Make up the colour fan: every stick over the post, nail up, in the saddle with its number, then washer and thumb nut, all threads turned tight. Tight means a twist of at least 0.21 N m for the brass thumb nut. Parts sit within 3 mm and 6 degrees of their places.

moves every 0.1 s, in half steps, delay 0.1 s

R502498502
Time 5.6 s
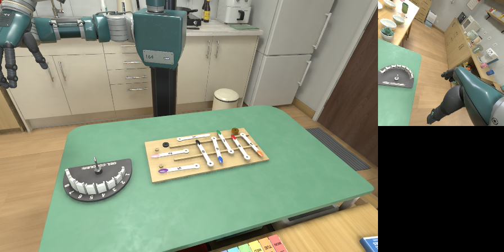C537 R400558376500600500487500401096t515488623i521606624m504606625r487607622l472604602e353552451

hold
Ri501500500r500489501l500498501
Ri502500500m501500500r500458494l502476507
Rm502500500r502436467l506446496
Rm502500500r503447447l507438468
Ri501500500r502475452l504460454
Rl502486464
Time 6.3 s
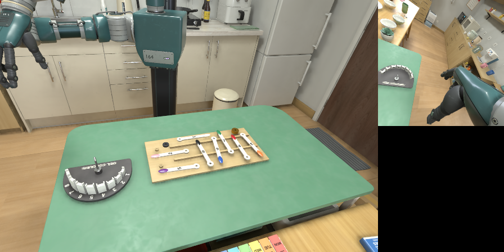C537 R400558376501600500487500401096t515488623i523606624m506606625r489544593l477552599e353552451

Rr500500493
Rr500500498l501500497
Rl501500498 B500499505
Rr500500499l501500498 B499496517
B499491534
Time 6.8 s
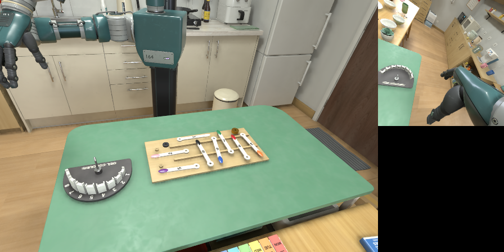C537 R400558375501600500487500401096t515488623i524605624m506606625r490540567l479538563e353552451

R502500502l500500498 B499486550
B499483562
B499482569
Rl500501499 B499481571
B499482568
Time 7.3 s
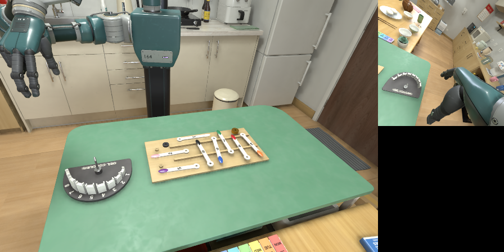C537 R417558366501600500506500400096t515488623i524605624m506606625r490540566l479538561e358552431

B499484561
B499487550
B499491535
B499496517
hold
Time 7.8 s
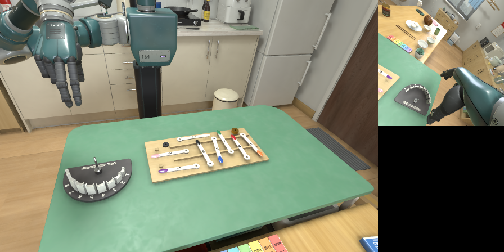C537 R438558359500600500526500403096t515488623i524605624m506606625r490540566l478539560e367552411

hold
hold
hold
hold
hold
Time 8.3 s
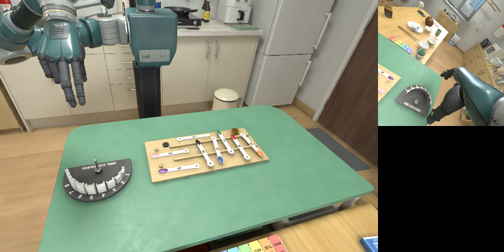C537 R439558359501600500526500404096t515488623i524605624m506606625r490540566l478539560e367552410

R523508505500496500500t500501500i500497501m500499500
R545520507500492500500t500506501i500490501m500493500
R573532506500484500500t500512501i500485501m500488500
R591540508500478500500t500514501i500488500m500488500
R608548510500470500500t500513500i500490500m500488500
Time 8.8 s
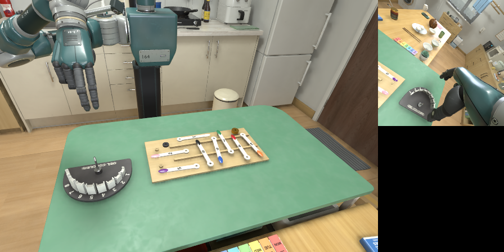C537 R447562359501600500532500405089t515493624i524595626m506600625r490540566l478539560e371554407

R616552511500466500500t500512500i500489500m500488500
R618554511500464500500t500512500i500489500m500488500
R618554511498462500500t500506500i500496500m500490500e567524472
R618554511498460498500t500504500i500497500m500495500e570524476
R618554511500460498500t500499500i500499500m501500500e574528480
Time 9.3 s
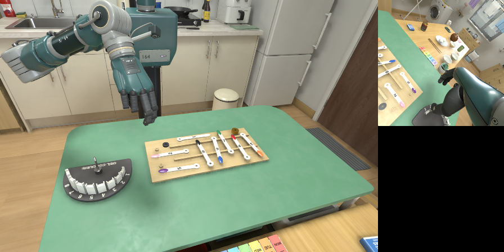C537 R477575361500600501559501420054t515512624i524580626m506582625r490540566l478539560e389560398

R620556511500462498500t500510499i500493499m500496499r500501499l500500499e584528480
R618554511498464500500t500501500i500499500m500499500r500501500l501500500
R608550510498470500500t500508499i500496499m500495499r500500499l501500499
R594542510500476498500t500497500i500503500m500501500r500500501l501500500
R571532508500484498500t500498500
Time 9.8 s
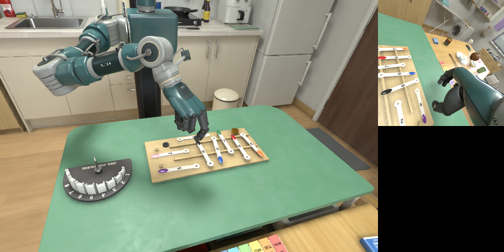C537 R507590363499600500582501443046t515517624i524577625m506578625r490541566l479539560e411566393

R549522505498490498500
R525510503
hold
hold
hold
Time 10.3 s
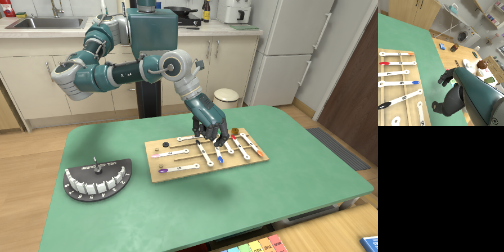C537 R518595363500600500587500451049t515515624i524579625m506579625r490540566l479539559e420569393

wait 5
R502498504
hold
hold
hold
R498506518500482500500t500506500i500495500m500495500
R494512535500464500500t500511500i500489500m500490500
R491518549500442500500t500512500i500488500m500489500
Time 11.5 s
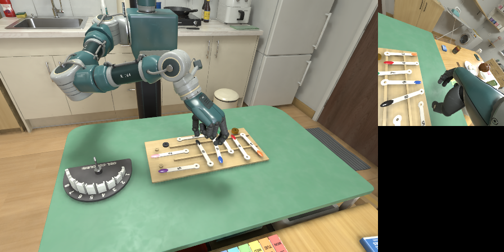C537 R518596366500600500591500458044t515517624i524576625m506577625r490540566l479539559e419569393

R490518555500426500500t500510500i500489500m500489500
R490520557500416500500t500509500i500489500m500489500
R490520557502410500500t500508500i500496500m500494500
R490520557502408500500t500503500i500495500m500495500
R492518555502406500500t500503500m500497500e539506504
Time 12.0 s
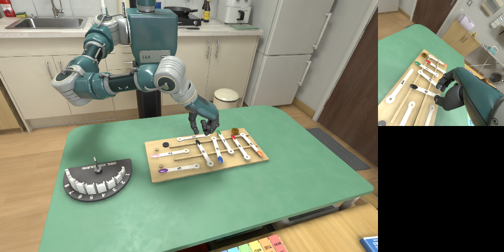C537 R515601380500600500596500527014t515533624i524561625m506561625r490540566l479539559e418575395

R492518553500406500500t500502499m500498499r500500499e549498503
R492518553500406500500t502516494i499492497m500492496r500500497l500500498
R490518553500408502500t500501500i500499500m500499500r500500499l499500500
R490520555500408502500t501511496i499494498m500495498r500500499l500500499e559486503
R490526555500406502500t502517493i498491497m499492497r500500497l500500498e552460498
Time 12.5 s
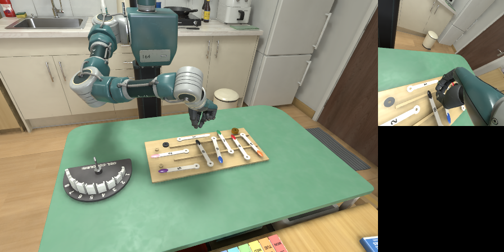C537 R513606393501600500545500590000t516541622i523556624m506556623r490540565l478539559e430576396

R490532553500410502500t500497501i500501500m500501501r500500501l501500501e548448497
R493538541500422502500t500495502i500502501m500502502r500501498l500501498e546454501
R495544529500438502500t499490504i501504502m501506503r500500502l500500502e541478507
R498544516500462500500i501503501r500500502e529498507
R499540510500482500500m500503501r500500502
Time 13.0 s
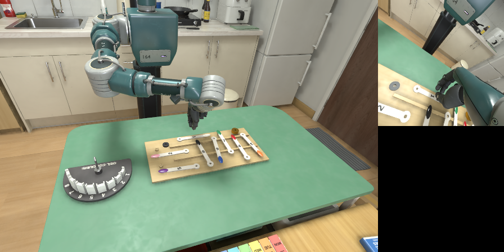C537 R511616403500600500477500597004t515538623i523557625m506557625r490540564l478540558e442566396

R498524504i500501500r500500501
hold
R500500502500500500500
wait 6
R500500500
R498504498
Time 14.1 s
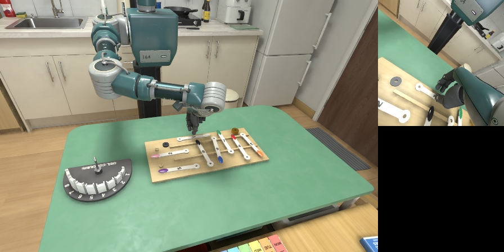C537 R511620404500600500473500596008t515535625i524559625m506559625r490540566l478539559e443568397

R498508496500502500500
R497510494
R498510496
R498508500
R500508502
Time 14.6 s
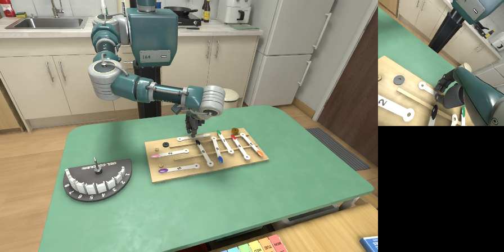C537 R510622402500600500474500596008t515535625i524559625m506559625r490540566l478539559e443569397

R500508502
R500508502
R500508502
R500508502
R500510502
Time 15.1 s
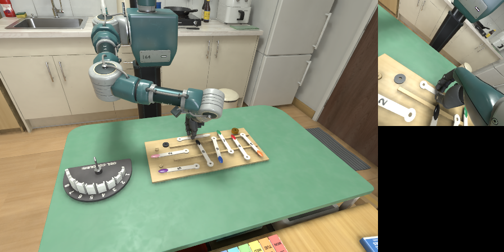C537 R510624402500600500474500596008t515535625i524559625m506559625r490540566l478539559e443570397

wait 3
R500502504
R500506502
R500508502
R500500502
hold
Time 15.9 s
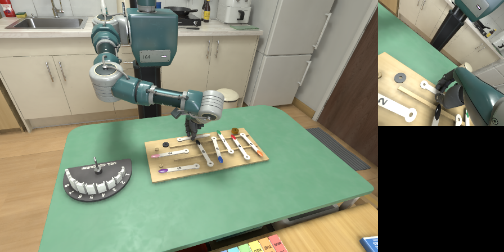C537 R510626402500600500474500596008t515536624i524559625m506559625r490540566l478539559e443571397

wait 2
Rt500499500
Rm500499500
Rt500501500i500496500
Ri500495500
R500502502t500501500i500496500
Rt501505498i499499499m500498499
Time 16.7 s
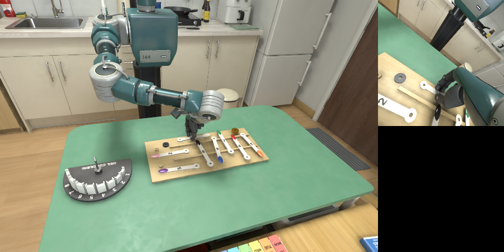C537 R510626402500600500474500596007t515535625i524556626m506558625r490540566l478539559e443571397

Rt501509497i499498498m500497498r500500497l501500498
hold
R500504502i500496499m500497499r500500497l501500497
Rr500500497
Rt501505499m500497500r500500497l500500498
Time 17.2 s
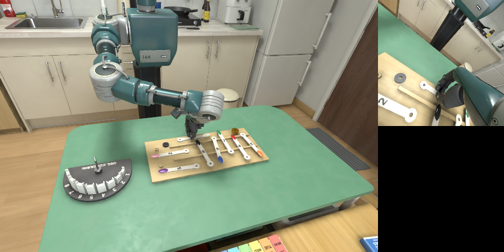C537 R510626402500600500474500596001t515540623i524555625m506556624r490540563l479539557e443571397

R500504502i499498499r500500497l500500498
Rr500500497l501501498
Rl501501498
Rr500501497l500501498
R500496502
R500480502
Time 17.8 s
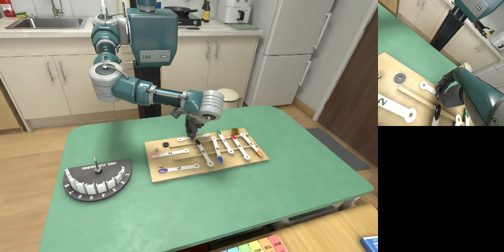C537 R510626402500600500474500596000t515540623i523553624m506556625r490540559l479540553e443571397

R496460498500502500500r499501499l500501498
R478440484500504500500e478462486
R456428467500508502500r500501499e460440480
R430430448502514502500r500501499e437444479
R412438433502518502500r500502499e418464485
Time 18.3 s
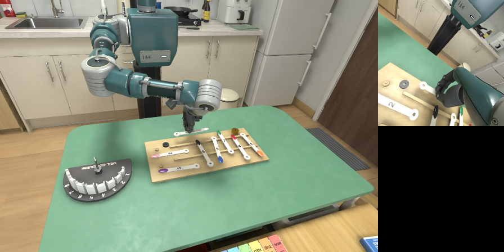C537 R505614399500600500477500597000t516541623i523553624m506556625r490542557l478541551e438564394

R401452425504520502500e414462490
R397464423504520504500
R397476421504522504500e429476498
R396486419504522504500e436480501
R394492417502520502500
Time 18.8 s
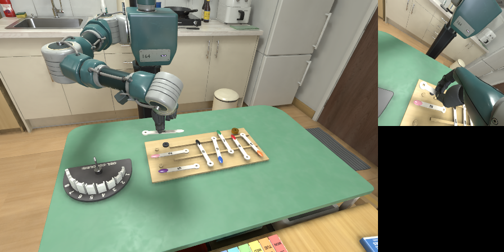C537 R479603380499600504494496600000t516541623i523553624m506556625r490543556l478541551e416555392

R397496421502518502500
R403502428502516502500
R419506439502514502500
R445516458e500490498
R469524477500504502500e508492497
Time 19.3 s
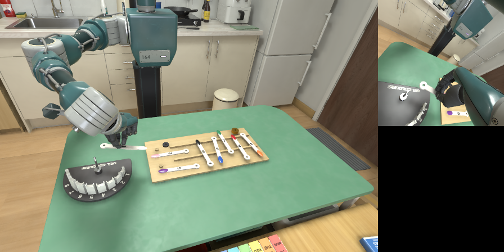C537 R453602360499600508511493599000t516541623i523553624m506556625r490543556l478541551e405554393

R489516493
hold
hold
hold
hold
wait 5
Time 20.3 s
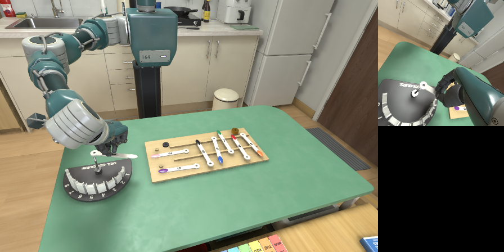C537 R449606356499600508513492599000t516541623i523553624m507557625r490543556l478541551e406553393

hold
R500502500
R500506498500498500500
R500508496
R500508496
R500506500
R500506504498498500500
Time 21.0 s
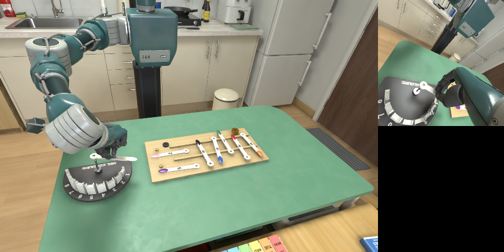C537 R448607355499600508512492599000t516541623i523553624m507557625r490543556l478541551e407554393

R501504506
R503504506
R503502506
hold
R500500502
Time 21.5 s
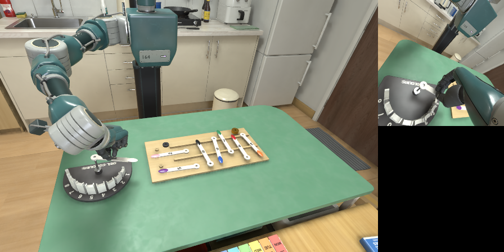C537 R449609355499600507511493599000t516541623i523553624m507557625r490543556l478541551e407554393

hold
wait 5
R500500504
R500504504
R500510504
R502512504
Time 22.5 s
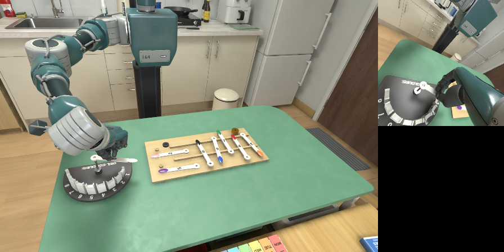C537 R448609355499600507511493599000t516541623i523553624m507557625r490543556l478541551e407555393

R502510502
R502510502
R500510504
R500510504
R500510502
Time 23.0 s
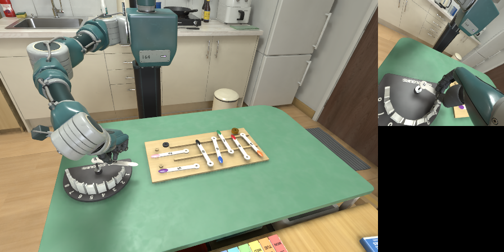C537 R449613355499600507511493599000t516541623i523553624m507557625r490543556l478541551e407556393

R500510502
R502510504
R502510504
R500510504
R500510504
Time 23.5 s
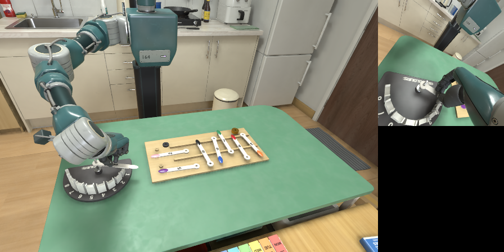C537 R449616355499600507511493599000t516541623i523553624m507557625r490543556l478541551e408558393

R500510504
R502510502
R502510502
R500510504
R500510504e506500499
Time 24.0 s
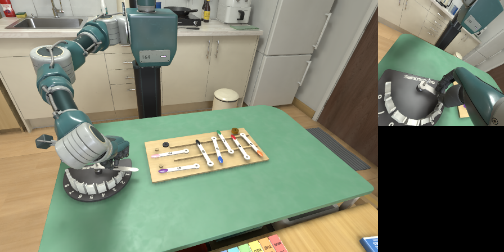C537 R449619355499600507511493599000t516541623i523553624m507557625r490543556l478541551e408560393

R500510504
R502508502t500503499r500499501l500500501
Rt500498500i501503501m500500499r500498503l501499503
R500498504t499493501i501506501m500503500r500499505l501498507
Rt499492501i501508501m500504500r500498506l500498505
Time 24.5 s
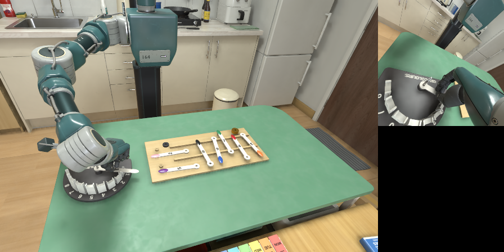C537 R449621355499600507511493599000t516541623i523553624m507557625r490542557l478541552e409560393

Rt499491502r500499504l500499503
Rt500495501r500500502l500500502
Rt500498500r500500502
Rr500500502
R500494502t500501500r500500502l500500502
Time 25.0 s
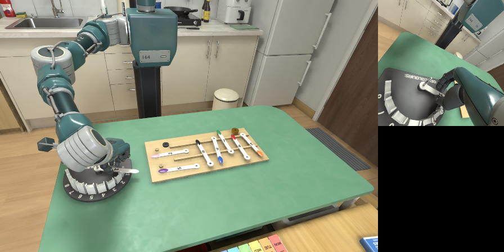C537 R448621355499600507511493599014t515532624i524561625m507561625r490541563l478539558e408560393

R500474502r500500502
R502450504
R502428504500504500500r500499501
R503420506500514500500t500502500i500497500m500498500l501500500
R513432511498532500500t501505499i500499500m500498499
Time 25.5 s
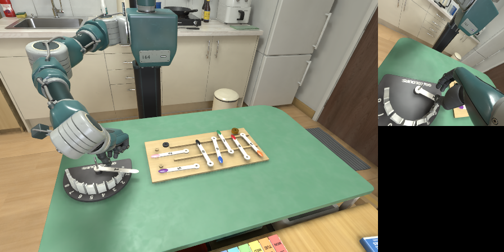C537 R449609355499600507513493599013t515533625i524561625m507561625r490540566l478539560e407556393

R526454517498552500500t501509497i499497499m500496498r500500497l501500497
R541478526498572500500t500502500i499500500m500499500r500501500l500499500
R552492532498584500500t500503499i500498500m500498500r500500499l500500499
R554504536498590500500t500504499i500497500m500498500r500500497l500501498
R552508534498590500500t500497501i501499501m500501501r500500501l500500501
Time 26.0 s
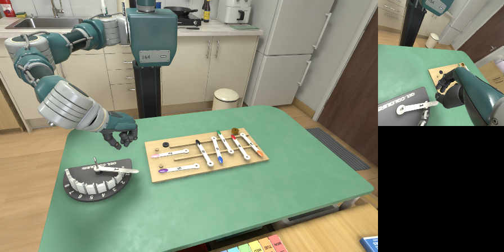C537 R458601361501600505565495576004t515539623i523558625m507557625r490540565l479539559e393553396

R550510531498592500500
R550512529498592500500m500502501r500500502l500500502
R548514529498590500500i500501500r500500501l500500501
R545514527496586500500
R539510526496574500500e495404511
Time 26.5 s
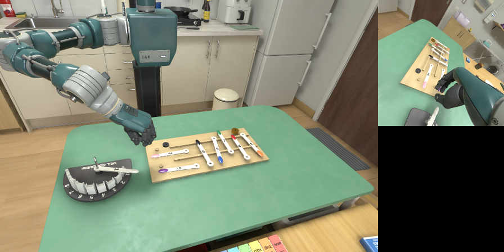C537 R470604368502600502600498505008t515536624i524558626m507558625r490540566l478539559e377554404

R535508522498562500500e512396503
R530506519498560500500e522418500
R531512521500556500500e523468493
R531512521500556502500e524508485
R533512520500558502500e526536479
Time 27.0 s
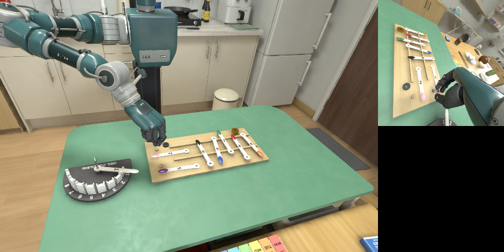C537 R479607372502600500588498452008t515535625i524559626m507558625r490540566l478539560e379536404

R539516522500564500500e541556471
R545522525500576500500e570556464
R547528527498578502500e590544462
R543534523498568502500e597532469
R530538517500548500500
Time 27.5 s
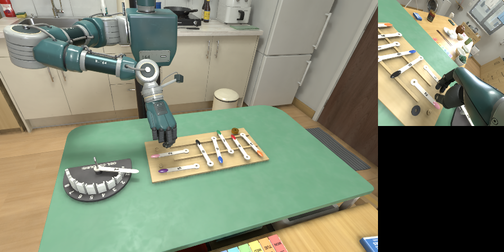C537 R489613378500600500544500410008t515535625i524559626m507558625r490540566l478539560e394547396

R515540510500528500500
R505528506
R502516504
R502504502500500502500
hold
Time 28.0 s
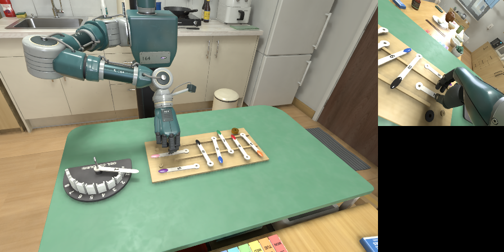C537 R492620379501600500527500404008t515535625i524559626m507558625r490540566l478539560e404553393

hold
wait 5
R500502504
R502506504
R503510506
R505510506500502500500
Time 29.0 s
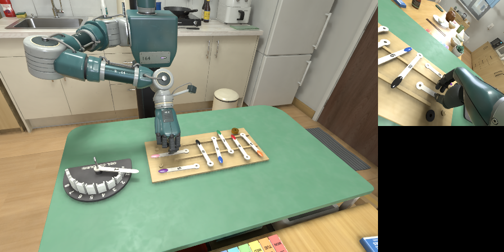C537 R492621380500600500527500404008t515535625i524559626m507558625r490540566l478539560e405553393

R505510506
R502510504
R502510502
R500510502
R502510502
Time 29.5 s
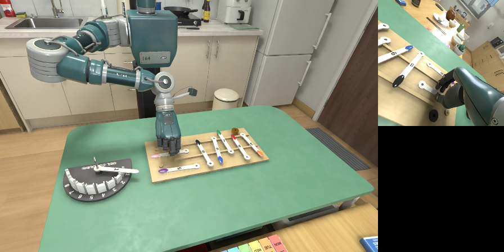C537 R493624380500600500526500404008t515535625i524559626m507558625r490540566l478539560e406555393

R500510502
R502508502
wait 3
R500502502
R500506502
R500508504
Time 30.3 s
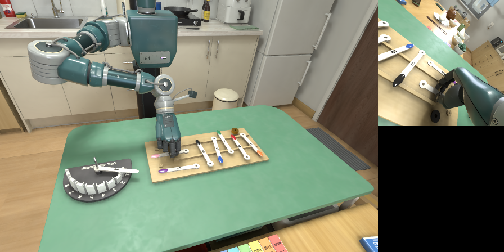C537 R493626380500600500526500404008t515535625i524559626m507558625r490540566l478539560e406557393

R500500502
Ri500500499m499500500
hold
hold
hold
Rt499500500i500500501
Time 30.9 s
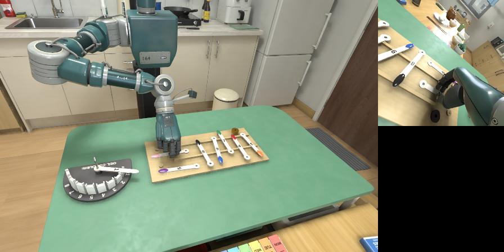C537 R493626380500600500526500404008t515535625i524559625m506559625r490540566l478539560e406557393

Ri500499501m501500500
Ri500496501
R500502504i500494500
Rt500503499i500498499m500498499
Rt501509497i499498498m500496498r500500498l501500498
R502504502r500500497
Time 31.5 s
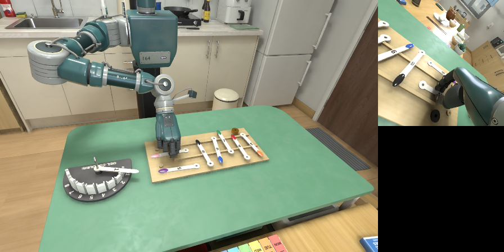C537 R493626380500600500526500404007t515535624i524556626m506558625r490540566l478539560e406557393

Rt501508498i499497499l501500497
Rr500500497l501500497
Rt501505499m499498500r500500497
Ri499497499l500500498
Rr500500497l500500498
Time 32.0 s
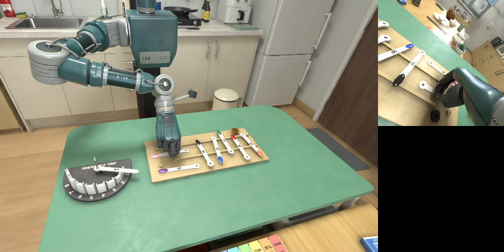C537 R493626380500600500526500404001t515540623i523555625m506556624r490540561l479539556e406557393

Rl500500498
Rr500501497l500501498
R500498502
R500488502500498500500
R500480502500494500500r499501498l500501499
R500478504500476500500
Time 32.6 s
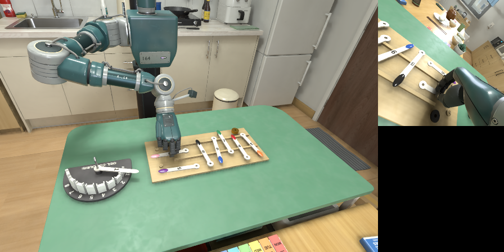C537 R493625380500600500527500404000t515541623i523553624m506556625r491541558l479540553e406556393

R500484504500456500500l500501499
R500488502500442500500r500502499l500501499
R502488502500436498500
R504490502500434498500
R506492503500432500500e473470509
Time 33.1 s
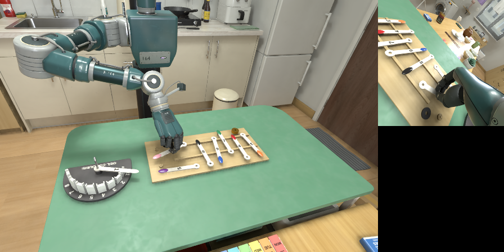C537 R493621380500600500562500421000t515541623i523553624m506556625r490543556l478542551e397553395

R506494503500432500500e489466505
R508494503500432500500
R508498503500434500500
R510500503500434498500
R510502501500432498500
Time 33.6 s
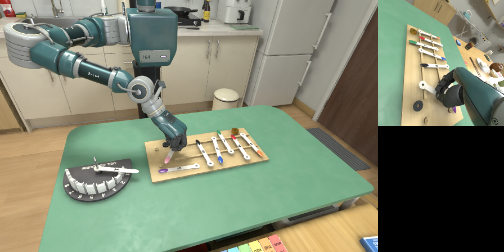C537 R494619380499600500596501471000t515541623i523553624m506556625r490543556l478542551e394547396

R508506503500434498500
R505510506500448500500
R503512506500464500500
R502508504500480500500
hold
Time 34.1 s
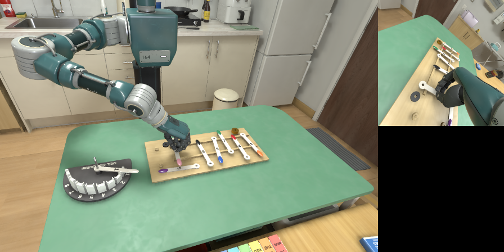C537 R496621380500600500598500520000t515541623i523553624m506556625r490543556l478542551e397555395

hold
hold
R500502502
R500504502
R502506502500502500500
R502506502
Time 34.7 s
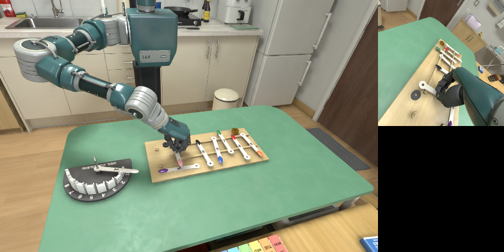C537 R496622380500600500597500523000t515541623i523553624m506556625r490543556l478542551e397556395

Rt501503499i500501500m500498499r500500501
Rt500498500i501504501m500502500r500499502l501499503
Rt500492501i501509501m501506500r500499505l501498507
Rt500489501i501509501m501507501r500498505l500498505
Rt500489501i501507500r500499504l500499503
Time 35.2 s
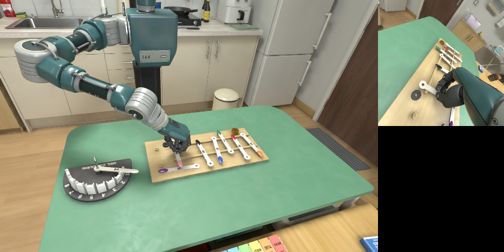C537 R496623380500600500597500522003t515539623i523557625m506558625r490542558l479540554e397557395

R500498502t500491501i500503500l500500502
Rt500493501r500500502
Rt500495501r500500502
Rt500499500r500500502l500500501
R502500504t500502500r500500502
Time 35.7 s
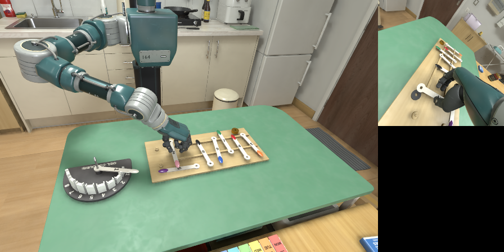C537 R496623380500600500597500522021t515527625i524564625m507563626r490541563l478540558e397557395

Rt500503500l501500501
Rt500503500
R500496502r500499501
R500492502
R502490502
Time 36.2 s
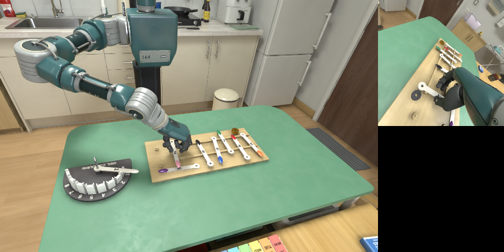C537 R496623380500600500597500522019t515529625i524564625m507563626r490541565l479540559e397557395

R500490502
R490490503
R484490502
R488494501
hold
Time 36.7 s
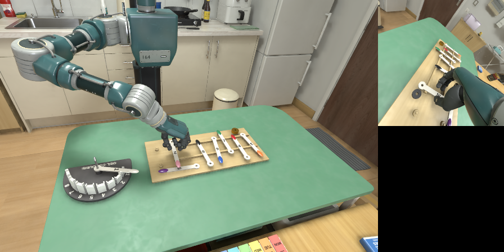C537 R494620380500600500598500522019t515530625i524564625m507563626r490540566l479540559e395556396

hold
hold
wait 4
R502504504
R503508506
R503510506
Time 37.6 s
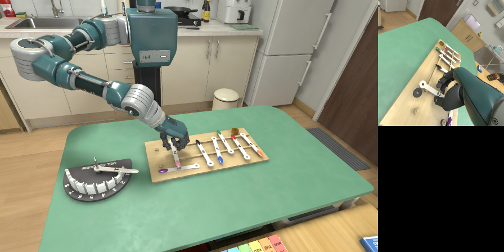C537 R494621380500600500597500522019t515530625i524564625m507563626r490540566l479540559e395556396

R504510504
R502512504
R502512504t500502500i500498500m500499500
R500510502t500505499i500499500m499497499
R500508502t500502500i500499500m500499500
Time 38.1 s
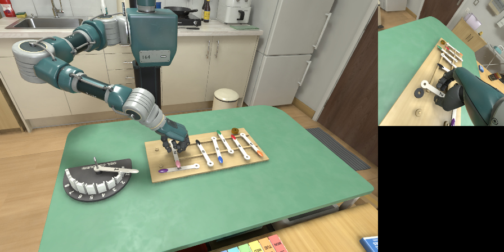C537 R494624381500600500597500522017t515531625i524563625m507563626r490540566l479540559e395558396

R500506502
hold
hold
R502498504t500503500i500497500m500496500
Rt500505500i500496500m500494500
Rt500505500i500496500
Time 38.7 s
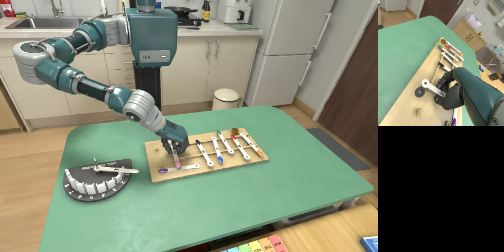C537 R494625381500600500597500522014t515532625i524562625m507561626r490540566l479540559e395558396

Rt500502499i500499500m500498499
Rt500506498i500499499m499497498r500500499
Rt500509497i499498499m499496498r500500497l500500497
hold
Ri499497499r500500497
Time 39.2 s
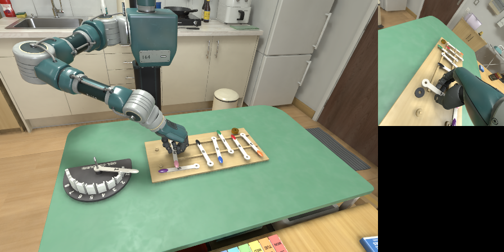C537 R494625381500600500597500522011t515534625i524560625m506559626r490540565l479540559e395558396

Rt500507498r500500497l500500498
Ri500496499l500500498
hold
R500494502r500501498l500501498
R500476502
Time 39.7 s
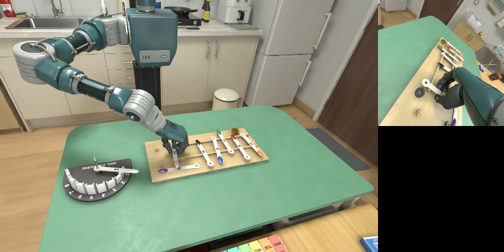C537 R494625381500600500597500522010t515534624i524560625m506559626r490540561l479540555e395558396

R498454500500498500500e496478500
R489430493500486502500r499501499l500501499e494470501
R472416481500472500500e490474501
R442426464500458500500
R416442449500446500500
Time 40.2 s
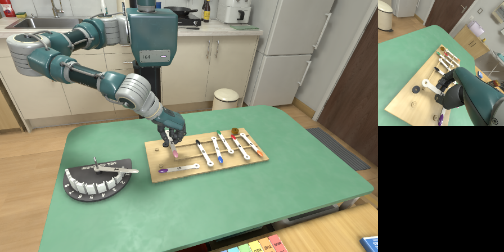C537 R490610378500600500594500535010t515534624i524560625m506559626r490542559l478541553e394553396

R401466439500438502500
R396482433502434502500e513502494
R394494433502434502500e525500491
R394498435500436502500e531496490
R401504441500444502500
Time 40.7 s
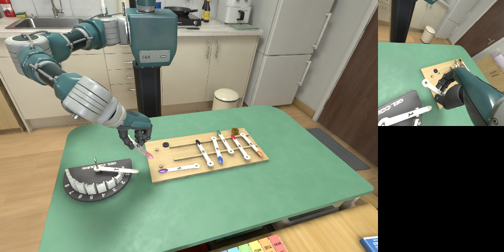C537 R463603361501600500561500579010t515534624i524560625m506559626r490542559l478541553e393553396

R414510447500456502500
R444524466500470502500
R470532483500484502500
R490524497498492504500
hold
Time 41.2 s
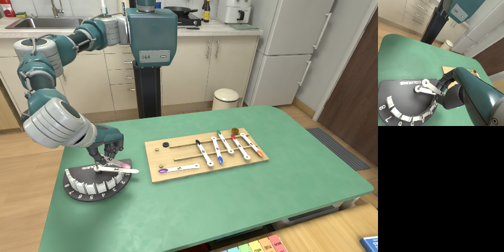C537 R447608351501600501535499594010t515534624i524560625m506559626r490542559l478541553e399555395

hold
hold
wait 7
R502502500500502500500
R504504500500504500500
R504506500
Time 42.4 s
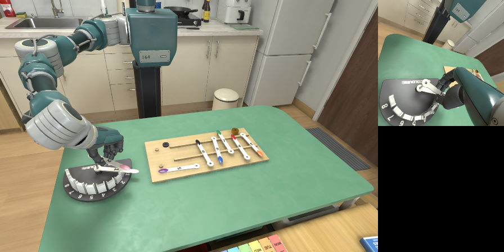C537 R447609351499600500535500594010t515534624i524560625m506559626r490542559l478541553e400555394

R502504502
R502504504
R503504506
R505504506
R505504506
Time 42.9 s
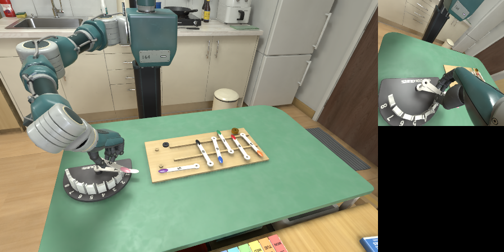C537 R447610351499600500536500593010t515534624i524560625m506559626r490542559l478541553e400556394

R502506504
R500508504
hold
hold
R500500502
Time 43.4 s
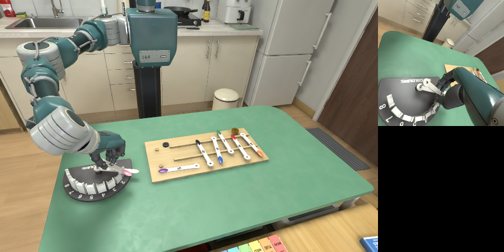C537 R448612351499600500536500593010t515534624i524560625m506559626r490542559l478541553e400557394

hold
hold
hold
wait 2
R500498504
R500500504
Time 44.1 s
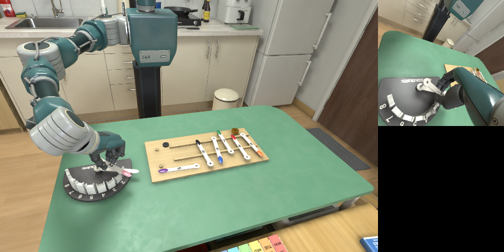C537 R447612351499600500536500593010t515534624i524560625m506559626r490542559l478541553e400557394

R500502504
hold
Rm500495497
hold
hold
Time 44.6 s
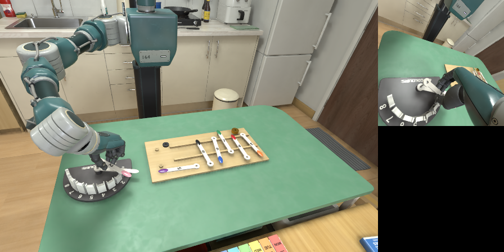C537 R447612352499600500536500593010t515534624i524560625m506559626r490542559l478541553e400557394

hold
hold
hold
R502500502
R502506502
R500510504
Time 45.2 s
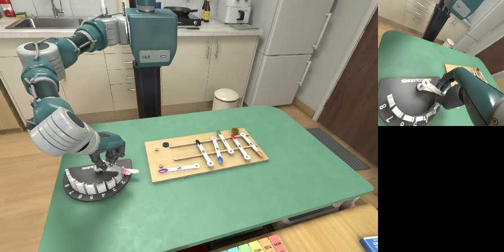C537 R447613351499600500536500593010t515534624i524560625m506559625r490542559l478541553e400557394

R500510504
R500508504500500502500
R502508504
R502508504
R502510502
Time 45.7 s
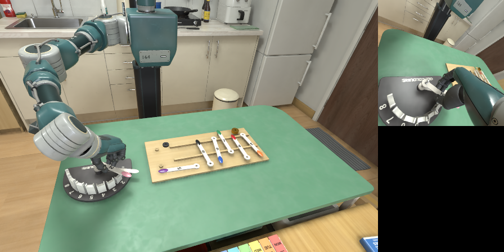C537 R447616352498600500536500593010t515534624i524560625m506559625r490542559l478541553e401559394

R500510502
R500510502500500502500e512500497
R500508504
R502508504
R500510504
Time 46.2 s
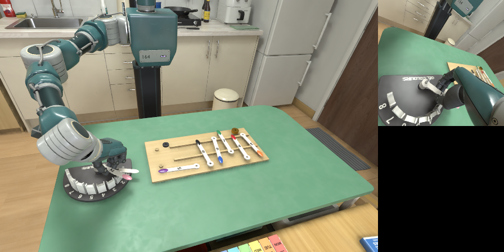C537 R447618352498600501536500593010t515534624i524560625m506559625r490542559l478541553e402559394

R500510502
R502506502500500502500t500504499i500498499m500498499
Rt500501500i500499500m500499500
R500500504t500499500i500501500m500501500
Rt500498500i500502500m500502500
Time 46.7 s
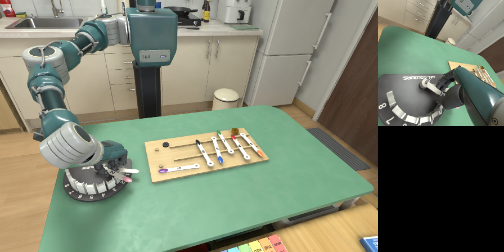C537 R447620351497600501536500593011t515533625i524560625m507559625r490542559l478541553e403560394

Rt500498500i500503500m500503500
Rt500497500i500504500m500503500
Rt500497500i500505500m500504500
Ri500505500m500504500
Rm500504500
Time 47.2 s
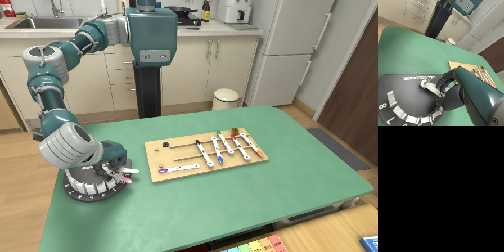C537 R447620352497600501536500593019t515529625i524564625m507562625r490542559l478541553e402560394

Ri500503501
Ri500500501m500503501
Ri500499500
Ri500499500
Rm500501501
Ri500499500
Rm500500501
Ri500499500
hold
R500486502
R500462502
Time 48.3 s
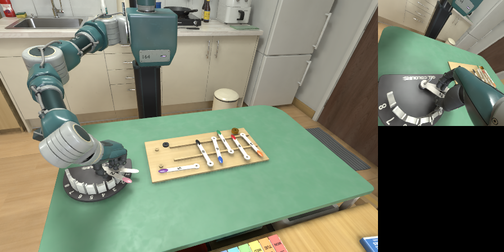C537 R447620352497600501536500593021t515529625i524564625m506565625r490542559l478541553e402560394

R504428504500502500500r500500502l500500501
R511402507500504500500t500501500i500499500m500499500r500500503l500500502
R542412519500508500500r500500504l501498505e504462498
R585446537498514500500e518476496
R618480549500520500500r500500502l500499502e530494495
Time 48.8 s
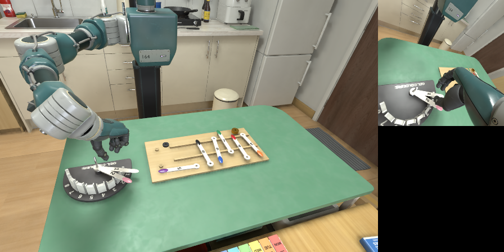C537 R453602354497600501540500592019t515529625i524563625m506564626r490541562l478540556e401553394

R627500552500522500500r500500502l500500502e538506494
R629510552500524498500e542508493
R627514554500528498500r500500502e542510495
R627514554500530498500r500499501l501499501e550510494
R629514554498530498500e556510496
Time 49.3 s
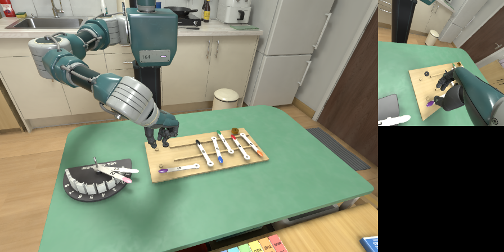C537 R486602367497600501559501581019t515530625i524563625m506564626r490541565l478540559e410553392

R629514554498530498500r500499501e562508497
R629514554498530498500e566508501
R629512552498530496500e571502502
R629512552498530496500
R627512552498528498500
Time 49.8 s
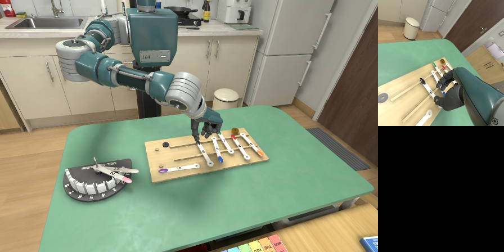C537 R519606379498600501578501562019t515530625i524563625m506564626r490540566l479539560e427553392

R629514554498528498500e593498518
R629516554498526498500e599498525
R629518552498524498500
R618528547498522498500
R601542541498518498500
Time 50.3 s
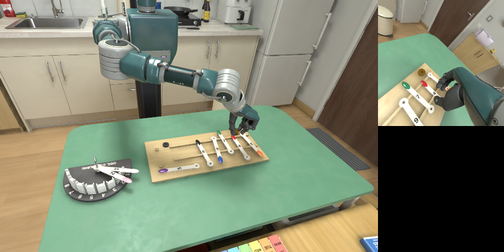C537 R552610392499600501590501543019t515530625i524563625m506564626r490540566l479539560e451553398

R572550530498512496500e561544537
R538550516498508496500e535554524
R511536505e513540511
R500518502e504518504
Re502508502
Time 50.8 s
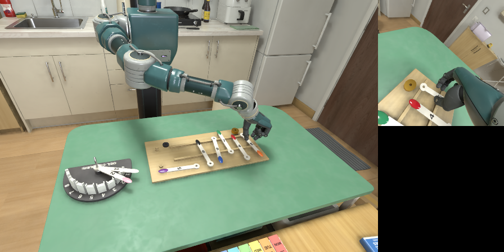C537 R565620397500600500593500535019t515530625i524563625m506564626r490540566l479539560e465563406

R498498502500500500500
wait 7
R498500500
hold
hold
hold
R498502502
R496506502
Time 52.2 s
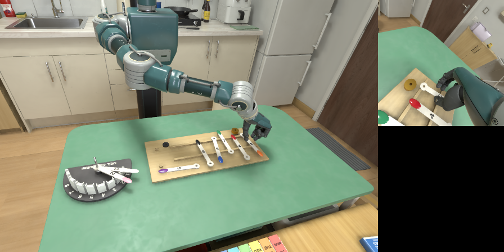C537 R565621397500600500593500536019t515530625i524563625m506564626r490540566l479539560e465564406

R496508502
R496510502
R496510502
R498510502t500502499m500498499
R498510502t500504499i500499500
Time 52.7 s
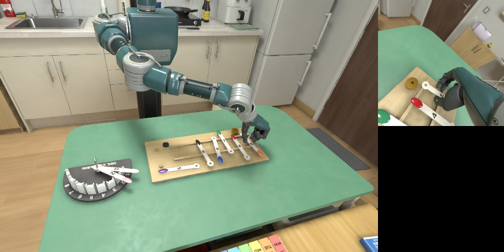C537 R564623397500600500594500535019t515530625i524563625m506564626r490540566l479539560e465565406

R498512502t501507498i500497499m500496498r500500498l500501498
R498508502t500501500i500499500m500499500r501500500l500501500
Rt500504499i500498499m500498499r500500498l500500499
Rr500500497l500500497
Rt500504499l501500497
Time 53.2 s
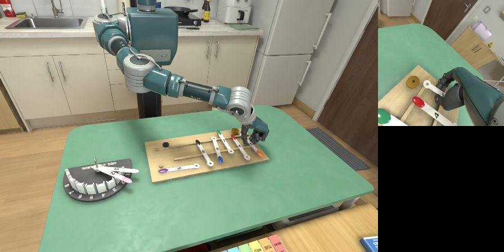C537 R564625397500600500593500535013t515534624i524562625m506562625r490540565l479539559e465567406

Rm500498500r500500497
Rr500500497l501501498
Rl500500498
Ri500498500r500501498l500500498
Rr500501498l500501498
hold
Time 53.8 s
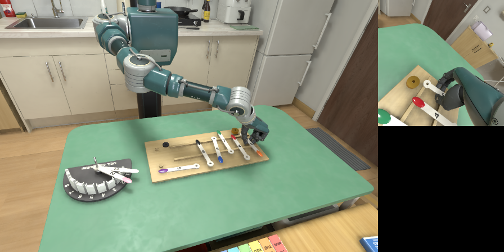C537 R564625397500600500593500536012t515535623i524561624m507561625r490540560l479540554e465567406

R498486502r500501499
R498464502t500504499
R477448493m500498499
R443444478500496500500e442464464
R405450460500492500500
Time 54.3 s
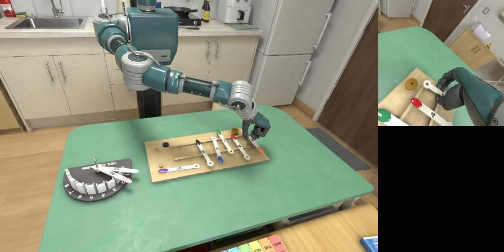C537 R563619397500600500593500536011t515535623i524561625m507561625r490542558l479541553e463563404

R380460453500488500500t501504499
R369470448500486500500
R367472447500486500500e386496473
R367474449502484502500e391492482
R367474449502484502500e398494489
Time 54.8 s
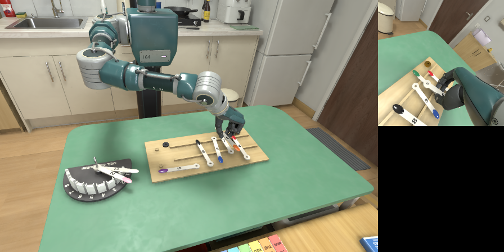C537 R534609385501600499590500545011t516535624i524561625m507561625r490542558l479541553e435559393

R367478449500482502500e409498494
R367480447500482502500e412500502
R367488449502482502500e422498505
R367494447502482502500
R365498447500484502500
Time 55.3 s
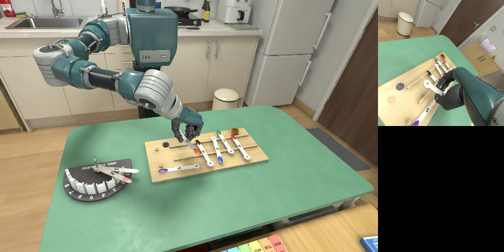C537 R499603371500600499582500557011t516535624i524561625m507561625r490542558l479541553e410557393

R365500447500484502500
R365500447500484502500e449494512
R367500447500484502500
R374502450500488502500
R382506455500490502500
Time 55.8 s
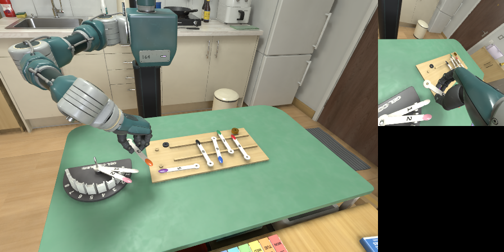C537 R463603357500600499573500569011t516535624i524561625m507561625r490542558l479541553e393557396

R410518466500492502500
R449530480500494502500e502508500
R481530492e506506499
R496516500
hold
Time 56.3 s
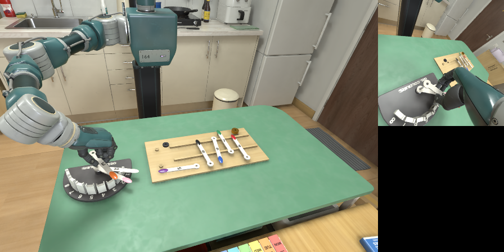C537 R444608349500600500568500573011t516535624i524561625m507561625r490542558l479541553e390559398

hold
hold
R500498502
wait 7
R502498504
R504498504
hold
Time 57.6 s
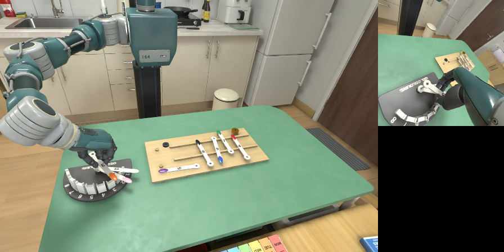C537 R443608349499600500568501573011t516535624i524561625m507561625r490542558l479541553e389559398

hold
hold
R502502504500498500500
R502504504500496500500
R502506504
R504506504
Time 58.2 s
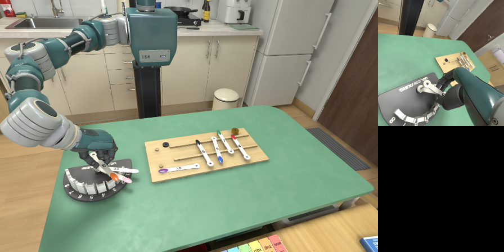C537 R444609349499600500567501574011t516535624i524561625m507561625r490542558l479541553e390559398

R505504506
R504504504
R502506504
R502508502
hold
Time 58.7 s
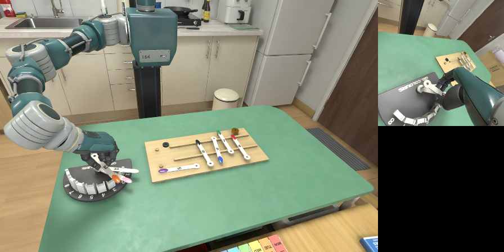C537 R444611349499600500567501574011t516535624i524561625m507561625r490542558l479541553e390560398

hold
R500500504t500503499
hold
hold
hold
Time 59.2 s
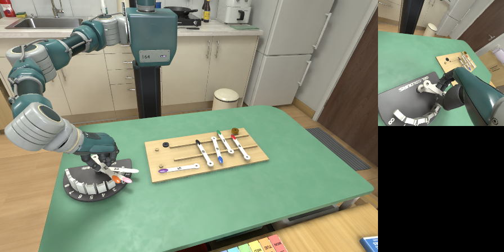C537 R444612349499600500567501574011t516535623i524561625m507561625r490542558l479541553e390560398

hold
R502498504
hold
R502500504
hold
hold
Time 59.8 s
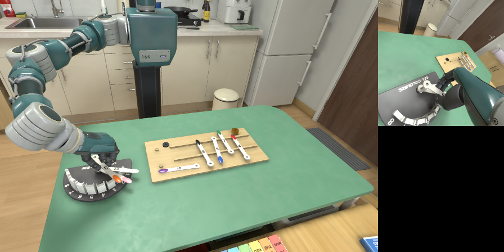C537 R445612349499600500567501574011t515534623i524561625m507561625r490542558l479541553e390560398

R502500504
hold
hold
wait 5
R502498502
R504498504
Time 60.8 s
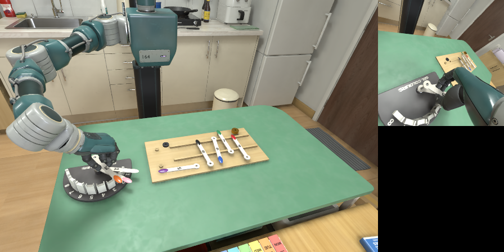C537 R445612350499600500567501574011t515534623i524561625m507561625r490542558l479541553e390561398

R502500504
R502502504
hold
hold
hold
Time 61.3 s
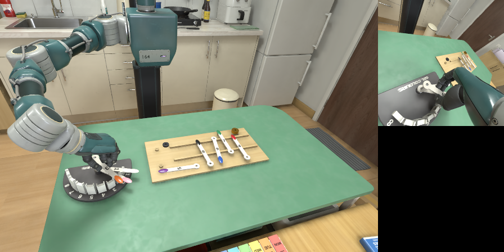C537 R445612350499600500567501574011t515534623i524560625m507561625r490542558l479541553e390561398

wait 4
R500494502
R500488502
R502482502
R502482504
R502488504
Rm499497499
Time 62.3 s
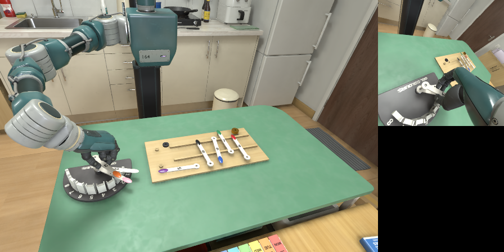C537 R445610350499600500567501574011t516534624i524560625m507561625r490542558l479541553e390560398

hold
hold
hold
R500498500502504504500
R500498498507508507500
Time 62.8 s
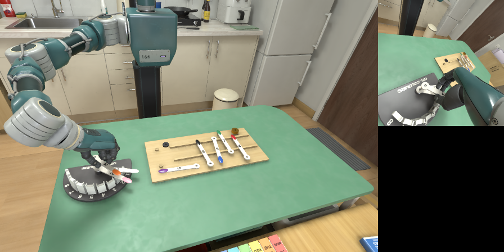C537 R445609350499600500567501574011t516534624i524560625m506561625r490542558l479541553e390560398

R500498498507510509500
R500498498507510509500
R500500500505506506500
R502502504
R503504506
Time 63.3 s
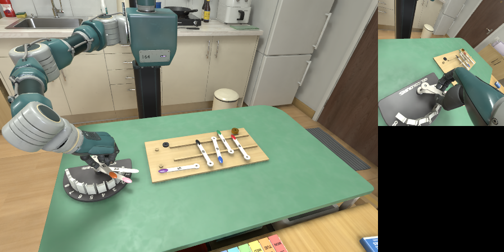C537 R444609349493600506572501569011t516534624i524560625m506560625r490542558l479541553e394559396

R502504504i499499500
R502506504
R502506502
R502504502t500504499
hold
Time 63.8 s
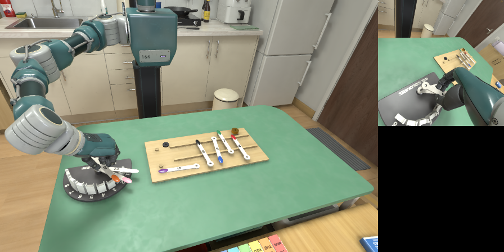C537 R445611349493600506572501569011t515534624i523560625m506560625r490542558l479541553e394560396

R500500504
hold
hold
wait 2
R502500504
R502504502
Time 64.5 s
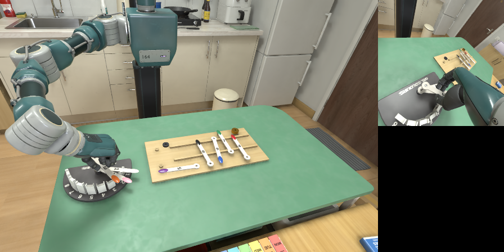C537 R445611349493600506572501569011t515534624i523560625m506560625r490542558l479541553e394560396

R502508502
R500510504
R500510504
R500510502t499504499
R502510502500502502500
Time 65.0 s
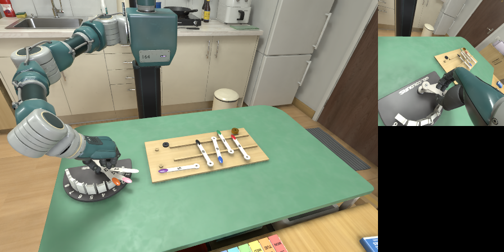C537 R444614349493600506572501569011t515534624i523560625m506560625r490542558l479541553e394561397

R502508504
R502508504
R500510502
R500510502e506498497
R502510504
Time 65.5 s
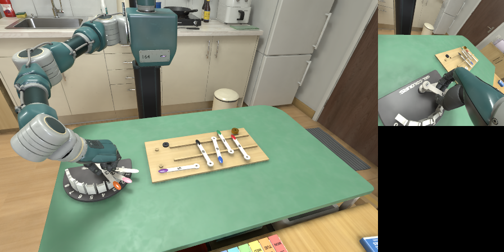C537 R444616349492600506573501569011t515534624i523560625m506560625r490542558l479541553e394563397

R502508502
R500498504
R502494502
hold
hold
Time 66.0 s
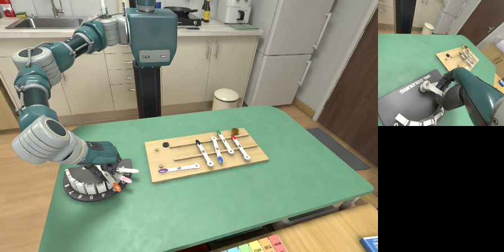C537 R444617349492600506573501569011t514534624i523560625m506560625r490542558l479541553e394562396

R500498504
hold
Rt500504499
Rt500502500m500499500
Rt500499500i500501500m500501500
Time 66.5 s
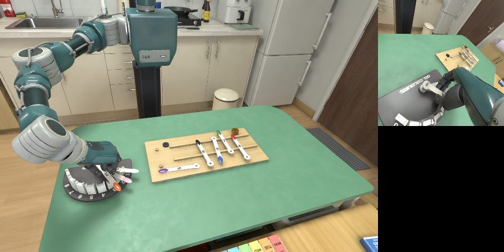C537 R444617349492600506573501569011t514534624i523560625m506560625r490542558l479541553e394562396

Rt500499500
Rt500498500i500502500m500502500
Ri500502500
hold
Rt500498500i500502500m500502500r500500502l500499502
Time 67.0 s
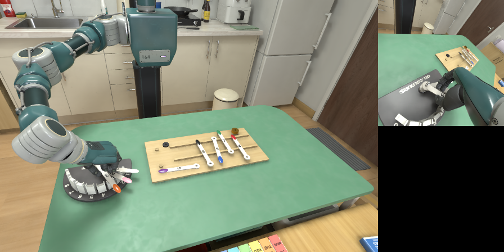C537 R444617349492600506573501569015t514532624i523562625m506562625r490542558l479541553e394562396

Rr500499504l500500503
Ri501502500l500500503
Rt501499500r500500504l500500503
hold
Rr500500502
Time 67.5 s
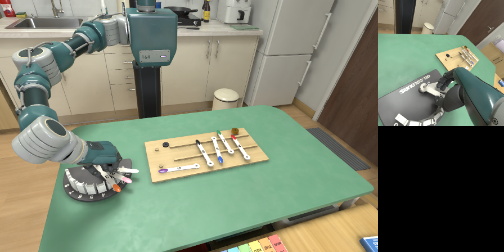C537 R444617349492600506573501569019t514530624i524564625m506564625r490541562l478541556e394562396

R502498502r500500502l500500501
R502484502
R502466504r500500502
R500444504r500499501l500499501
R500428504
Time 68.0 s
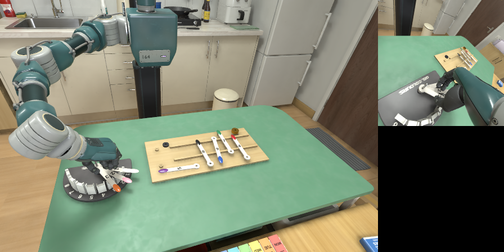C537 R445613349492600506573501568020t515530624i524565625m506564625r490541566l478540558e394561396

R500430502l501499501
R502446504
R502468504
hold
hold
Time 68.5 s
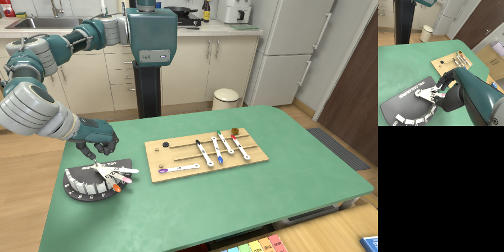C537 R445600349492600506573501568020t515530624i524565625m506564625r490540566l479539559e394555396

hold
B500501502
B499507512
B497516528
B494526546
B492533559
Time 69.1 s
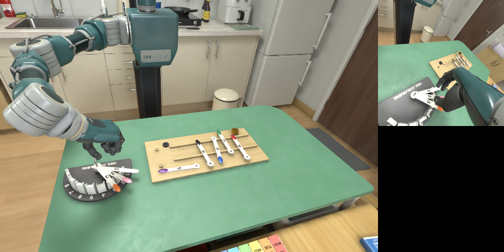C537 R451600350493600506571501571020t515530624i524565625m506564625r490540566l479539559e400555395

B491537567
R498498502 B491538568
B492536565
B493531556
B495523542
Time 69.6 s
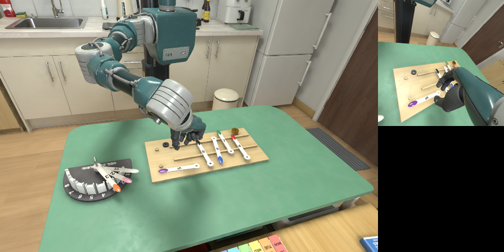C537 R504600364491600504552501585020t515530624i524565625m506564625r490540566l479539559e442555395

B497513525
hold
hold
hold
hold
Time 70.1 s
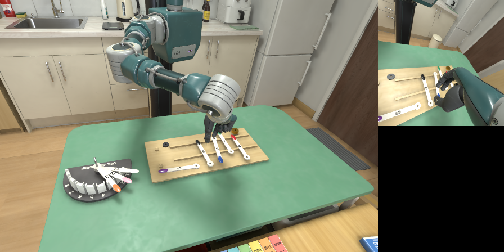C537 R521600371491600503545501589020t515530624i524565625m506564625r490540566l479539559e457555398

hold
hold
hold
hold
R509502507500518500500
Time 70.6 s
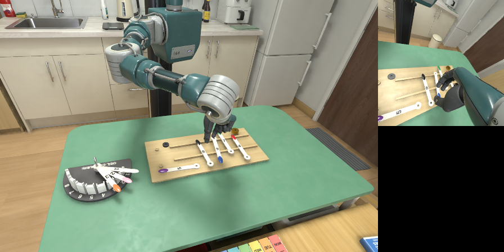C537 R521600371491600503545501589020t515530624i524565625m506564625r490540566l479539559e457555398

R519504510500540500500t500502500
R526508513498562498500t500505499i499498500m500498500r500500497l500500498
R530508513498576498500t500499500i500501500m500501500r499500500l500500501
R530508515498586498500t500503500i500498500m500498500r500500499l500500499e428502506
R532508515498590498500t500497501i500500501m500500501r500500502l500500502e432496508
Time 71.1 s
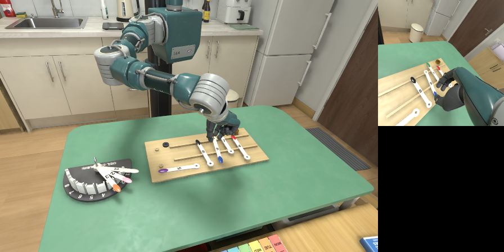C537 R526601373493600506576502565016t515533623i523564625m506563625r490540565l479539558e448558398

R530508515496590498500l500500501e433490512
R528508513496590496500m500501500e445484510
R525506511496588496500t500499500e463482508
R523506511498582498500e480482504
R523504511498578498500
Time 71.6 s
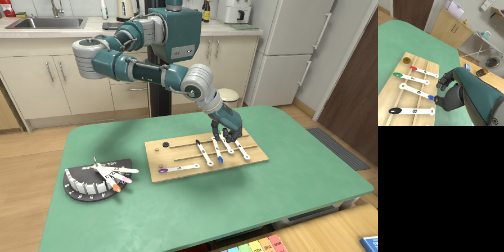C537 R534604375499600507600502490019t515530624i523564626m506564625r490540567l479539560e433554400

R521504512496576500500
R522506514496580500500e527510493
R524506513498586500500
R525508511498590502500
R527504511496592502500
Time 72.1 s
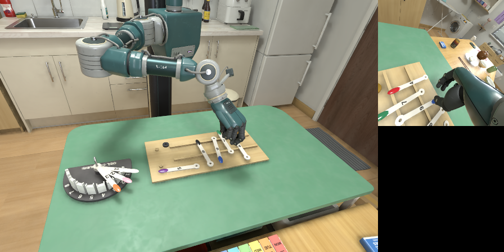C537 R539606378503600504568501427019t515530624i523564626m506564625r490540567l479539560e438553399

R528506513496592502500
R528506513498592504500e611496500
R526508513500592504500e616492507
R528508513500592504500e614498515
R526514513500592504500e615504523
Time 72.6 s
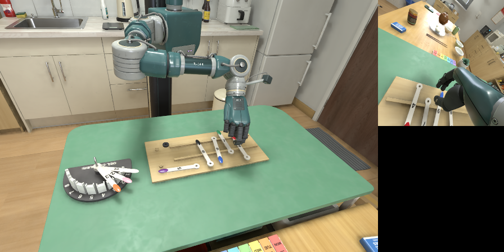C537 R547607380504600500493501400019t515530624i523564626m506564625r490540567l479539560e464553398

R526516515501592506500
R526518515501590506500
R524522513502590504500
R519526510500584502500e594474546
R513526509500572502500e577466542
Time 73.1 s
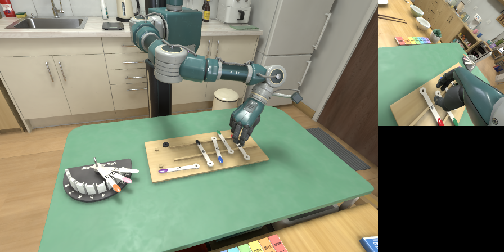C537 R553612382501600500422500437019t515530624i523564626m506564625r490540567l479539560e491558406

R508520503498554500500
R503534506502530500500
R502528502500512500500
R500516504500504500500
R500504504
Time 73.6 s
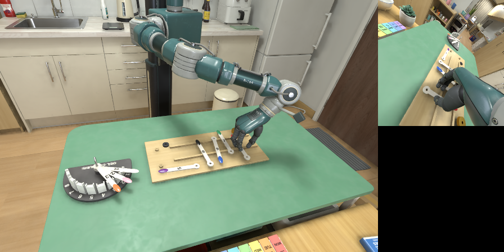C537 R556620383500600500403500474019t515530624i523564626m506564625r490540567l479539560e503557413

hold
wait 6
R500500502
R500504502
R500510502
R500510502
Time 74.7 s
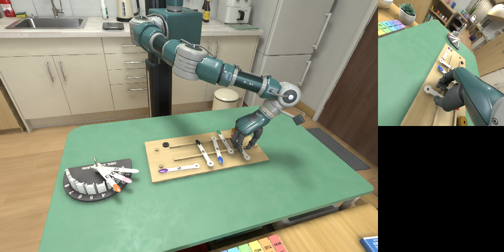C537 R556621383500600500403500475019t515530624i523564626m506564625r490540567l479539560e504558414

R500510502
R500508502
R498510502i500498499
R498510502t500505499i500496499m500498499r500500498l500500499
R498508502t500499500i500498499m501500500r500500499l501500500
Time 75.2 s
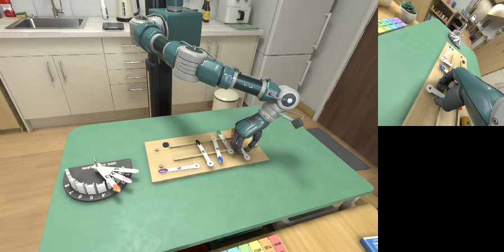C537 R556624383500600500403500475018t515530624i523563625m506564625r490540567l479539560e504559414

R500504502t500504499i500498499m500499499l500500499
Rt500504499i500498500m500498500r500500497l500500497
Ri500498500l500500497
Rt500500501i500499501m500498501r500500501l500500501
Rt500496501i500502500m500496501
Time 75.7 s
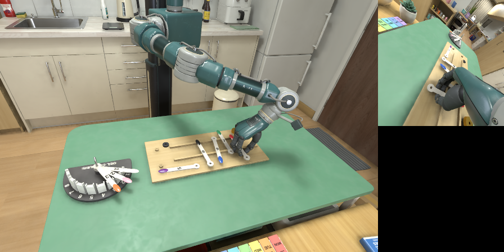C537 R556625383500600500403500475012t515534623i524560625m506562625r490540563l479539557e504560414

Rt501500500i500499500m501500500
Rt501506499i500496499m500497499r500501498l500500499
Rr500500497l501500497
Rt500506499
Ri499496499r500500497l501501497
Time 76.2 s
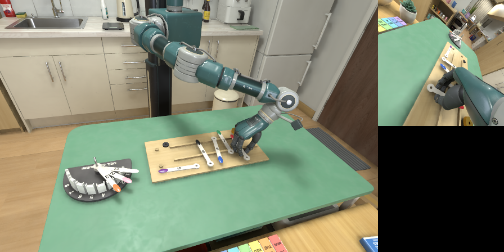C537 R556625383500600500403500475011t515534624i524559625m506560625r490540563l479539557e504560414

Rt500506498m500497499r500500497
Rl500500498
R500492504r500501498l500500498
R500472504
R492454501500494498500
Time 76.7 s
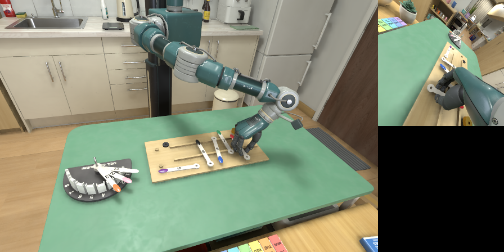C537 R556624383500600500403500475010t515534624i524559625m507560625r491540560l479540554e504560414

R471448495500482500500r499501499l500501499
R444452486500466500500
R419462477500448500500e393442446
R402472473500434500500e367442447
R397476475500426502500e356452458
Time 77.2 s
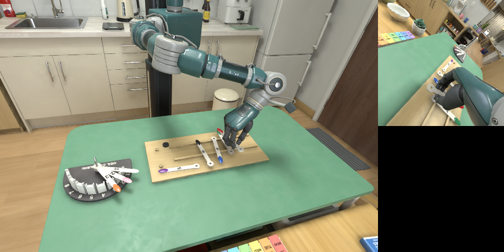C537 R543613379500600499415500447010t515534624i524559625m507560625r490542559l478541553e488550405

R401478477500422502500e348466471
R405480477500420502500e341474486
R409478476502418500500e341476502
R409480478502418500500
R411480478500418500500
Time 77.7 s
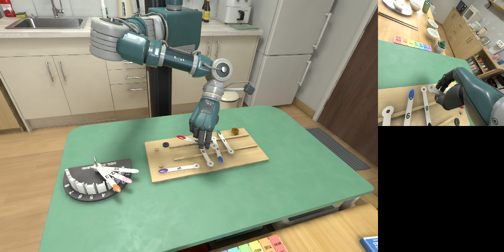C537 R517607372500600500471500404010t515534624i523559625m507560625r490542559l478541553e448540399

R411484478500418500500
R415486477500418500500
R417490479498420500500
R421492479500424500500
R425494480500428500500
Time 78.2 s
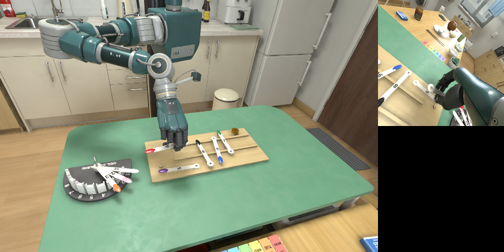C537 R494604366500600500543500410010t515534624i523559625m507560625r490542559l478541553e408545412

R430496482500432500500
R432498482500436500500
R430498482500436500500t502506499r500501499
R430498482500434500500
R423498480500432500500
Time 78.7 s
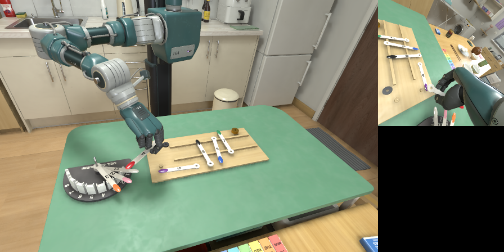C537 R475604361500600500586500449010t515534624i523559625m507560625r490542558l478541553e393551424

R419496479500430500500
R411498478500428500500
R405498475500424498500e531486472
R403500475500428498500e540484463
R411502476500436500500e548486458
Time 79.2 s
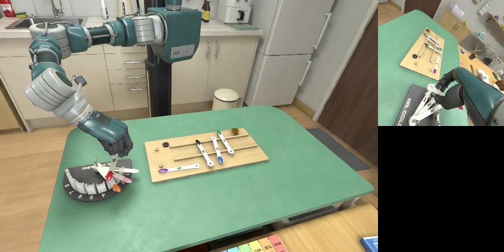C537 R452603354501600500599499511010t516534624i524559625m507560625r490542558l478541553e394551422

R432514484500452502500e546492463
R461528494500470502500
R484526500500484502500
R496514502
hold
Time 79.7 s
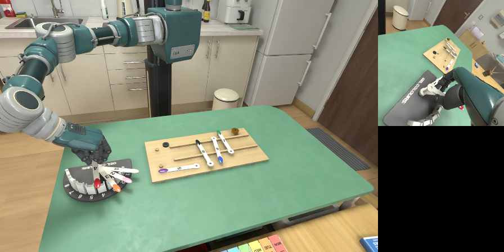C537 R439608350502600500591498541010t516534624i524559625m507559625r490542558l478541553e402549415

hold
hold
R500498504t500506498m500498499
hold
hold
hold
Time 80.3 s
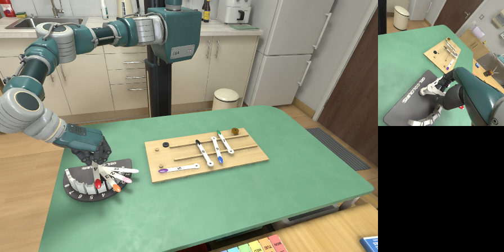C537 R439609350501600500591499541010t515534624i524559625m507560625r490542558l478541553e403549415

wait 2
R501500506498498500500
R501504506498496500500
R501506506
R502506504
R504504504
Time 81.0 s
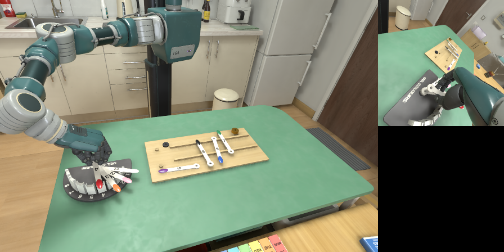C537 R439610351501600500591499542010t515534624i524559625m507560625r490542558l478541553e403549415

R504502504
R502504504
R500504502
R500502502
hold
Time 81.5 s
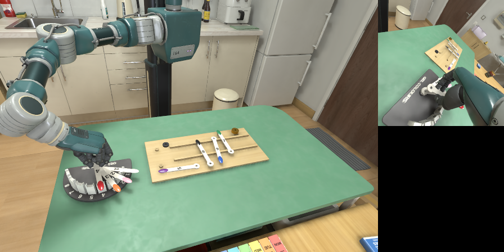C537 R440611350501600500591499542010t515534624i524559625m507560625r490542558l478541553e403550415

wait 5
R500502504
R500506504502500502500
R500508504
R500508502504500502500
R500508502
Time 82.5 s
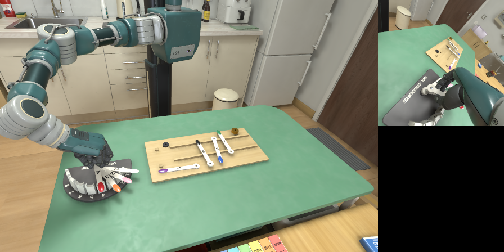C537 R440613351500600501591500542010t515534624i524559625m507560625r490542558l478541553e404550414

R502510504502500502500
R500510504502500502500
R500508504502500502500
R500508502502500502500
R500510504502500502500
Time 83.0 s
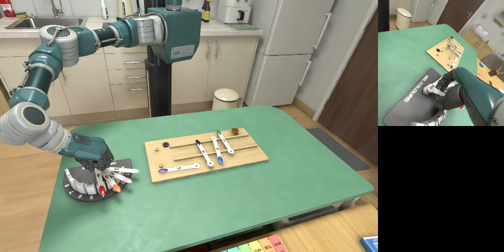C537 R440616350499600504591499542010t515534624i524559625m507560625r490542558l478541553e406551413

R500510504502500502500
R500508504502500502500
R502506502t500503499i500498499m500499499
Rt500501500i500499500m500500501
R500498504t500499500i500501500m500501500
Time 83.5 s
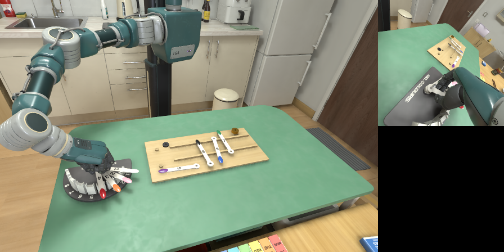C537 R440618350498600506591500542011t515534624i524559625m507560625r490542558l478541553e408552411

Rt500499500i500502500m500502500
Rt500498500i500503500m500503500
Rt500497500i500503500m500504500
Ri500503500m500504501
Rt500499500m500504501
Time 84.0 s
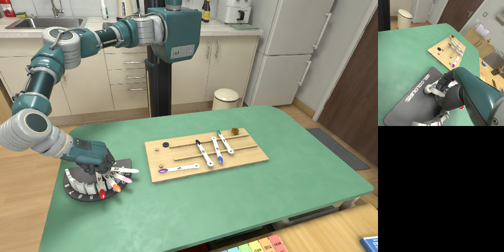C537 R440618350498600506591500542016t515531624i524562625m507562625r490542558l478541553e408552411

hold
R500480504
R500456504m500502500
R504432504500506500500i500501500r500500502l500500502
R509418505500516500500t500501500i500499500m500499500r500498508l500498506
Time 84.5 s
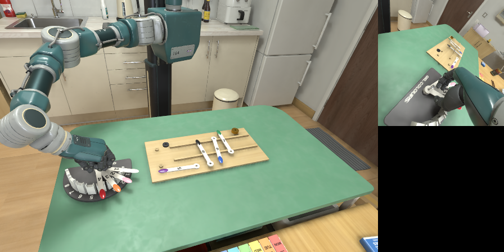C537 R440614350498600506591500542020t515530624i524564625m507566625r490542558l478541553e407551412

R533432510498534500500t500505500i500495500m500495500l501498507
R568460518498552500500i500495500
R593488524498570500500i500496500m500495500
R601506525496580500500m500499500
R595512523496582500500t500499500
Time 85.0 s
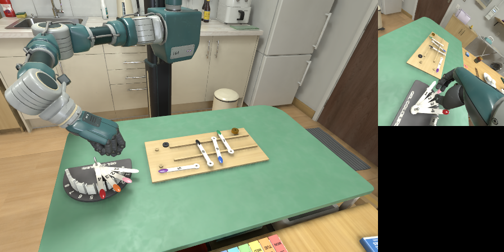C537 R452601353499600505600501507011t515534624i524559625m507561625r490540566l479539560e397549419

R585514523496576498500t500502500i500499500m500499500
R579514521496572498500t500506498i499497499m499496499r500500498l500500498
R575516520496568500500t500501500i500499500m500499500r500500499l500500499
R572514518496564500500i500501500m500499500r500500501
R572516518496562500500r500500501l500500501e533482472
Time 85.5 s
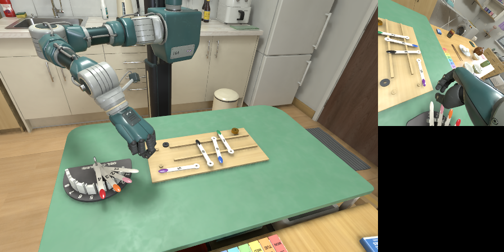C537 R474605358501600503582501443004t515538623i523557625m506558625r490540565l479539559e393551424

R574518518498562500500i500501500e548482458
R576520518498562502500e563492449
R574532518498560502500e572504446
R570540518496556500500e581506447
R552546514498540500500e566504460
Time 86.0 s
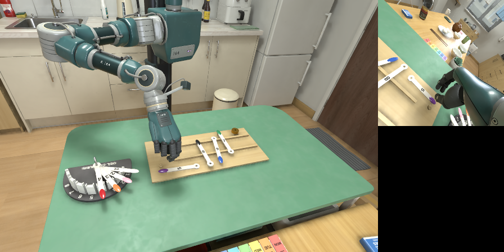C537 R494611361500600501541501409008t515535624i524559625m506559625r490540566l478539560e407549412

R527544509498522500500
R506530503
R500512504
hold
hold
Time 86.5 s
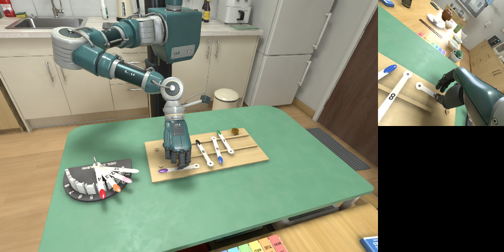C537 R501620363500600500522500402008t515535624i524559625m506559625r490540566l478539560e417550406

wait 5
R500500502
R502504502
R502508504502502500500
R502510504
R502510502
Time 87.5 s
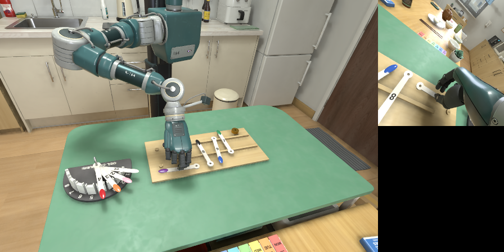C537 R501621363500600500522500402008t515535624i524559625m506559625r490540566l478539560e417550406

R500510502
R500510504
R500510504
R500510502
R500510502
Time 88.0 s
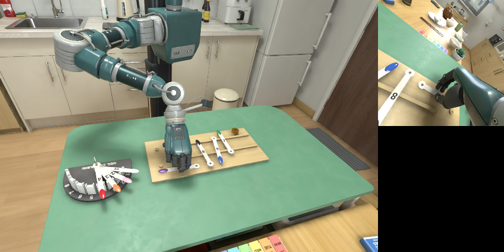C537 R501624363500600501521501402008t515535624i524559625m506559625r490540566l478539560e418551406

R500508502
hold
hold
hold
R500504504
R500506504
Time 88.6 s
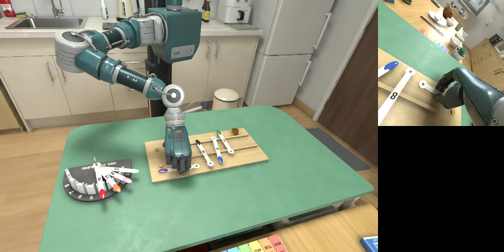C537 R501625363500600501521501402008t515535624i524559625m506559625r490540566l478539560e418552406

R500508502
R500498502
hold
Rt500499500
hold
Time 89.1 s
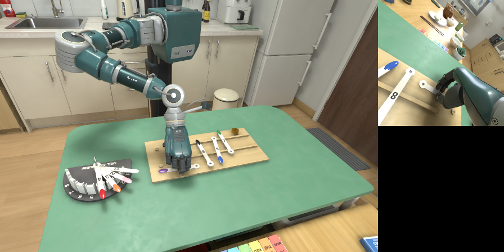C537 R501626363500600501521501402008t515535624i523558625m506559625r490540566l478539560e418552406

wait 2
R500500502i500496500m500495500
R500502502
Ri500495500m499500500
R500504504t501504499i500500499m500500499
Rt501509498i500500499m500499499r500500498l501501498
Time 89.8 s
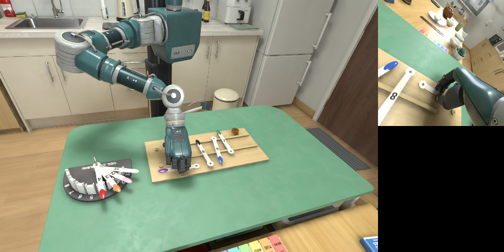C537 R501626363500600500521500402007t515534624i524555625m506556626r490540566l478539560e418552406

Rm500497499r500500497
Ri499498499l501500497
Rr500500497l500500498
Rr500500497l500500498
Rl500500498
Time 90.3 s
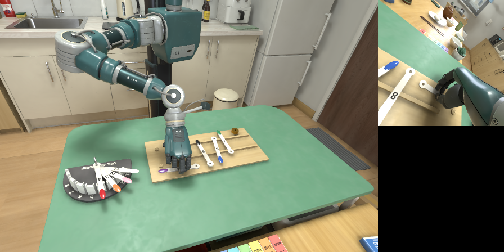C537 R501626363500600500521500402004t515537624i523556625m506556625r490540563l479539557e419552406

Ri500498500m500497499r500500497l500501498
R500492502r500501498l500501498
R500478502r500501498
R499470508498490498500
R496470521498472498500t501504499r500501498l500501499
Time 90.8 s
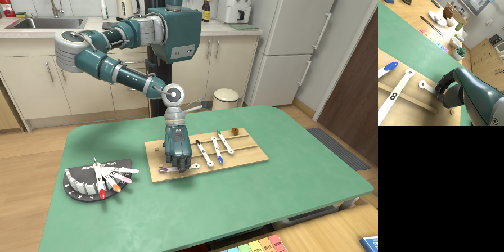C537 R501624363500600501521501402000t515540623i523554624m506556625r490541559l478541554e418552406

R495476529500454500500l500501498
R496486533500442500500r500501498
R496494535500436500500m500497498
R494496535500432500500r500501499l500500499
R494498533500432500500
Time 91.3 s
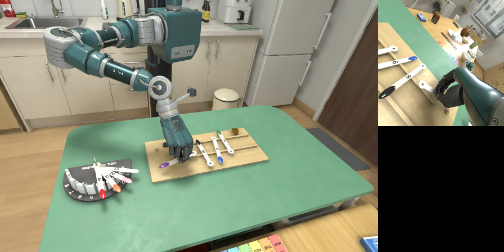C537 R500619369500600500559500419000t516540623i523553624m506556625r490542557l478542552e408551411

R494498533500432500500
R496500535500432500500r499501499
R496502537500434500500
R496508533500444500500
R495514525500458498500
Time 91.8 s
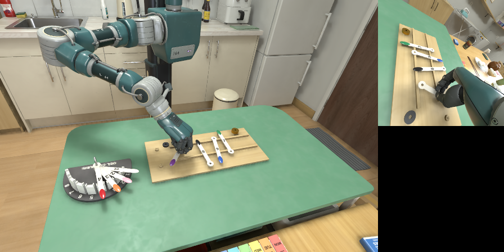C537 R499619378500600500595500467000t516540623i523553624m507556625r490543556l478542551e403552415

R498514516502474500500
hold
R500502504500498500500
hold
hold
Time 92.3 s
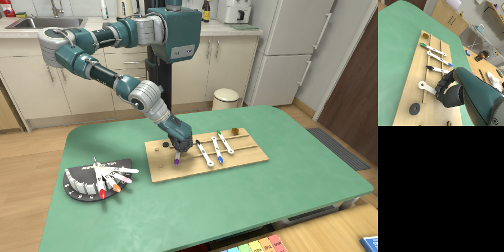C537 R498622381500600500599500488000t516540623i523553624m507556625r489543556l478542551e403553415

hold
R500502504
R500504504
R500504504
Re506490495
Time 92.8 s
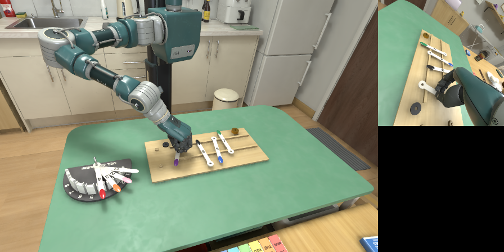C537 R498623381500600500599500488000t516541623i523553624m507556625r489543556l478542551e403553415

hold
Rt500502499m499498499r500499501
Rt500497500i500504501m500502500r500498504l501498502
Rt499492501i501509501m500506501r500498507l501499504
Rt499490501i501510501m500508501r500498508l501498505
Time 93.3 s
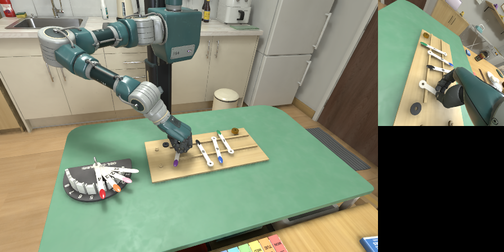C537 R498623381500600500599500488001t516540623i523555625m506556624r490542558l478540552e403552415

hold
Ri500503500
Rr500500502l500500502
hold
hold
Rl501500502
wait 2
R500500504
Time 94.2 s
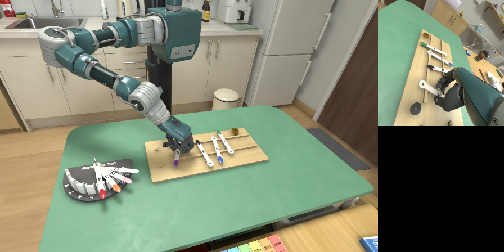C537 R498623381500600500599500488018t515530624i524564625m506564626r490540566l479539559e403552415

R500504504
R499508506t501501500i500499500m500498499
R499510506t501506499i499497500m500496499r500500498l500500499
R499508506t500501500i500499500m500499500r501500500l500500501
Rt500505499i500498499m500498499r500500498l500500499
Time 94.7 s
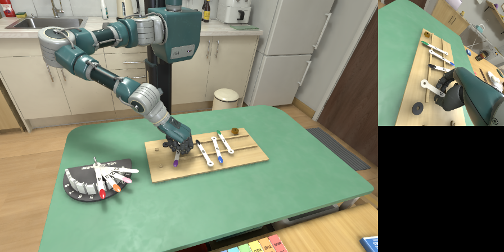C537 R498625382500600500599500487014t515533624i523562625m506561625r490540565l479539559e403553415

Rt500498500i501500500m500501500r500500501l500500501
Rt500500501i500498500m500498500
Rt500497501i500497501m500496501
Ri500496500
Ri500495500m500495500
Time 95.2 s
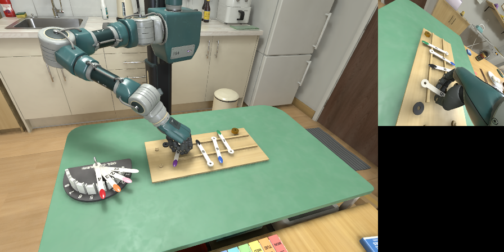C537 R498625382500600500599500488013t515532625i524560626m506559625r490540566l478539560e403553415

Ri500494500m500494500
Rm500499500
Rt500505499i499499499m500499499
Rt501511497i499499498m500498498r500500498l501500498
Ri499499499r500500497l501500497
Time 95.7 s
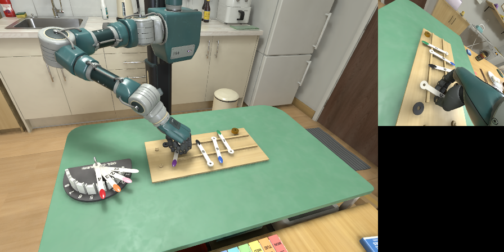C537 R498625382500600500599500487011t515530625i524556626m506556626r490540566l478539560e403553415

Rt501509498i500497499m500496499
Ri499495499r500500497l500500497
Rt500507499m499495498r500500497
Rl500500498
R500496502i499496499r500500497l501501498
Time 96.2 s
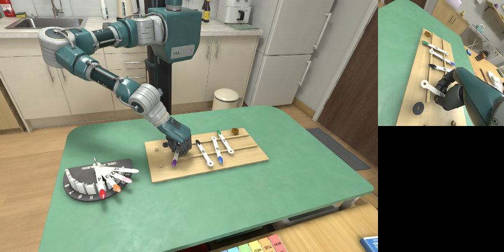C537 R498625382500600500599500487010t515531625i524557626m506556626r490540561l479539556e403553415

R500480502
R498460500
R483442492500498502500r500501499l500501499
R461432478500494502500
R435430459500490500500
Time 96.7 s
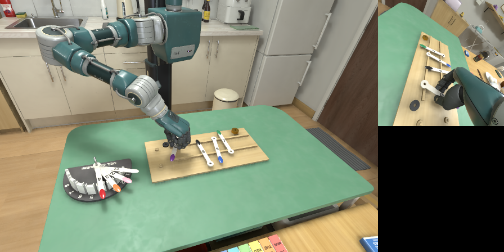C537 R495616380500600500599500489010t515531625i523557626m506556626r490541559l479541553e401552416

R414438447500488500500m500497499r500501499
R401454439500488500500
R396468435500486500500
R394482433500484502500
R394490433500484502500
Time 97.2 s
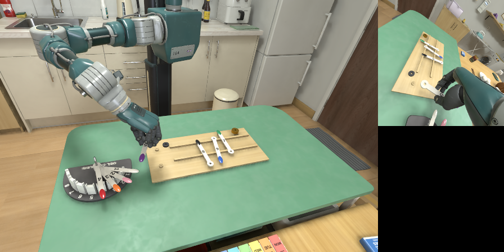C537 R471604365500600500600500500010t515531625i523557626m506556626r490542558l479541553e394552423

R394494433500486502500
R394498433500486502500
R405502440500488500500
R420510451500490500500
R448522468500494502500
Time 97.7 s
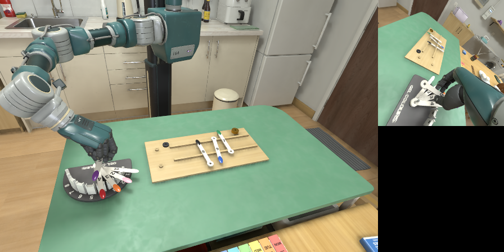C537 R444603348501600500599499512010t515531625i523557626m506556626r490542558l479541553e397552420

R474532487
R494522499
R498508502498500502500
hold
hold
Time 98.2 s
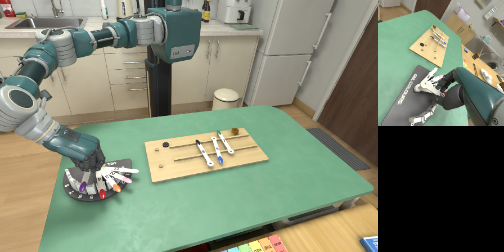C537 R439608344500600500599500514010t515531625i523557626m506556626r490542558l479541553e401553417

hold
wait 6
R499500506500502500500
R499504508500504500500
R501506506500504500500
R502506504
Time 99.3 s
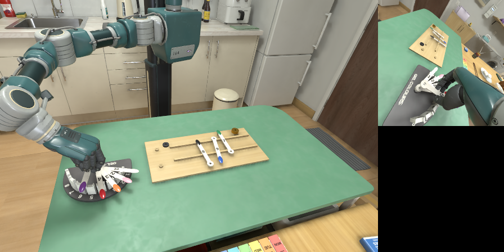C537 R438609345500600500599500512010t515531625i523557626m506556626r490542558l479541553e400553417

R504504504
R502504504
R502506504
R500508502
hold
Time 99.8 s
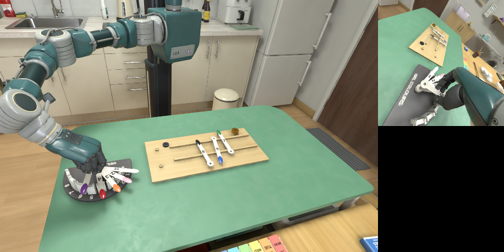C537 R439611345500600500599500512010t515531625i523557626m506557626r490542558l479541553e400554417

hold
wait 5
R500500504
R500504504
R500508504502500500500
R500510504
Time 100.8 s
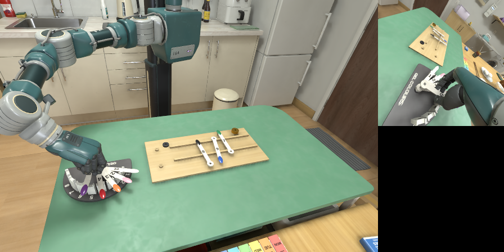C537 R439612345500600500599500512010t515531625i523557626m506557626r490542558l479541553e400554417

R500510502502500500500
R500508502502500500500
R502508504502500502500
R502508504502500502500
R500508504502500500500
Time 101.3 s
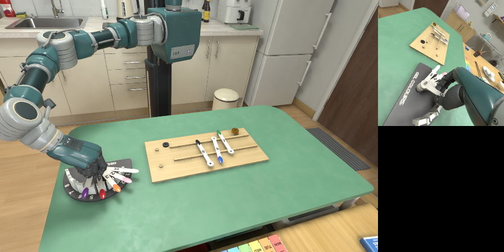C537 R439615345499600503599500512010t515531625i523557626m506557626r490542558l479541553e401555416

R500508502502500500500
R500506502t500504499i500498499m500498499
Rt500501500i500499500m500499500
R500498504500500500500t500499500i500501500m500501500
Rt500498500i500502500m500502500
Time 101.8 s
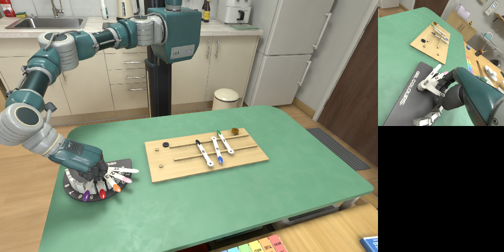C537 R439617345499600504599500512011t515531625i524557626m506557626r490542558l479541553e403555415

Rt500498500i500503500m500503500
Rt500497500i500503500m500503500
Rt500497500i500507500m500508500r500500502l500499502
Rt500499499m500509499r500499504
Rt501501499m500508499
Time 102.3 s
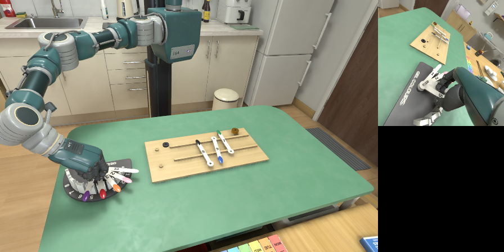C537 R439617345499600504599500512018t514527625i524561626m506560626r490542559l479541553e403555415

Ri500501500r499500504l500500502
Rt500501500m500499500l500500502
Rt500501500r500500502
Rr500500502l500500502
Rm500498500
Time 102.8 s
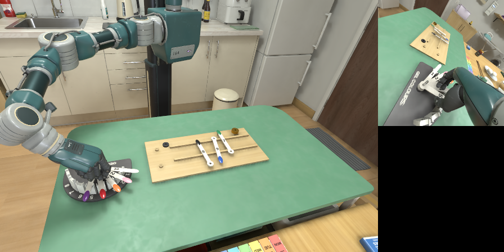C537 R439617345499600504599500512022t515528624i524565626m506566625r490541564l478540557e403555415

Rr500500502
R500486504r500499501l501500501
R500462504
R509434507
R524414515l500499501
R556424530t500502499i500498499
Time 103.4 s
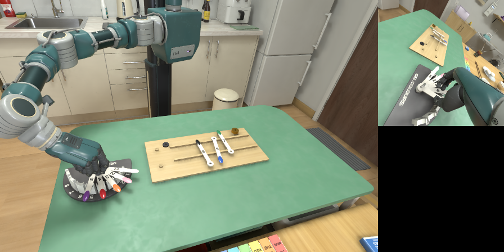C537 R439610345499600504599500512021t515529624i524565626m506564625r490540566l479540559e402554416

R594460548t500506499i500496499m500498500r500501498l500500499
R618494561498502500500t500501500i500498499m501500500r500501500l501500500
R626510564t500504499i500498499m500498499r500500498l500500499
R624514565t500498501i500502501m500500501r500500501l500500501
R626514564498500498500t500498501i500502501m500500501l500500501
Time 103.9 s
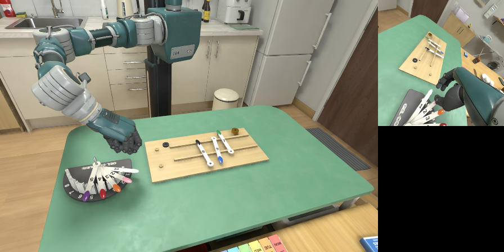C537 R463601356499600503599501511016t515532624i524562625m506563625r490541565l479539559e399553418

R626516564
R626514564498502498500
R624514565498502498500
R624514565
R624516565498500498500
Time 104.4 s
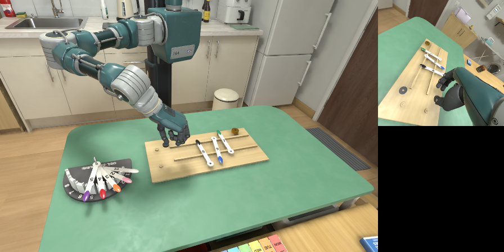C537 R496605372499600502599501510019t515530625i524564626m506564626r490541566l479539560e407554412

R624518563498502498500
R615526559498502498500
R603540553
R575548540
R539550524e539470486
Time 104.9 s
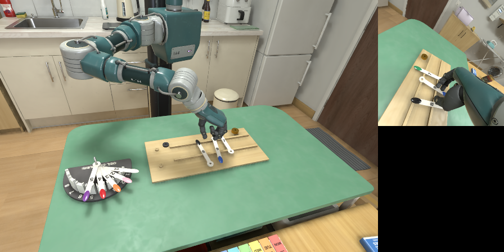C537 R527612387499600500600500510019t515530625i524564626m506564626r490541566l479539560e425557403

R513536509e521458492
R500514500e508478497
Re500502500
hold
hold
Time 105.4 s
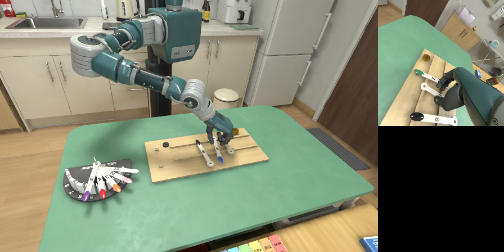C537 R532620389500600500600500509019t515530625i524564626m506564626r490541566l479539560e431553401

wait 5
R500500504
R502504504
R502508504
R502510504
R500510504498502500500
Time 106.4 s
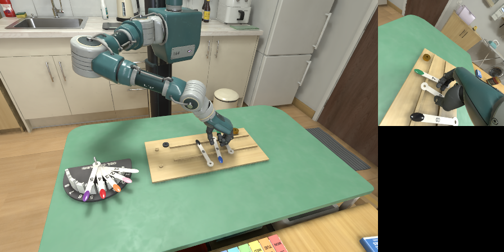C537 R532621389500600500600500509019t515530625i524564626m506564626r490541566l479539560e431554401

R500508502
R498508502
R500508502
R500510504t500502500i500498500m500498500
R500510504
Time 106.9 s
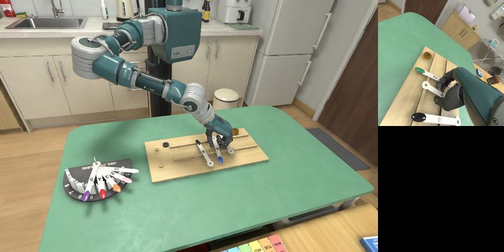C537 R532624389500600500600500509019t515530625i524564626m506564626r490541566l479539560e431554401

hold
R500502502
Rt500503500i500497500m500497500
Rt500505500i500494500m500494500
Rt500505500
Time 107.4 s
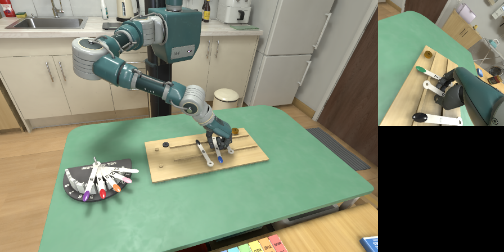C537 R532625389500600500600500509013t515533625i524561626m506561626r490541566l479539560e432555401

Rt500502499i500499499m500499499
Rt500507498i499498499m500498498r500500499l500500499
Rt501509497m500497498r500500497l500500497
Ri499496499l501500497
Rr500500497
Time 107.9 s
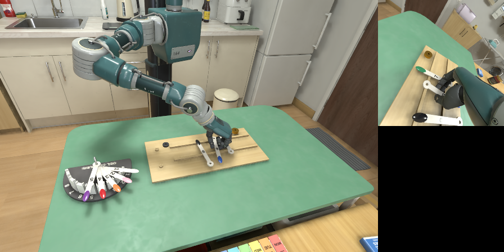C537 R532625389500600500600500509010t515534625i523560626m507559626r490541564l478539558e432555401

Rr500500497l501501498
hold
Rr500500497l500500498
R500494504l500500498
R500478504
R496460500r500501498l500501498
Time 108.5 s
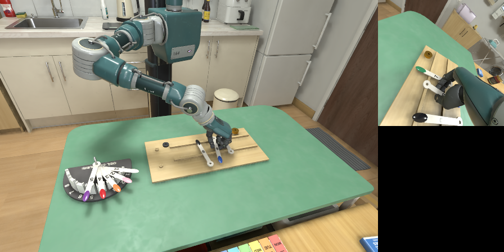C537 R532625389500600500600500509010t515534624i523559626m507559626r490540560l479540554e432555401

R471446489500502500500
R441442474500504500500
R409450460500506500500
R388462452500508500500e414492540
R380468449500510502500
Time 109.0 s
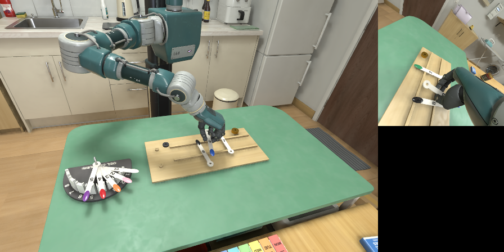C537 R521613384500600499600500506010t515534624i523559626m507559626r490541558l479541553e420552405

R380468449500512502500
R379470447500512502500
R379474445500514500500
R379480447500514500500
R377486447500514502500
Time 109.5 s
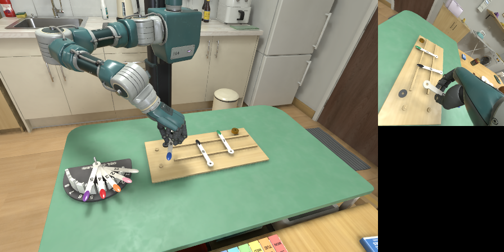C537 R489605370500600499600500495010t515534624i523559626m507559626r490541558l479541553e400552417

R377492445500512502500
R377496445500512502500
R377498445500512502500
R379498447500510502500
R386502452500510500500
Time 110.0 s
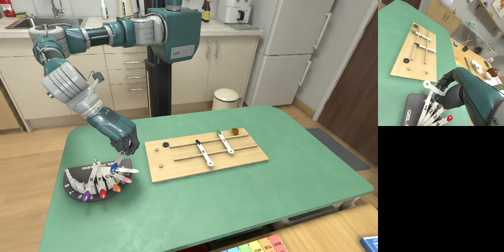C537 R456603356500600500599500484010t515534624i523559626m507559626r490541558l479541553e391553426

R401508459498508500500
R435520473498506502500
R468528487
R492522497
hold
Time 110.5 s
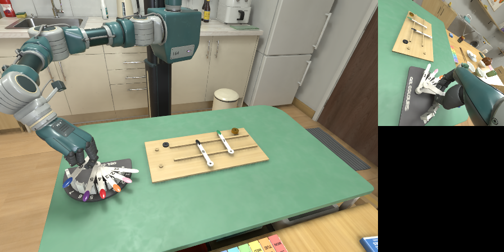C537 R434607346500600500597500477010t515534624i523559626m507559626r490541558l479541553e390553427

hold
hold
hold
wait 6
R499502506
R499504508
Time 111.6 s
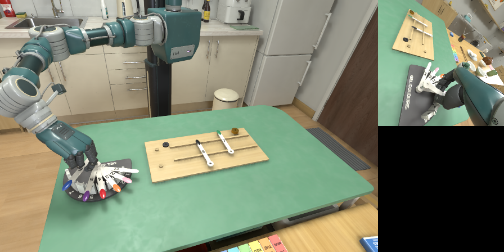C537 R434608346499600500597501478010t515534624i523559626m507559626r490541558l479541553e390554427

R501506506
R502504502
R502504502
R502504502
R502506502
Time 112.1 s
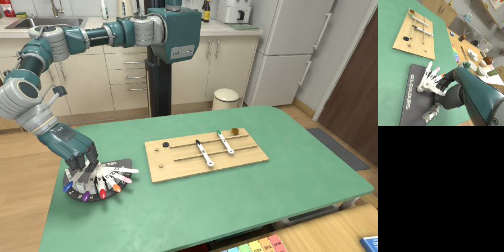C537 R434610346499600500597501477010t515534624i523559626m507559626r490541558l479541553e390554427

R500508504
R500504504
hold
Rt500507498m499495498r500501500
hold
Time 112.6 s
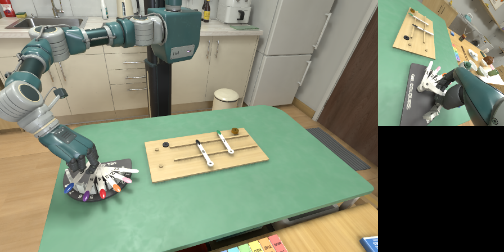C537 R434612346499600500597501478010t515534624i523559626m507559626r490541558l479541553e390554427

hold
hold
hold
R500502504
R500506502502500500500
R500508502504500500500
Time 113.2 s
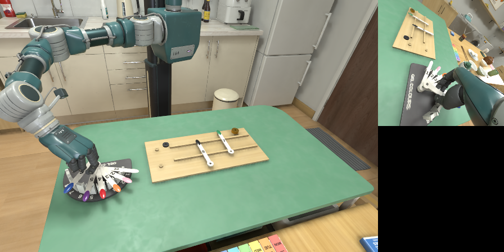C537 R434612346499600500597501478010t515534624i523559626m506559626r490542558l479541553e390554427

R500508502
R500508504504500498500
R500508504
R500510502504500500500
R500510502
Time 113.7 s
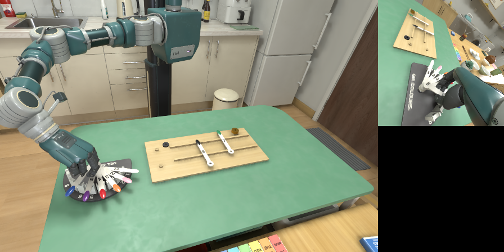C537 R434615346500600503597500478010t515534624i523559626m506559626r490542558l479541553e391554425

R500506502502500500500t500503499i500498499m500498499
R500502504t501500500i500499500m500499500
Rt500499500i500501500m500501500
Rt500499500i500502500m500502500
Rt500498500i500503500m500503500
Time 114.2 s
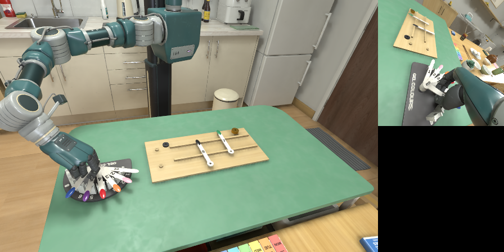C537 R434616346501600504597500478012t515532625i523560626m506559626r490542558l479541553e392555424

Rt500498500i500504500m500504500
Rt500497500i500505500m500506500r500500502l500500502
Ri500505500m500506501r500500503
Ri500503500m500506501r500500504l501497503
Ri500501500r499500503l501498503
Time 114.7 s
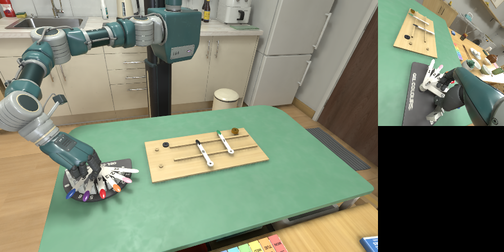C537 R434616346501600505597500478021t515529625i523566626m506564625r490542560l478541554e392555425

Ri500499500l500499503
Rr500500502l500500502
Rr500500502l500500502
hold
Rr500499501l500500502
R500486502m501501501r500499501
R500464502
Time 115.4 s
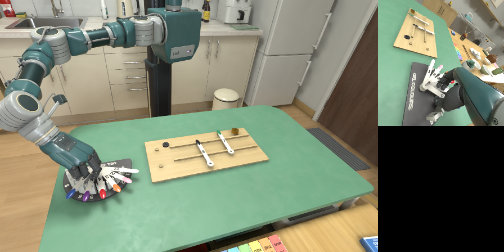C537 R434616346501600505597500478022t515529625i523565626m506566625r490541565l479539559e392555425

R507440505500506500500m500499500r500499501
R515424510500514500500m500498500
R536432520500528502500t500501500i500499500m499497500
R570458534500544502500m500497500
R592484546498556500500
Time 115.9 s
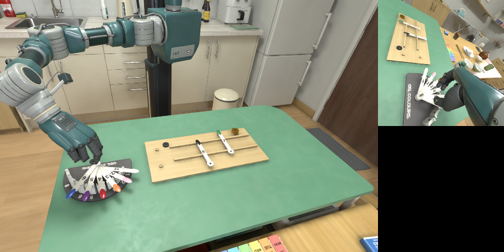C537 R439601349500600505593501463021t515529625i523565626m506565626r490540566l478539560e389553428

R596498548498560500500
R592506546498560500500
R587508542500560500500
R585508543500560500500
R585508541498564500500
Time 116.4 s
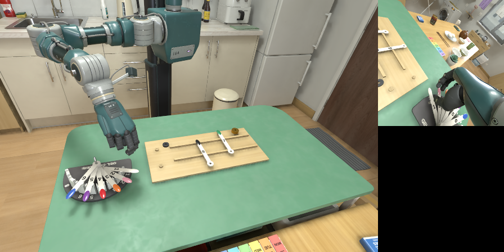C537 R463602360502600503562502421019t515530625i523564626m507563626r490540566l478539560e386553432

R585508543498568500500
R587506542498572500500e565504430
R592506544498576500500e593502415
R597508543498578502500e622502406
R600510545498580502500e649504409
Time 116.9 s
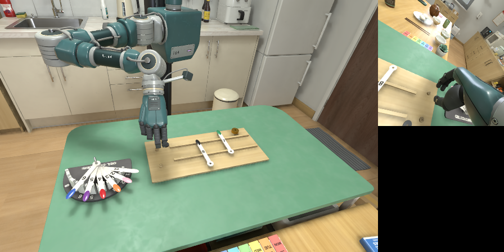C537 R487604370503600501503501400019t515530625i523564626m507563626r490540566l478539560e400554417

R600510547500580502500
R600510551502580502500e672500440
R600512551502578504500
R602510551500576504500
R604514551502574504500
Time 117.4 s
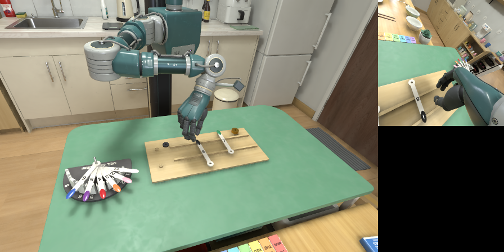C537 R513607382501600499438501422019t515530625i523564626m507563626r490540566l478539560e442555399

R606514550500570502500
R600520549500564502500e646446530
R583534543500552500500e621466535
R562540531500538498500e590486532
R534546518502522498500e555500522
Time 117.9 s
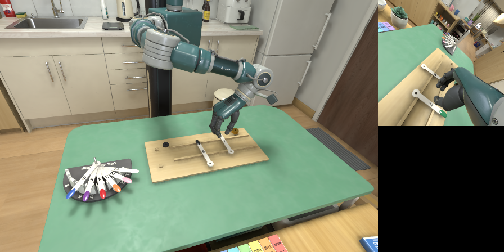C537 R538614393500600500406499467019t515530625i523564626m507563626r490540566l478539560e482546403

R515536508e530500513
R502518504500502500500
hold
hold
hold
hold
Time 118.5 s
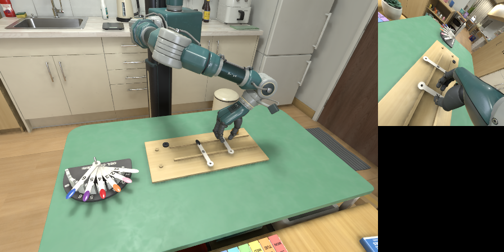C537 R541620395500600500404500473019t515530625i523564626m507563626r490540566l478539560e490546406

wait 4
R500500502
R500504502e506496503
R500508500e504494504
R500508500e504494504
R500508500e504496504
R500508500e506500503
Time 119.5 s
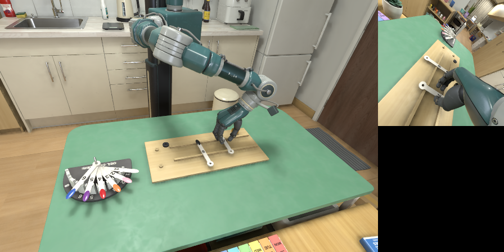C537 R541622394500600500404500473019t515530625i523564626m507563626r490540566l478539560e490545406

R500508502
R500510504
R500510504t500503499i500499499m500498499
R500508502t500507498i500497499m500496498r500500498l501501498
R500506502t500502500i500499500m500498500r500500501l501500500
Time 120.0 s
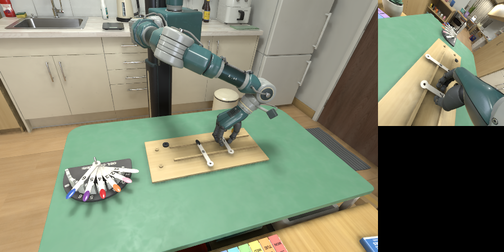C537 R541624394500600500404500473017t515531624i523563625m507562625r490540566l478539560e491545407

Rt500504499i500498500m500498499r500500499l500500499
Rt500503499m500498499r500500497l500500498
Rt500505499i500497500m500497499r500500497
Rr500500497l501501497
Ri500498499r500500497l501501498
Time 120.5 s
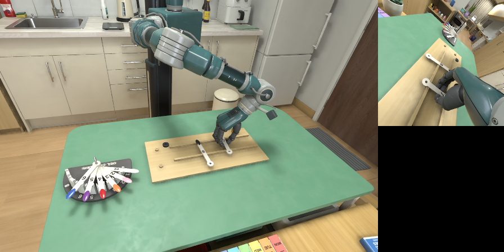C537 R541625394500600500404500473011t515534624i524561625m507560625r490540563l479539557e491546407

Rt500504499i500497499m499497499l501501498
Rt500505499r500501497l500500498
Rl500500498
Rl500501498
hold
R498482502
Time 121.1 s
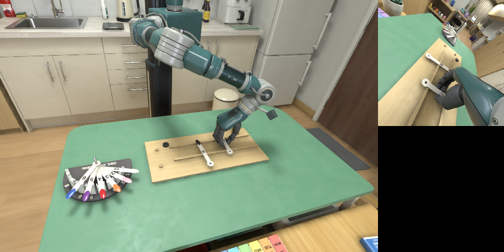C537 R541625394500600500404500473011t515534624i524561625m506560625r490541559l479540553e491546407

R498462502
R479448494500490498500
R454446483500478500500
R422454467500462500500e411450476
R401466457500450500500e387452477
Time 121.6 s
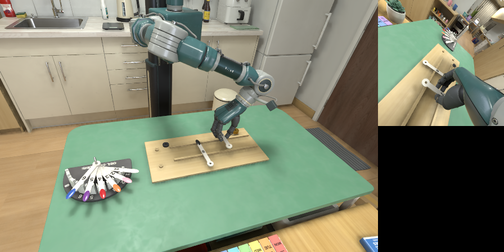C537 R537616392500600500406500466011t515534624i524561625m506560625r490541559l479541553e485540404

R388474454500442500500e365460481
R386474454500436502500e352470491
R390474454500432502500e343478504
R392474456500428500500e327498518
R395478458500426500500e312542529
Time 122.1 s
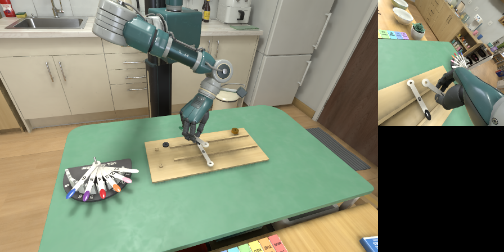C537 R509608380500600500436501423011t515534624i524561625m506560625r490541559l479541553e448529401

R395480458498426500500e308568550
R392484456498428500500
R394486456500426500500
R397492457500428502500
R399496457498430502500
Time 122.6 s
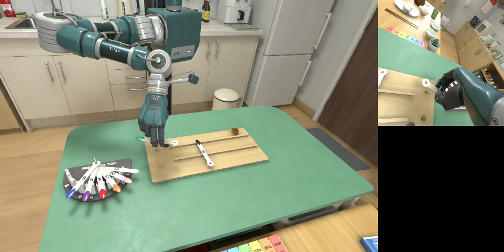C537 R481604368501600501498501400011t515534624i524561625m506560625r490541559l479541553e402544417

R403498459498434500500
R405498460500438500500
R405498460500440500500
R401498459498440500500
R397500457498442500500
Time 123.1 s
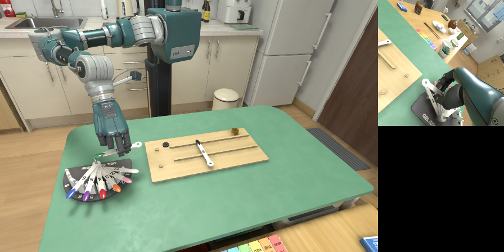C537 R455603357500600501554501416011t515534624i524561625m506560625r490541559l479541553e384558435

R399502459498448500500
R411506464498456500500
R441518476498470500500
R469528489500482500500
R488522499500492502500
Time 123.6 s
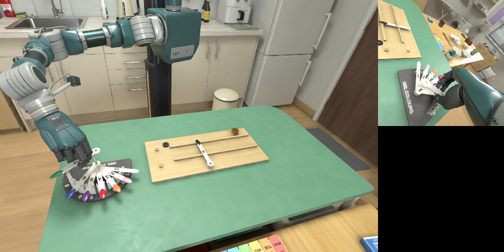C537 R431606347501600500583499444011t515534624i524561625m506560625r490541559l479541553e384558436

hold
hold
hold
hold
hold
R500498502500498500500
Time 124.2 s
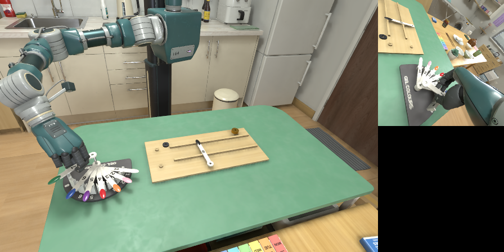C537 R430609346500600500585500447011t515534624i524561625m506560625r490541559l479541553e384557435

hold
hold
Rt501506498i499497499r500501499
hold
hold
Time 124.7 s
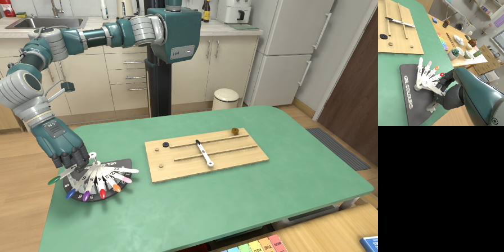C537 R429609346500600500585500448011t515535624i524561625m506560625r490542558l479541553e384557434

R503500508
R503502512
R503502510
R503502506
R502504504
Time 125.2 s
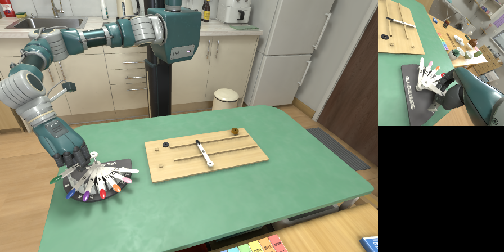C537 R430609347500600500585500448010t515535624i523561625m506560625r490542558l479541553e384558435

R502506502
R502504500
R502504500
R502504502
R500506504
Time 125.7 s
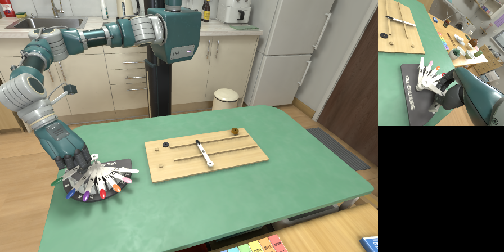C537 R430611347500600500585500448010t515535624i523561625m506560625r490542558l479541553e384557435

R500504504
hold
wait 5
R500500504
R500504504
R500508504
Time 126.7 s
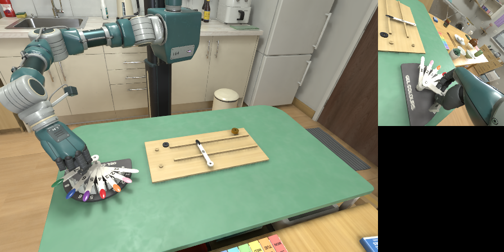C537 R430612347500600500585500448010t515535624i523561625m506560625r490542558l479541553e384557435

R500508504
R500508504
R500508504502500498500
R500508502t500503500i500498500m500499500
Rt501500500i500500501m500499500
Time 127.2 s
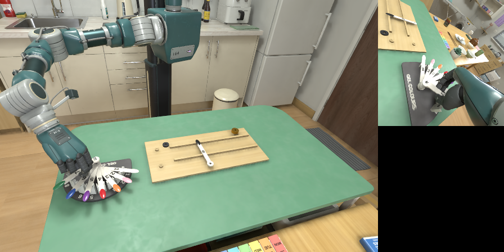C537 R430615347500600500585500448010t515535624i523561625m506560625r490542558l479541553e384557434

Rt500499500i500501500m500501500
Rt500499500i500502500m500502500
Rt500498500i500503500m500503500
Ri500503500
Ri500503500
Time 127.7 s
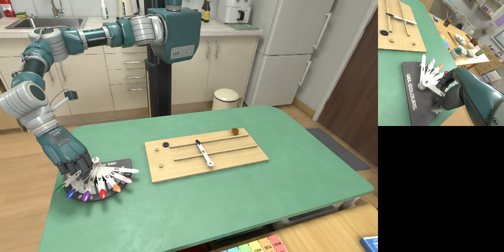C537 R430615347501600501585500448014t515533624i523562625m506562625r490542558l479541553e384557434

hold
hold
R500474504m500501500
R502448504500502500500
R515430506500512500500t500499500i500499500m500501500r500500502l500499502
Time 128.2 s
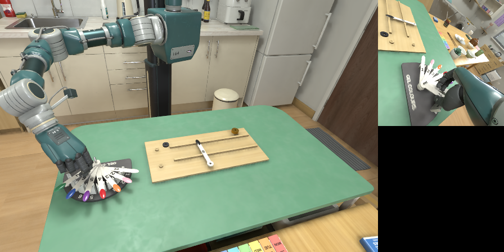C537 R430612347501600501585500448018t515531624i523565625m506563625r490542558l479541553e384557434

R532428513500526500500r500500504l500499504
R563450523500542502500r500499504
R590478530500556502500r500500503l500500503
R600498533500562500500r500500502l500500502
R598506531498564500500r500500502
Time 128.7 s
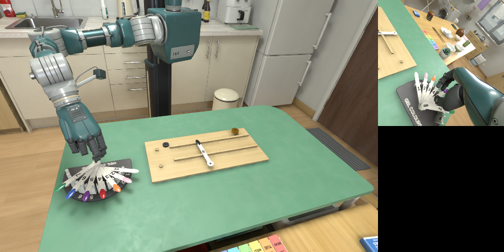C537 R445600351500600501563501422018t515530624i523564625m506564625r490541562l478540557e383557437

R594510530498566500500l500500501
R592510530498568498500r500500502l500500501
R590510530498570498500r500499502
R594512530500576500500e585454416
R602512531500582500500l501499501e618444402
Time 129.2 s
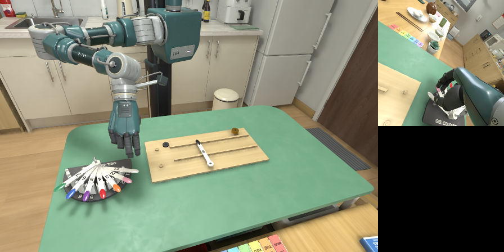C537 R469603359501600500508500400018t515530624i523564625m506564625r490541565l478540559e391552425

R606508530498584500500e640446406
R605512535500584500500
R607512536500582500500
R609514536502580500500
R611518536502578500500e672502469
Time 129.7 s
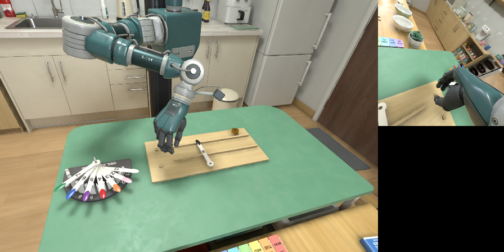C537 R497607366500600499438500421018t515530624i523564625m506564625r490540566l479539559e428541403

R607524536500572502500e664498488
R594534532500560502500e641510500
R575542526500546500500e610518508
R544546517500528498500e569514508
R519540508500512498500e539510506
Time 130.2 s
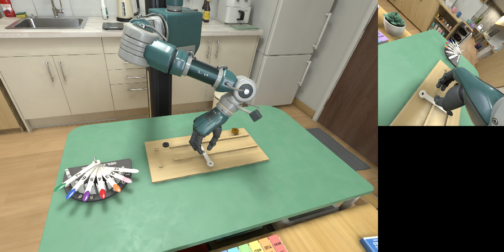C537 R521616373499600500406499465018t515530624i523564625m506564625r490540566l479539559e467543399

R504524504e510514501
Re506510499
hold
hold
hold
hold
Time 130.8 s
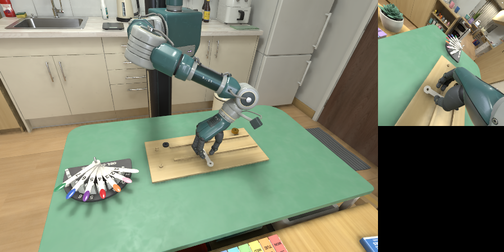C537 R522620374500600500406500467018t515530624i523564625m506564625r490540566l479539559e471544400

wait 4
R500504502
R500508502
R500510502
R502510502
R502510502
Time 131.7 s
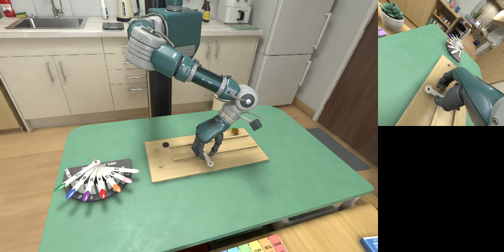C537 R522622374500600500406500467018t515530624i523564625m506564625r490540566l479539559e472545400

R500510502t500501500i500498500m500498500
R498510502t500504499r500500499
R500508502t500501500r499500500
R500504502t500503500
Rt500505499i500498499m500498499r500500497l500500498
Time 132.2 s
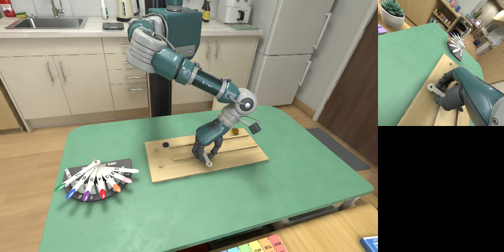C537 R522625373500600500406500467014t515532624i523562625m506562625r490540566l479539559e472547400

Rt500499500i501500500m501500500r500500501l500500501
Rt500501500i500496500m500496500r500500501
Ri500501500m501500500l500500501
Rt501506499i499499499m500498499r500500498l500500498
Rr500500497l501500497
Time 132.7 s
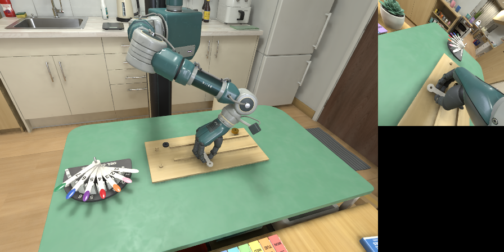C537 R522625373500600500406500467013t515533624i524561625m507561625r490540566l479539560e472547400

Rt500506498i500497499m499497499
Ri500497500r500500497l501501497
Rt500504499r500500497
Rl500500498
Rr500501497l500500498
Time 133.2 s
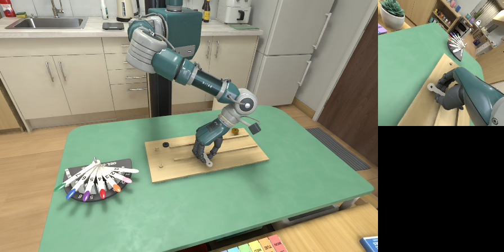C537 R522625373500600500406500467011t515535624i524561625m506561625r490540561l479540555e472547400

R500486502
R500466502
R484450500498492500500t500505498r500501499l500501499
R457444495500480500500
R426448484500464500500e405458495
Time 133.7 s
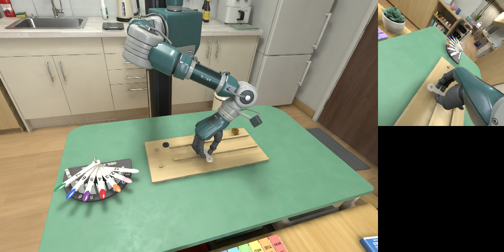C537 R520618373500600500407500463011t515535624i524561625m506560625r490541559l478541553e470544400

R401456477500448500500e373460500
R389464476500438502500e352470511
R387468477500432502500e340486524
R389470476500428500500e334502541
R391474476500426500500e327532558
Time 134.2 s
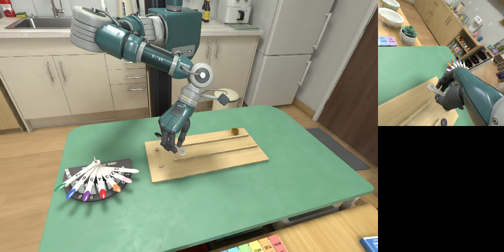C537 R493607367500600500437500422011t515535623i524561625m506560625r490542559l478541553e436535402

R391478478500424502500e326556578
R389484476500424502500
R389490476500426502500
R391494476500428500500
R393496476500430500500
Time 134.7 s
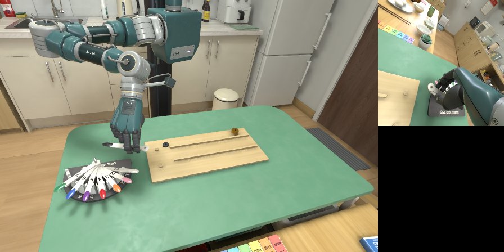C537 R464603360500600500500500400011t515535623i524561625m506560625r490542559l478541553e394549423

R391498476498434500500
R393500476498440500500
R397504477500446500500
R413510482498456500500
R445524490498472500500
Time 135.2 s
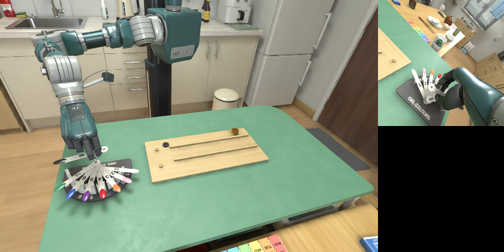C537 R436604354500600500552500414011t515535623i524561625m506560625r490542559l478541553e380562442

R475528497498484502500
R494518501
Rt500505499i499497499r500501499
hold
hold
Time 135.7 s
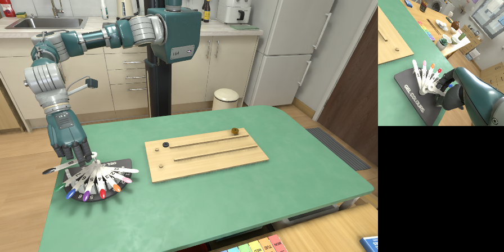C537 R431608352500600499560499420011t515535624i523560625m506560625r490542558l478541553e379563444

hold
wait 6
R501500506500502500500
R501502510
R501504508500502500500
R502504504
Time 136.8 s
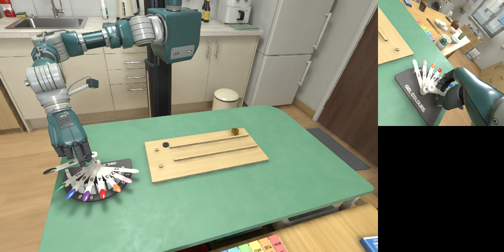C537 R431609353500600499559500420011t515535624i523560625m506560625r490542558l478541553e379563445

R502504502
R502504500
R500504500
R500504500
R500504502
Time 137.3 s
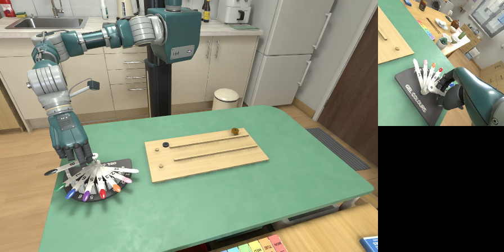C537 R431610353500600499559500419011t515535624i523560625m506560625r490542558l478541553e379563445

R500504502
hold
R500500502
hold
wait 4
R502500504
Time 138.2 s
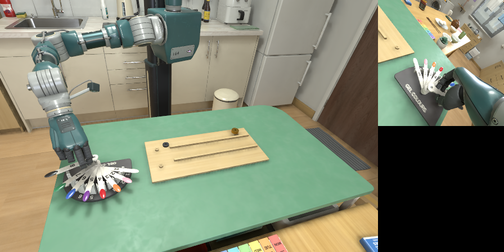C537 R431611353500600499559500419011t515535624i523560625m506560625r490542558l478541553e379563445

R500504504502500498500
R500508502
R500508502504500496500
R500508502
R500508502502500496500
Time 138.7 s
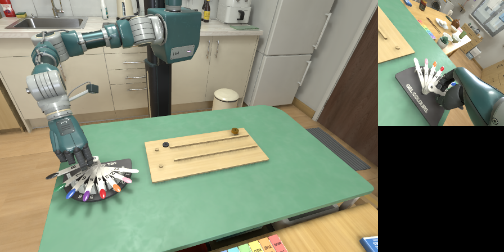C537 R431613353502600501559500419011t515535624i523560625m506560625r490542558l478541553e379563444

R500506502502500498500t500502500i500498500m500499500
R500502504t500501500i500499500m500499500
Rt500499500i500501500m500501500
Rt500499500i500502500m500502500
Rt500498500i500503500m500503500
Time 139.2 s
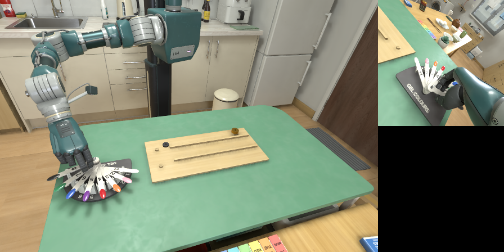C537 R431614353503600502559500419013t514533624i523561625m506561625r490542558l478541553e379562444

Rm500503500
hold
Rm500502500
hold
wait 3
R500482502
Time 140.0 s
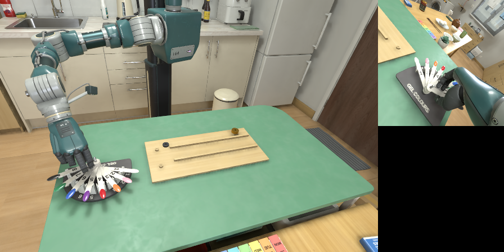C537 R431614353503600502559500419017t514532624i523563625m506564625r490542558l478541553e379563444

R500466502
R502452504t500498500r500499502l500500502
R502450504t501498500i500501500r500499504l500500503
R500466504t501498500r500500504l501498505
Rr500500504
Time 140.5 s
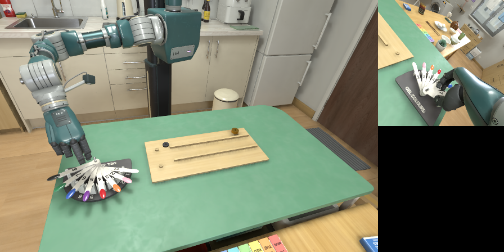C537 R431605353503600502559500419019t515530624i523564625m506564625r490541561l478541555e379562444

R500498502t500499500l501499503
Rl500500502
Rr500500502
hold
Rt500499501i500502501
Rt500490502i500512503m500493496r500499500
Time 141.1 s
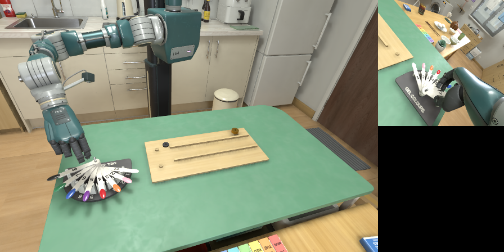C537 R431605353503600502559500419020t515529624i523564625m506564625r490542565l479539560e379562444

Rt500476502i497527502m499480477r500499500
Rt500465499i494535498m500478459r500499501
Rt500468497i494529496m500487460
Ri494516496m501499474
Ri497506498m501501488
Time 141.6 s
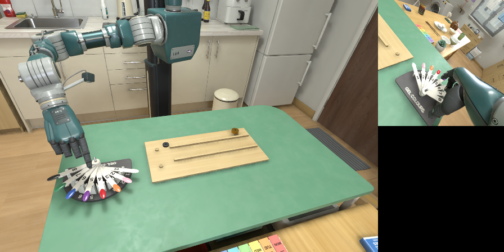C537 R431605353503600502559500419064t515493625i518602625m505542582r490540566l479539560e379562444

hold
Rm500500497
R511500509t500505501i499495501
R529504521500504500500t500510501i499489501e498506504
R551508539500508500500t500512501i499489501e497510508
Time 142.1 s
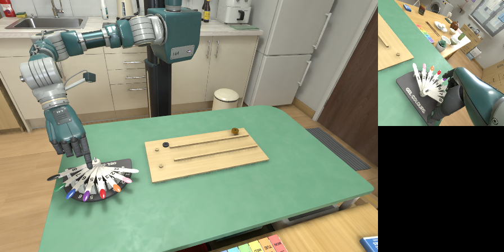C537 R433605354503600502559500419067t515491624i515602625m506544574r490540566l479539560e379562444

R573512554498512500500t500511499i500488496e497506508
R590516564498514502500t500510493i500487488e498498502
R601518571498518502500t500512486i501486483e505492489
R607518574498522502500t501511484i502489486e513482472
R607518576500522502500t501510488i502490493e521476457
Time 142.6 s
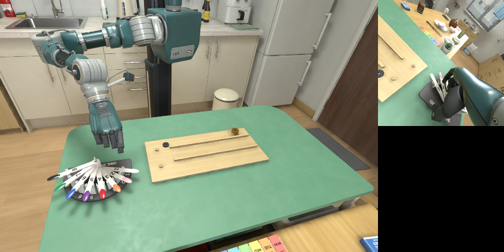C537 R454609369502600501548500412036t515511615i515579611m506544574r490540566l479539560e379562444

R607520576500522502500i501497498
R607518574498522500500i500496500
R598530569500520500500t501505499
R579544558500516500500t500502500i500498500
R553554538500510500500t500503499i500497499m500500497r500500497l500500497
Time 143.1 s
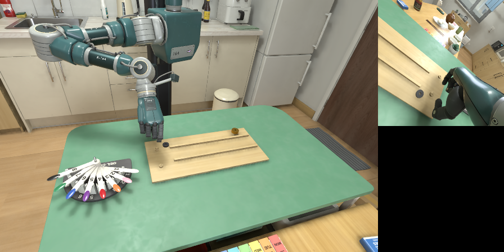C537 R481616387500600500531500405023t516520607i517572608m506544574r490540566l479539560e390553427

R525550521500506500500t500502500i500499500m501500500r499500500l501500500
R507536509t500501500i500498500
Ri500501500m500500502r500500502l500500502
Ri500501500
hold
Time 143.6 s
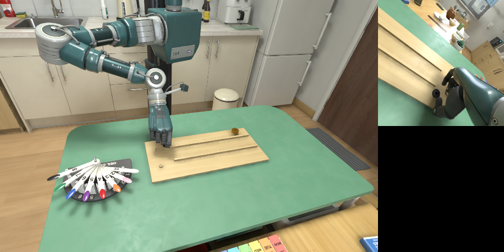C537 R486625390500600500527500404021t516522606i517571607m506544574r490540566l479539560e400551417

hold
hold
R500500502
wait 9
R500500502
R500504504
R500508504
R500510504
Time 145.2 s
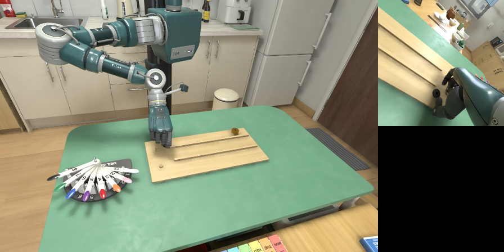C537 R486626390500600500527500404021t516522606i517571607m506544574r490540566l478539560e400551417

R500510504e496508500
R500510504e496510500
R500510502e496508500
R500510502500500500500e498504500
R500510502e498504498
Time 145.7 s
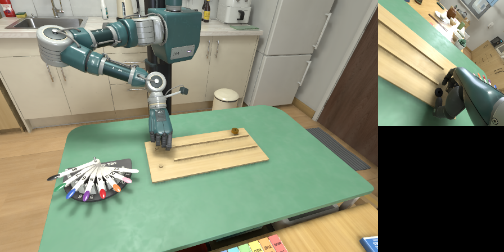C537 R486629391500600500527500404021t516522606i517571607m506544574r490540566l478539560e400553417

R500510502
R500510502
R500510504
R500506504
R500498502t501501500
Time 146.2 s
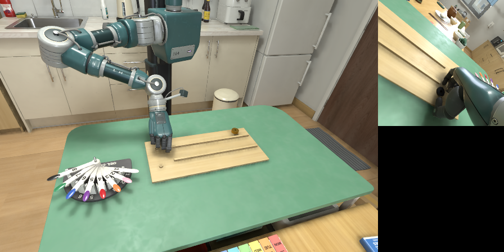C537 R485631390500600500527500404021t516522606i517571607m506544574r490540566l478539560e401553417

Ri500500501
hold
Ri500501501
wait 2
Ri499501501
R502500504
Rt500505500i500495500
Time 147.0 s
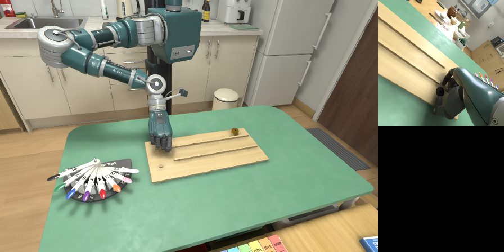C537 R485630390500600500527500404020t517523606i517571607m506544574r490540566l478539560e401553417

R500502502
R500502502
Ri500495500
R500500504t500501500
Rt500501500i500496501
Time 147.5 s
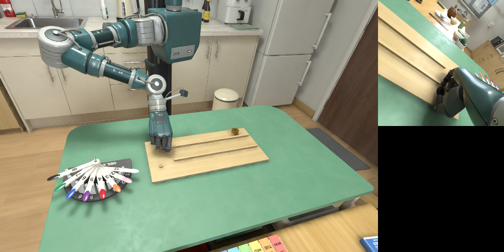C537 R486631390500600500527500404012t517528606i517566607m506544574r490540566l478539560e401553417

Rt500502500i500496501
Rt500503500i500496500
Ri500500501
Rt500501499i500498499m500500499r500500499l500500499
Rt501503498i501496498m500500497r500500497l501500497
R500502502
Rm500500497r500500497
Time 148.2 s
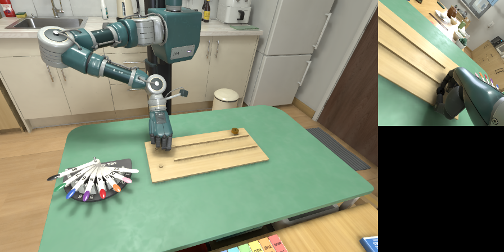C537 R486630391500600500527500404009t518530606i518563607m506544572r490540564l479539558e401553417

Rt500503499m500500497r500500497l500500498
Rm500500497l500500498
Rm500500497r500500497l500500498
Rm500500497r500500497l501501498
R500496502
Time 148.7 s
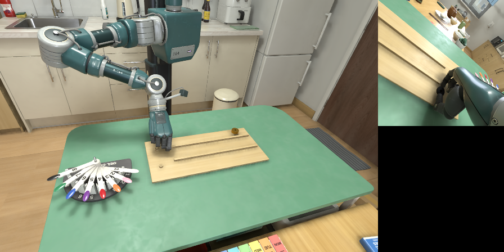C537 R486630391500600500527500404008t518530606i518563608m506544568r490540561l479539555e401553417

R500490502m500500497r500501498l500501498
R500482502
R500478502
R500472502m500501499r499501499l500501499
R500466502
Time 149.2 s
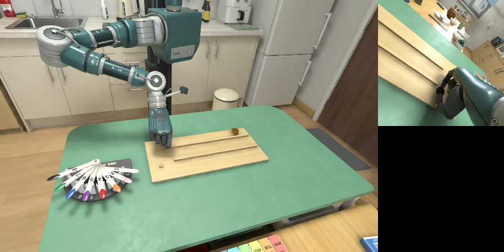C537 R485627390500600500527500404008t518530607i518563608m506544565r490541558l479541553e400553417

R502468504
hold
R500496502
hold
hold
hold
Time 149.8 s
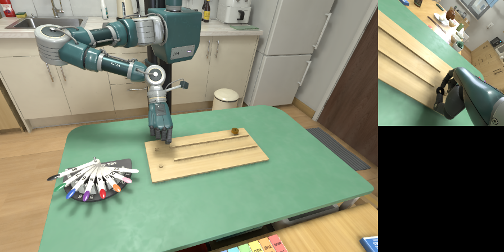C537 R486622391500600500527500404009t518530607i518563608m506545564r490542557l478542552e398552418

R498478502
R494456499
R476434485
R452426467
R425434446
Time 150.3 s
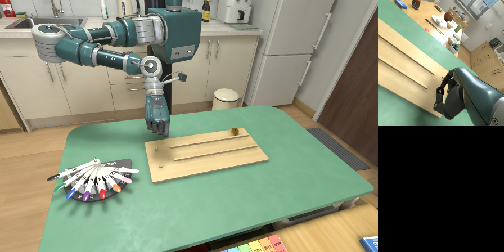C537 R482612388500600500527500404009t518530607i518563608m506545564r490542557l478542552e395552422

R406452432
R393472426
R391484424e461530563
R391494424e471528550
R393500424
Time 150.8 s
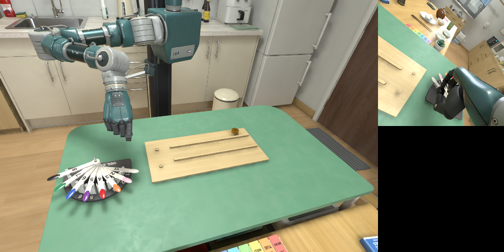C537 R456603370500600500527500404009t518530607i518563608m506545564r490542557l478542552e381558439

R402514433
R420526447
R454536471
R485540490
R500528502
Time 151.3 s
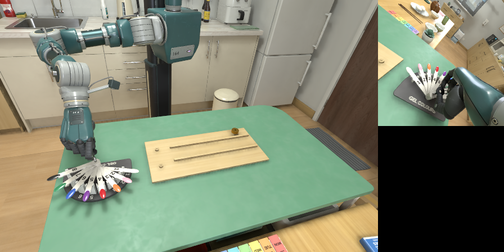C537 R436609356500600500527500404009t518530607i518563608m506545564r490542557l478542552e378560444

hold
hold
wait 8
R502500504
R503502508
R503504508
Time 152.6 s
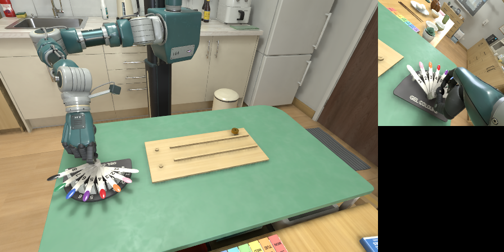C537 R436612356500600500527500404009t518530607i518563608m506545564r490542557l478542552e378560444

R498504504
R498504500
R498504498
R500506500
R500508502
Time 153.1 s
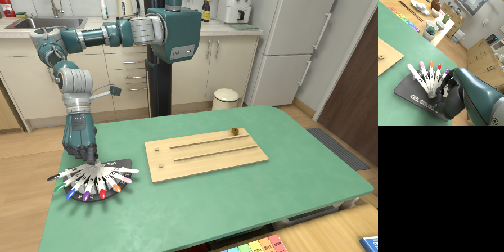C537 R436614356500600500527500404009t518530607i518563608m506545564r490542557l478542552e378560445

R500508502
R500508502
R502508502e502504498
R502508502e502506498
R502506502t499503498r500501500
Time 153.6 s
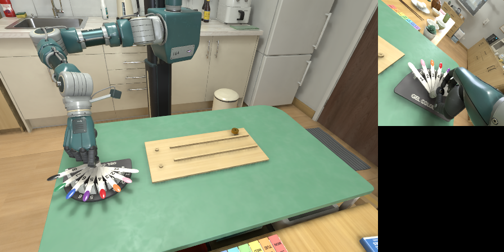C537 R436616356500600500527500404009t518530607i518563608m506545564r490542557l478542552e378560444

R500508502
R500498502
hold
hold
hold
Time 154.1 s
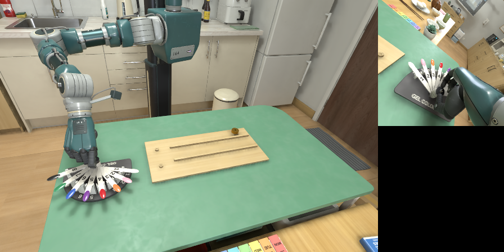C537 R436617356500600500527500404009t518530606i518563608m506545564r490542558l478542552e378560444

hold
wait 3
Rt499502499i500497499
Rt500501500i500499500
Rt500499500i500501500
Rt500498500i500502500
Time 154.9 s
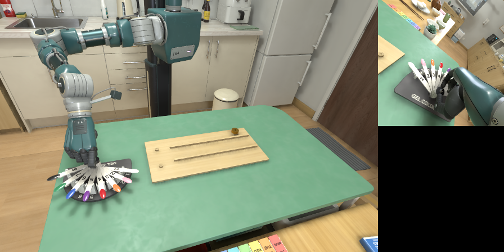C537 R436617356500600500527500404009t518530607i518563608m506545564r490542558l478542552e378560444

Rt500497501i500503500
Rt500496500i500505500m500500502r500499501l500499501
Ri499504500m500499505r500500503l500498504
Rm500500506r500500504l500499503
Rm500500506r500500504l500500503
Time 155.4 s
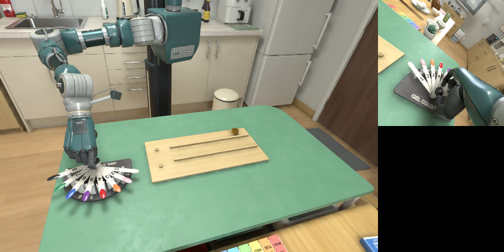C537 R436617356500600500527500404015t518526607i518568608m506544566r490542559l478541553e378560444

Rm500500505r500500503l500500503
R500494502m500499504l500500502
R500486502r500500502
R500476504l501500501
R500466504
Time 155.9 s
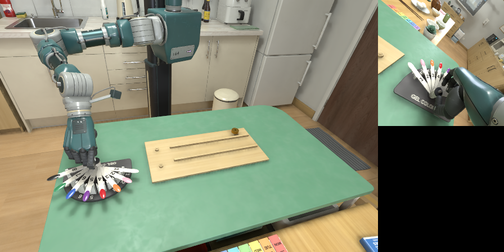C537 R436615356500600500527500404016t518525607i517569608m506543574r490542563l478540557e378560445

R500458502r500499501
R502456502l500499501
R502464502r500499501
R502480502r500499501
Rl501500501
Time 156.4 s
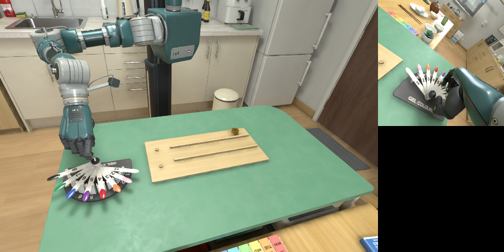C537 R436606356500600500527500404016t518525607i517569608m506543574r490541565l478539559e378560445

R500498502
hold
Rt500500501i500501502m500500501
Rt500495507i500507509m499501510
Rt501482516i501521517m499511532
Rt499472516i502531514m499540547
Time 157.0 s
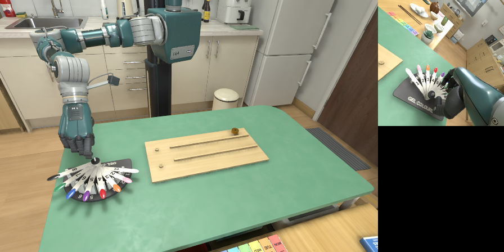C537 R436605356500600500527500404020t518523611i517573614m506543580r490540566l479539560e378560445

Rt500470509i504525507m501553540
Rt498479502i505513501m501550521
Rt498489499i505506499m501528503
Rm501514499
hold
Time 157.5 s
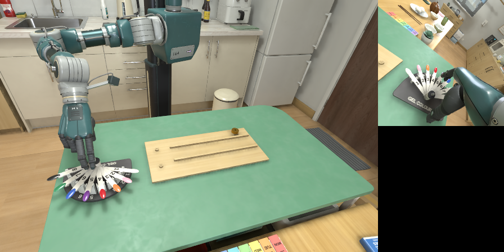C537 R436605356500600500527500404096t516489623i523604625m506602626r490540566l479539560e378560445

hold
R513480509500494500500
R530462517500488500500
R564466533500478500500
R596482550500470500500t500502501i501500500m500496501
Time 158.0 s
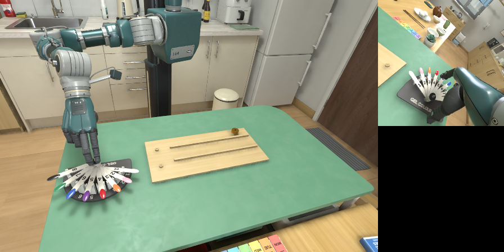C537 R440601358500600500533500405096t515488623i523602626m507606625r490540566l479539560e379560444

R616498561500462500500t500508501i500494499m500491500
R624506565500458500500t500511501i500491499m500487500
R626510564500452500500t500513501i500492499m500488500
R628508564502450500500i500491499m500488500
R626508566502448500500i500488500m500488500
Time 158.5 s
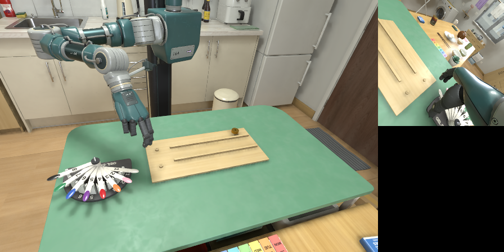C537 R471601373499600500565500424076t515501626i524592625m507592625r490540566l479539560e384555435

R626508564500446498500t500503498i500487500m500488500
R624510565500444498500t500508499i500488500m500488500
R624510565500444498500t500510499i500495500m500495500e579466433
R626510566502446498500t500511500i500495500m500495500e591460431
R626508564500448498500t500501500i500499500m500499500
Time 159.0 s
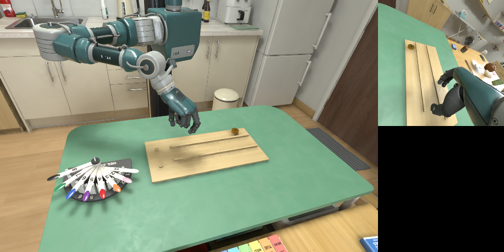C537 R504604389500600500593500464050t515511624i524576625m507577625r490540566l479539560e400549417

R626510564500448500500t500503500i500496500m500496499r500500499l500500499
R626508564500450500500i500499500m500499500r500500501l500499500
R626510566500454498500t500505500l500499500e626488456
R624516565500458498500t500505500r500500501l500500501
R611526558500464498500i500498500m500498500r500500499l500501499
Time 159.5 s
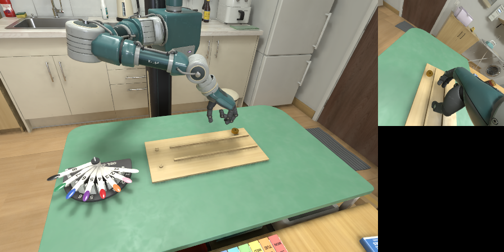C537 R538607405499600500600501509043t515516624i524574625m507574625r490540566l479538560e431543402

R594540550502470498500t500501500i500501500m499500500r500500499l500501500
R558548532500482498500t500502500i500499500m500499500
R526546515500492498500t499501500i500501500m500501500e538520498
R507528505r500500501e510510499
hold
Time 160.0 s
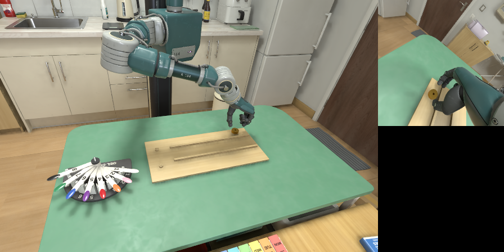C537 R555617414500600500596500527039t515520624i524573625m506574625r490540566l478539560e453548398

hold
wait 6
R500502504
R498506504
R498508504
R498508504
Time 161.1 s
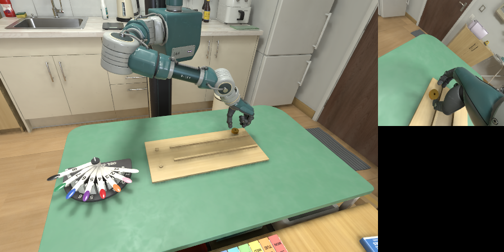C537 R555618414500600500596500527039t515520624i524574625m506574625r490540566l478539560e454549398

R500510504
R500510504
R500510502
R500510502
R500510502
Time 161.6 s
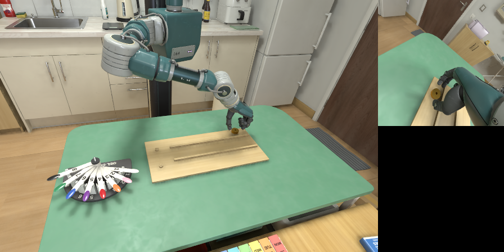C537 R555621414500600500596500527039t515520624i524574625m506574625r490540566l478539560e454550398

R500508502
R500508502
R500510504
R500510504
R500508502
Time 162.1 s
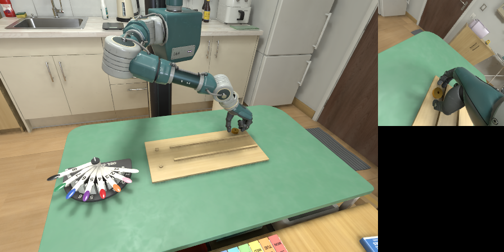C537 R555624414500600500596500527039t515520624i524574625m506574625r490540566l478539560e454552398

R500506502
hold
hold
Rt500502500i500498500m500497500
Rt500505500i500496500m500495500
hold
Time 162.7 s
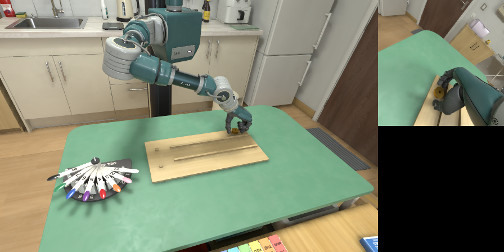C537 R555625414500600500596500527039t515520624i524573625m506574625r490540566l478539560e455553398

Rt500504500i500496500m500495500
Rt500504500i500496500m500495500
Ri500496500m500495500
Rt500504500i500496500m500495500
Rt500499500i500496500m500499500
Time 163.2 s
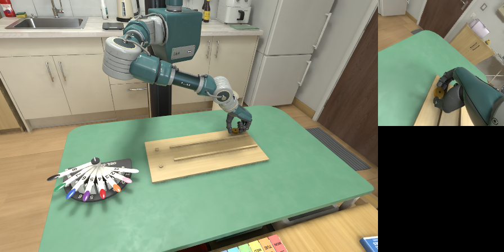C537 R555625414500600500596500527026t515526624i524567625m506566625r490540566l478539560e455553398

Ri500496500
Rt500504499i500499500m500498499r500500499
Rt501511498i500499499m500495498r500500498l500500498
Rt501513497i499498499r500500497l501500497
Rt501510498r500500497
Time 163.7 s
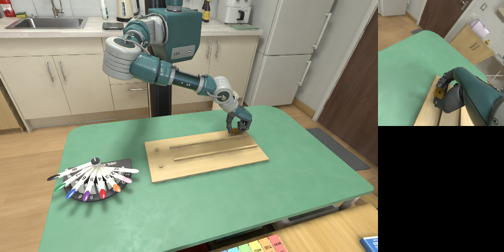C537 R555625414500600500596500527024t515526624i524565625m506565625r490540566l478539559e455553398

Ri499496499m499495498r500500497l501501497
Rr500500497
Rr500500497l500500498
Rr500500497l500500498
R500496502
R500480502r500501497l500501498
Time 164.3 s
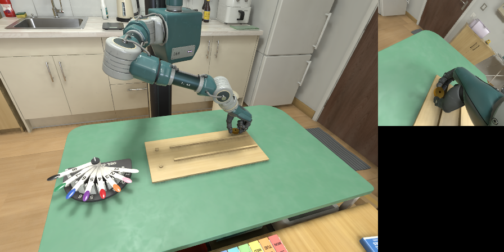C537 R555625414500600500596500527023t515527624i523565625m506565625r490540560l479540555e455553398

R496462500
R475448491498496502500
R447442476498492502500r500501498l500501498e444478504
R417452461500488500500e412492508
R396466449502484500500t500511498i500495499m500494498e397508514
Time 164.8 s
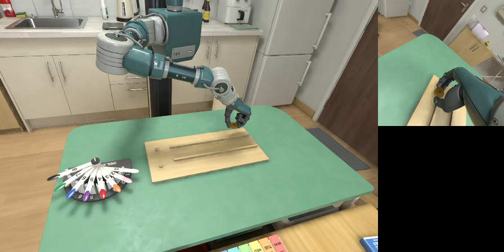C537 R549616411500600499595501530023t515527624i523565625m506565625r490541557l478541552e448549398

R385472445500482500500t500512497m500493498r499502499e396506522
R385476445500480502500e404506527
R385474445500478502500e419510527
R387470442500478502500t501512497e423506531
R385476443500476502500i499495498e435504529
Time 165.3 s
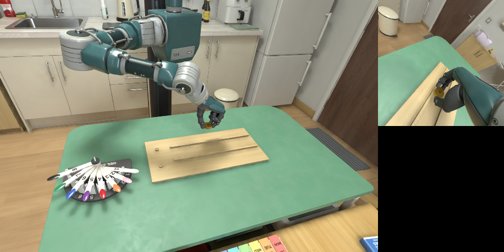C537 R520608397500600499589500545022t515528624i524565625m506565625r490543556l478542551e422550404

R383478443500476502500e445506528
R383482443502476502500e455502525
R383488443502476502500e464500522
R383492443500476502500
R383496441500476502500
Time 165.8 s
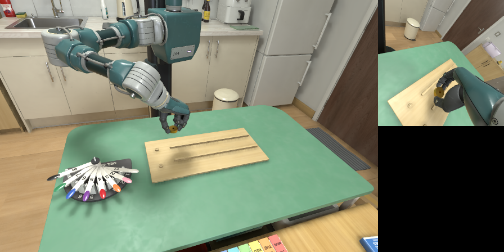C537 R489603382501600500578499563022t515528624i524564625m506565625r490543556l478542551e408551411

R383498441500478502500
R383498441500478502500
R381498443498480502500
R383498443498482502500
R391502448500484504500e521496488
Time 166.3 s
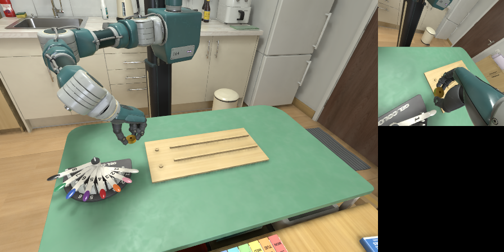C537 R458602366501600500564499577022t515528624i524564625m506565625r490543556l478542551e404552414

R408506456500486504500e530494479
R436516469498490502500
R464522484
R483516496
R496506500t500508498i499497500m500494498
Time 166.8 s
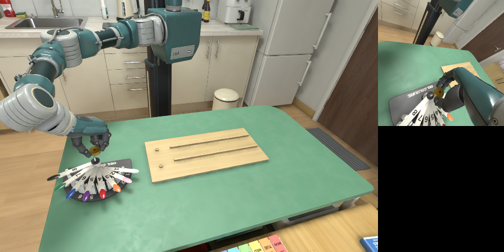C537 R437605356501600500556500583022t515528624i524564625m506565625r490543556l478542551e408552412

hold
R502498502500500502500
hold
hold
hold
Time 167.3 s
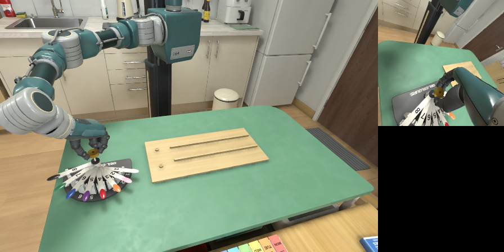C537 R437606356500600500556500583023t515527624i523565625m506565625r490543556l478542551e408552411

R500498504
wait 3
R499500506
R495500507
R493502507
R495502507
R501504506
R502504504
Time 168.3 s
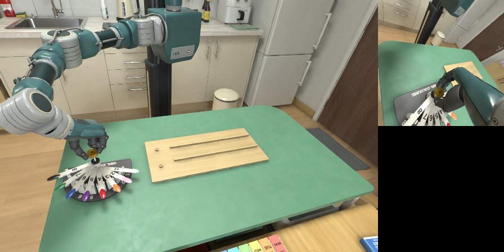C537 R436607357500600500556500583023t515527624i523565625m506565625r490543556l478542551e407552412

R504504504
R504502504
R504504504
R502506504
R500508504
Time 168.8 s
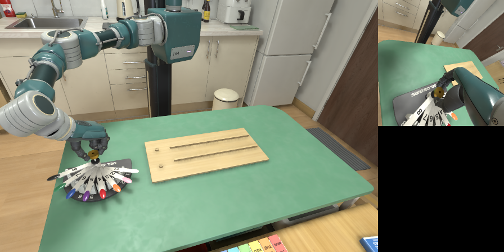C537 R436608357500600500556500583023t515527624i523565625m506565625r490543556l478542551e408553412

R500508504
R500508504
hold
hold
R500498504500502500500t501511497i500496498
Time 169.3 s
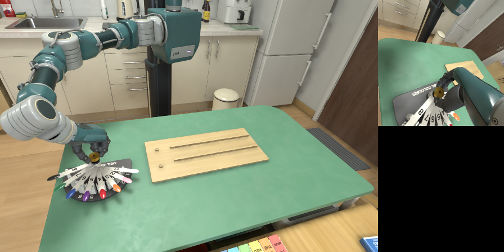C537 R436610357500600500556500583023t515527624i523564625m506565625r490543556l478542551e408554412

R500498504500532500500t502520494i499491497m500489496r500500501l501500501
R500500504498570500500t503529489i498487495m500485493
R500498504498592500500t503531488i498487495m499484492
R500498504498598500500m499484493
R502498502500592500500t505535485i498485494m499482491r500500499l500500499
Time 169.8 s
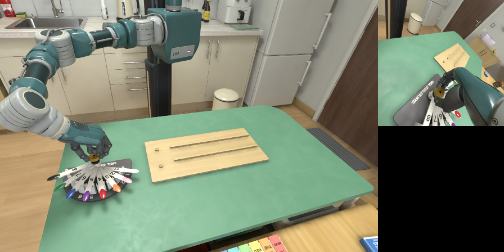C537 R436611357499600500589501546020t514528624i523563624m506564625r490543557l479542552e399554418

R502498502500568498500t505538482i497483494m499480490
R500498502498546500500t506539482
R502498502498534500500t505534485i498485495m499482491
R502498502498532500500t503527490i499488496m501485493r500501499
R502498502500532500500t502528489
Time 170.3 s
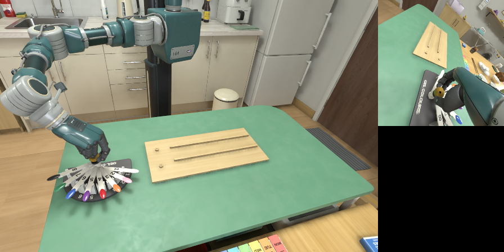C537 R437611357499600500600501497020t515529624i524563625m505564625r490543556l478542551e388554430

R500498504500532500500t502528490m500486494
R500498504498542500500
R500500504498564500500m499485494
R500500504500578500500
R500500502500580500500t504530488m499484493
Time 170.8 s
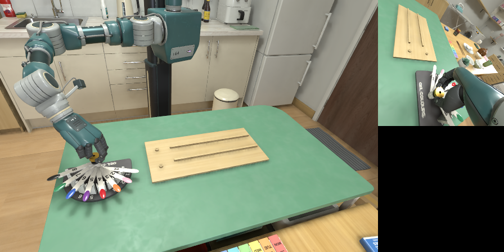C537 R437611357499600501585501448020t514528624i524563624m507565625r490543555l478542551e381553440

R500500502500578500500t505534486i497486495m499482492
R500500502498576500500t506537483i497484494m499480490
R500500502500576500500t506533486i497486495m498482492
R500500502500576500500t506537483i497484494m498480490
R500500502500578500500t507538482i497483494m497479490
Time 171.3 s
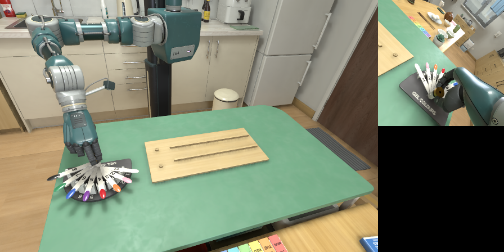C537 R437611357500600501540501408020t514529624i523563625m507565625r490543555l478542551e378550444

R500500502500582500500
R500500502500588500500i498482493
R500500502498592500500
R498498502498596500500
R500498502500598500500
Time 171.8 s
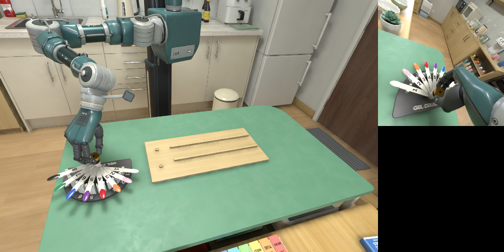C537 R437611357501600500464500407019t517530624i524563625m504564625r490543555l478542551e382551437

R500498502500600500500t502535484i497483493m501481490
R500498502500600500500t500528489i498487495m501485493
R500498504500600500500t500532487i498485495m500483492
R500498504500600500500t502536484i498484494m498481491
R500500504500600502500t502535485m499481491
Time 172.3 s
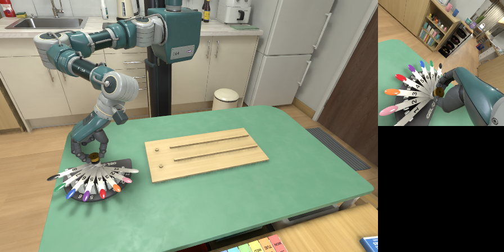C537 R437611356501600498405501470019t516529624i524563625m506564625r490543555l478542551e396557420

R501500506500598502500t502529489i497488496m500484493
R501498506498598500500t502531487i497487495m501483492
R498496504498596500500t502534485i497484494m499481491
R500496504500562500500t503538482i497482493m499480490
R500496504
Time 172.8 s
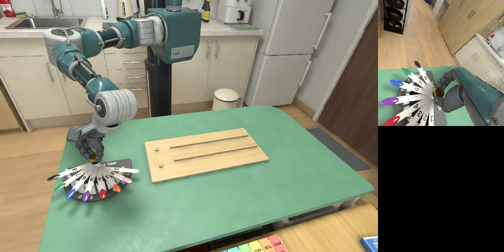C537 R437611356499600498415500552019t515529624i524563625m506564625r490543555l478542551e411551410

hold
R500496504498500500500t503538482
hold
hold
R500498504500496500500t502530488i498487495m499484493e506490497
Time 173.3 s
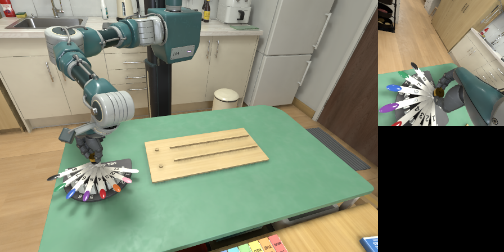C537 R436611356499600497417500556019t515529624i523563625m507564625r490543555l478542551e412550409

R500498504500488500500t500511497i499496499m499494498
R501496506502452498500t500499500i500501500m500501500
R501496506504414498500i500501500m500501500
R501498506504392500500t499499500i500501500m501502500
R503498506504388500500t498499500i500502500m500502500
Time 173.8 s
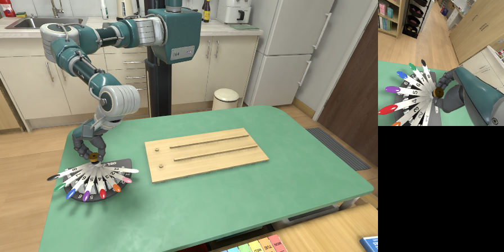C537 R437611357501600499401501517025t517526624i523565625m507566625r490543555l478542551e408548412

R502498504502388500500t499495500i500505500m500506500r500499501l500499501
R502498502500388500500i500507500r500497503
R502498502498388500500t500496500i500506500r500498504l501498505
R500498504498390500500t500499500i500502500m499501500r500498507l501499504
R498498504500392498500i500499500r500499506l501499506
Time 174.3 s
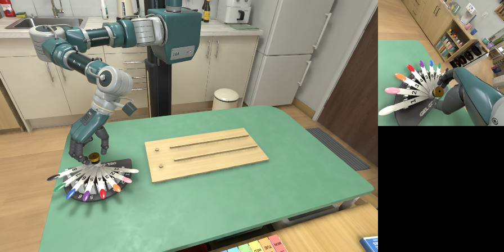C537 R437611357500600501433501425036t515521624i523573625m507572625r490541559l478540554e391553426

R498498502500396498500
R500500502498404498500r500501503l500499504e461528567
R500500502498412498500r500500502l500500502
R500498500500418496500r500500502l500500501
R498500500500422498500
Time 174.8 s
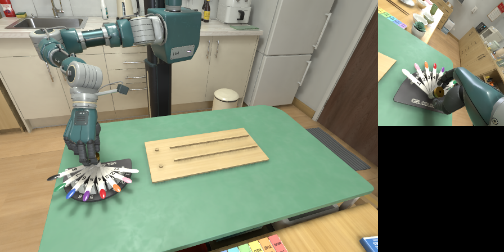C537 R437610357499600500515500401035t515521624i523572625m506572625r490540565l479539559e379560443

R500498500500424498500
R500498502500424498500e502504498
R500498502500422498500
R500498502500420498500
R500500502500418500500
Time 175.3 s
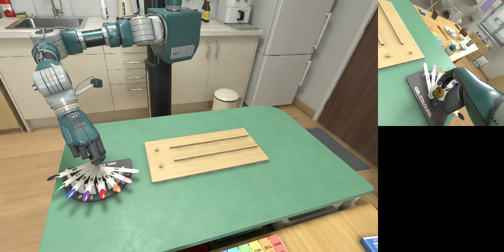C537 R437611357500600500575500434035t515521624i523572625m506572625r490540566l479539559e379560444

R500498502500414500500
R500498502500404500500
R500498502500398500500
R502498502500392498500
R502498502500390500500
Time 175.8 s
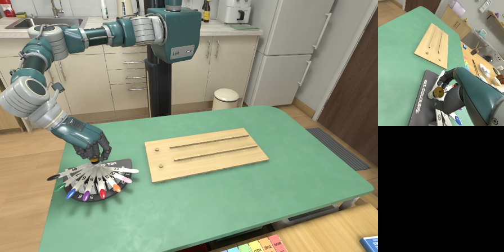C537 R436611357500600500599500512035t515521624i523572625m506571625r490540566l479539559e388554429

R502498502500388500500e597470417
R500498504500388500500
R500496504500388502500
R501500506500388502500t500503500i500498500m500497500e579492453
R500500504500388502500t500505500m500498500
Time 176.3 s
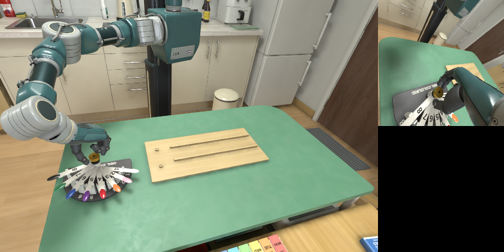C537 R437610356501600499543500590035t515521624i523572625m506571625r490540566l479539559e409548411

R498498504500394504500t501515497i499493499m500493498r500500498l500500498e548486477
R498498504500432504500t500503500i500496500m500496500r499500500l501500500
R498498504500474502500t499498500i500496500m500496500r500500501l500500501
Rt499501500i501500500m500501500r500500501
Rt501519494i499493498m500494497r500500499l500500499
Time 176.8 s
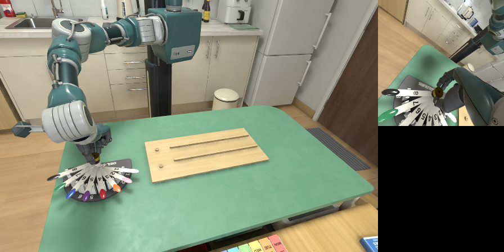C537 R437610357501600500484500599025t516526624i523567625m506566625r490540566l479539559e418545406

Rt503533488i498486495m500487494r500500497l501500497
Rt504533487i498485495m499485494
Rt504535485i498483494m499483493r500500497l501501497
Rt504536483i498482493r500500497
Ri498483494l500500498
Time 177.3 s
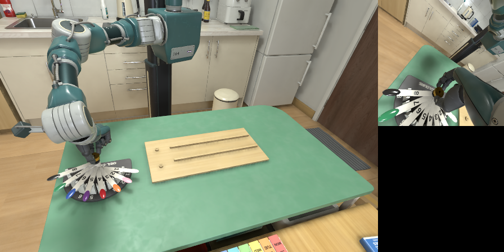C537 R437611356501600500484500599020t515529624i524565624m505565624r490540563l479540556e418545406

Rt504534484i498485495r500500497l500500498
R501498506500506500500t504531487i497487496m500486494l500500498
R501498506500538500500t503529488i497488496r500501497l500501498
R500498504500574502500t503526490i497489497m500488495l500501498
R500498504500592500500t502524491i498490497m501489496r500501498l500501498
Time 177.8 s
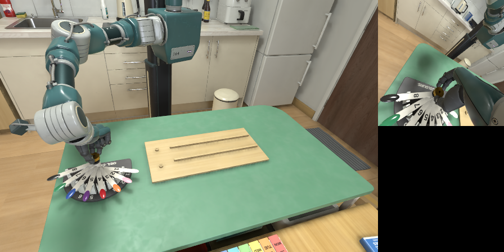C537 R436611356500600500510500599020t515530624i524565625m505565624r490541558l478541553e417546407

R500500504498596500500t502523492m501490496r500501498l500501498
R501500506498598500500t501519493i499491497m501491496
R501498506500598500500t501520493r500501499
R500498504500598500500t502522492i498490497m500490496r499502499
R500498504500598500500t503525491i498490497m500489496
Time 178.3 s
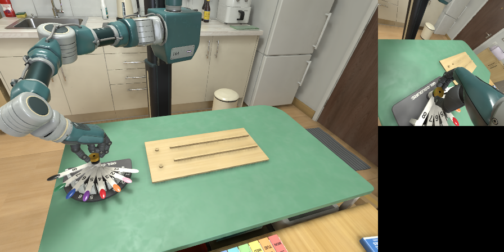C537 R436611357500600500577500563021t515529624i524565624m506565624r490542556l478542551e404549414

R500498504498598500500t504528489i497488496m500487495
R502500504498598500500t504529488i498487495m500486494
R502500504498598500500
R502498504500596500500
R502498504500592500500
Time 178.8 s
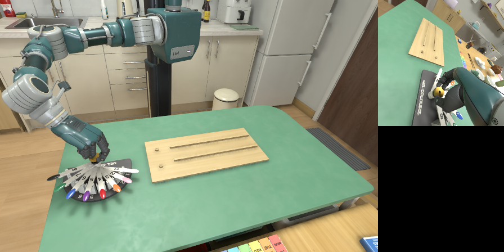C537 R436611357499600501598501481020t515530623i524564624m506565624r490543556l478542551e386555432

R502498504498586500500
R502498504498582500500
R502498502500580500500
R502498502500580502500
R502498502498580502500t505530488i497487496
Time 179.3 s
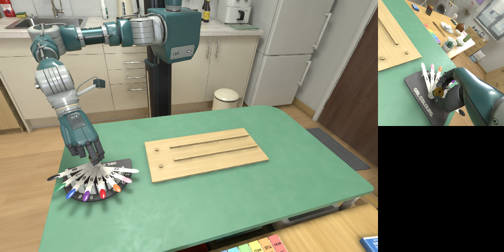C537 R437611357501600502558501418020t515530623i525564624m506565624r490543556l478542551e379556444

R502498502498578500500
R502498502500582500500
R502498502500586500500
R502498502500590502500
R502498500500594502500t504528489
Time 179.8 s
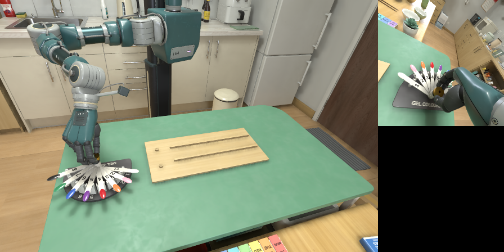C537 R437611357502600501488501401020t516530624i524565624m506565624r490543556l478542551e380555441

R502498500500598500500
R502498500500598500500
R500498502500598502500t503528489i497487496m499487495
R500498502500598502500
R500498502500598500500
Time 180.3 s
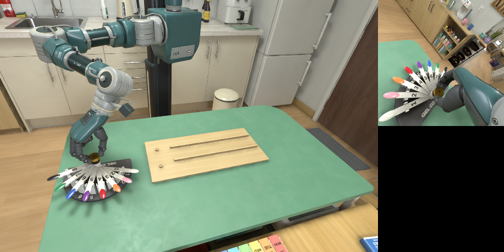C537 R437611357502600499416501446020t516530624i524565624m505565624r490543556l478542551e392554425

R500498502502596500500
R500498502502596500500t503527490i498488496m501488496
R500500504502598502500
R500498504502598500500
R500498504502580500500
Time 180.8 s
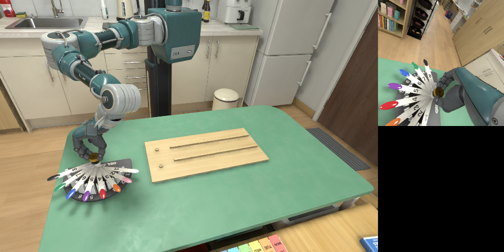C537 R437611356501600498404501529020t515530624i523565625m506565624r490543556l478542551e407554412

R498496504500542500500t503525490m500488495
R498498504500512500500t503523492i498489497m500490496
Rt502516495i499493498m500493497
Rt502519494i499491498m500492497
R500498504t501511497i499495499m500495499e506488497
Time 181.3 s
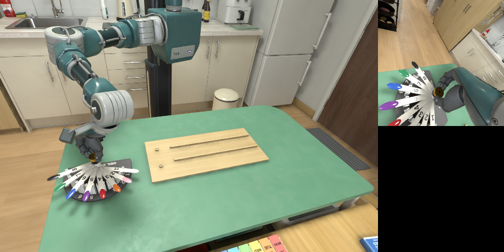C537 R437611356500600498416501554021t515529624i524565625m506565624r490543556l478542551e412550409

R500498504500498500500t500501500i500499500m500499500e504492498
R500498504500476500500t500499500i499501500m500501500e492496505
R500500504502434500500i500502500m500502500
R500498504502402500500t499499500i500503500m500502500
R498498504502392502500t499499500i500503500m500503500
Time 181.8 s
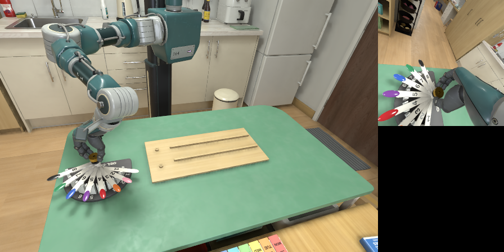C537 R437611357501600499403501526025t516526624i524567625m506567625r490543556l478542551e409548411

R498498504500390502500t499495500i500504500m500504500r500499502l500499501
R500500502500388500500r500498506l501498505
R502498502500388498500m501502500r500499504l500499504
R500498502500390498500t500499500m501501500r501497504l501498504
R500498504500390500500r501498504l501498503
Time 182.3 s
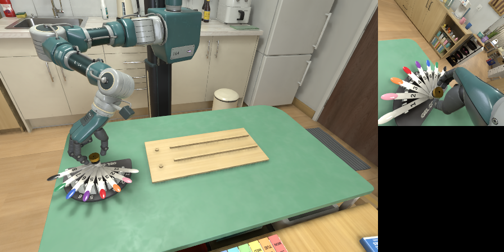C537 R437611357500600501426501433034t515521624i524571625m506571625r490541560l478540555e393552424

R500498504500394500500i500501500l501499503e443532581
R500498502498400498500r500500502
R502498502498406496500r499500502
R500498502500414496500r499501501l500500501e477518545
R500498500500418498500r500501501l500500502
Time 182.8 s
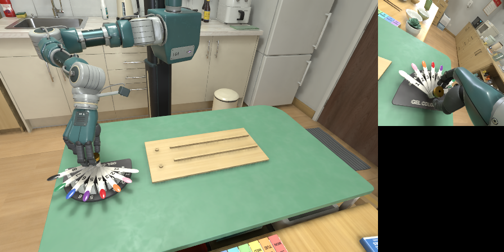C537 R437611357499600501508501400035t515521624i524572625m507571625r490539565l479539558e380559442

R500498500500422498500r500501501
R500498502500424498500l500500501
R500498502500422498500
R500498500500422498500e513502476
R500498500500420498500
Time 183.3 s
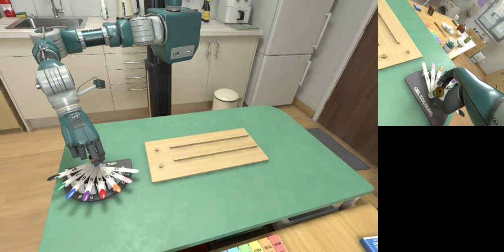C537 R436611357499600501571501429035t515521624i524572625m507571625r490540566l478539560e378559444

R502496502500416498500
R502498504500408500500
R502498502500402500500
R500498502500396500500
R500498502500390498500
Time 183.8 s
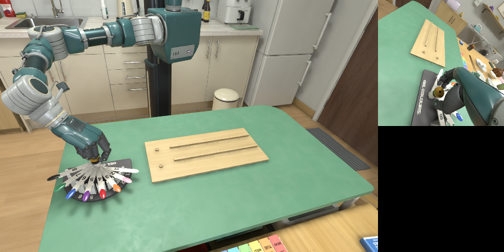C537 R436611357500600500600500502035t515521624i524572625m507571625r490540566l478539560e386555431

R502498504502388500500
R502498504502388500500e600476420
R502498504500388500500
R500498504500388502500
R501500506500388502500t500504500i500496500m500497500e572492460
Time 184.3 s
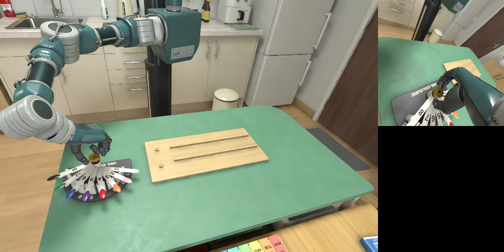C537 R437611356501600500552500586035t515521624i524572625m507571625r490540566l478539560e408548412

R498500504500388502500t501509498i500497499m500497499l500500499
R498498504500410502500t500502500i500499500m500499500l501500500
R498498504500452504500t500504500i500497500m500496500
R498498504500484504500t499497501i500498501m500497501
Ri500497500m500496500
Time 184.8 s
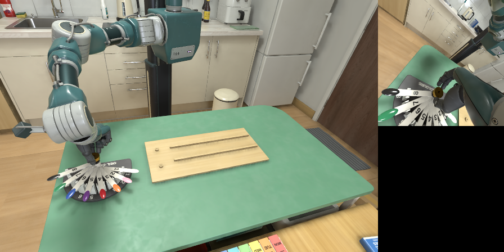C537 R437611357501600501483500599027t515526624i524568625m507568625r490540566l479539560e418546406

R500500504i500496500m500497500
Rt501513497i499495499m500495498r500500499l500500499
Rt503528491i498489497m499489495r500500497l500500498
Rt504536485i498485494m499485493l500500497
Rt504534486r500500497
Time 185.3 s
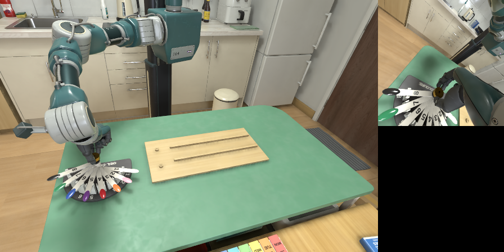C537 R437611357500600501482499598021t515528624i523565625m506564624r490540564l479539558e418546406

Ri498484494m499484493r500500497l501501497
Rt504536484i497482494m499483493r500500497
Ri497483494r500500497l501501498
Rt504533486i497485495m501485494r500500497l500500498
R500498504500518498500t503529489i498487496m501488495l500500498
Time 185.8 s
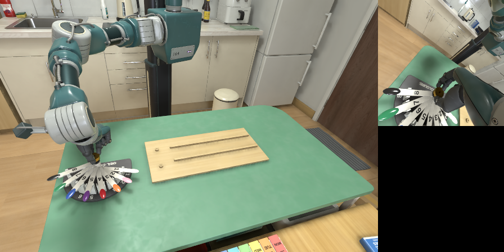C537 R437611357500600501482499598019t515529624i524564625m504563624r490540560l479540555e418546406

R500498504498554500500t502525491i498488497m501489496r500501497l500500498
R500498504498584500500t502520494i499491498m500492497l500501498
R500500504500596500500t501517495i498492497m500493497
R500500504500596500500t501515496i498494498m500494498r499501499
R498500504498596500500l500501499
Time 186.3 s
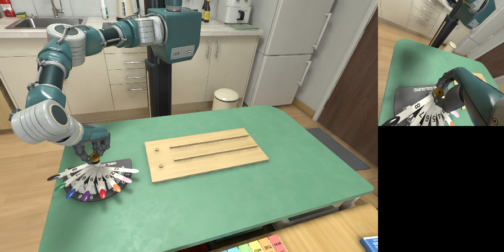C537 R437611357500600501541499591021t514528624i524564625m506564625r490541557l479541552e413548408

R498498504498596500500t502518495i499492498m500492497r500502499
R500498504500598500500t503523493i499489497m500490496
R500500504500598500500t504524492m500489495
R500500504498590500500t504523492
R500498504498566502500t504522493m500490496
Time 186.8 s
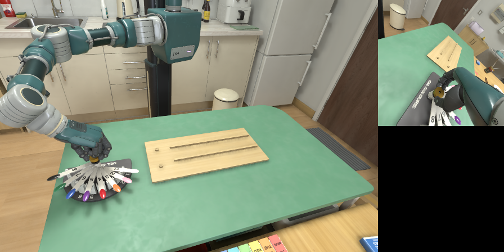C537 R437611357500600501596500527021t513529624i524564625m506564625r490543556l478542551e395552421

R500498502500542502500
R500498502500532500500
R500498504500532500500t504521493
R500498504500532500500
R500498504500532500500t504520494i498491497m499491497
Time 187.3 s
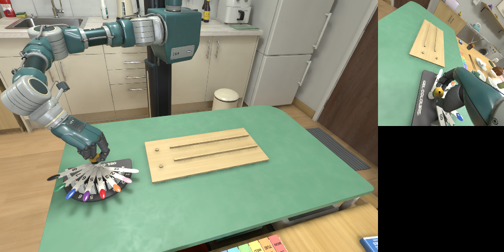C537 R437611357500600502599500489021t514529624i524564625m506564625r490543556l478542551e387554431

R500500504498548502500
R498500504498570502500
R498500504498580502500t504520494
R500500504500580500500i498490497
R500500504500580500500
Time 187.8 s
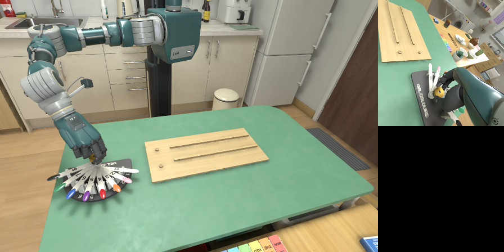C537 R437611357500600502579501439021t515529624i524565625m505564625r490543556l478542551e380556440

R500500504500578500500
R500500504500578502500
R500500504500578502500
R500500504500580502500i497489496m501490496
R500500504500584502500
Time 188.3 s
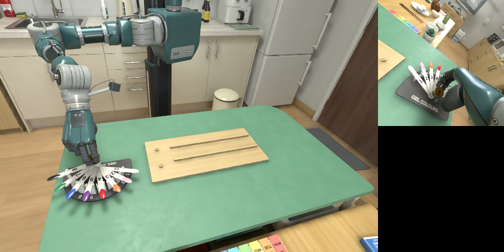C537 R437611357502600501520501402021t516529624i524565625m505564625r490543556l478542551e378555445

R500500502500590502500
R502500502500594502500t502522493i498487496
R502498504500596502500t502524492i498486496m499489496
R500498504500598502500t502525491
R500498502502598502500
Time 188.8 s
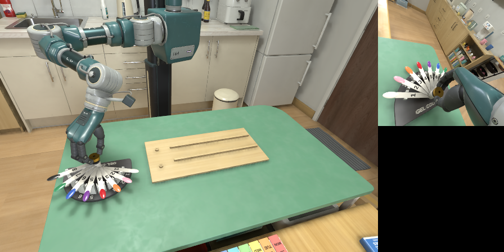C537 R437611357502600499442501418021t515529624i523565625m506564625r490543556l478542551e385554433

R500498504502598502500t503524492
R500498504500598502500
R500498504500598502500t503522492i499488496m500490496
R500498504502598500500t503520493i499489496m500491496
R502500504502596500500i499490497m500492497
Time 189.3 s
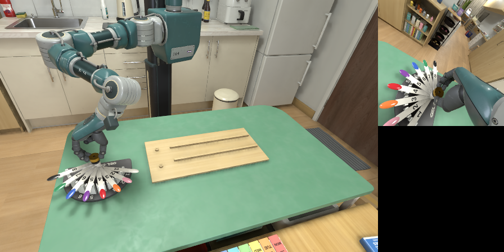C537 R437611357501600498400501493021t515529624i523565625m506564625r490543556l478542551e400555417

R502498504500596502500i498490497
R500496504500580502500t502522493i498489497m500491497
R500496502500544502500t502523492i498487496m500490496
R500496504500512500500
hold
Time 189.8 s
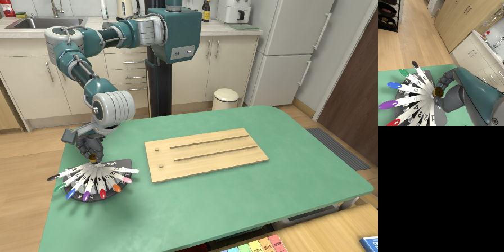C537 R437611357499600499415500553021t515529624i524565625m506564625r490543556l478542551e412550409

Rt502522493i498488496m500490496
Rt501512497i499493498m500495498e506490497
R500498504500498500500t500501500i500499500m500499500
R500498502500476500500t500499500i500501500m500501500
R498498502500434500500t500499500i500502500m500502500
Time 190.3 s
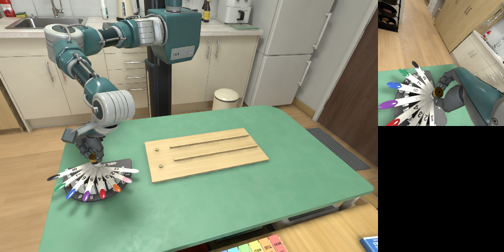C537 R437611357500600498414501551023t515527625i524565625m506565625r490543556l478542551e412548409

R498498502502402500500t500499500i500502500m500502500
R498500500502392500500t500498500i500503500m500503500
R498500500502390502500t500495499i500504500m500505500r500498502l500499501
R498500502500388502500t499495499r500497504l501498505
R500498504500388500500r500498506l500499504
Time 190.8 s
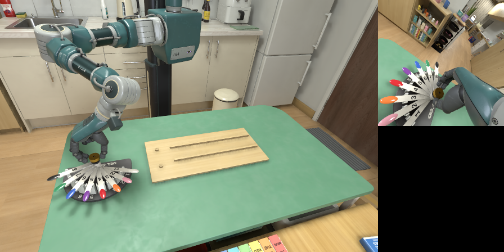C537 R436611356500600500406500465032t515523624i524570625m506570625r490542557l478541551e400550417

R500498504500390498500t500499500i499501500l500499503
R500498502500392498500r500500502l500500502
R500498502498394498500t500501500r500500502
R500500504498400498500r500500502l500500502
R500500504498408498500e468522558
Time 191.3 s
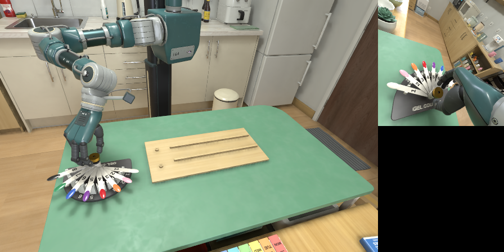C537 R436611357500600500476500403035t515521624i523571625m506571625r490540563l478540556e383557436

R500498502500414498500r500500502l500500502
R500498500500420498500r500500502
R498500500500422498500
R500498500500424498500l501500501e502506498
R500498502500424498500r500500501l501499501
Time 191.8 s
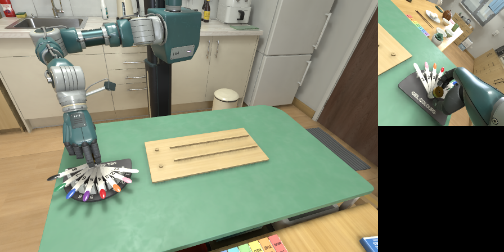C537 R436611357499600500550500413035t515521624i523571625m506571625r490540565l478540558e378559445

R500498502500422498500
R500498502500418500500
R502496502500414500500
R502498502500410500500
R500498502500402500500
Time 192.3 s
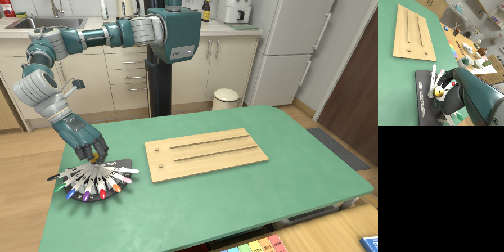C537 R436611357500600500595500469035t515521624i523571625m506571625r490540566l479539559e382558438

R500498502500394500500
R502498504500390500500e585462412
R502500504500390500500
R502496502500390500500
R501500506502388502500
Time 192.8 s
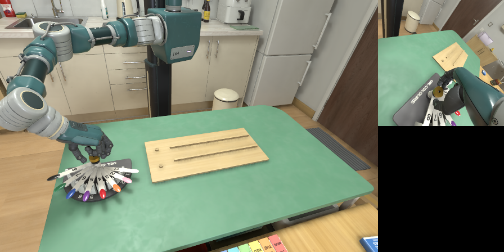C537 R436611356501600499580500559035t515521624i523571625m506571625r490540566l479539559e399549418

R501500506500388502500e585488446
R500500504500388504500t500504500i500497500m500497500
R500496504500388504500
R500498504500408504500t500505500i500496500m500496500
R498498504500450502500i500496500m500496500e517494492
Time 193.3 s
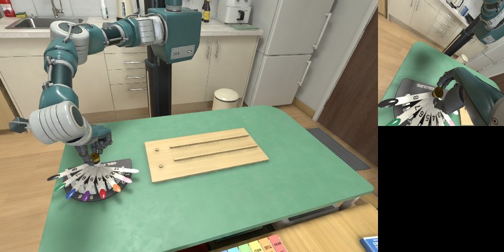C537 R437611357501600500494500600029t515524624i523569625m506569625r490540566l479539559e417546407

Rt500503500i500496500m500496500
Rt500498500i500499500m500499500
Rt501511497i500496498m500496498r500500499l500500499
Rt503523493i499490497m500491496r500500497l500500497
Rt503524493i499490497m500490496l501500497
Rt503526491i498488496m500489495r500500497
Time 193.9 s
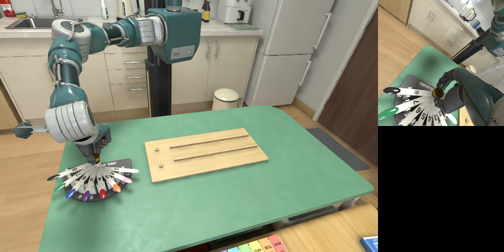C537 R437611356500600500481500598022t515528623i524565624m506565624r491540565l479539558e418545406

Rt503527490i498487496m499488495r500500497l501501497
Rt504531488i498485495m499486494
Rt505534485i498483494m499484493r499500497
Rt506535484i498482494r499500497l500500498
Rt505533485i497484494m500485493l500500498
R498498504500518500500t505530487i497485495m500487494r500501497
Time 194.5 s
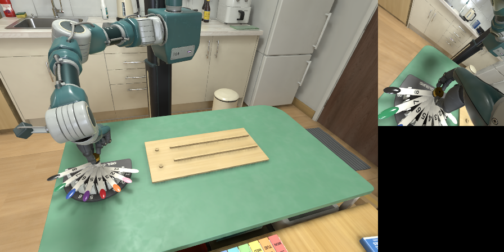C537 R437611356500600500481500598020t514529623i524564624m505564624r490540560l479540554e418545406

R498498504500554500500t504527489i497487495m500488495l500501498
R500500504498584500500t504526490m500489495
R498500504498596500500t504525491i499488496m500489496r500501499
R498498504500600500500t504524491r500501499l500501499
R498500504500600500500t504525491
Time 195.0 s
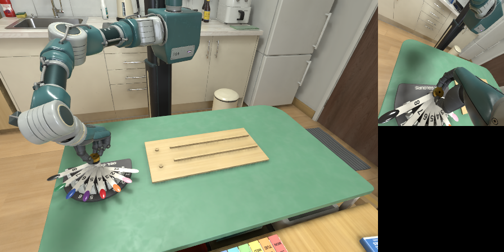C537 R437611356500600499531501595020t514529623i523565624m506564624r490541557l479541551e413548408

R500500504500600500500
R500498504498600500500t505524491r499502499
R498498504498600498500t505523492
R498498504498600498500m499490496
R500498504500598500500
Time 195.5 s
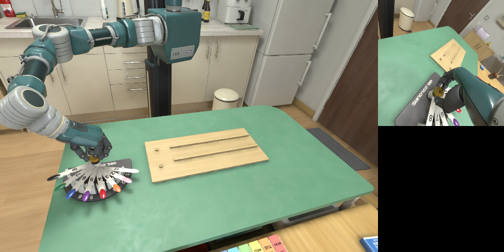C537 R436611356499600500593501536020t514529623i524565624m506564624r490543556l478542550e395552422

R500498504500598500500
R500500504498596500500
R500498504498592500500t504524491m500489495
R500498502498586500500t504525491i498487496
R500498502500584500500t505529489i497483495m500485494
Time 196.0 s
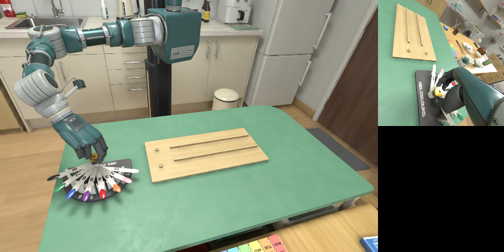C537 R436611357499600501588501453020t515529623i524565625m505564624r490543556l478542550e381557439

R500498504500582498500t504530489
R500498504498580498500
R500500504498580500500t504528490m500486495
R502500504500582500500t503525491i498484495m500487495
R502500502500584500500t503523492i498485495m500488495
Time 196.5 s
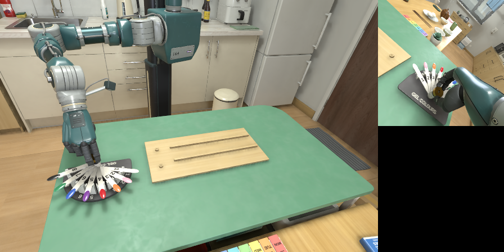C537 R436611357501600501534500406020t515530624i524565625m506564625r490543556l478542550e378555445

R502500502500588500500t503521493i498488496m500490496
R502500502500592500500t503519494i498489497m500491497
R502500502500596500500t502517495m500492497
R500500502500598500500t502517495i498490497
R500500502500600500500t502516495m500493497
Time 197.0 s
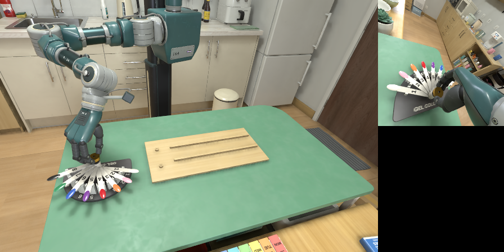C537 R437611357502600499448500415021t515528624i524564625m506564625r490543556l478542550e387554431

R502500502502600500500i498491498
R502500502502598500500
R502498502502598500500t503521494i499490497m500492497
R502498504502600500500t504522493i499489496m500491497
R502500504502600500500
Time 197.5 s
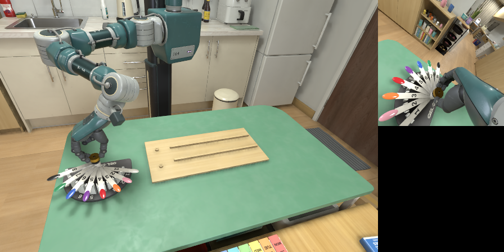C537 R437611357502600497403501478021t514528624i523564625m506563625r490543556l478542550e399555418

R502500502502598500500t504521494i498490497
R502498502500598500500
R500496502500574500500
R500498502500536500500
Rt505518495m499492497
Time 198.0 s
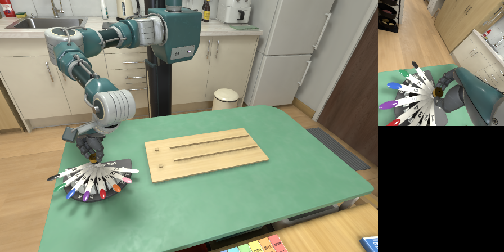C537 R437611357499600497417501556021t514528624i524564625m507564625r490543556l478542550e412550409

Rt505517495i499491497
Rt504516496i499492498m500493498e506488497
Rt502508498i499496499m500497499
R500498502502498498500t499500500i499500500m501500500
R500500502502468498500t499499500i500501500m500501500
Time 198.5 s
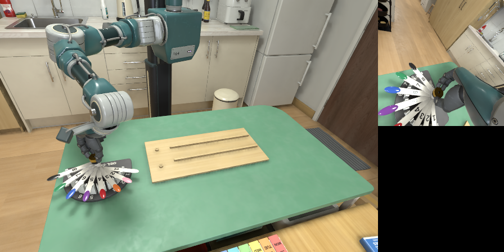C537 R437611357499600497420501560021t515528624i524564626m506564625r490543556l478542550e413548409

R500500502502426498500t499499500i500502500m500502500
R500500502504396498500t500498500i500502500m500502500
R500500500504388500500t500497500i500503500m500503500
R500500502502388500500t500495500i500505500m500506500r500499502l500500503
R500498504500388500500t501495500r500498506l500499503
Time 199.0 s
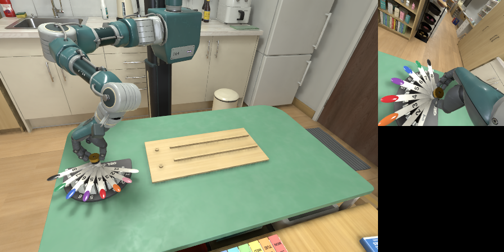C537 R436611356501600500400501498028t514524625i523567626m506567626r490543556l478542550e404549414

R500498504500388498500t501498500m500503500r500498504l501498506
R500498504500388498500t501500500r500498507l500499503
R500500504498390498500l501498503
R500500502498392498500t500501500r500499505l501499503e443534583
R500498502498398498500
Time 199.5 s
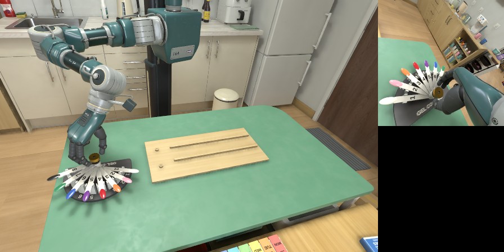C537 R436611357501600501448501414036t515521624i524572626m506572626r490540563l478540556e386555432

R502498502500406498500
R500498502500414498500l500500501
R500498502500420496500l500500501e487514528
R500498502500422496500
R500498500500422496500
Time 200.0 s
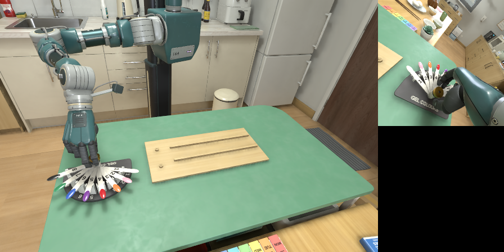C537 R437611357500600501529501404035t515521624i524572626m506572626r490540566l479539559e378560445

R498500500500420498500
R500498502500420498500
R502498502500416498500
R502498502498412498500
R502498502498406498500
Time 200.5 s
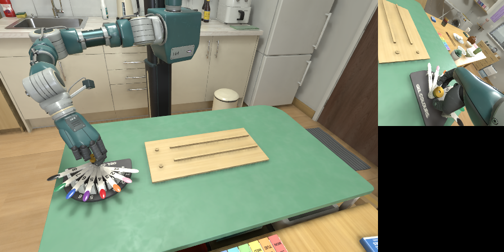C537 R436611357500600501585500448035t515521624i524572626m506572626r490540566l479539559e381559440

R500498502500398498500
R500498502500392500500
R502496502500388500500
R502498504500386500500
R503500506500386500500e598480425
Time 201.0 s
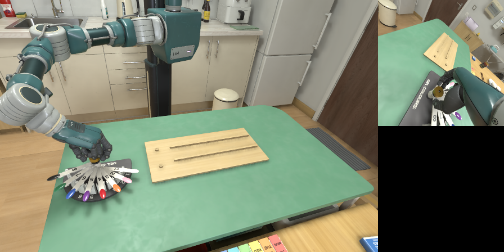C537 R436611356501600500593499536035t515521624i524572626m506572626r490540566l479539559e395551421

R501500506500386500500
R500498504500386500500t500501500i500499500m500499500
R500500504500386502500t500502500
R498498504498388502500t501513498i500493499m500494498r500501499l500500499e546486479
R499498506498416502500t500503500i500497500m500497500r500501500l500500501
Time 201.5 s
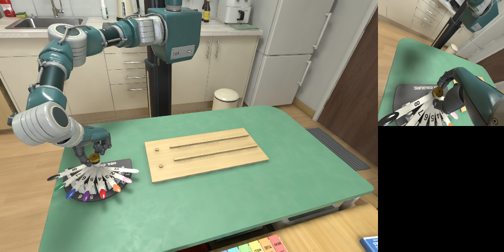C537 R437611356502600500517499598034t515522624i524571626m506571626r490540566l479539559e416548407

R498498504500458502500t500504500i500495500m500495500
Rt500497500i500496500m500497501
Rt500509498i500496499m500497499l501500499
R500498504t502521494i499491497m500492496r500500497l501500497
Rt503530489i498487495m500488494
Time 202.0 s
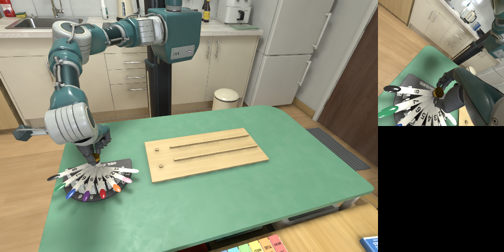C537 R437611357502600501479499598024t515526624i524565625m506566625r490541566l478539560e418546406

Rr500500497l501500497
Rt504529489i498486495m499488495r500500497l501501497
Rt504530488i498484495m499487495
Rt504533486i498483494m499485494r500500497l500500498
Rt505533486i497483494r500500497l500500498
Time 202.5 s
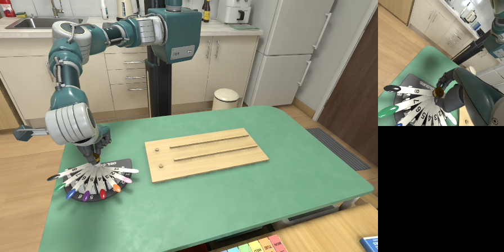C537 R437611356501600501479499598020t515529624i524565625m506564624r490541561l479540555e418546406

R500498504500524500500t504530488i497485495m500487495l500500498
R498498504500562502500t504527490i497486496m500489496r500501497l500501498
R499498506500590502500t504524491i498488496m500490496
R499498506500598500500t504522492m499491496r500501498l500501499
R499498506500600500500t504520494i499490497m499492497r500501498l500501499
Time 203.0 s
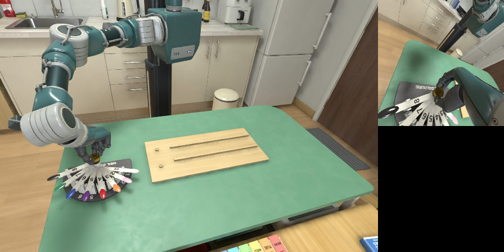C537 R437611356501600501525499597021t514529624i524565625m507564625r490541558l479540552e416548407

R501498506500600502500t504519494m499493497
R500498504500600502500t504520494r500501499l500501499
R500498504500598500500i498491497r500501499
R501498506500598500500i498490497
R501498506500598500500t504522493i498489497m500492497
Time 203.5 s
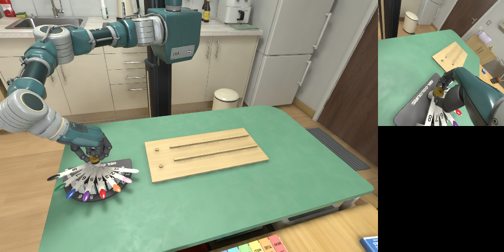C537 R436611356500600501591499541021t515529624i524565625m506564625r490543556l478542551e399552418

R503498506498598500500t504524492i498488496m500491496
R503498506498598500500
R502498504500594500500
R502498504500588500500
R504498504500584502500
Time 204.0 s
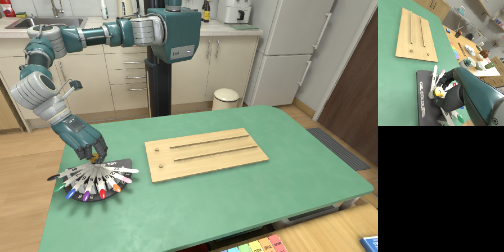C537 R436611357501600502591500458021t514529624i523565625m506564624r490543556l478542551e383555437

R504498504500582500500t504525491i498487496m500490496
R504498504500580500500
R504498504498578500500
R504498502498578502500
R504498502500578502500
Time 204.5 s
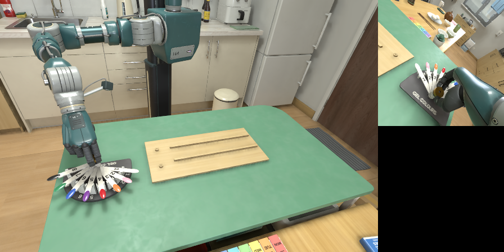C537 R437611357502600502539501408020t514529624i523565625m506564624r490543556l478542551e378555445

R504498502500582502500
R504498502500588502500
R504498500500594502500t505524492i499487496m500491497
R504498500500596502500
R504498500500598502500
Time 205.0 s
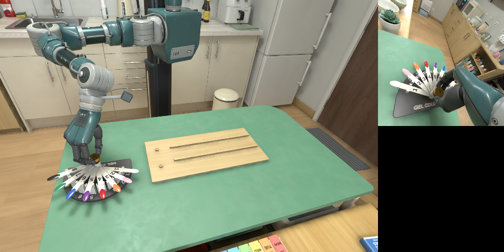C537 R437611357503600502463503407021t514529624i523565625m506564624r490543556l478542551e382554437

R502498500500600502500
R502498500500600502500t504523492i498489496m500492497
R502496500500598502500
R500498502500472500500
hold
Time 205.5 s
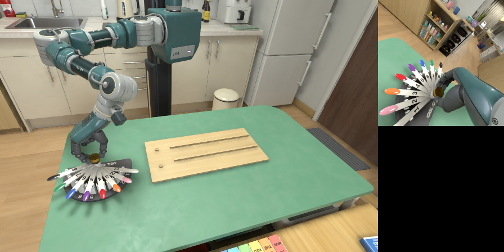C537 R437612356503600500407503463021t513529624i523565625m506565624r490543556l478542551e396555420

Rt507522492i499490497
Rt502523492i498489497m500494498
hold
R502498502500512500500t503525492i498488497m500493498
R500498502500548500500
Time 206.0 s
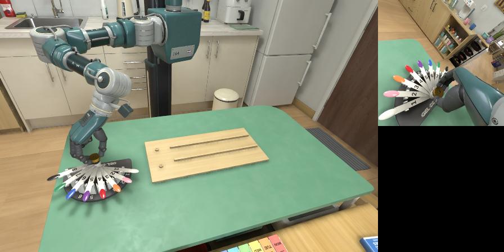C537 R437611357503600501422503438021t516528624i523565625m506563624r490543556l478542551e391554426

R500498500502580500500t503523492
R500500502502594502500
R500500502504598502500t503520493i499490497m500495498
R500500504504598502500t503519494i499491497
R500500504504596502500t504518494
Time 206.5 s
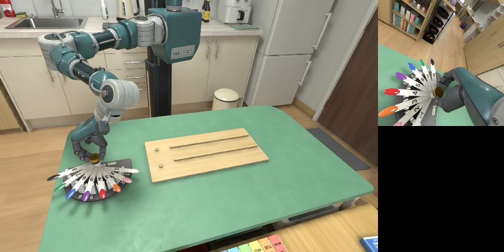C537 R437611357504600500400504506021t514528624i524564625m506564625r490543556l478542551e402556415

R500498504502588502500m500495499
R498496504500556502500t504519494m500495498
Rt505522493i498489497m500493497
Rt505523492m500492497
Rt506524492
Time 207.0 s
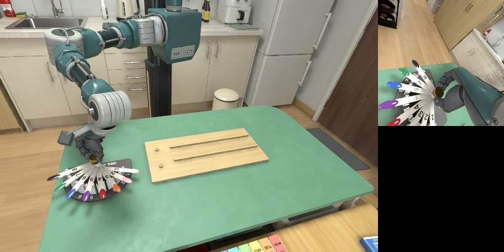C537 R437612357503600500416503554021t513529624i524564625m506564625r490543556l478542551e411551409

R500498504i497489496
hold
hold
hold
hold
R500498504500498500500t504517495i499492498m500495498
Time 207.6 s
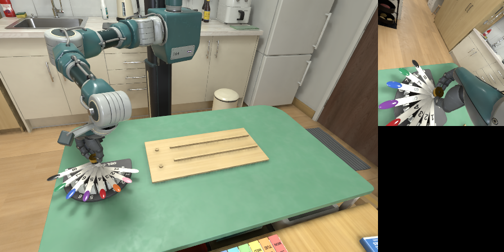C537 R437612357503600500416503554021t514529624i523564625m506564625r490543556l478542551e411551409

R498498504500490500500t501505499i500498500m500498500e500494500
R500498504498458502500t499499500i500501500m500501500e489488507
R500498504498422502500t499499500m500502500
R500498504498402504500t499498500i500502500m500503500
R500498502498400504500t499498500i500502500m500503500
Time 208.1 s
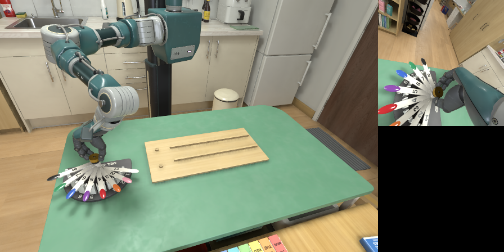C537 R437611357502600500402502518025t515526624i524567625m506565625r490543556l478542551e408549411

R502498504498400502500t499495500i500505500m500505500r500499502l500499501
R502498504500400500500t500496500i500504500r500499504l500499504
R500498502500400500500r500498507l500499503
R500498502500400500500t501500500m500502500l501498506
R500498502500400500500r500499503l500500503
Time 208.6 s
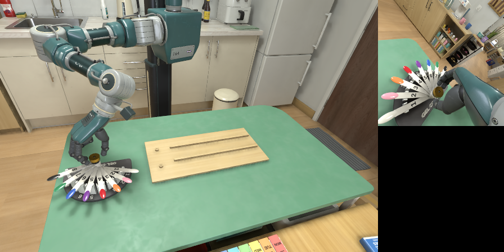C537 R437612357500600500425500433035t514521624i524571625m506571625r490541561l478541554e393553424

R500498502500402498500r500500502l500501503
R500498502500406498500r500500502l500500502e454522572
R500498504500412498500t500503500i500498500m501498500r500500503l501499503
R502498502500418498500t500505499m500499500
R500498500500426498500t501516497i499493499m500494499r500500499l501500499
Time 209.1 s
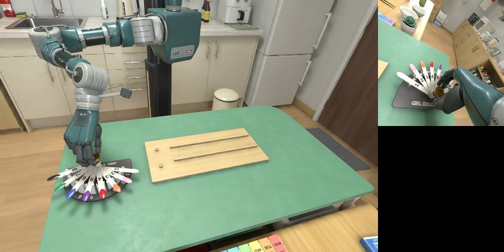C537 R437611357499600501501501400032t515523624i524570625m506571625r490540565l478539559e380557441

R500498500498454498500t500504500i500496500m500497500r500500501l500500501
R500498500498482498500t500497501i500496501m500496501
Ri500502501m500497501l500500501
Rt500501500i500499500m500498500
Rt501518495i499492497m500494497r500500498l500500498
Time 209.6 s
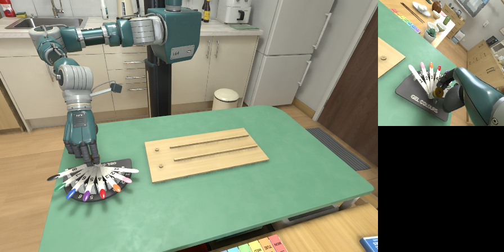C537 R437611357499600499529500404027t515525625i523567626m506566626r490540566l479539560e378558445

Rt503533488i498483495m500487494r500500497l500500497
Ri498485495l501500497
Rt503527490r500500497
Rt503526491r500500497l501501498
Rt503524492i499487496m499490496l500500498
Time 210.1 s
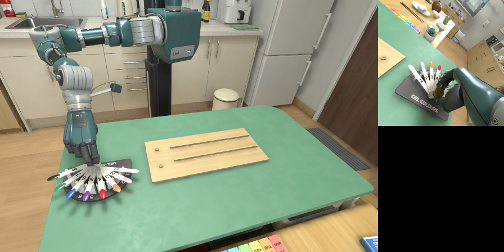C537 R437612357500600500528500404021t515529624i523565625m507565624r490540563l479539557e378558445

Rt503522493i499488497r500500497l500500498
Rt503521493i499490497m499492497r500500497l500500498
Rt503519494m500493497l500501498
Rt502517495i498491498m500493498r499501497l500501498
R502498502500508500500t503525491i498487496m500490496l500501498
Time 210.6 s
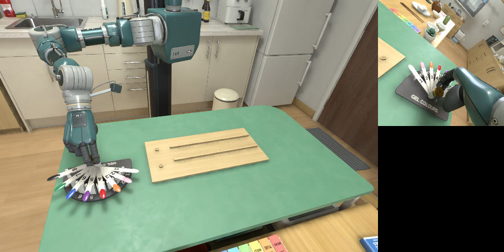C537 R437611357500600500528500404021t515529624i524565625m506565624r491540559l479540553e378558445

R502498504500520500500t504528489i498486495m499488495
R502498504500530500500t504530489i498484495m499487495r500501499l500501499
R502498502500534500500l500501499
R500498502500534500500t507533486i497483494m500484493r500502499
R500498502500534500500t510537483i497481493m500482492
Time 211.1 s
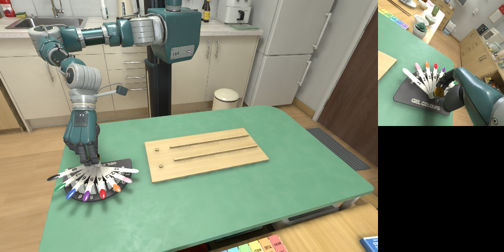C537 R437611357500600500507500400020t511529624i524564625m506565625r490542556l478542551e379557443

R500498502500536500500t511540481i496480492m499480491
R500498504500536500500t512540481
R500498504500534500500i496480492
R500498504500534502500t512540480m501482491
R500498504500536500500
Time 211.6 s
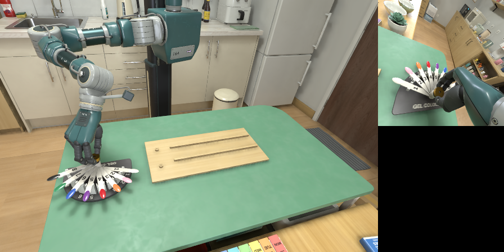C537 R437611357500600500476500403019t512530624i523564625m503563624r490543556l478542551e381556439

R502498504500536500500
R502498502500534500500i496478491
R502498502500534502500
R500498504500528500500
R500498504
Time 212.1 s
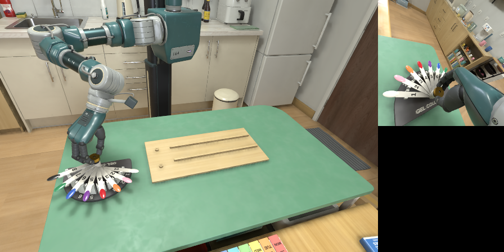C537 R437612357500600500448500415019t513530624i523565625m505564625r490543556l478542551e386555432

R500498504500504500500
hold
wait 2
R500498504500506500500
R500498504500518500500
R500498502500528500500
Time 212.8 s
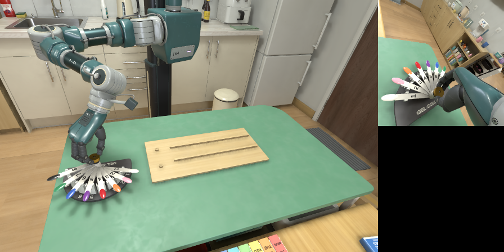C537 R437612357500600500443500418019t513530624i523565625m505564625r490543556l478542551e387554431

R502498502500532500500
R502498502500532500500
R500498502500530500500t512540480i498477491m500482492
R500498504500530500500
R500498504500530500500
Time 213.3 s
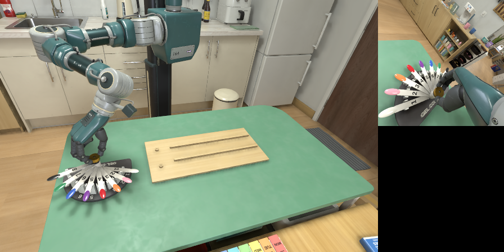C537 R437612357500600500423500436019t512530624i524564625m505564625r490543556l478542551e391553425

R502498502500524500500
R502498502500514500500
hold
hold
Rt514540480i495477490m501481491
hold
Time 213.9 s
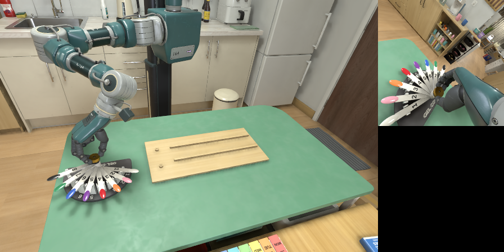C537 R437612357500600500415500447019t512530624i525564625m505564625r490543556l478542551e394553422

R500498502
hold
Rt515540479
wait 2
R502498502500508500500
R502498502500522500500
R502498502498534500500
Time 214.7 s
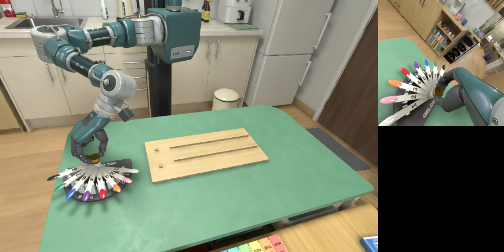C537 R437611357500600500415500448019t513530624i524564625m508564625r490543556l478542551e394553422

R502498502498538500500
R502498502500530500500
R502498502500516500500t516541479
hold
hold
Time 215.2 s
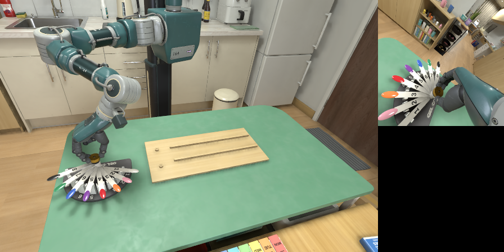C537 R437612357500600500405500469019t513530624i524564625m508564625r490543556l478542551e399553418

R500498502
hold
R500498502500500500500
hold
hold
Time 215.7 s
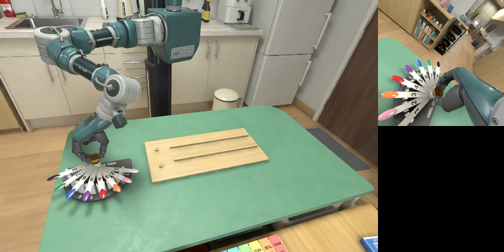C537 R437611357500600500405500468020t514530624i524564625m508564625r490543556l478542551e399553418

hold
Rt510522492i497487496m498490496
Rt499500500i500499500m500499500
Rt500499500i500501500m500501500
R500498504t501499500i500502500m501502500
Rt502499500i500502500m500502500
Rt501498500i500502500m500502500
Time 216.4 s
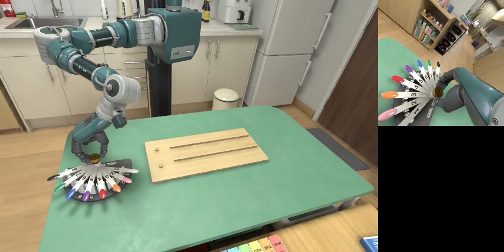C537 R437611357500600500405500469024t512527624i525566626m508566625r490543556l478542551e399553418

Rt502494500i499505500m500505500r500499504l501498502
Rt501495500m499505500l500499503
Rt501498500i499502500m499502500r500498507l501498506
Ri500499500m499499500l500499504
Rr500500503
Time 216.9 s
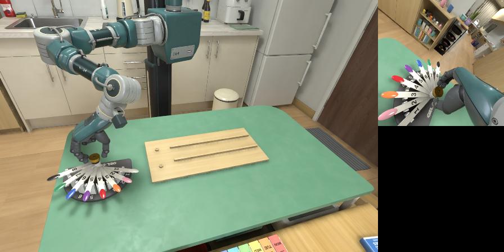C537 R437611357500600500405500469034t514522624i524572626m507572625r490542560l478541554e399553418

Rr500500502l500500502
Rr500500502
hold
Rr500500502l500500501
R500486502t500495500i500506500m500506500r500499501
R500468502t500490500i500510500m500511500
R491446509l501500501
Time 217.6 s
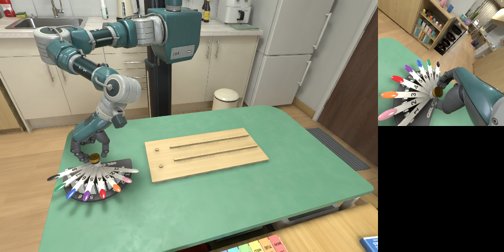C537 R437611357500600500405500469033t515522624i524571626m507571625r490541566l478540558e398552418

R474428519
R468434522
R477462515l500499500
R489486509
R493492507
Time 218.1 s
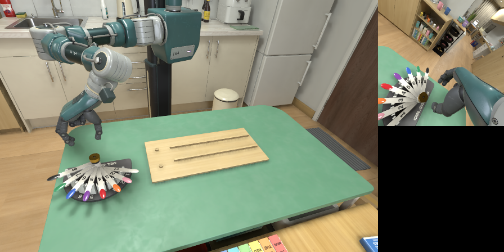C537 R431597360500600499405500469052t515513624i524580626m507581625r490540566l479540559e394552423

R491490507
R489490509
R489492509
R491492509
R493490507
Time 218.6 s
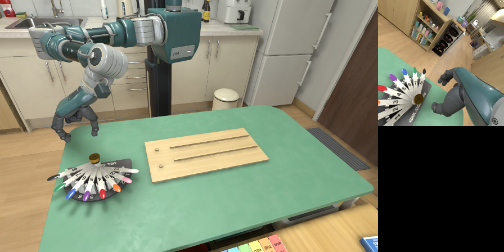C537 R429595362500600500405500469052t515513624i524580626m507581625r490540566l479539559e392552425

R491490507
R491490509
R489490509
R489488507
R489490507
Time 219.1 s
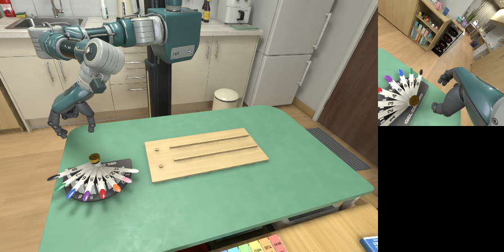C537 R426593363500600500405500469052t515513624i524580626m507581625r490540566l479539559e390552427

R493492507
hold
R498498504
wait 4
R502498502
R504500502
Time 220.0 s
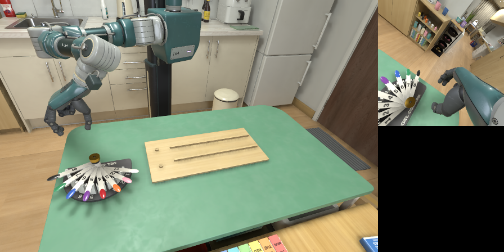C537 R424592364500600500405500469052t515513624i524580626m507581625r490540566l479539559e389553428

hold
hold
hold
hold
hold
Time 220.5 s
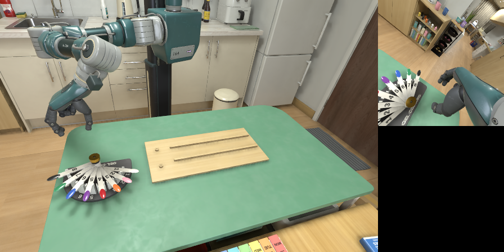C537 R425592364500600500405500469052t515513624i524580626m507581625r490540566l479539559e389552428

hold
hold
hold
hold
hold
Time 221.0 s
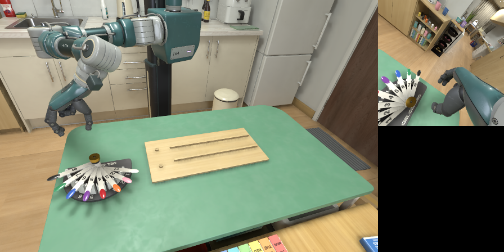C537 R425592364500600500405500469052t515513624i524580626m507581625r490540566l479539559e389553428

done
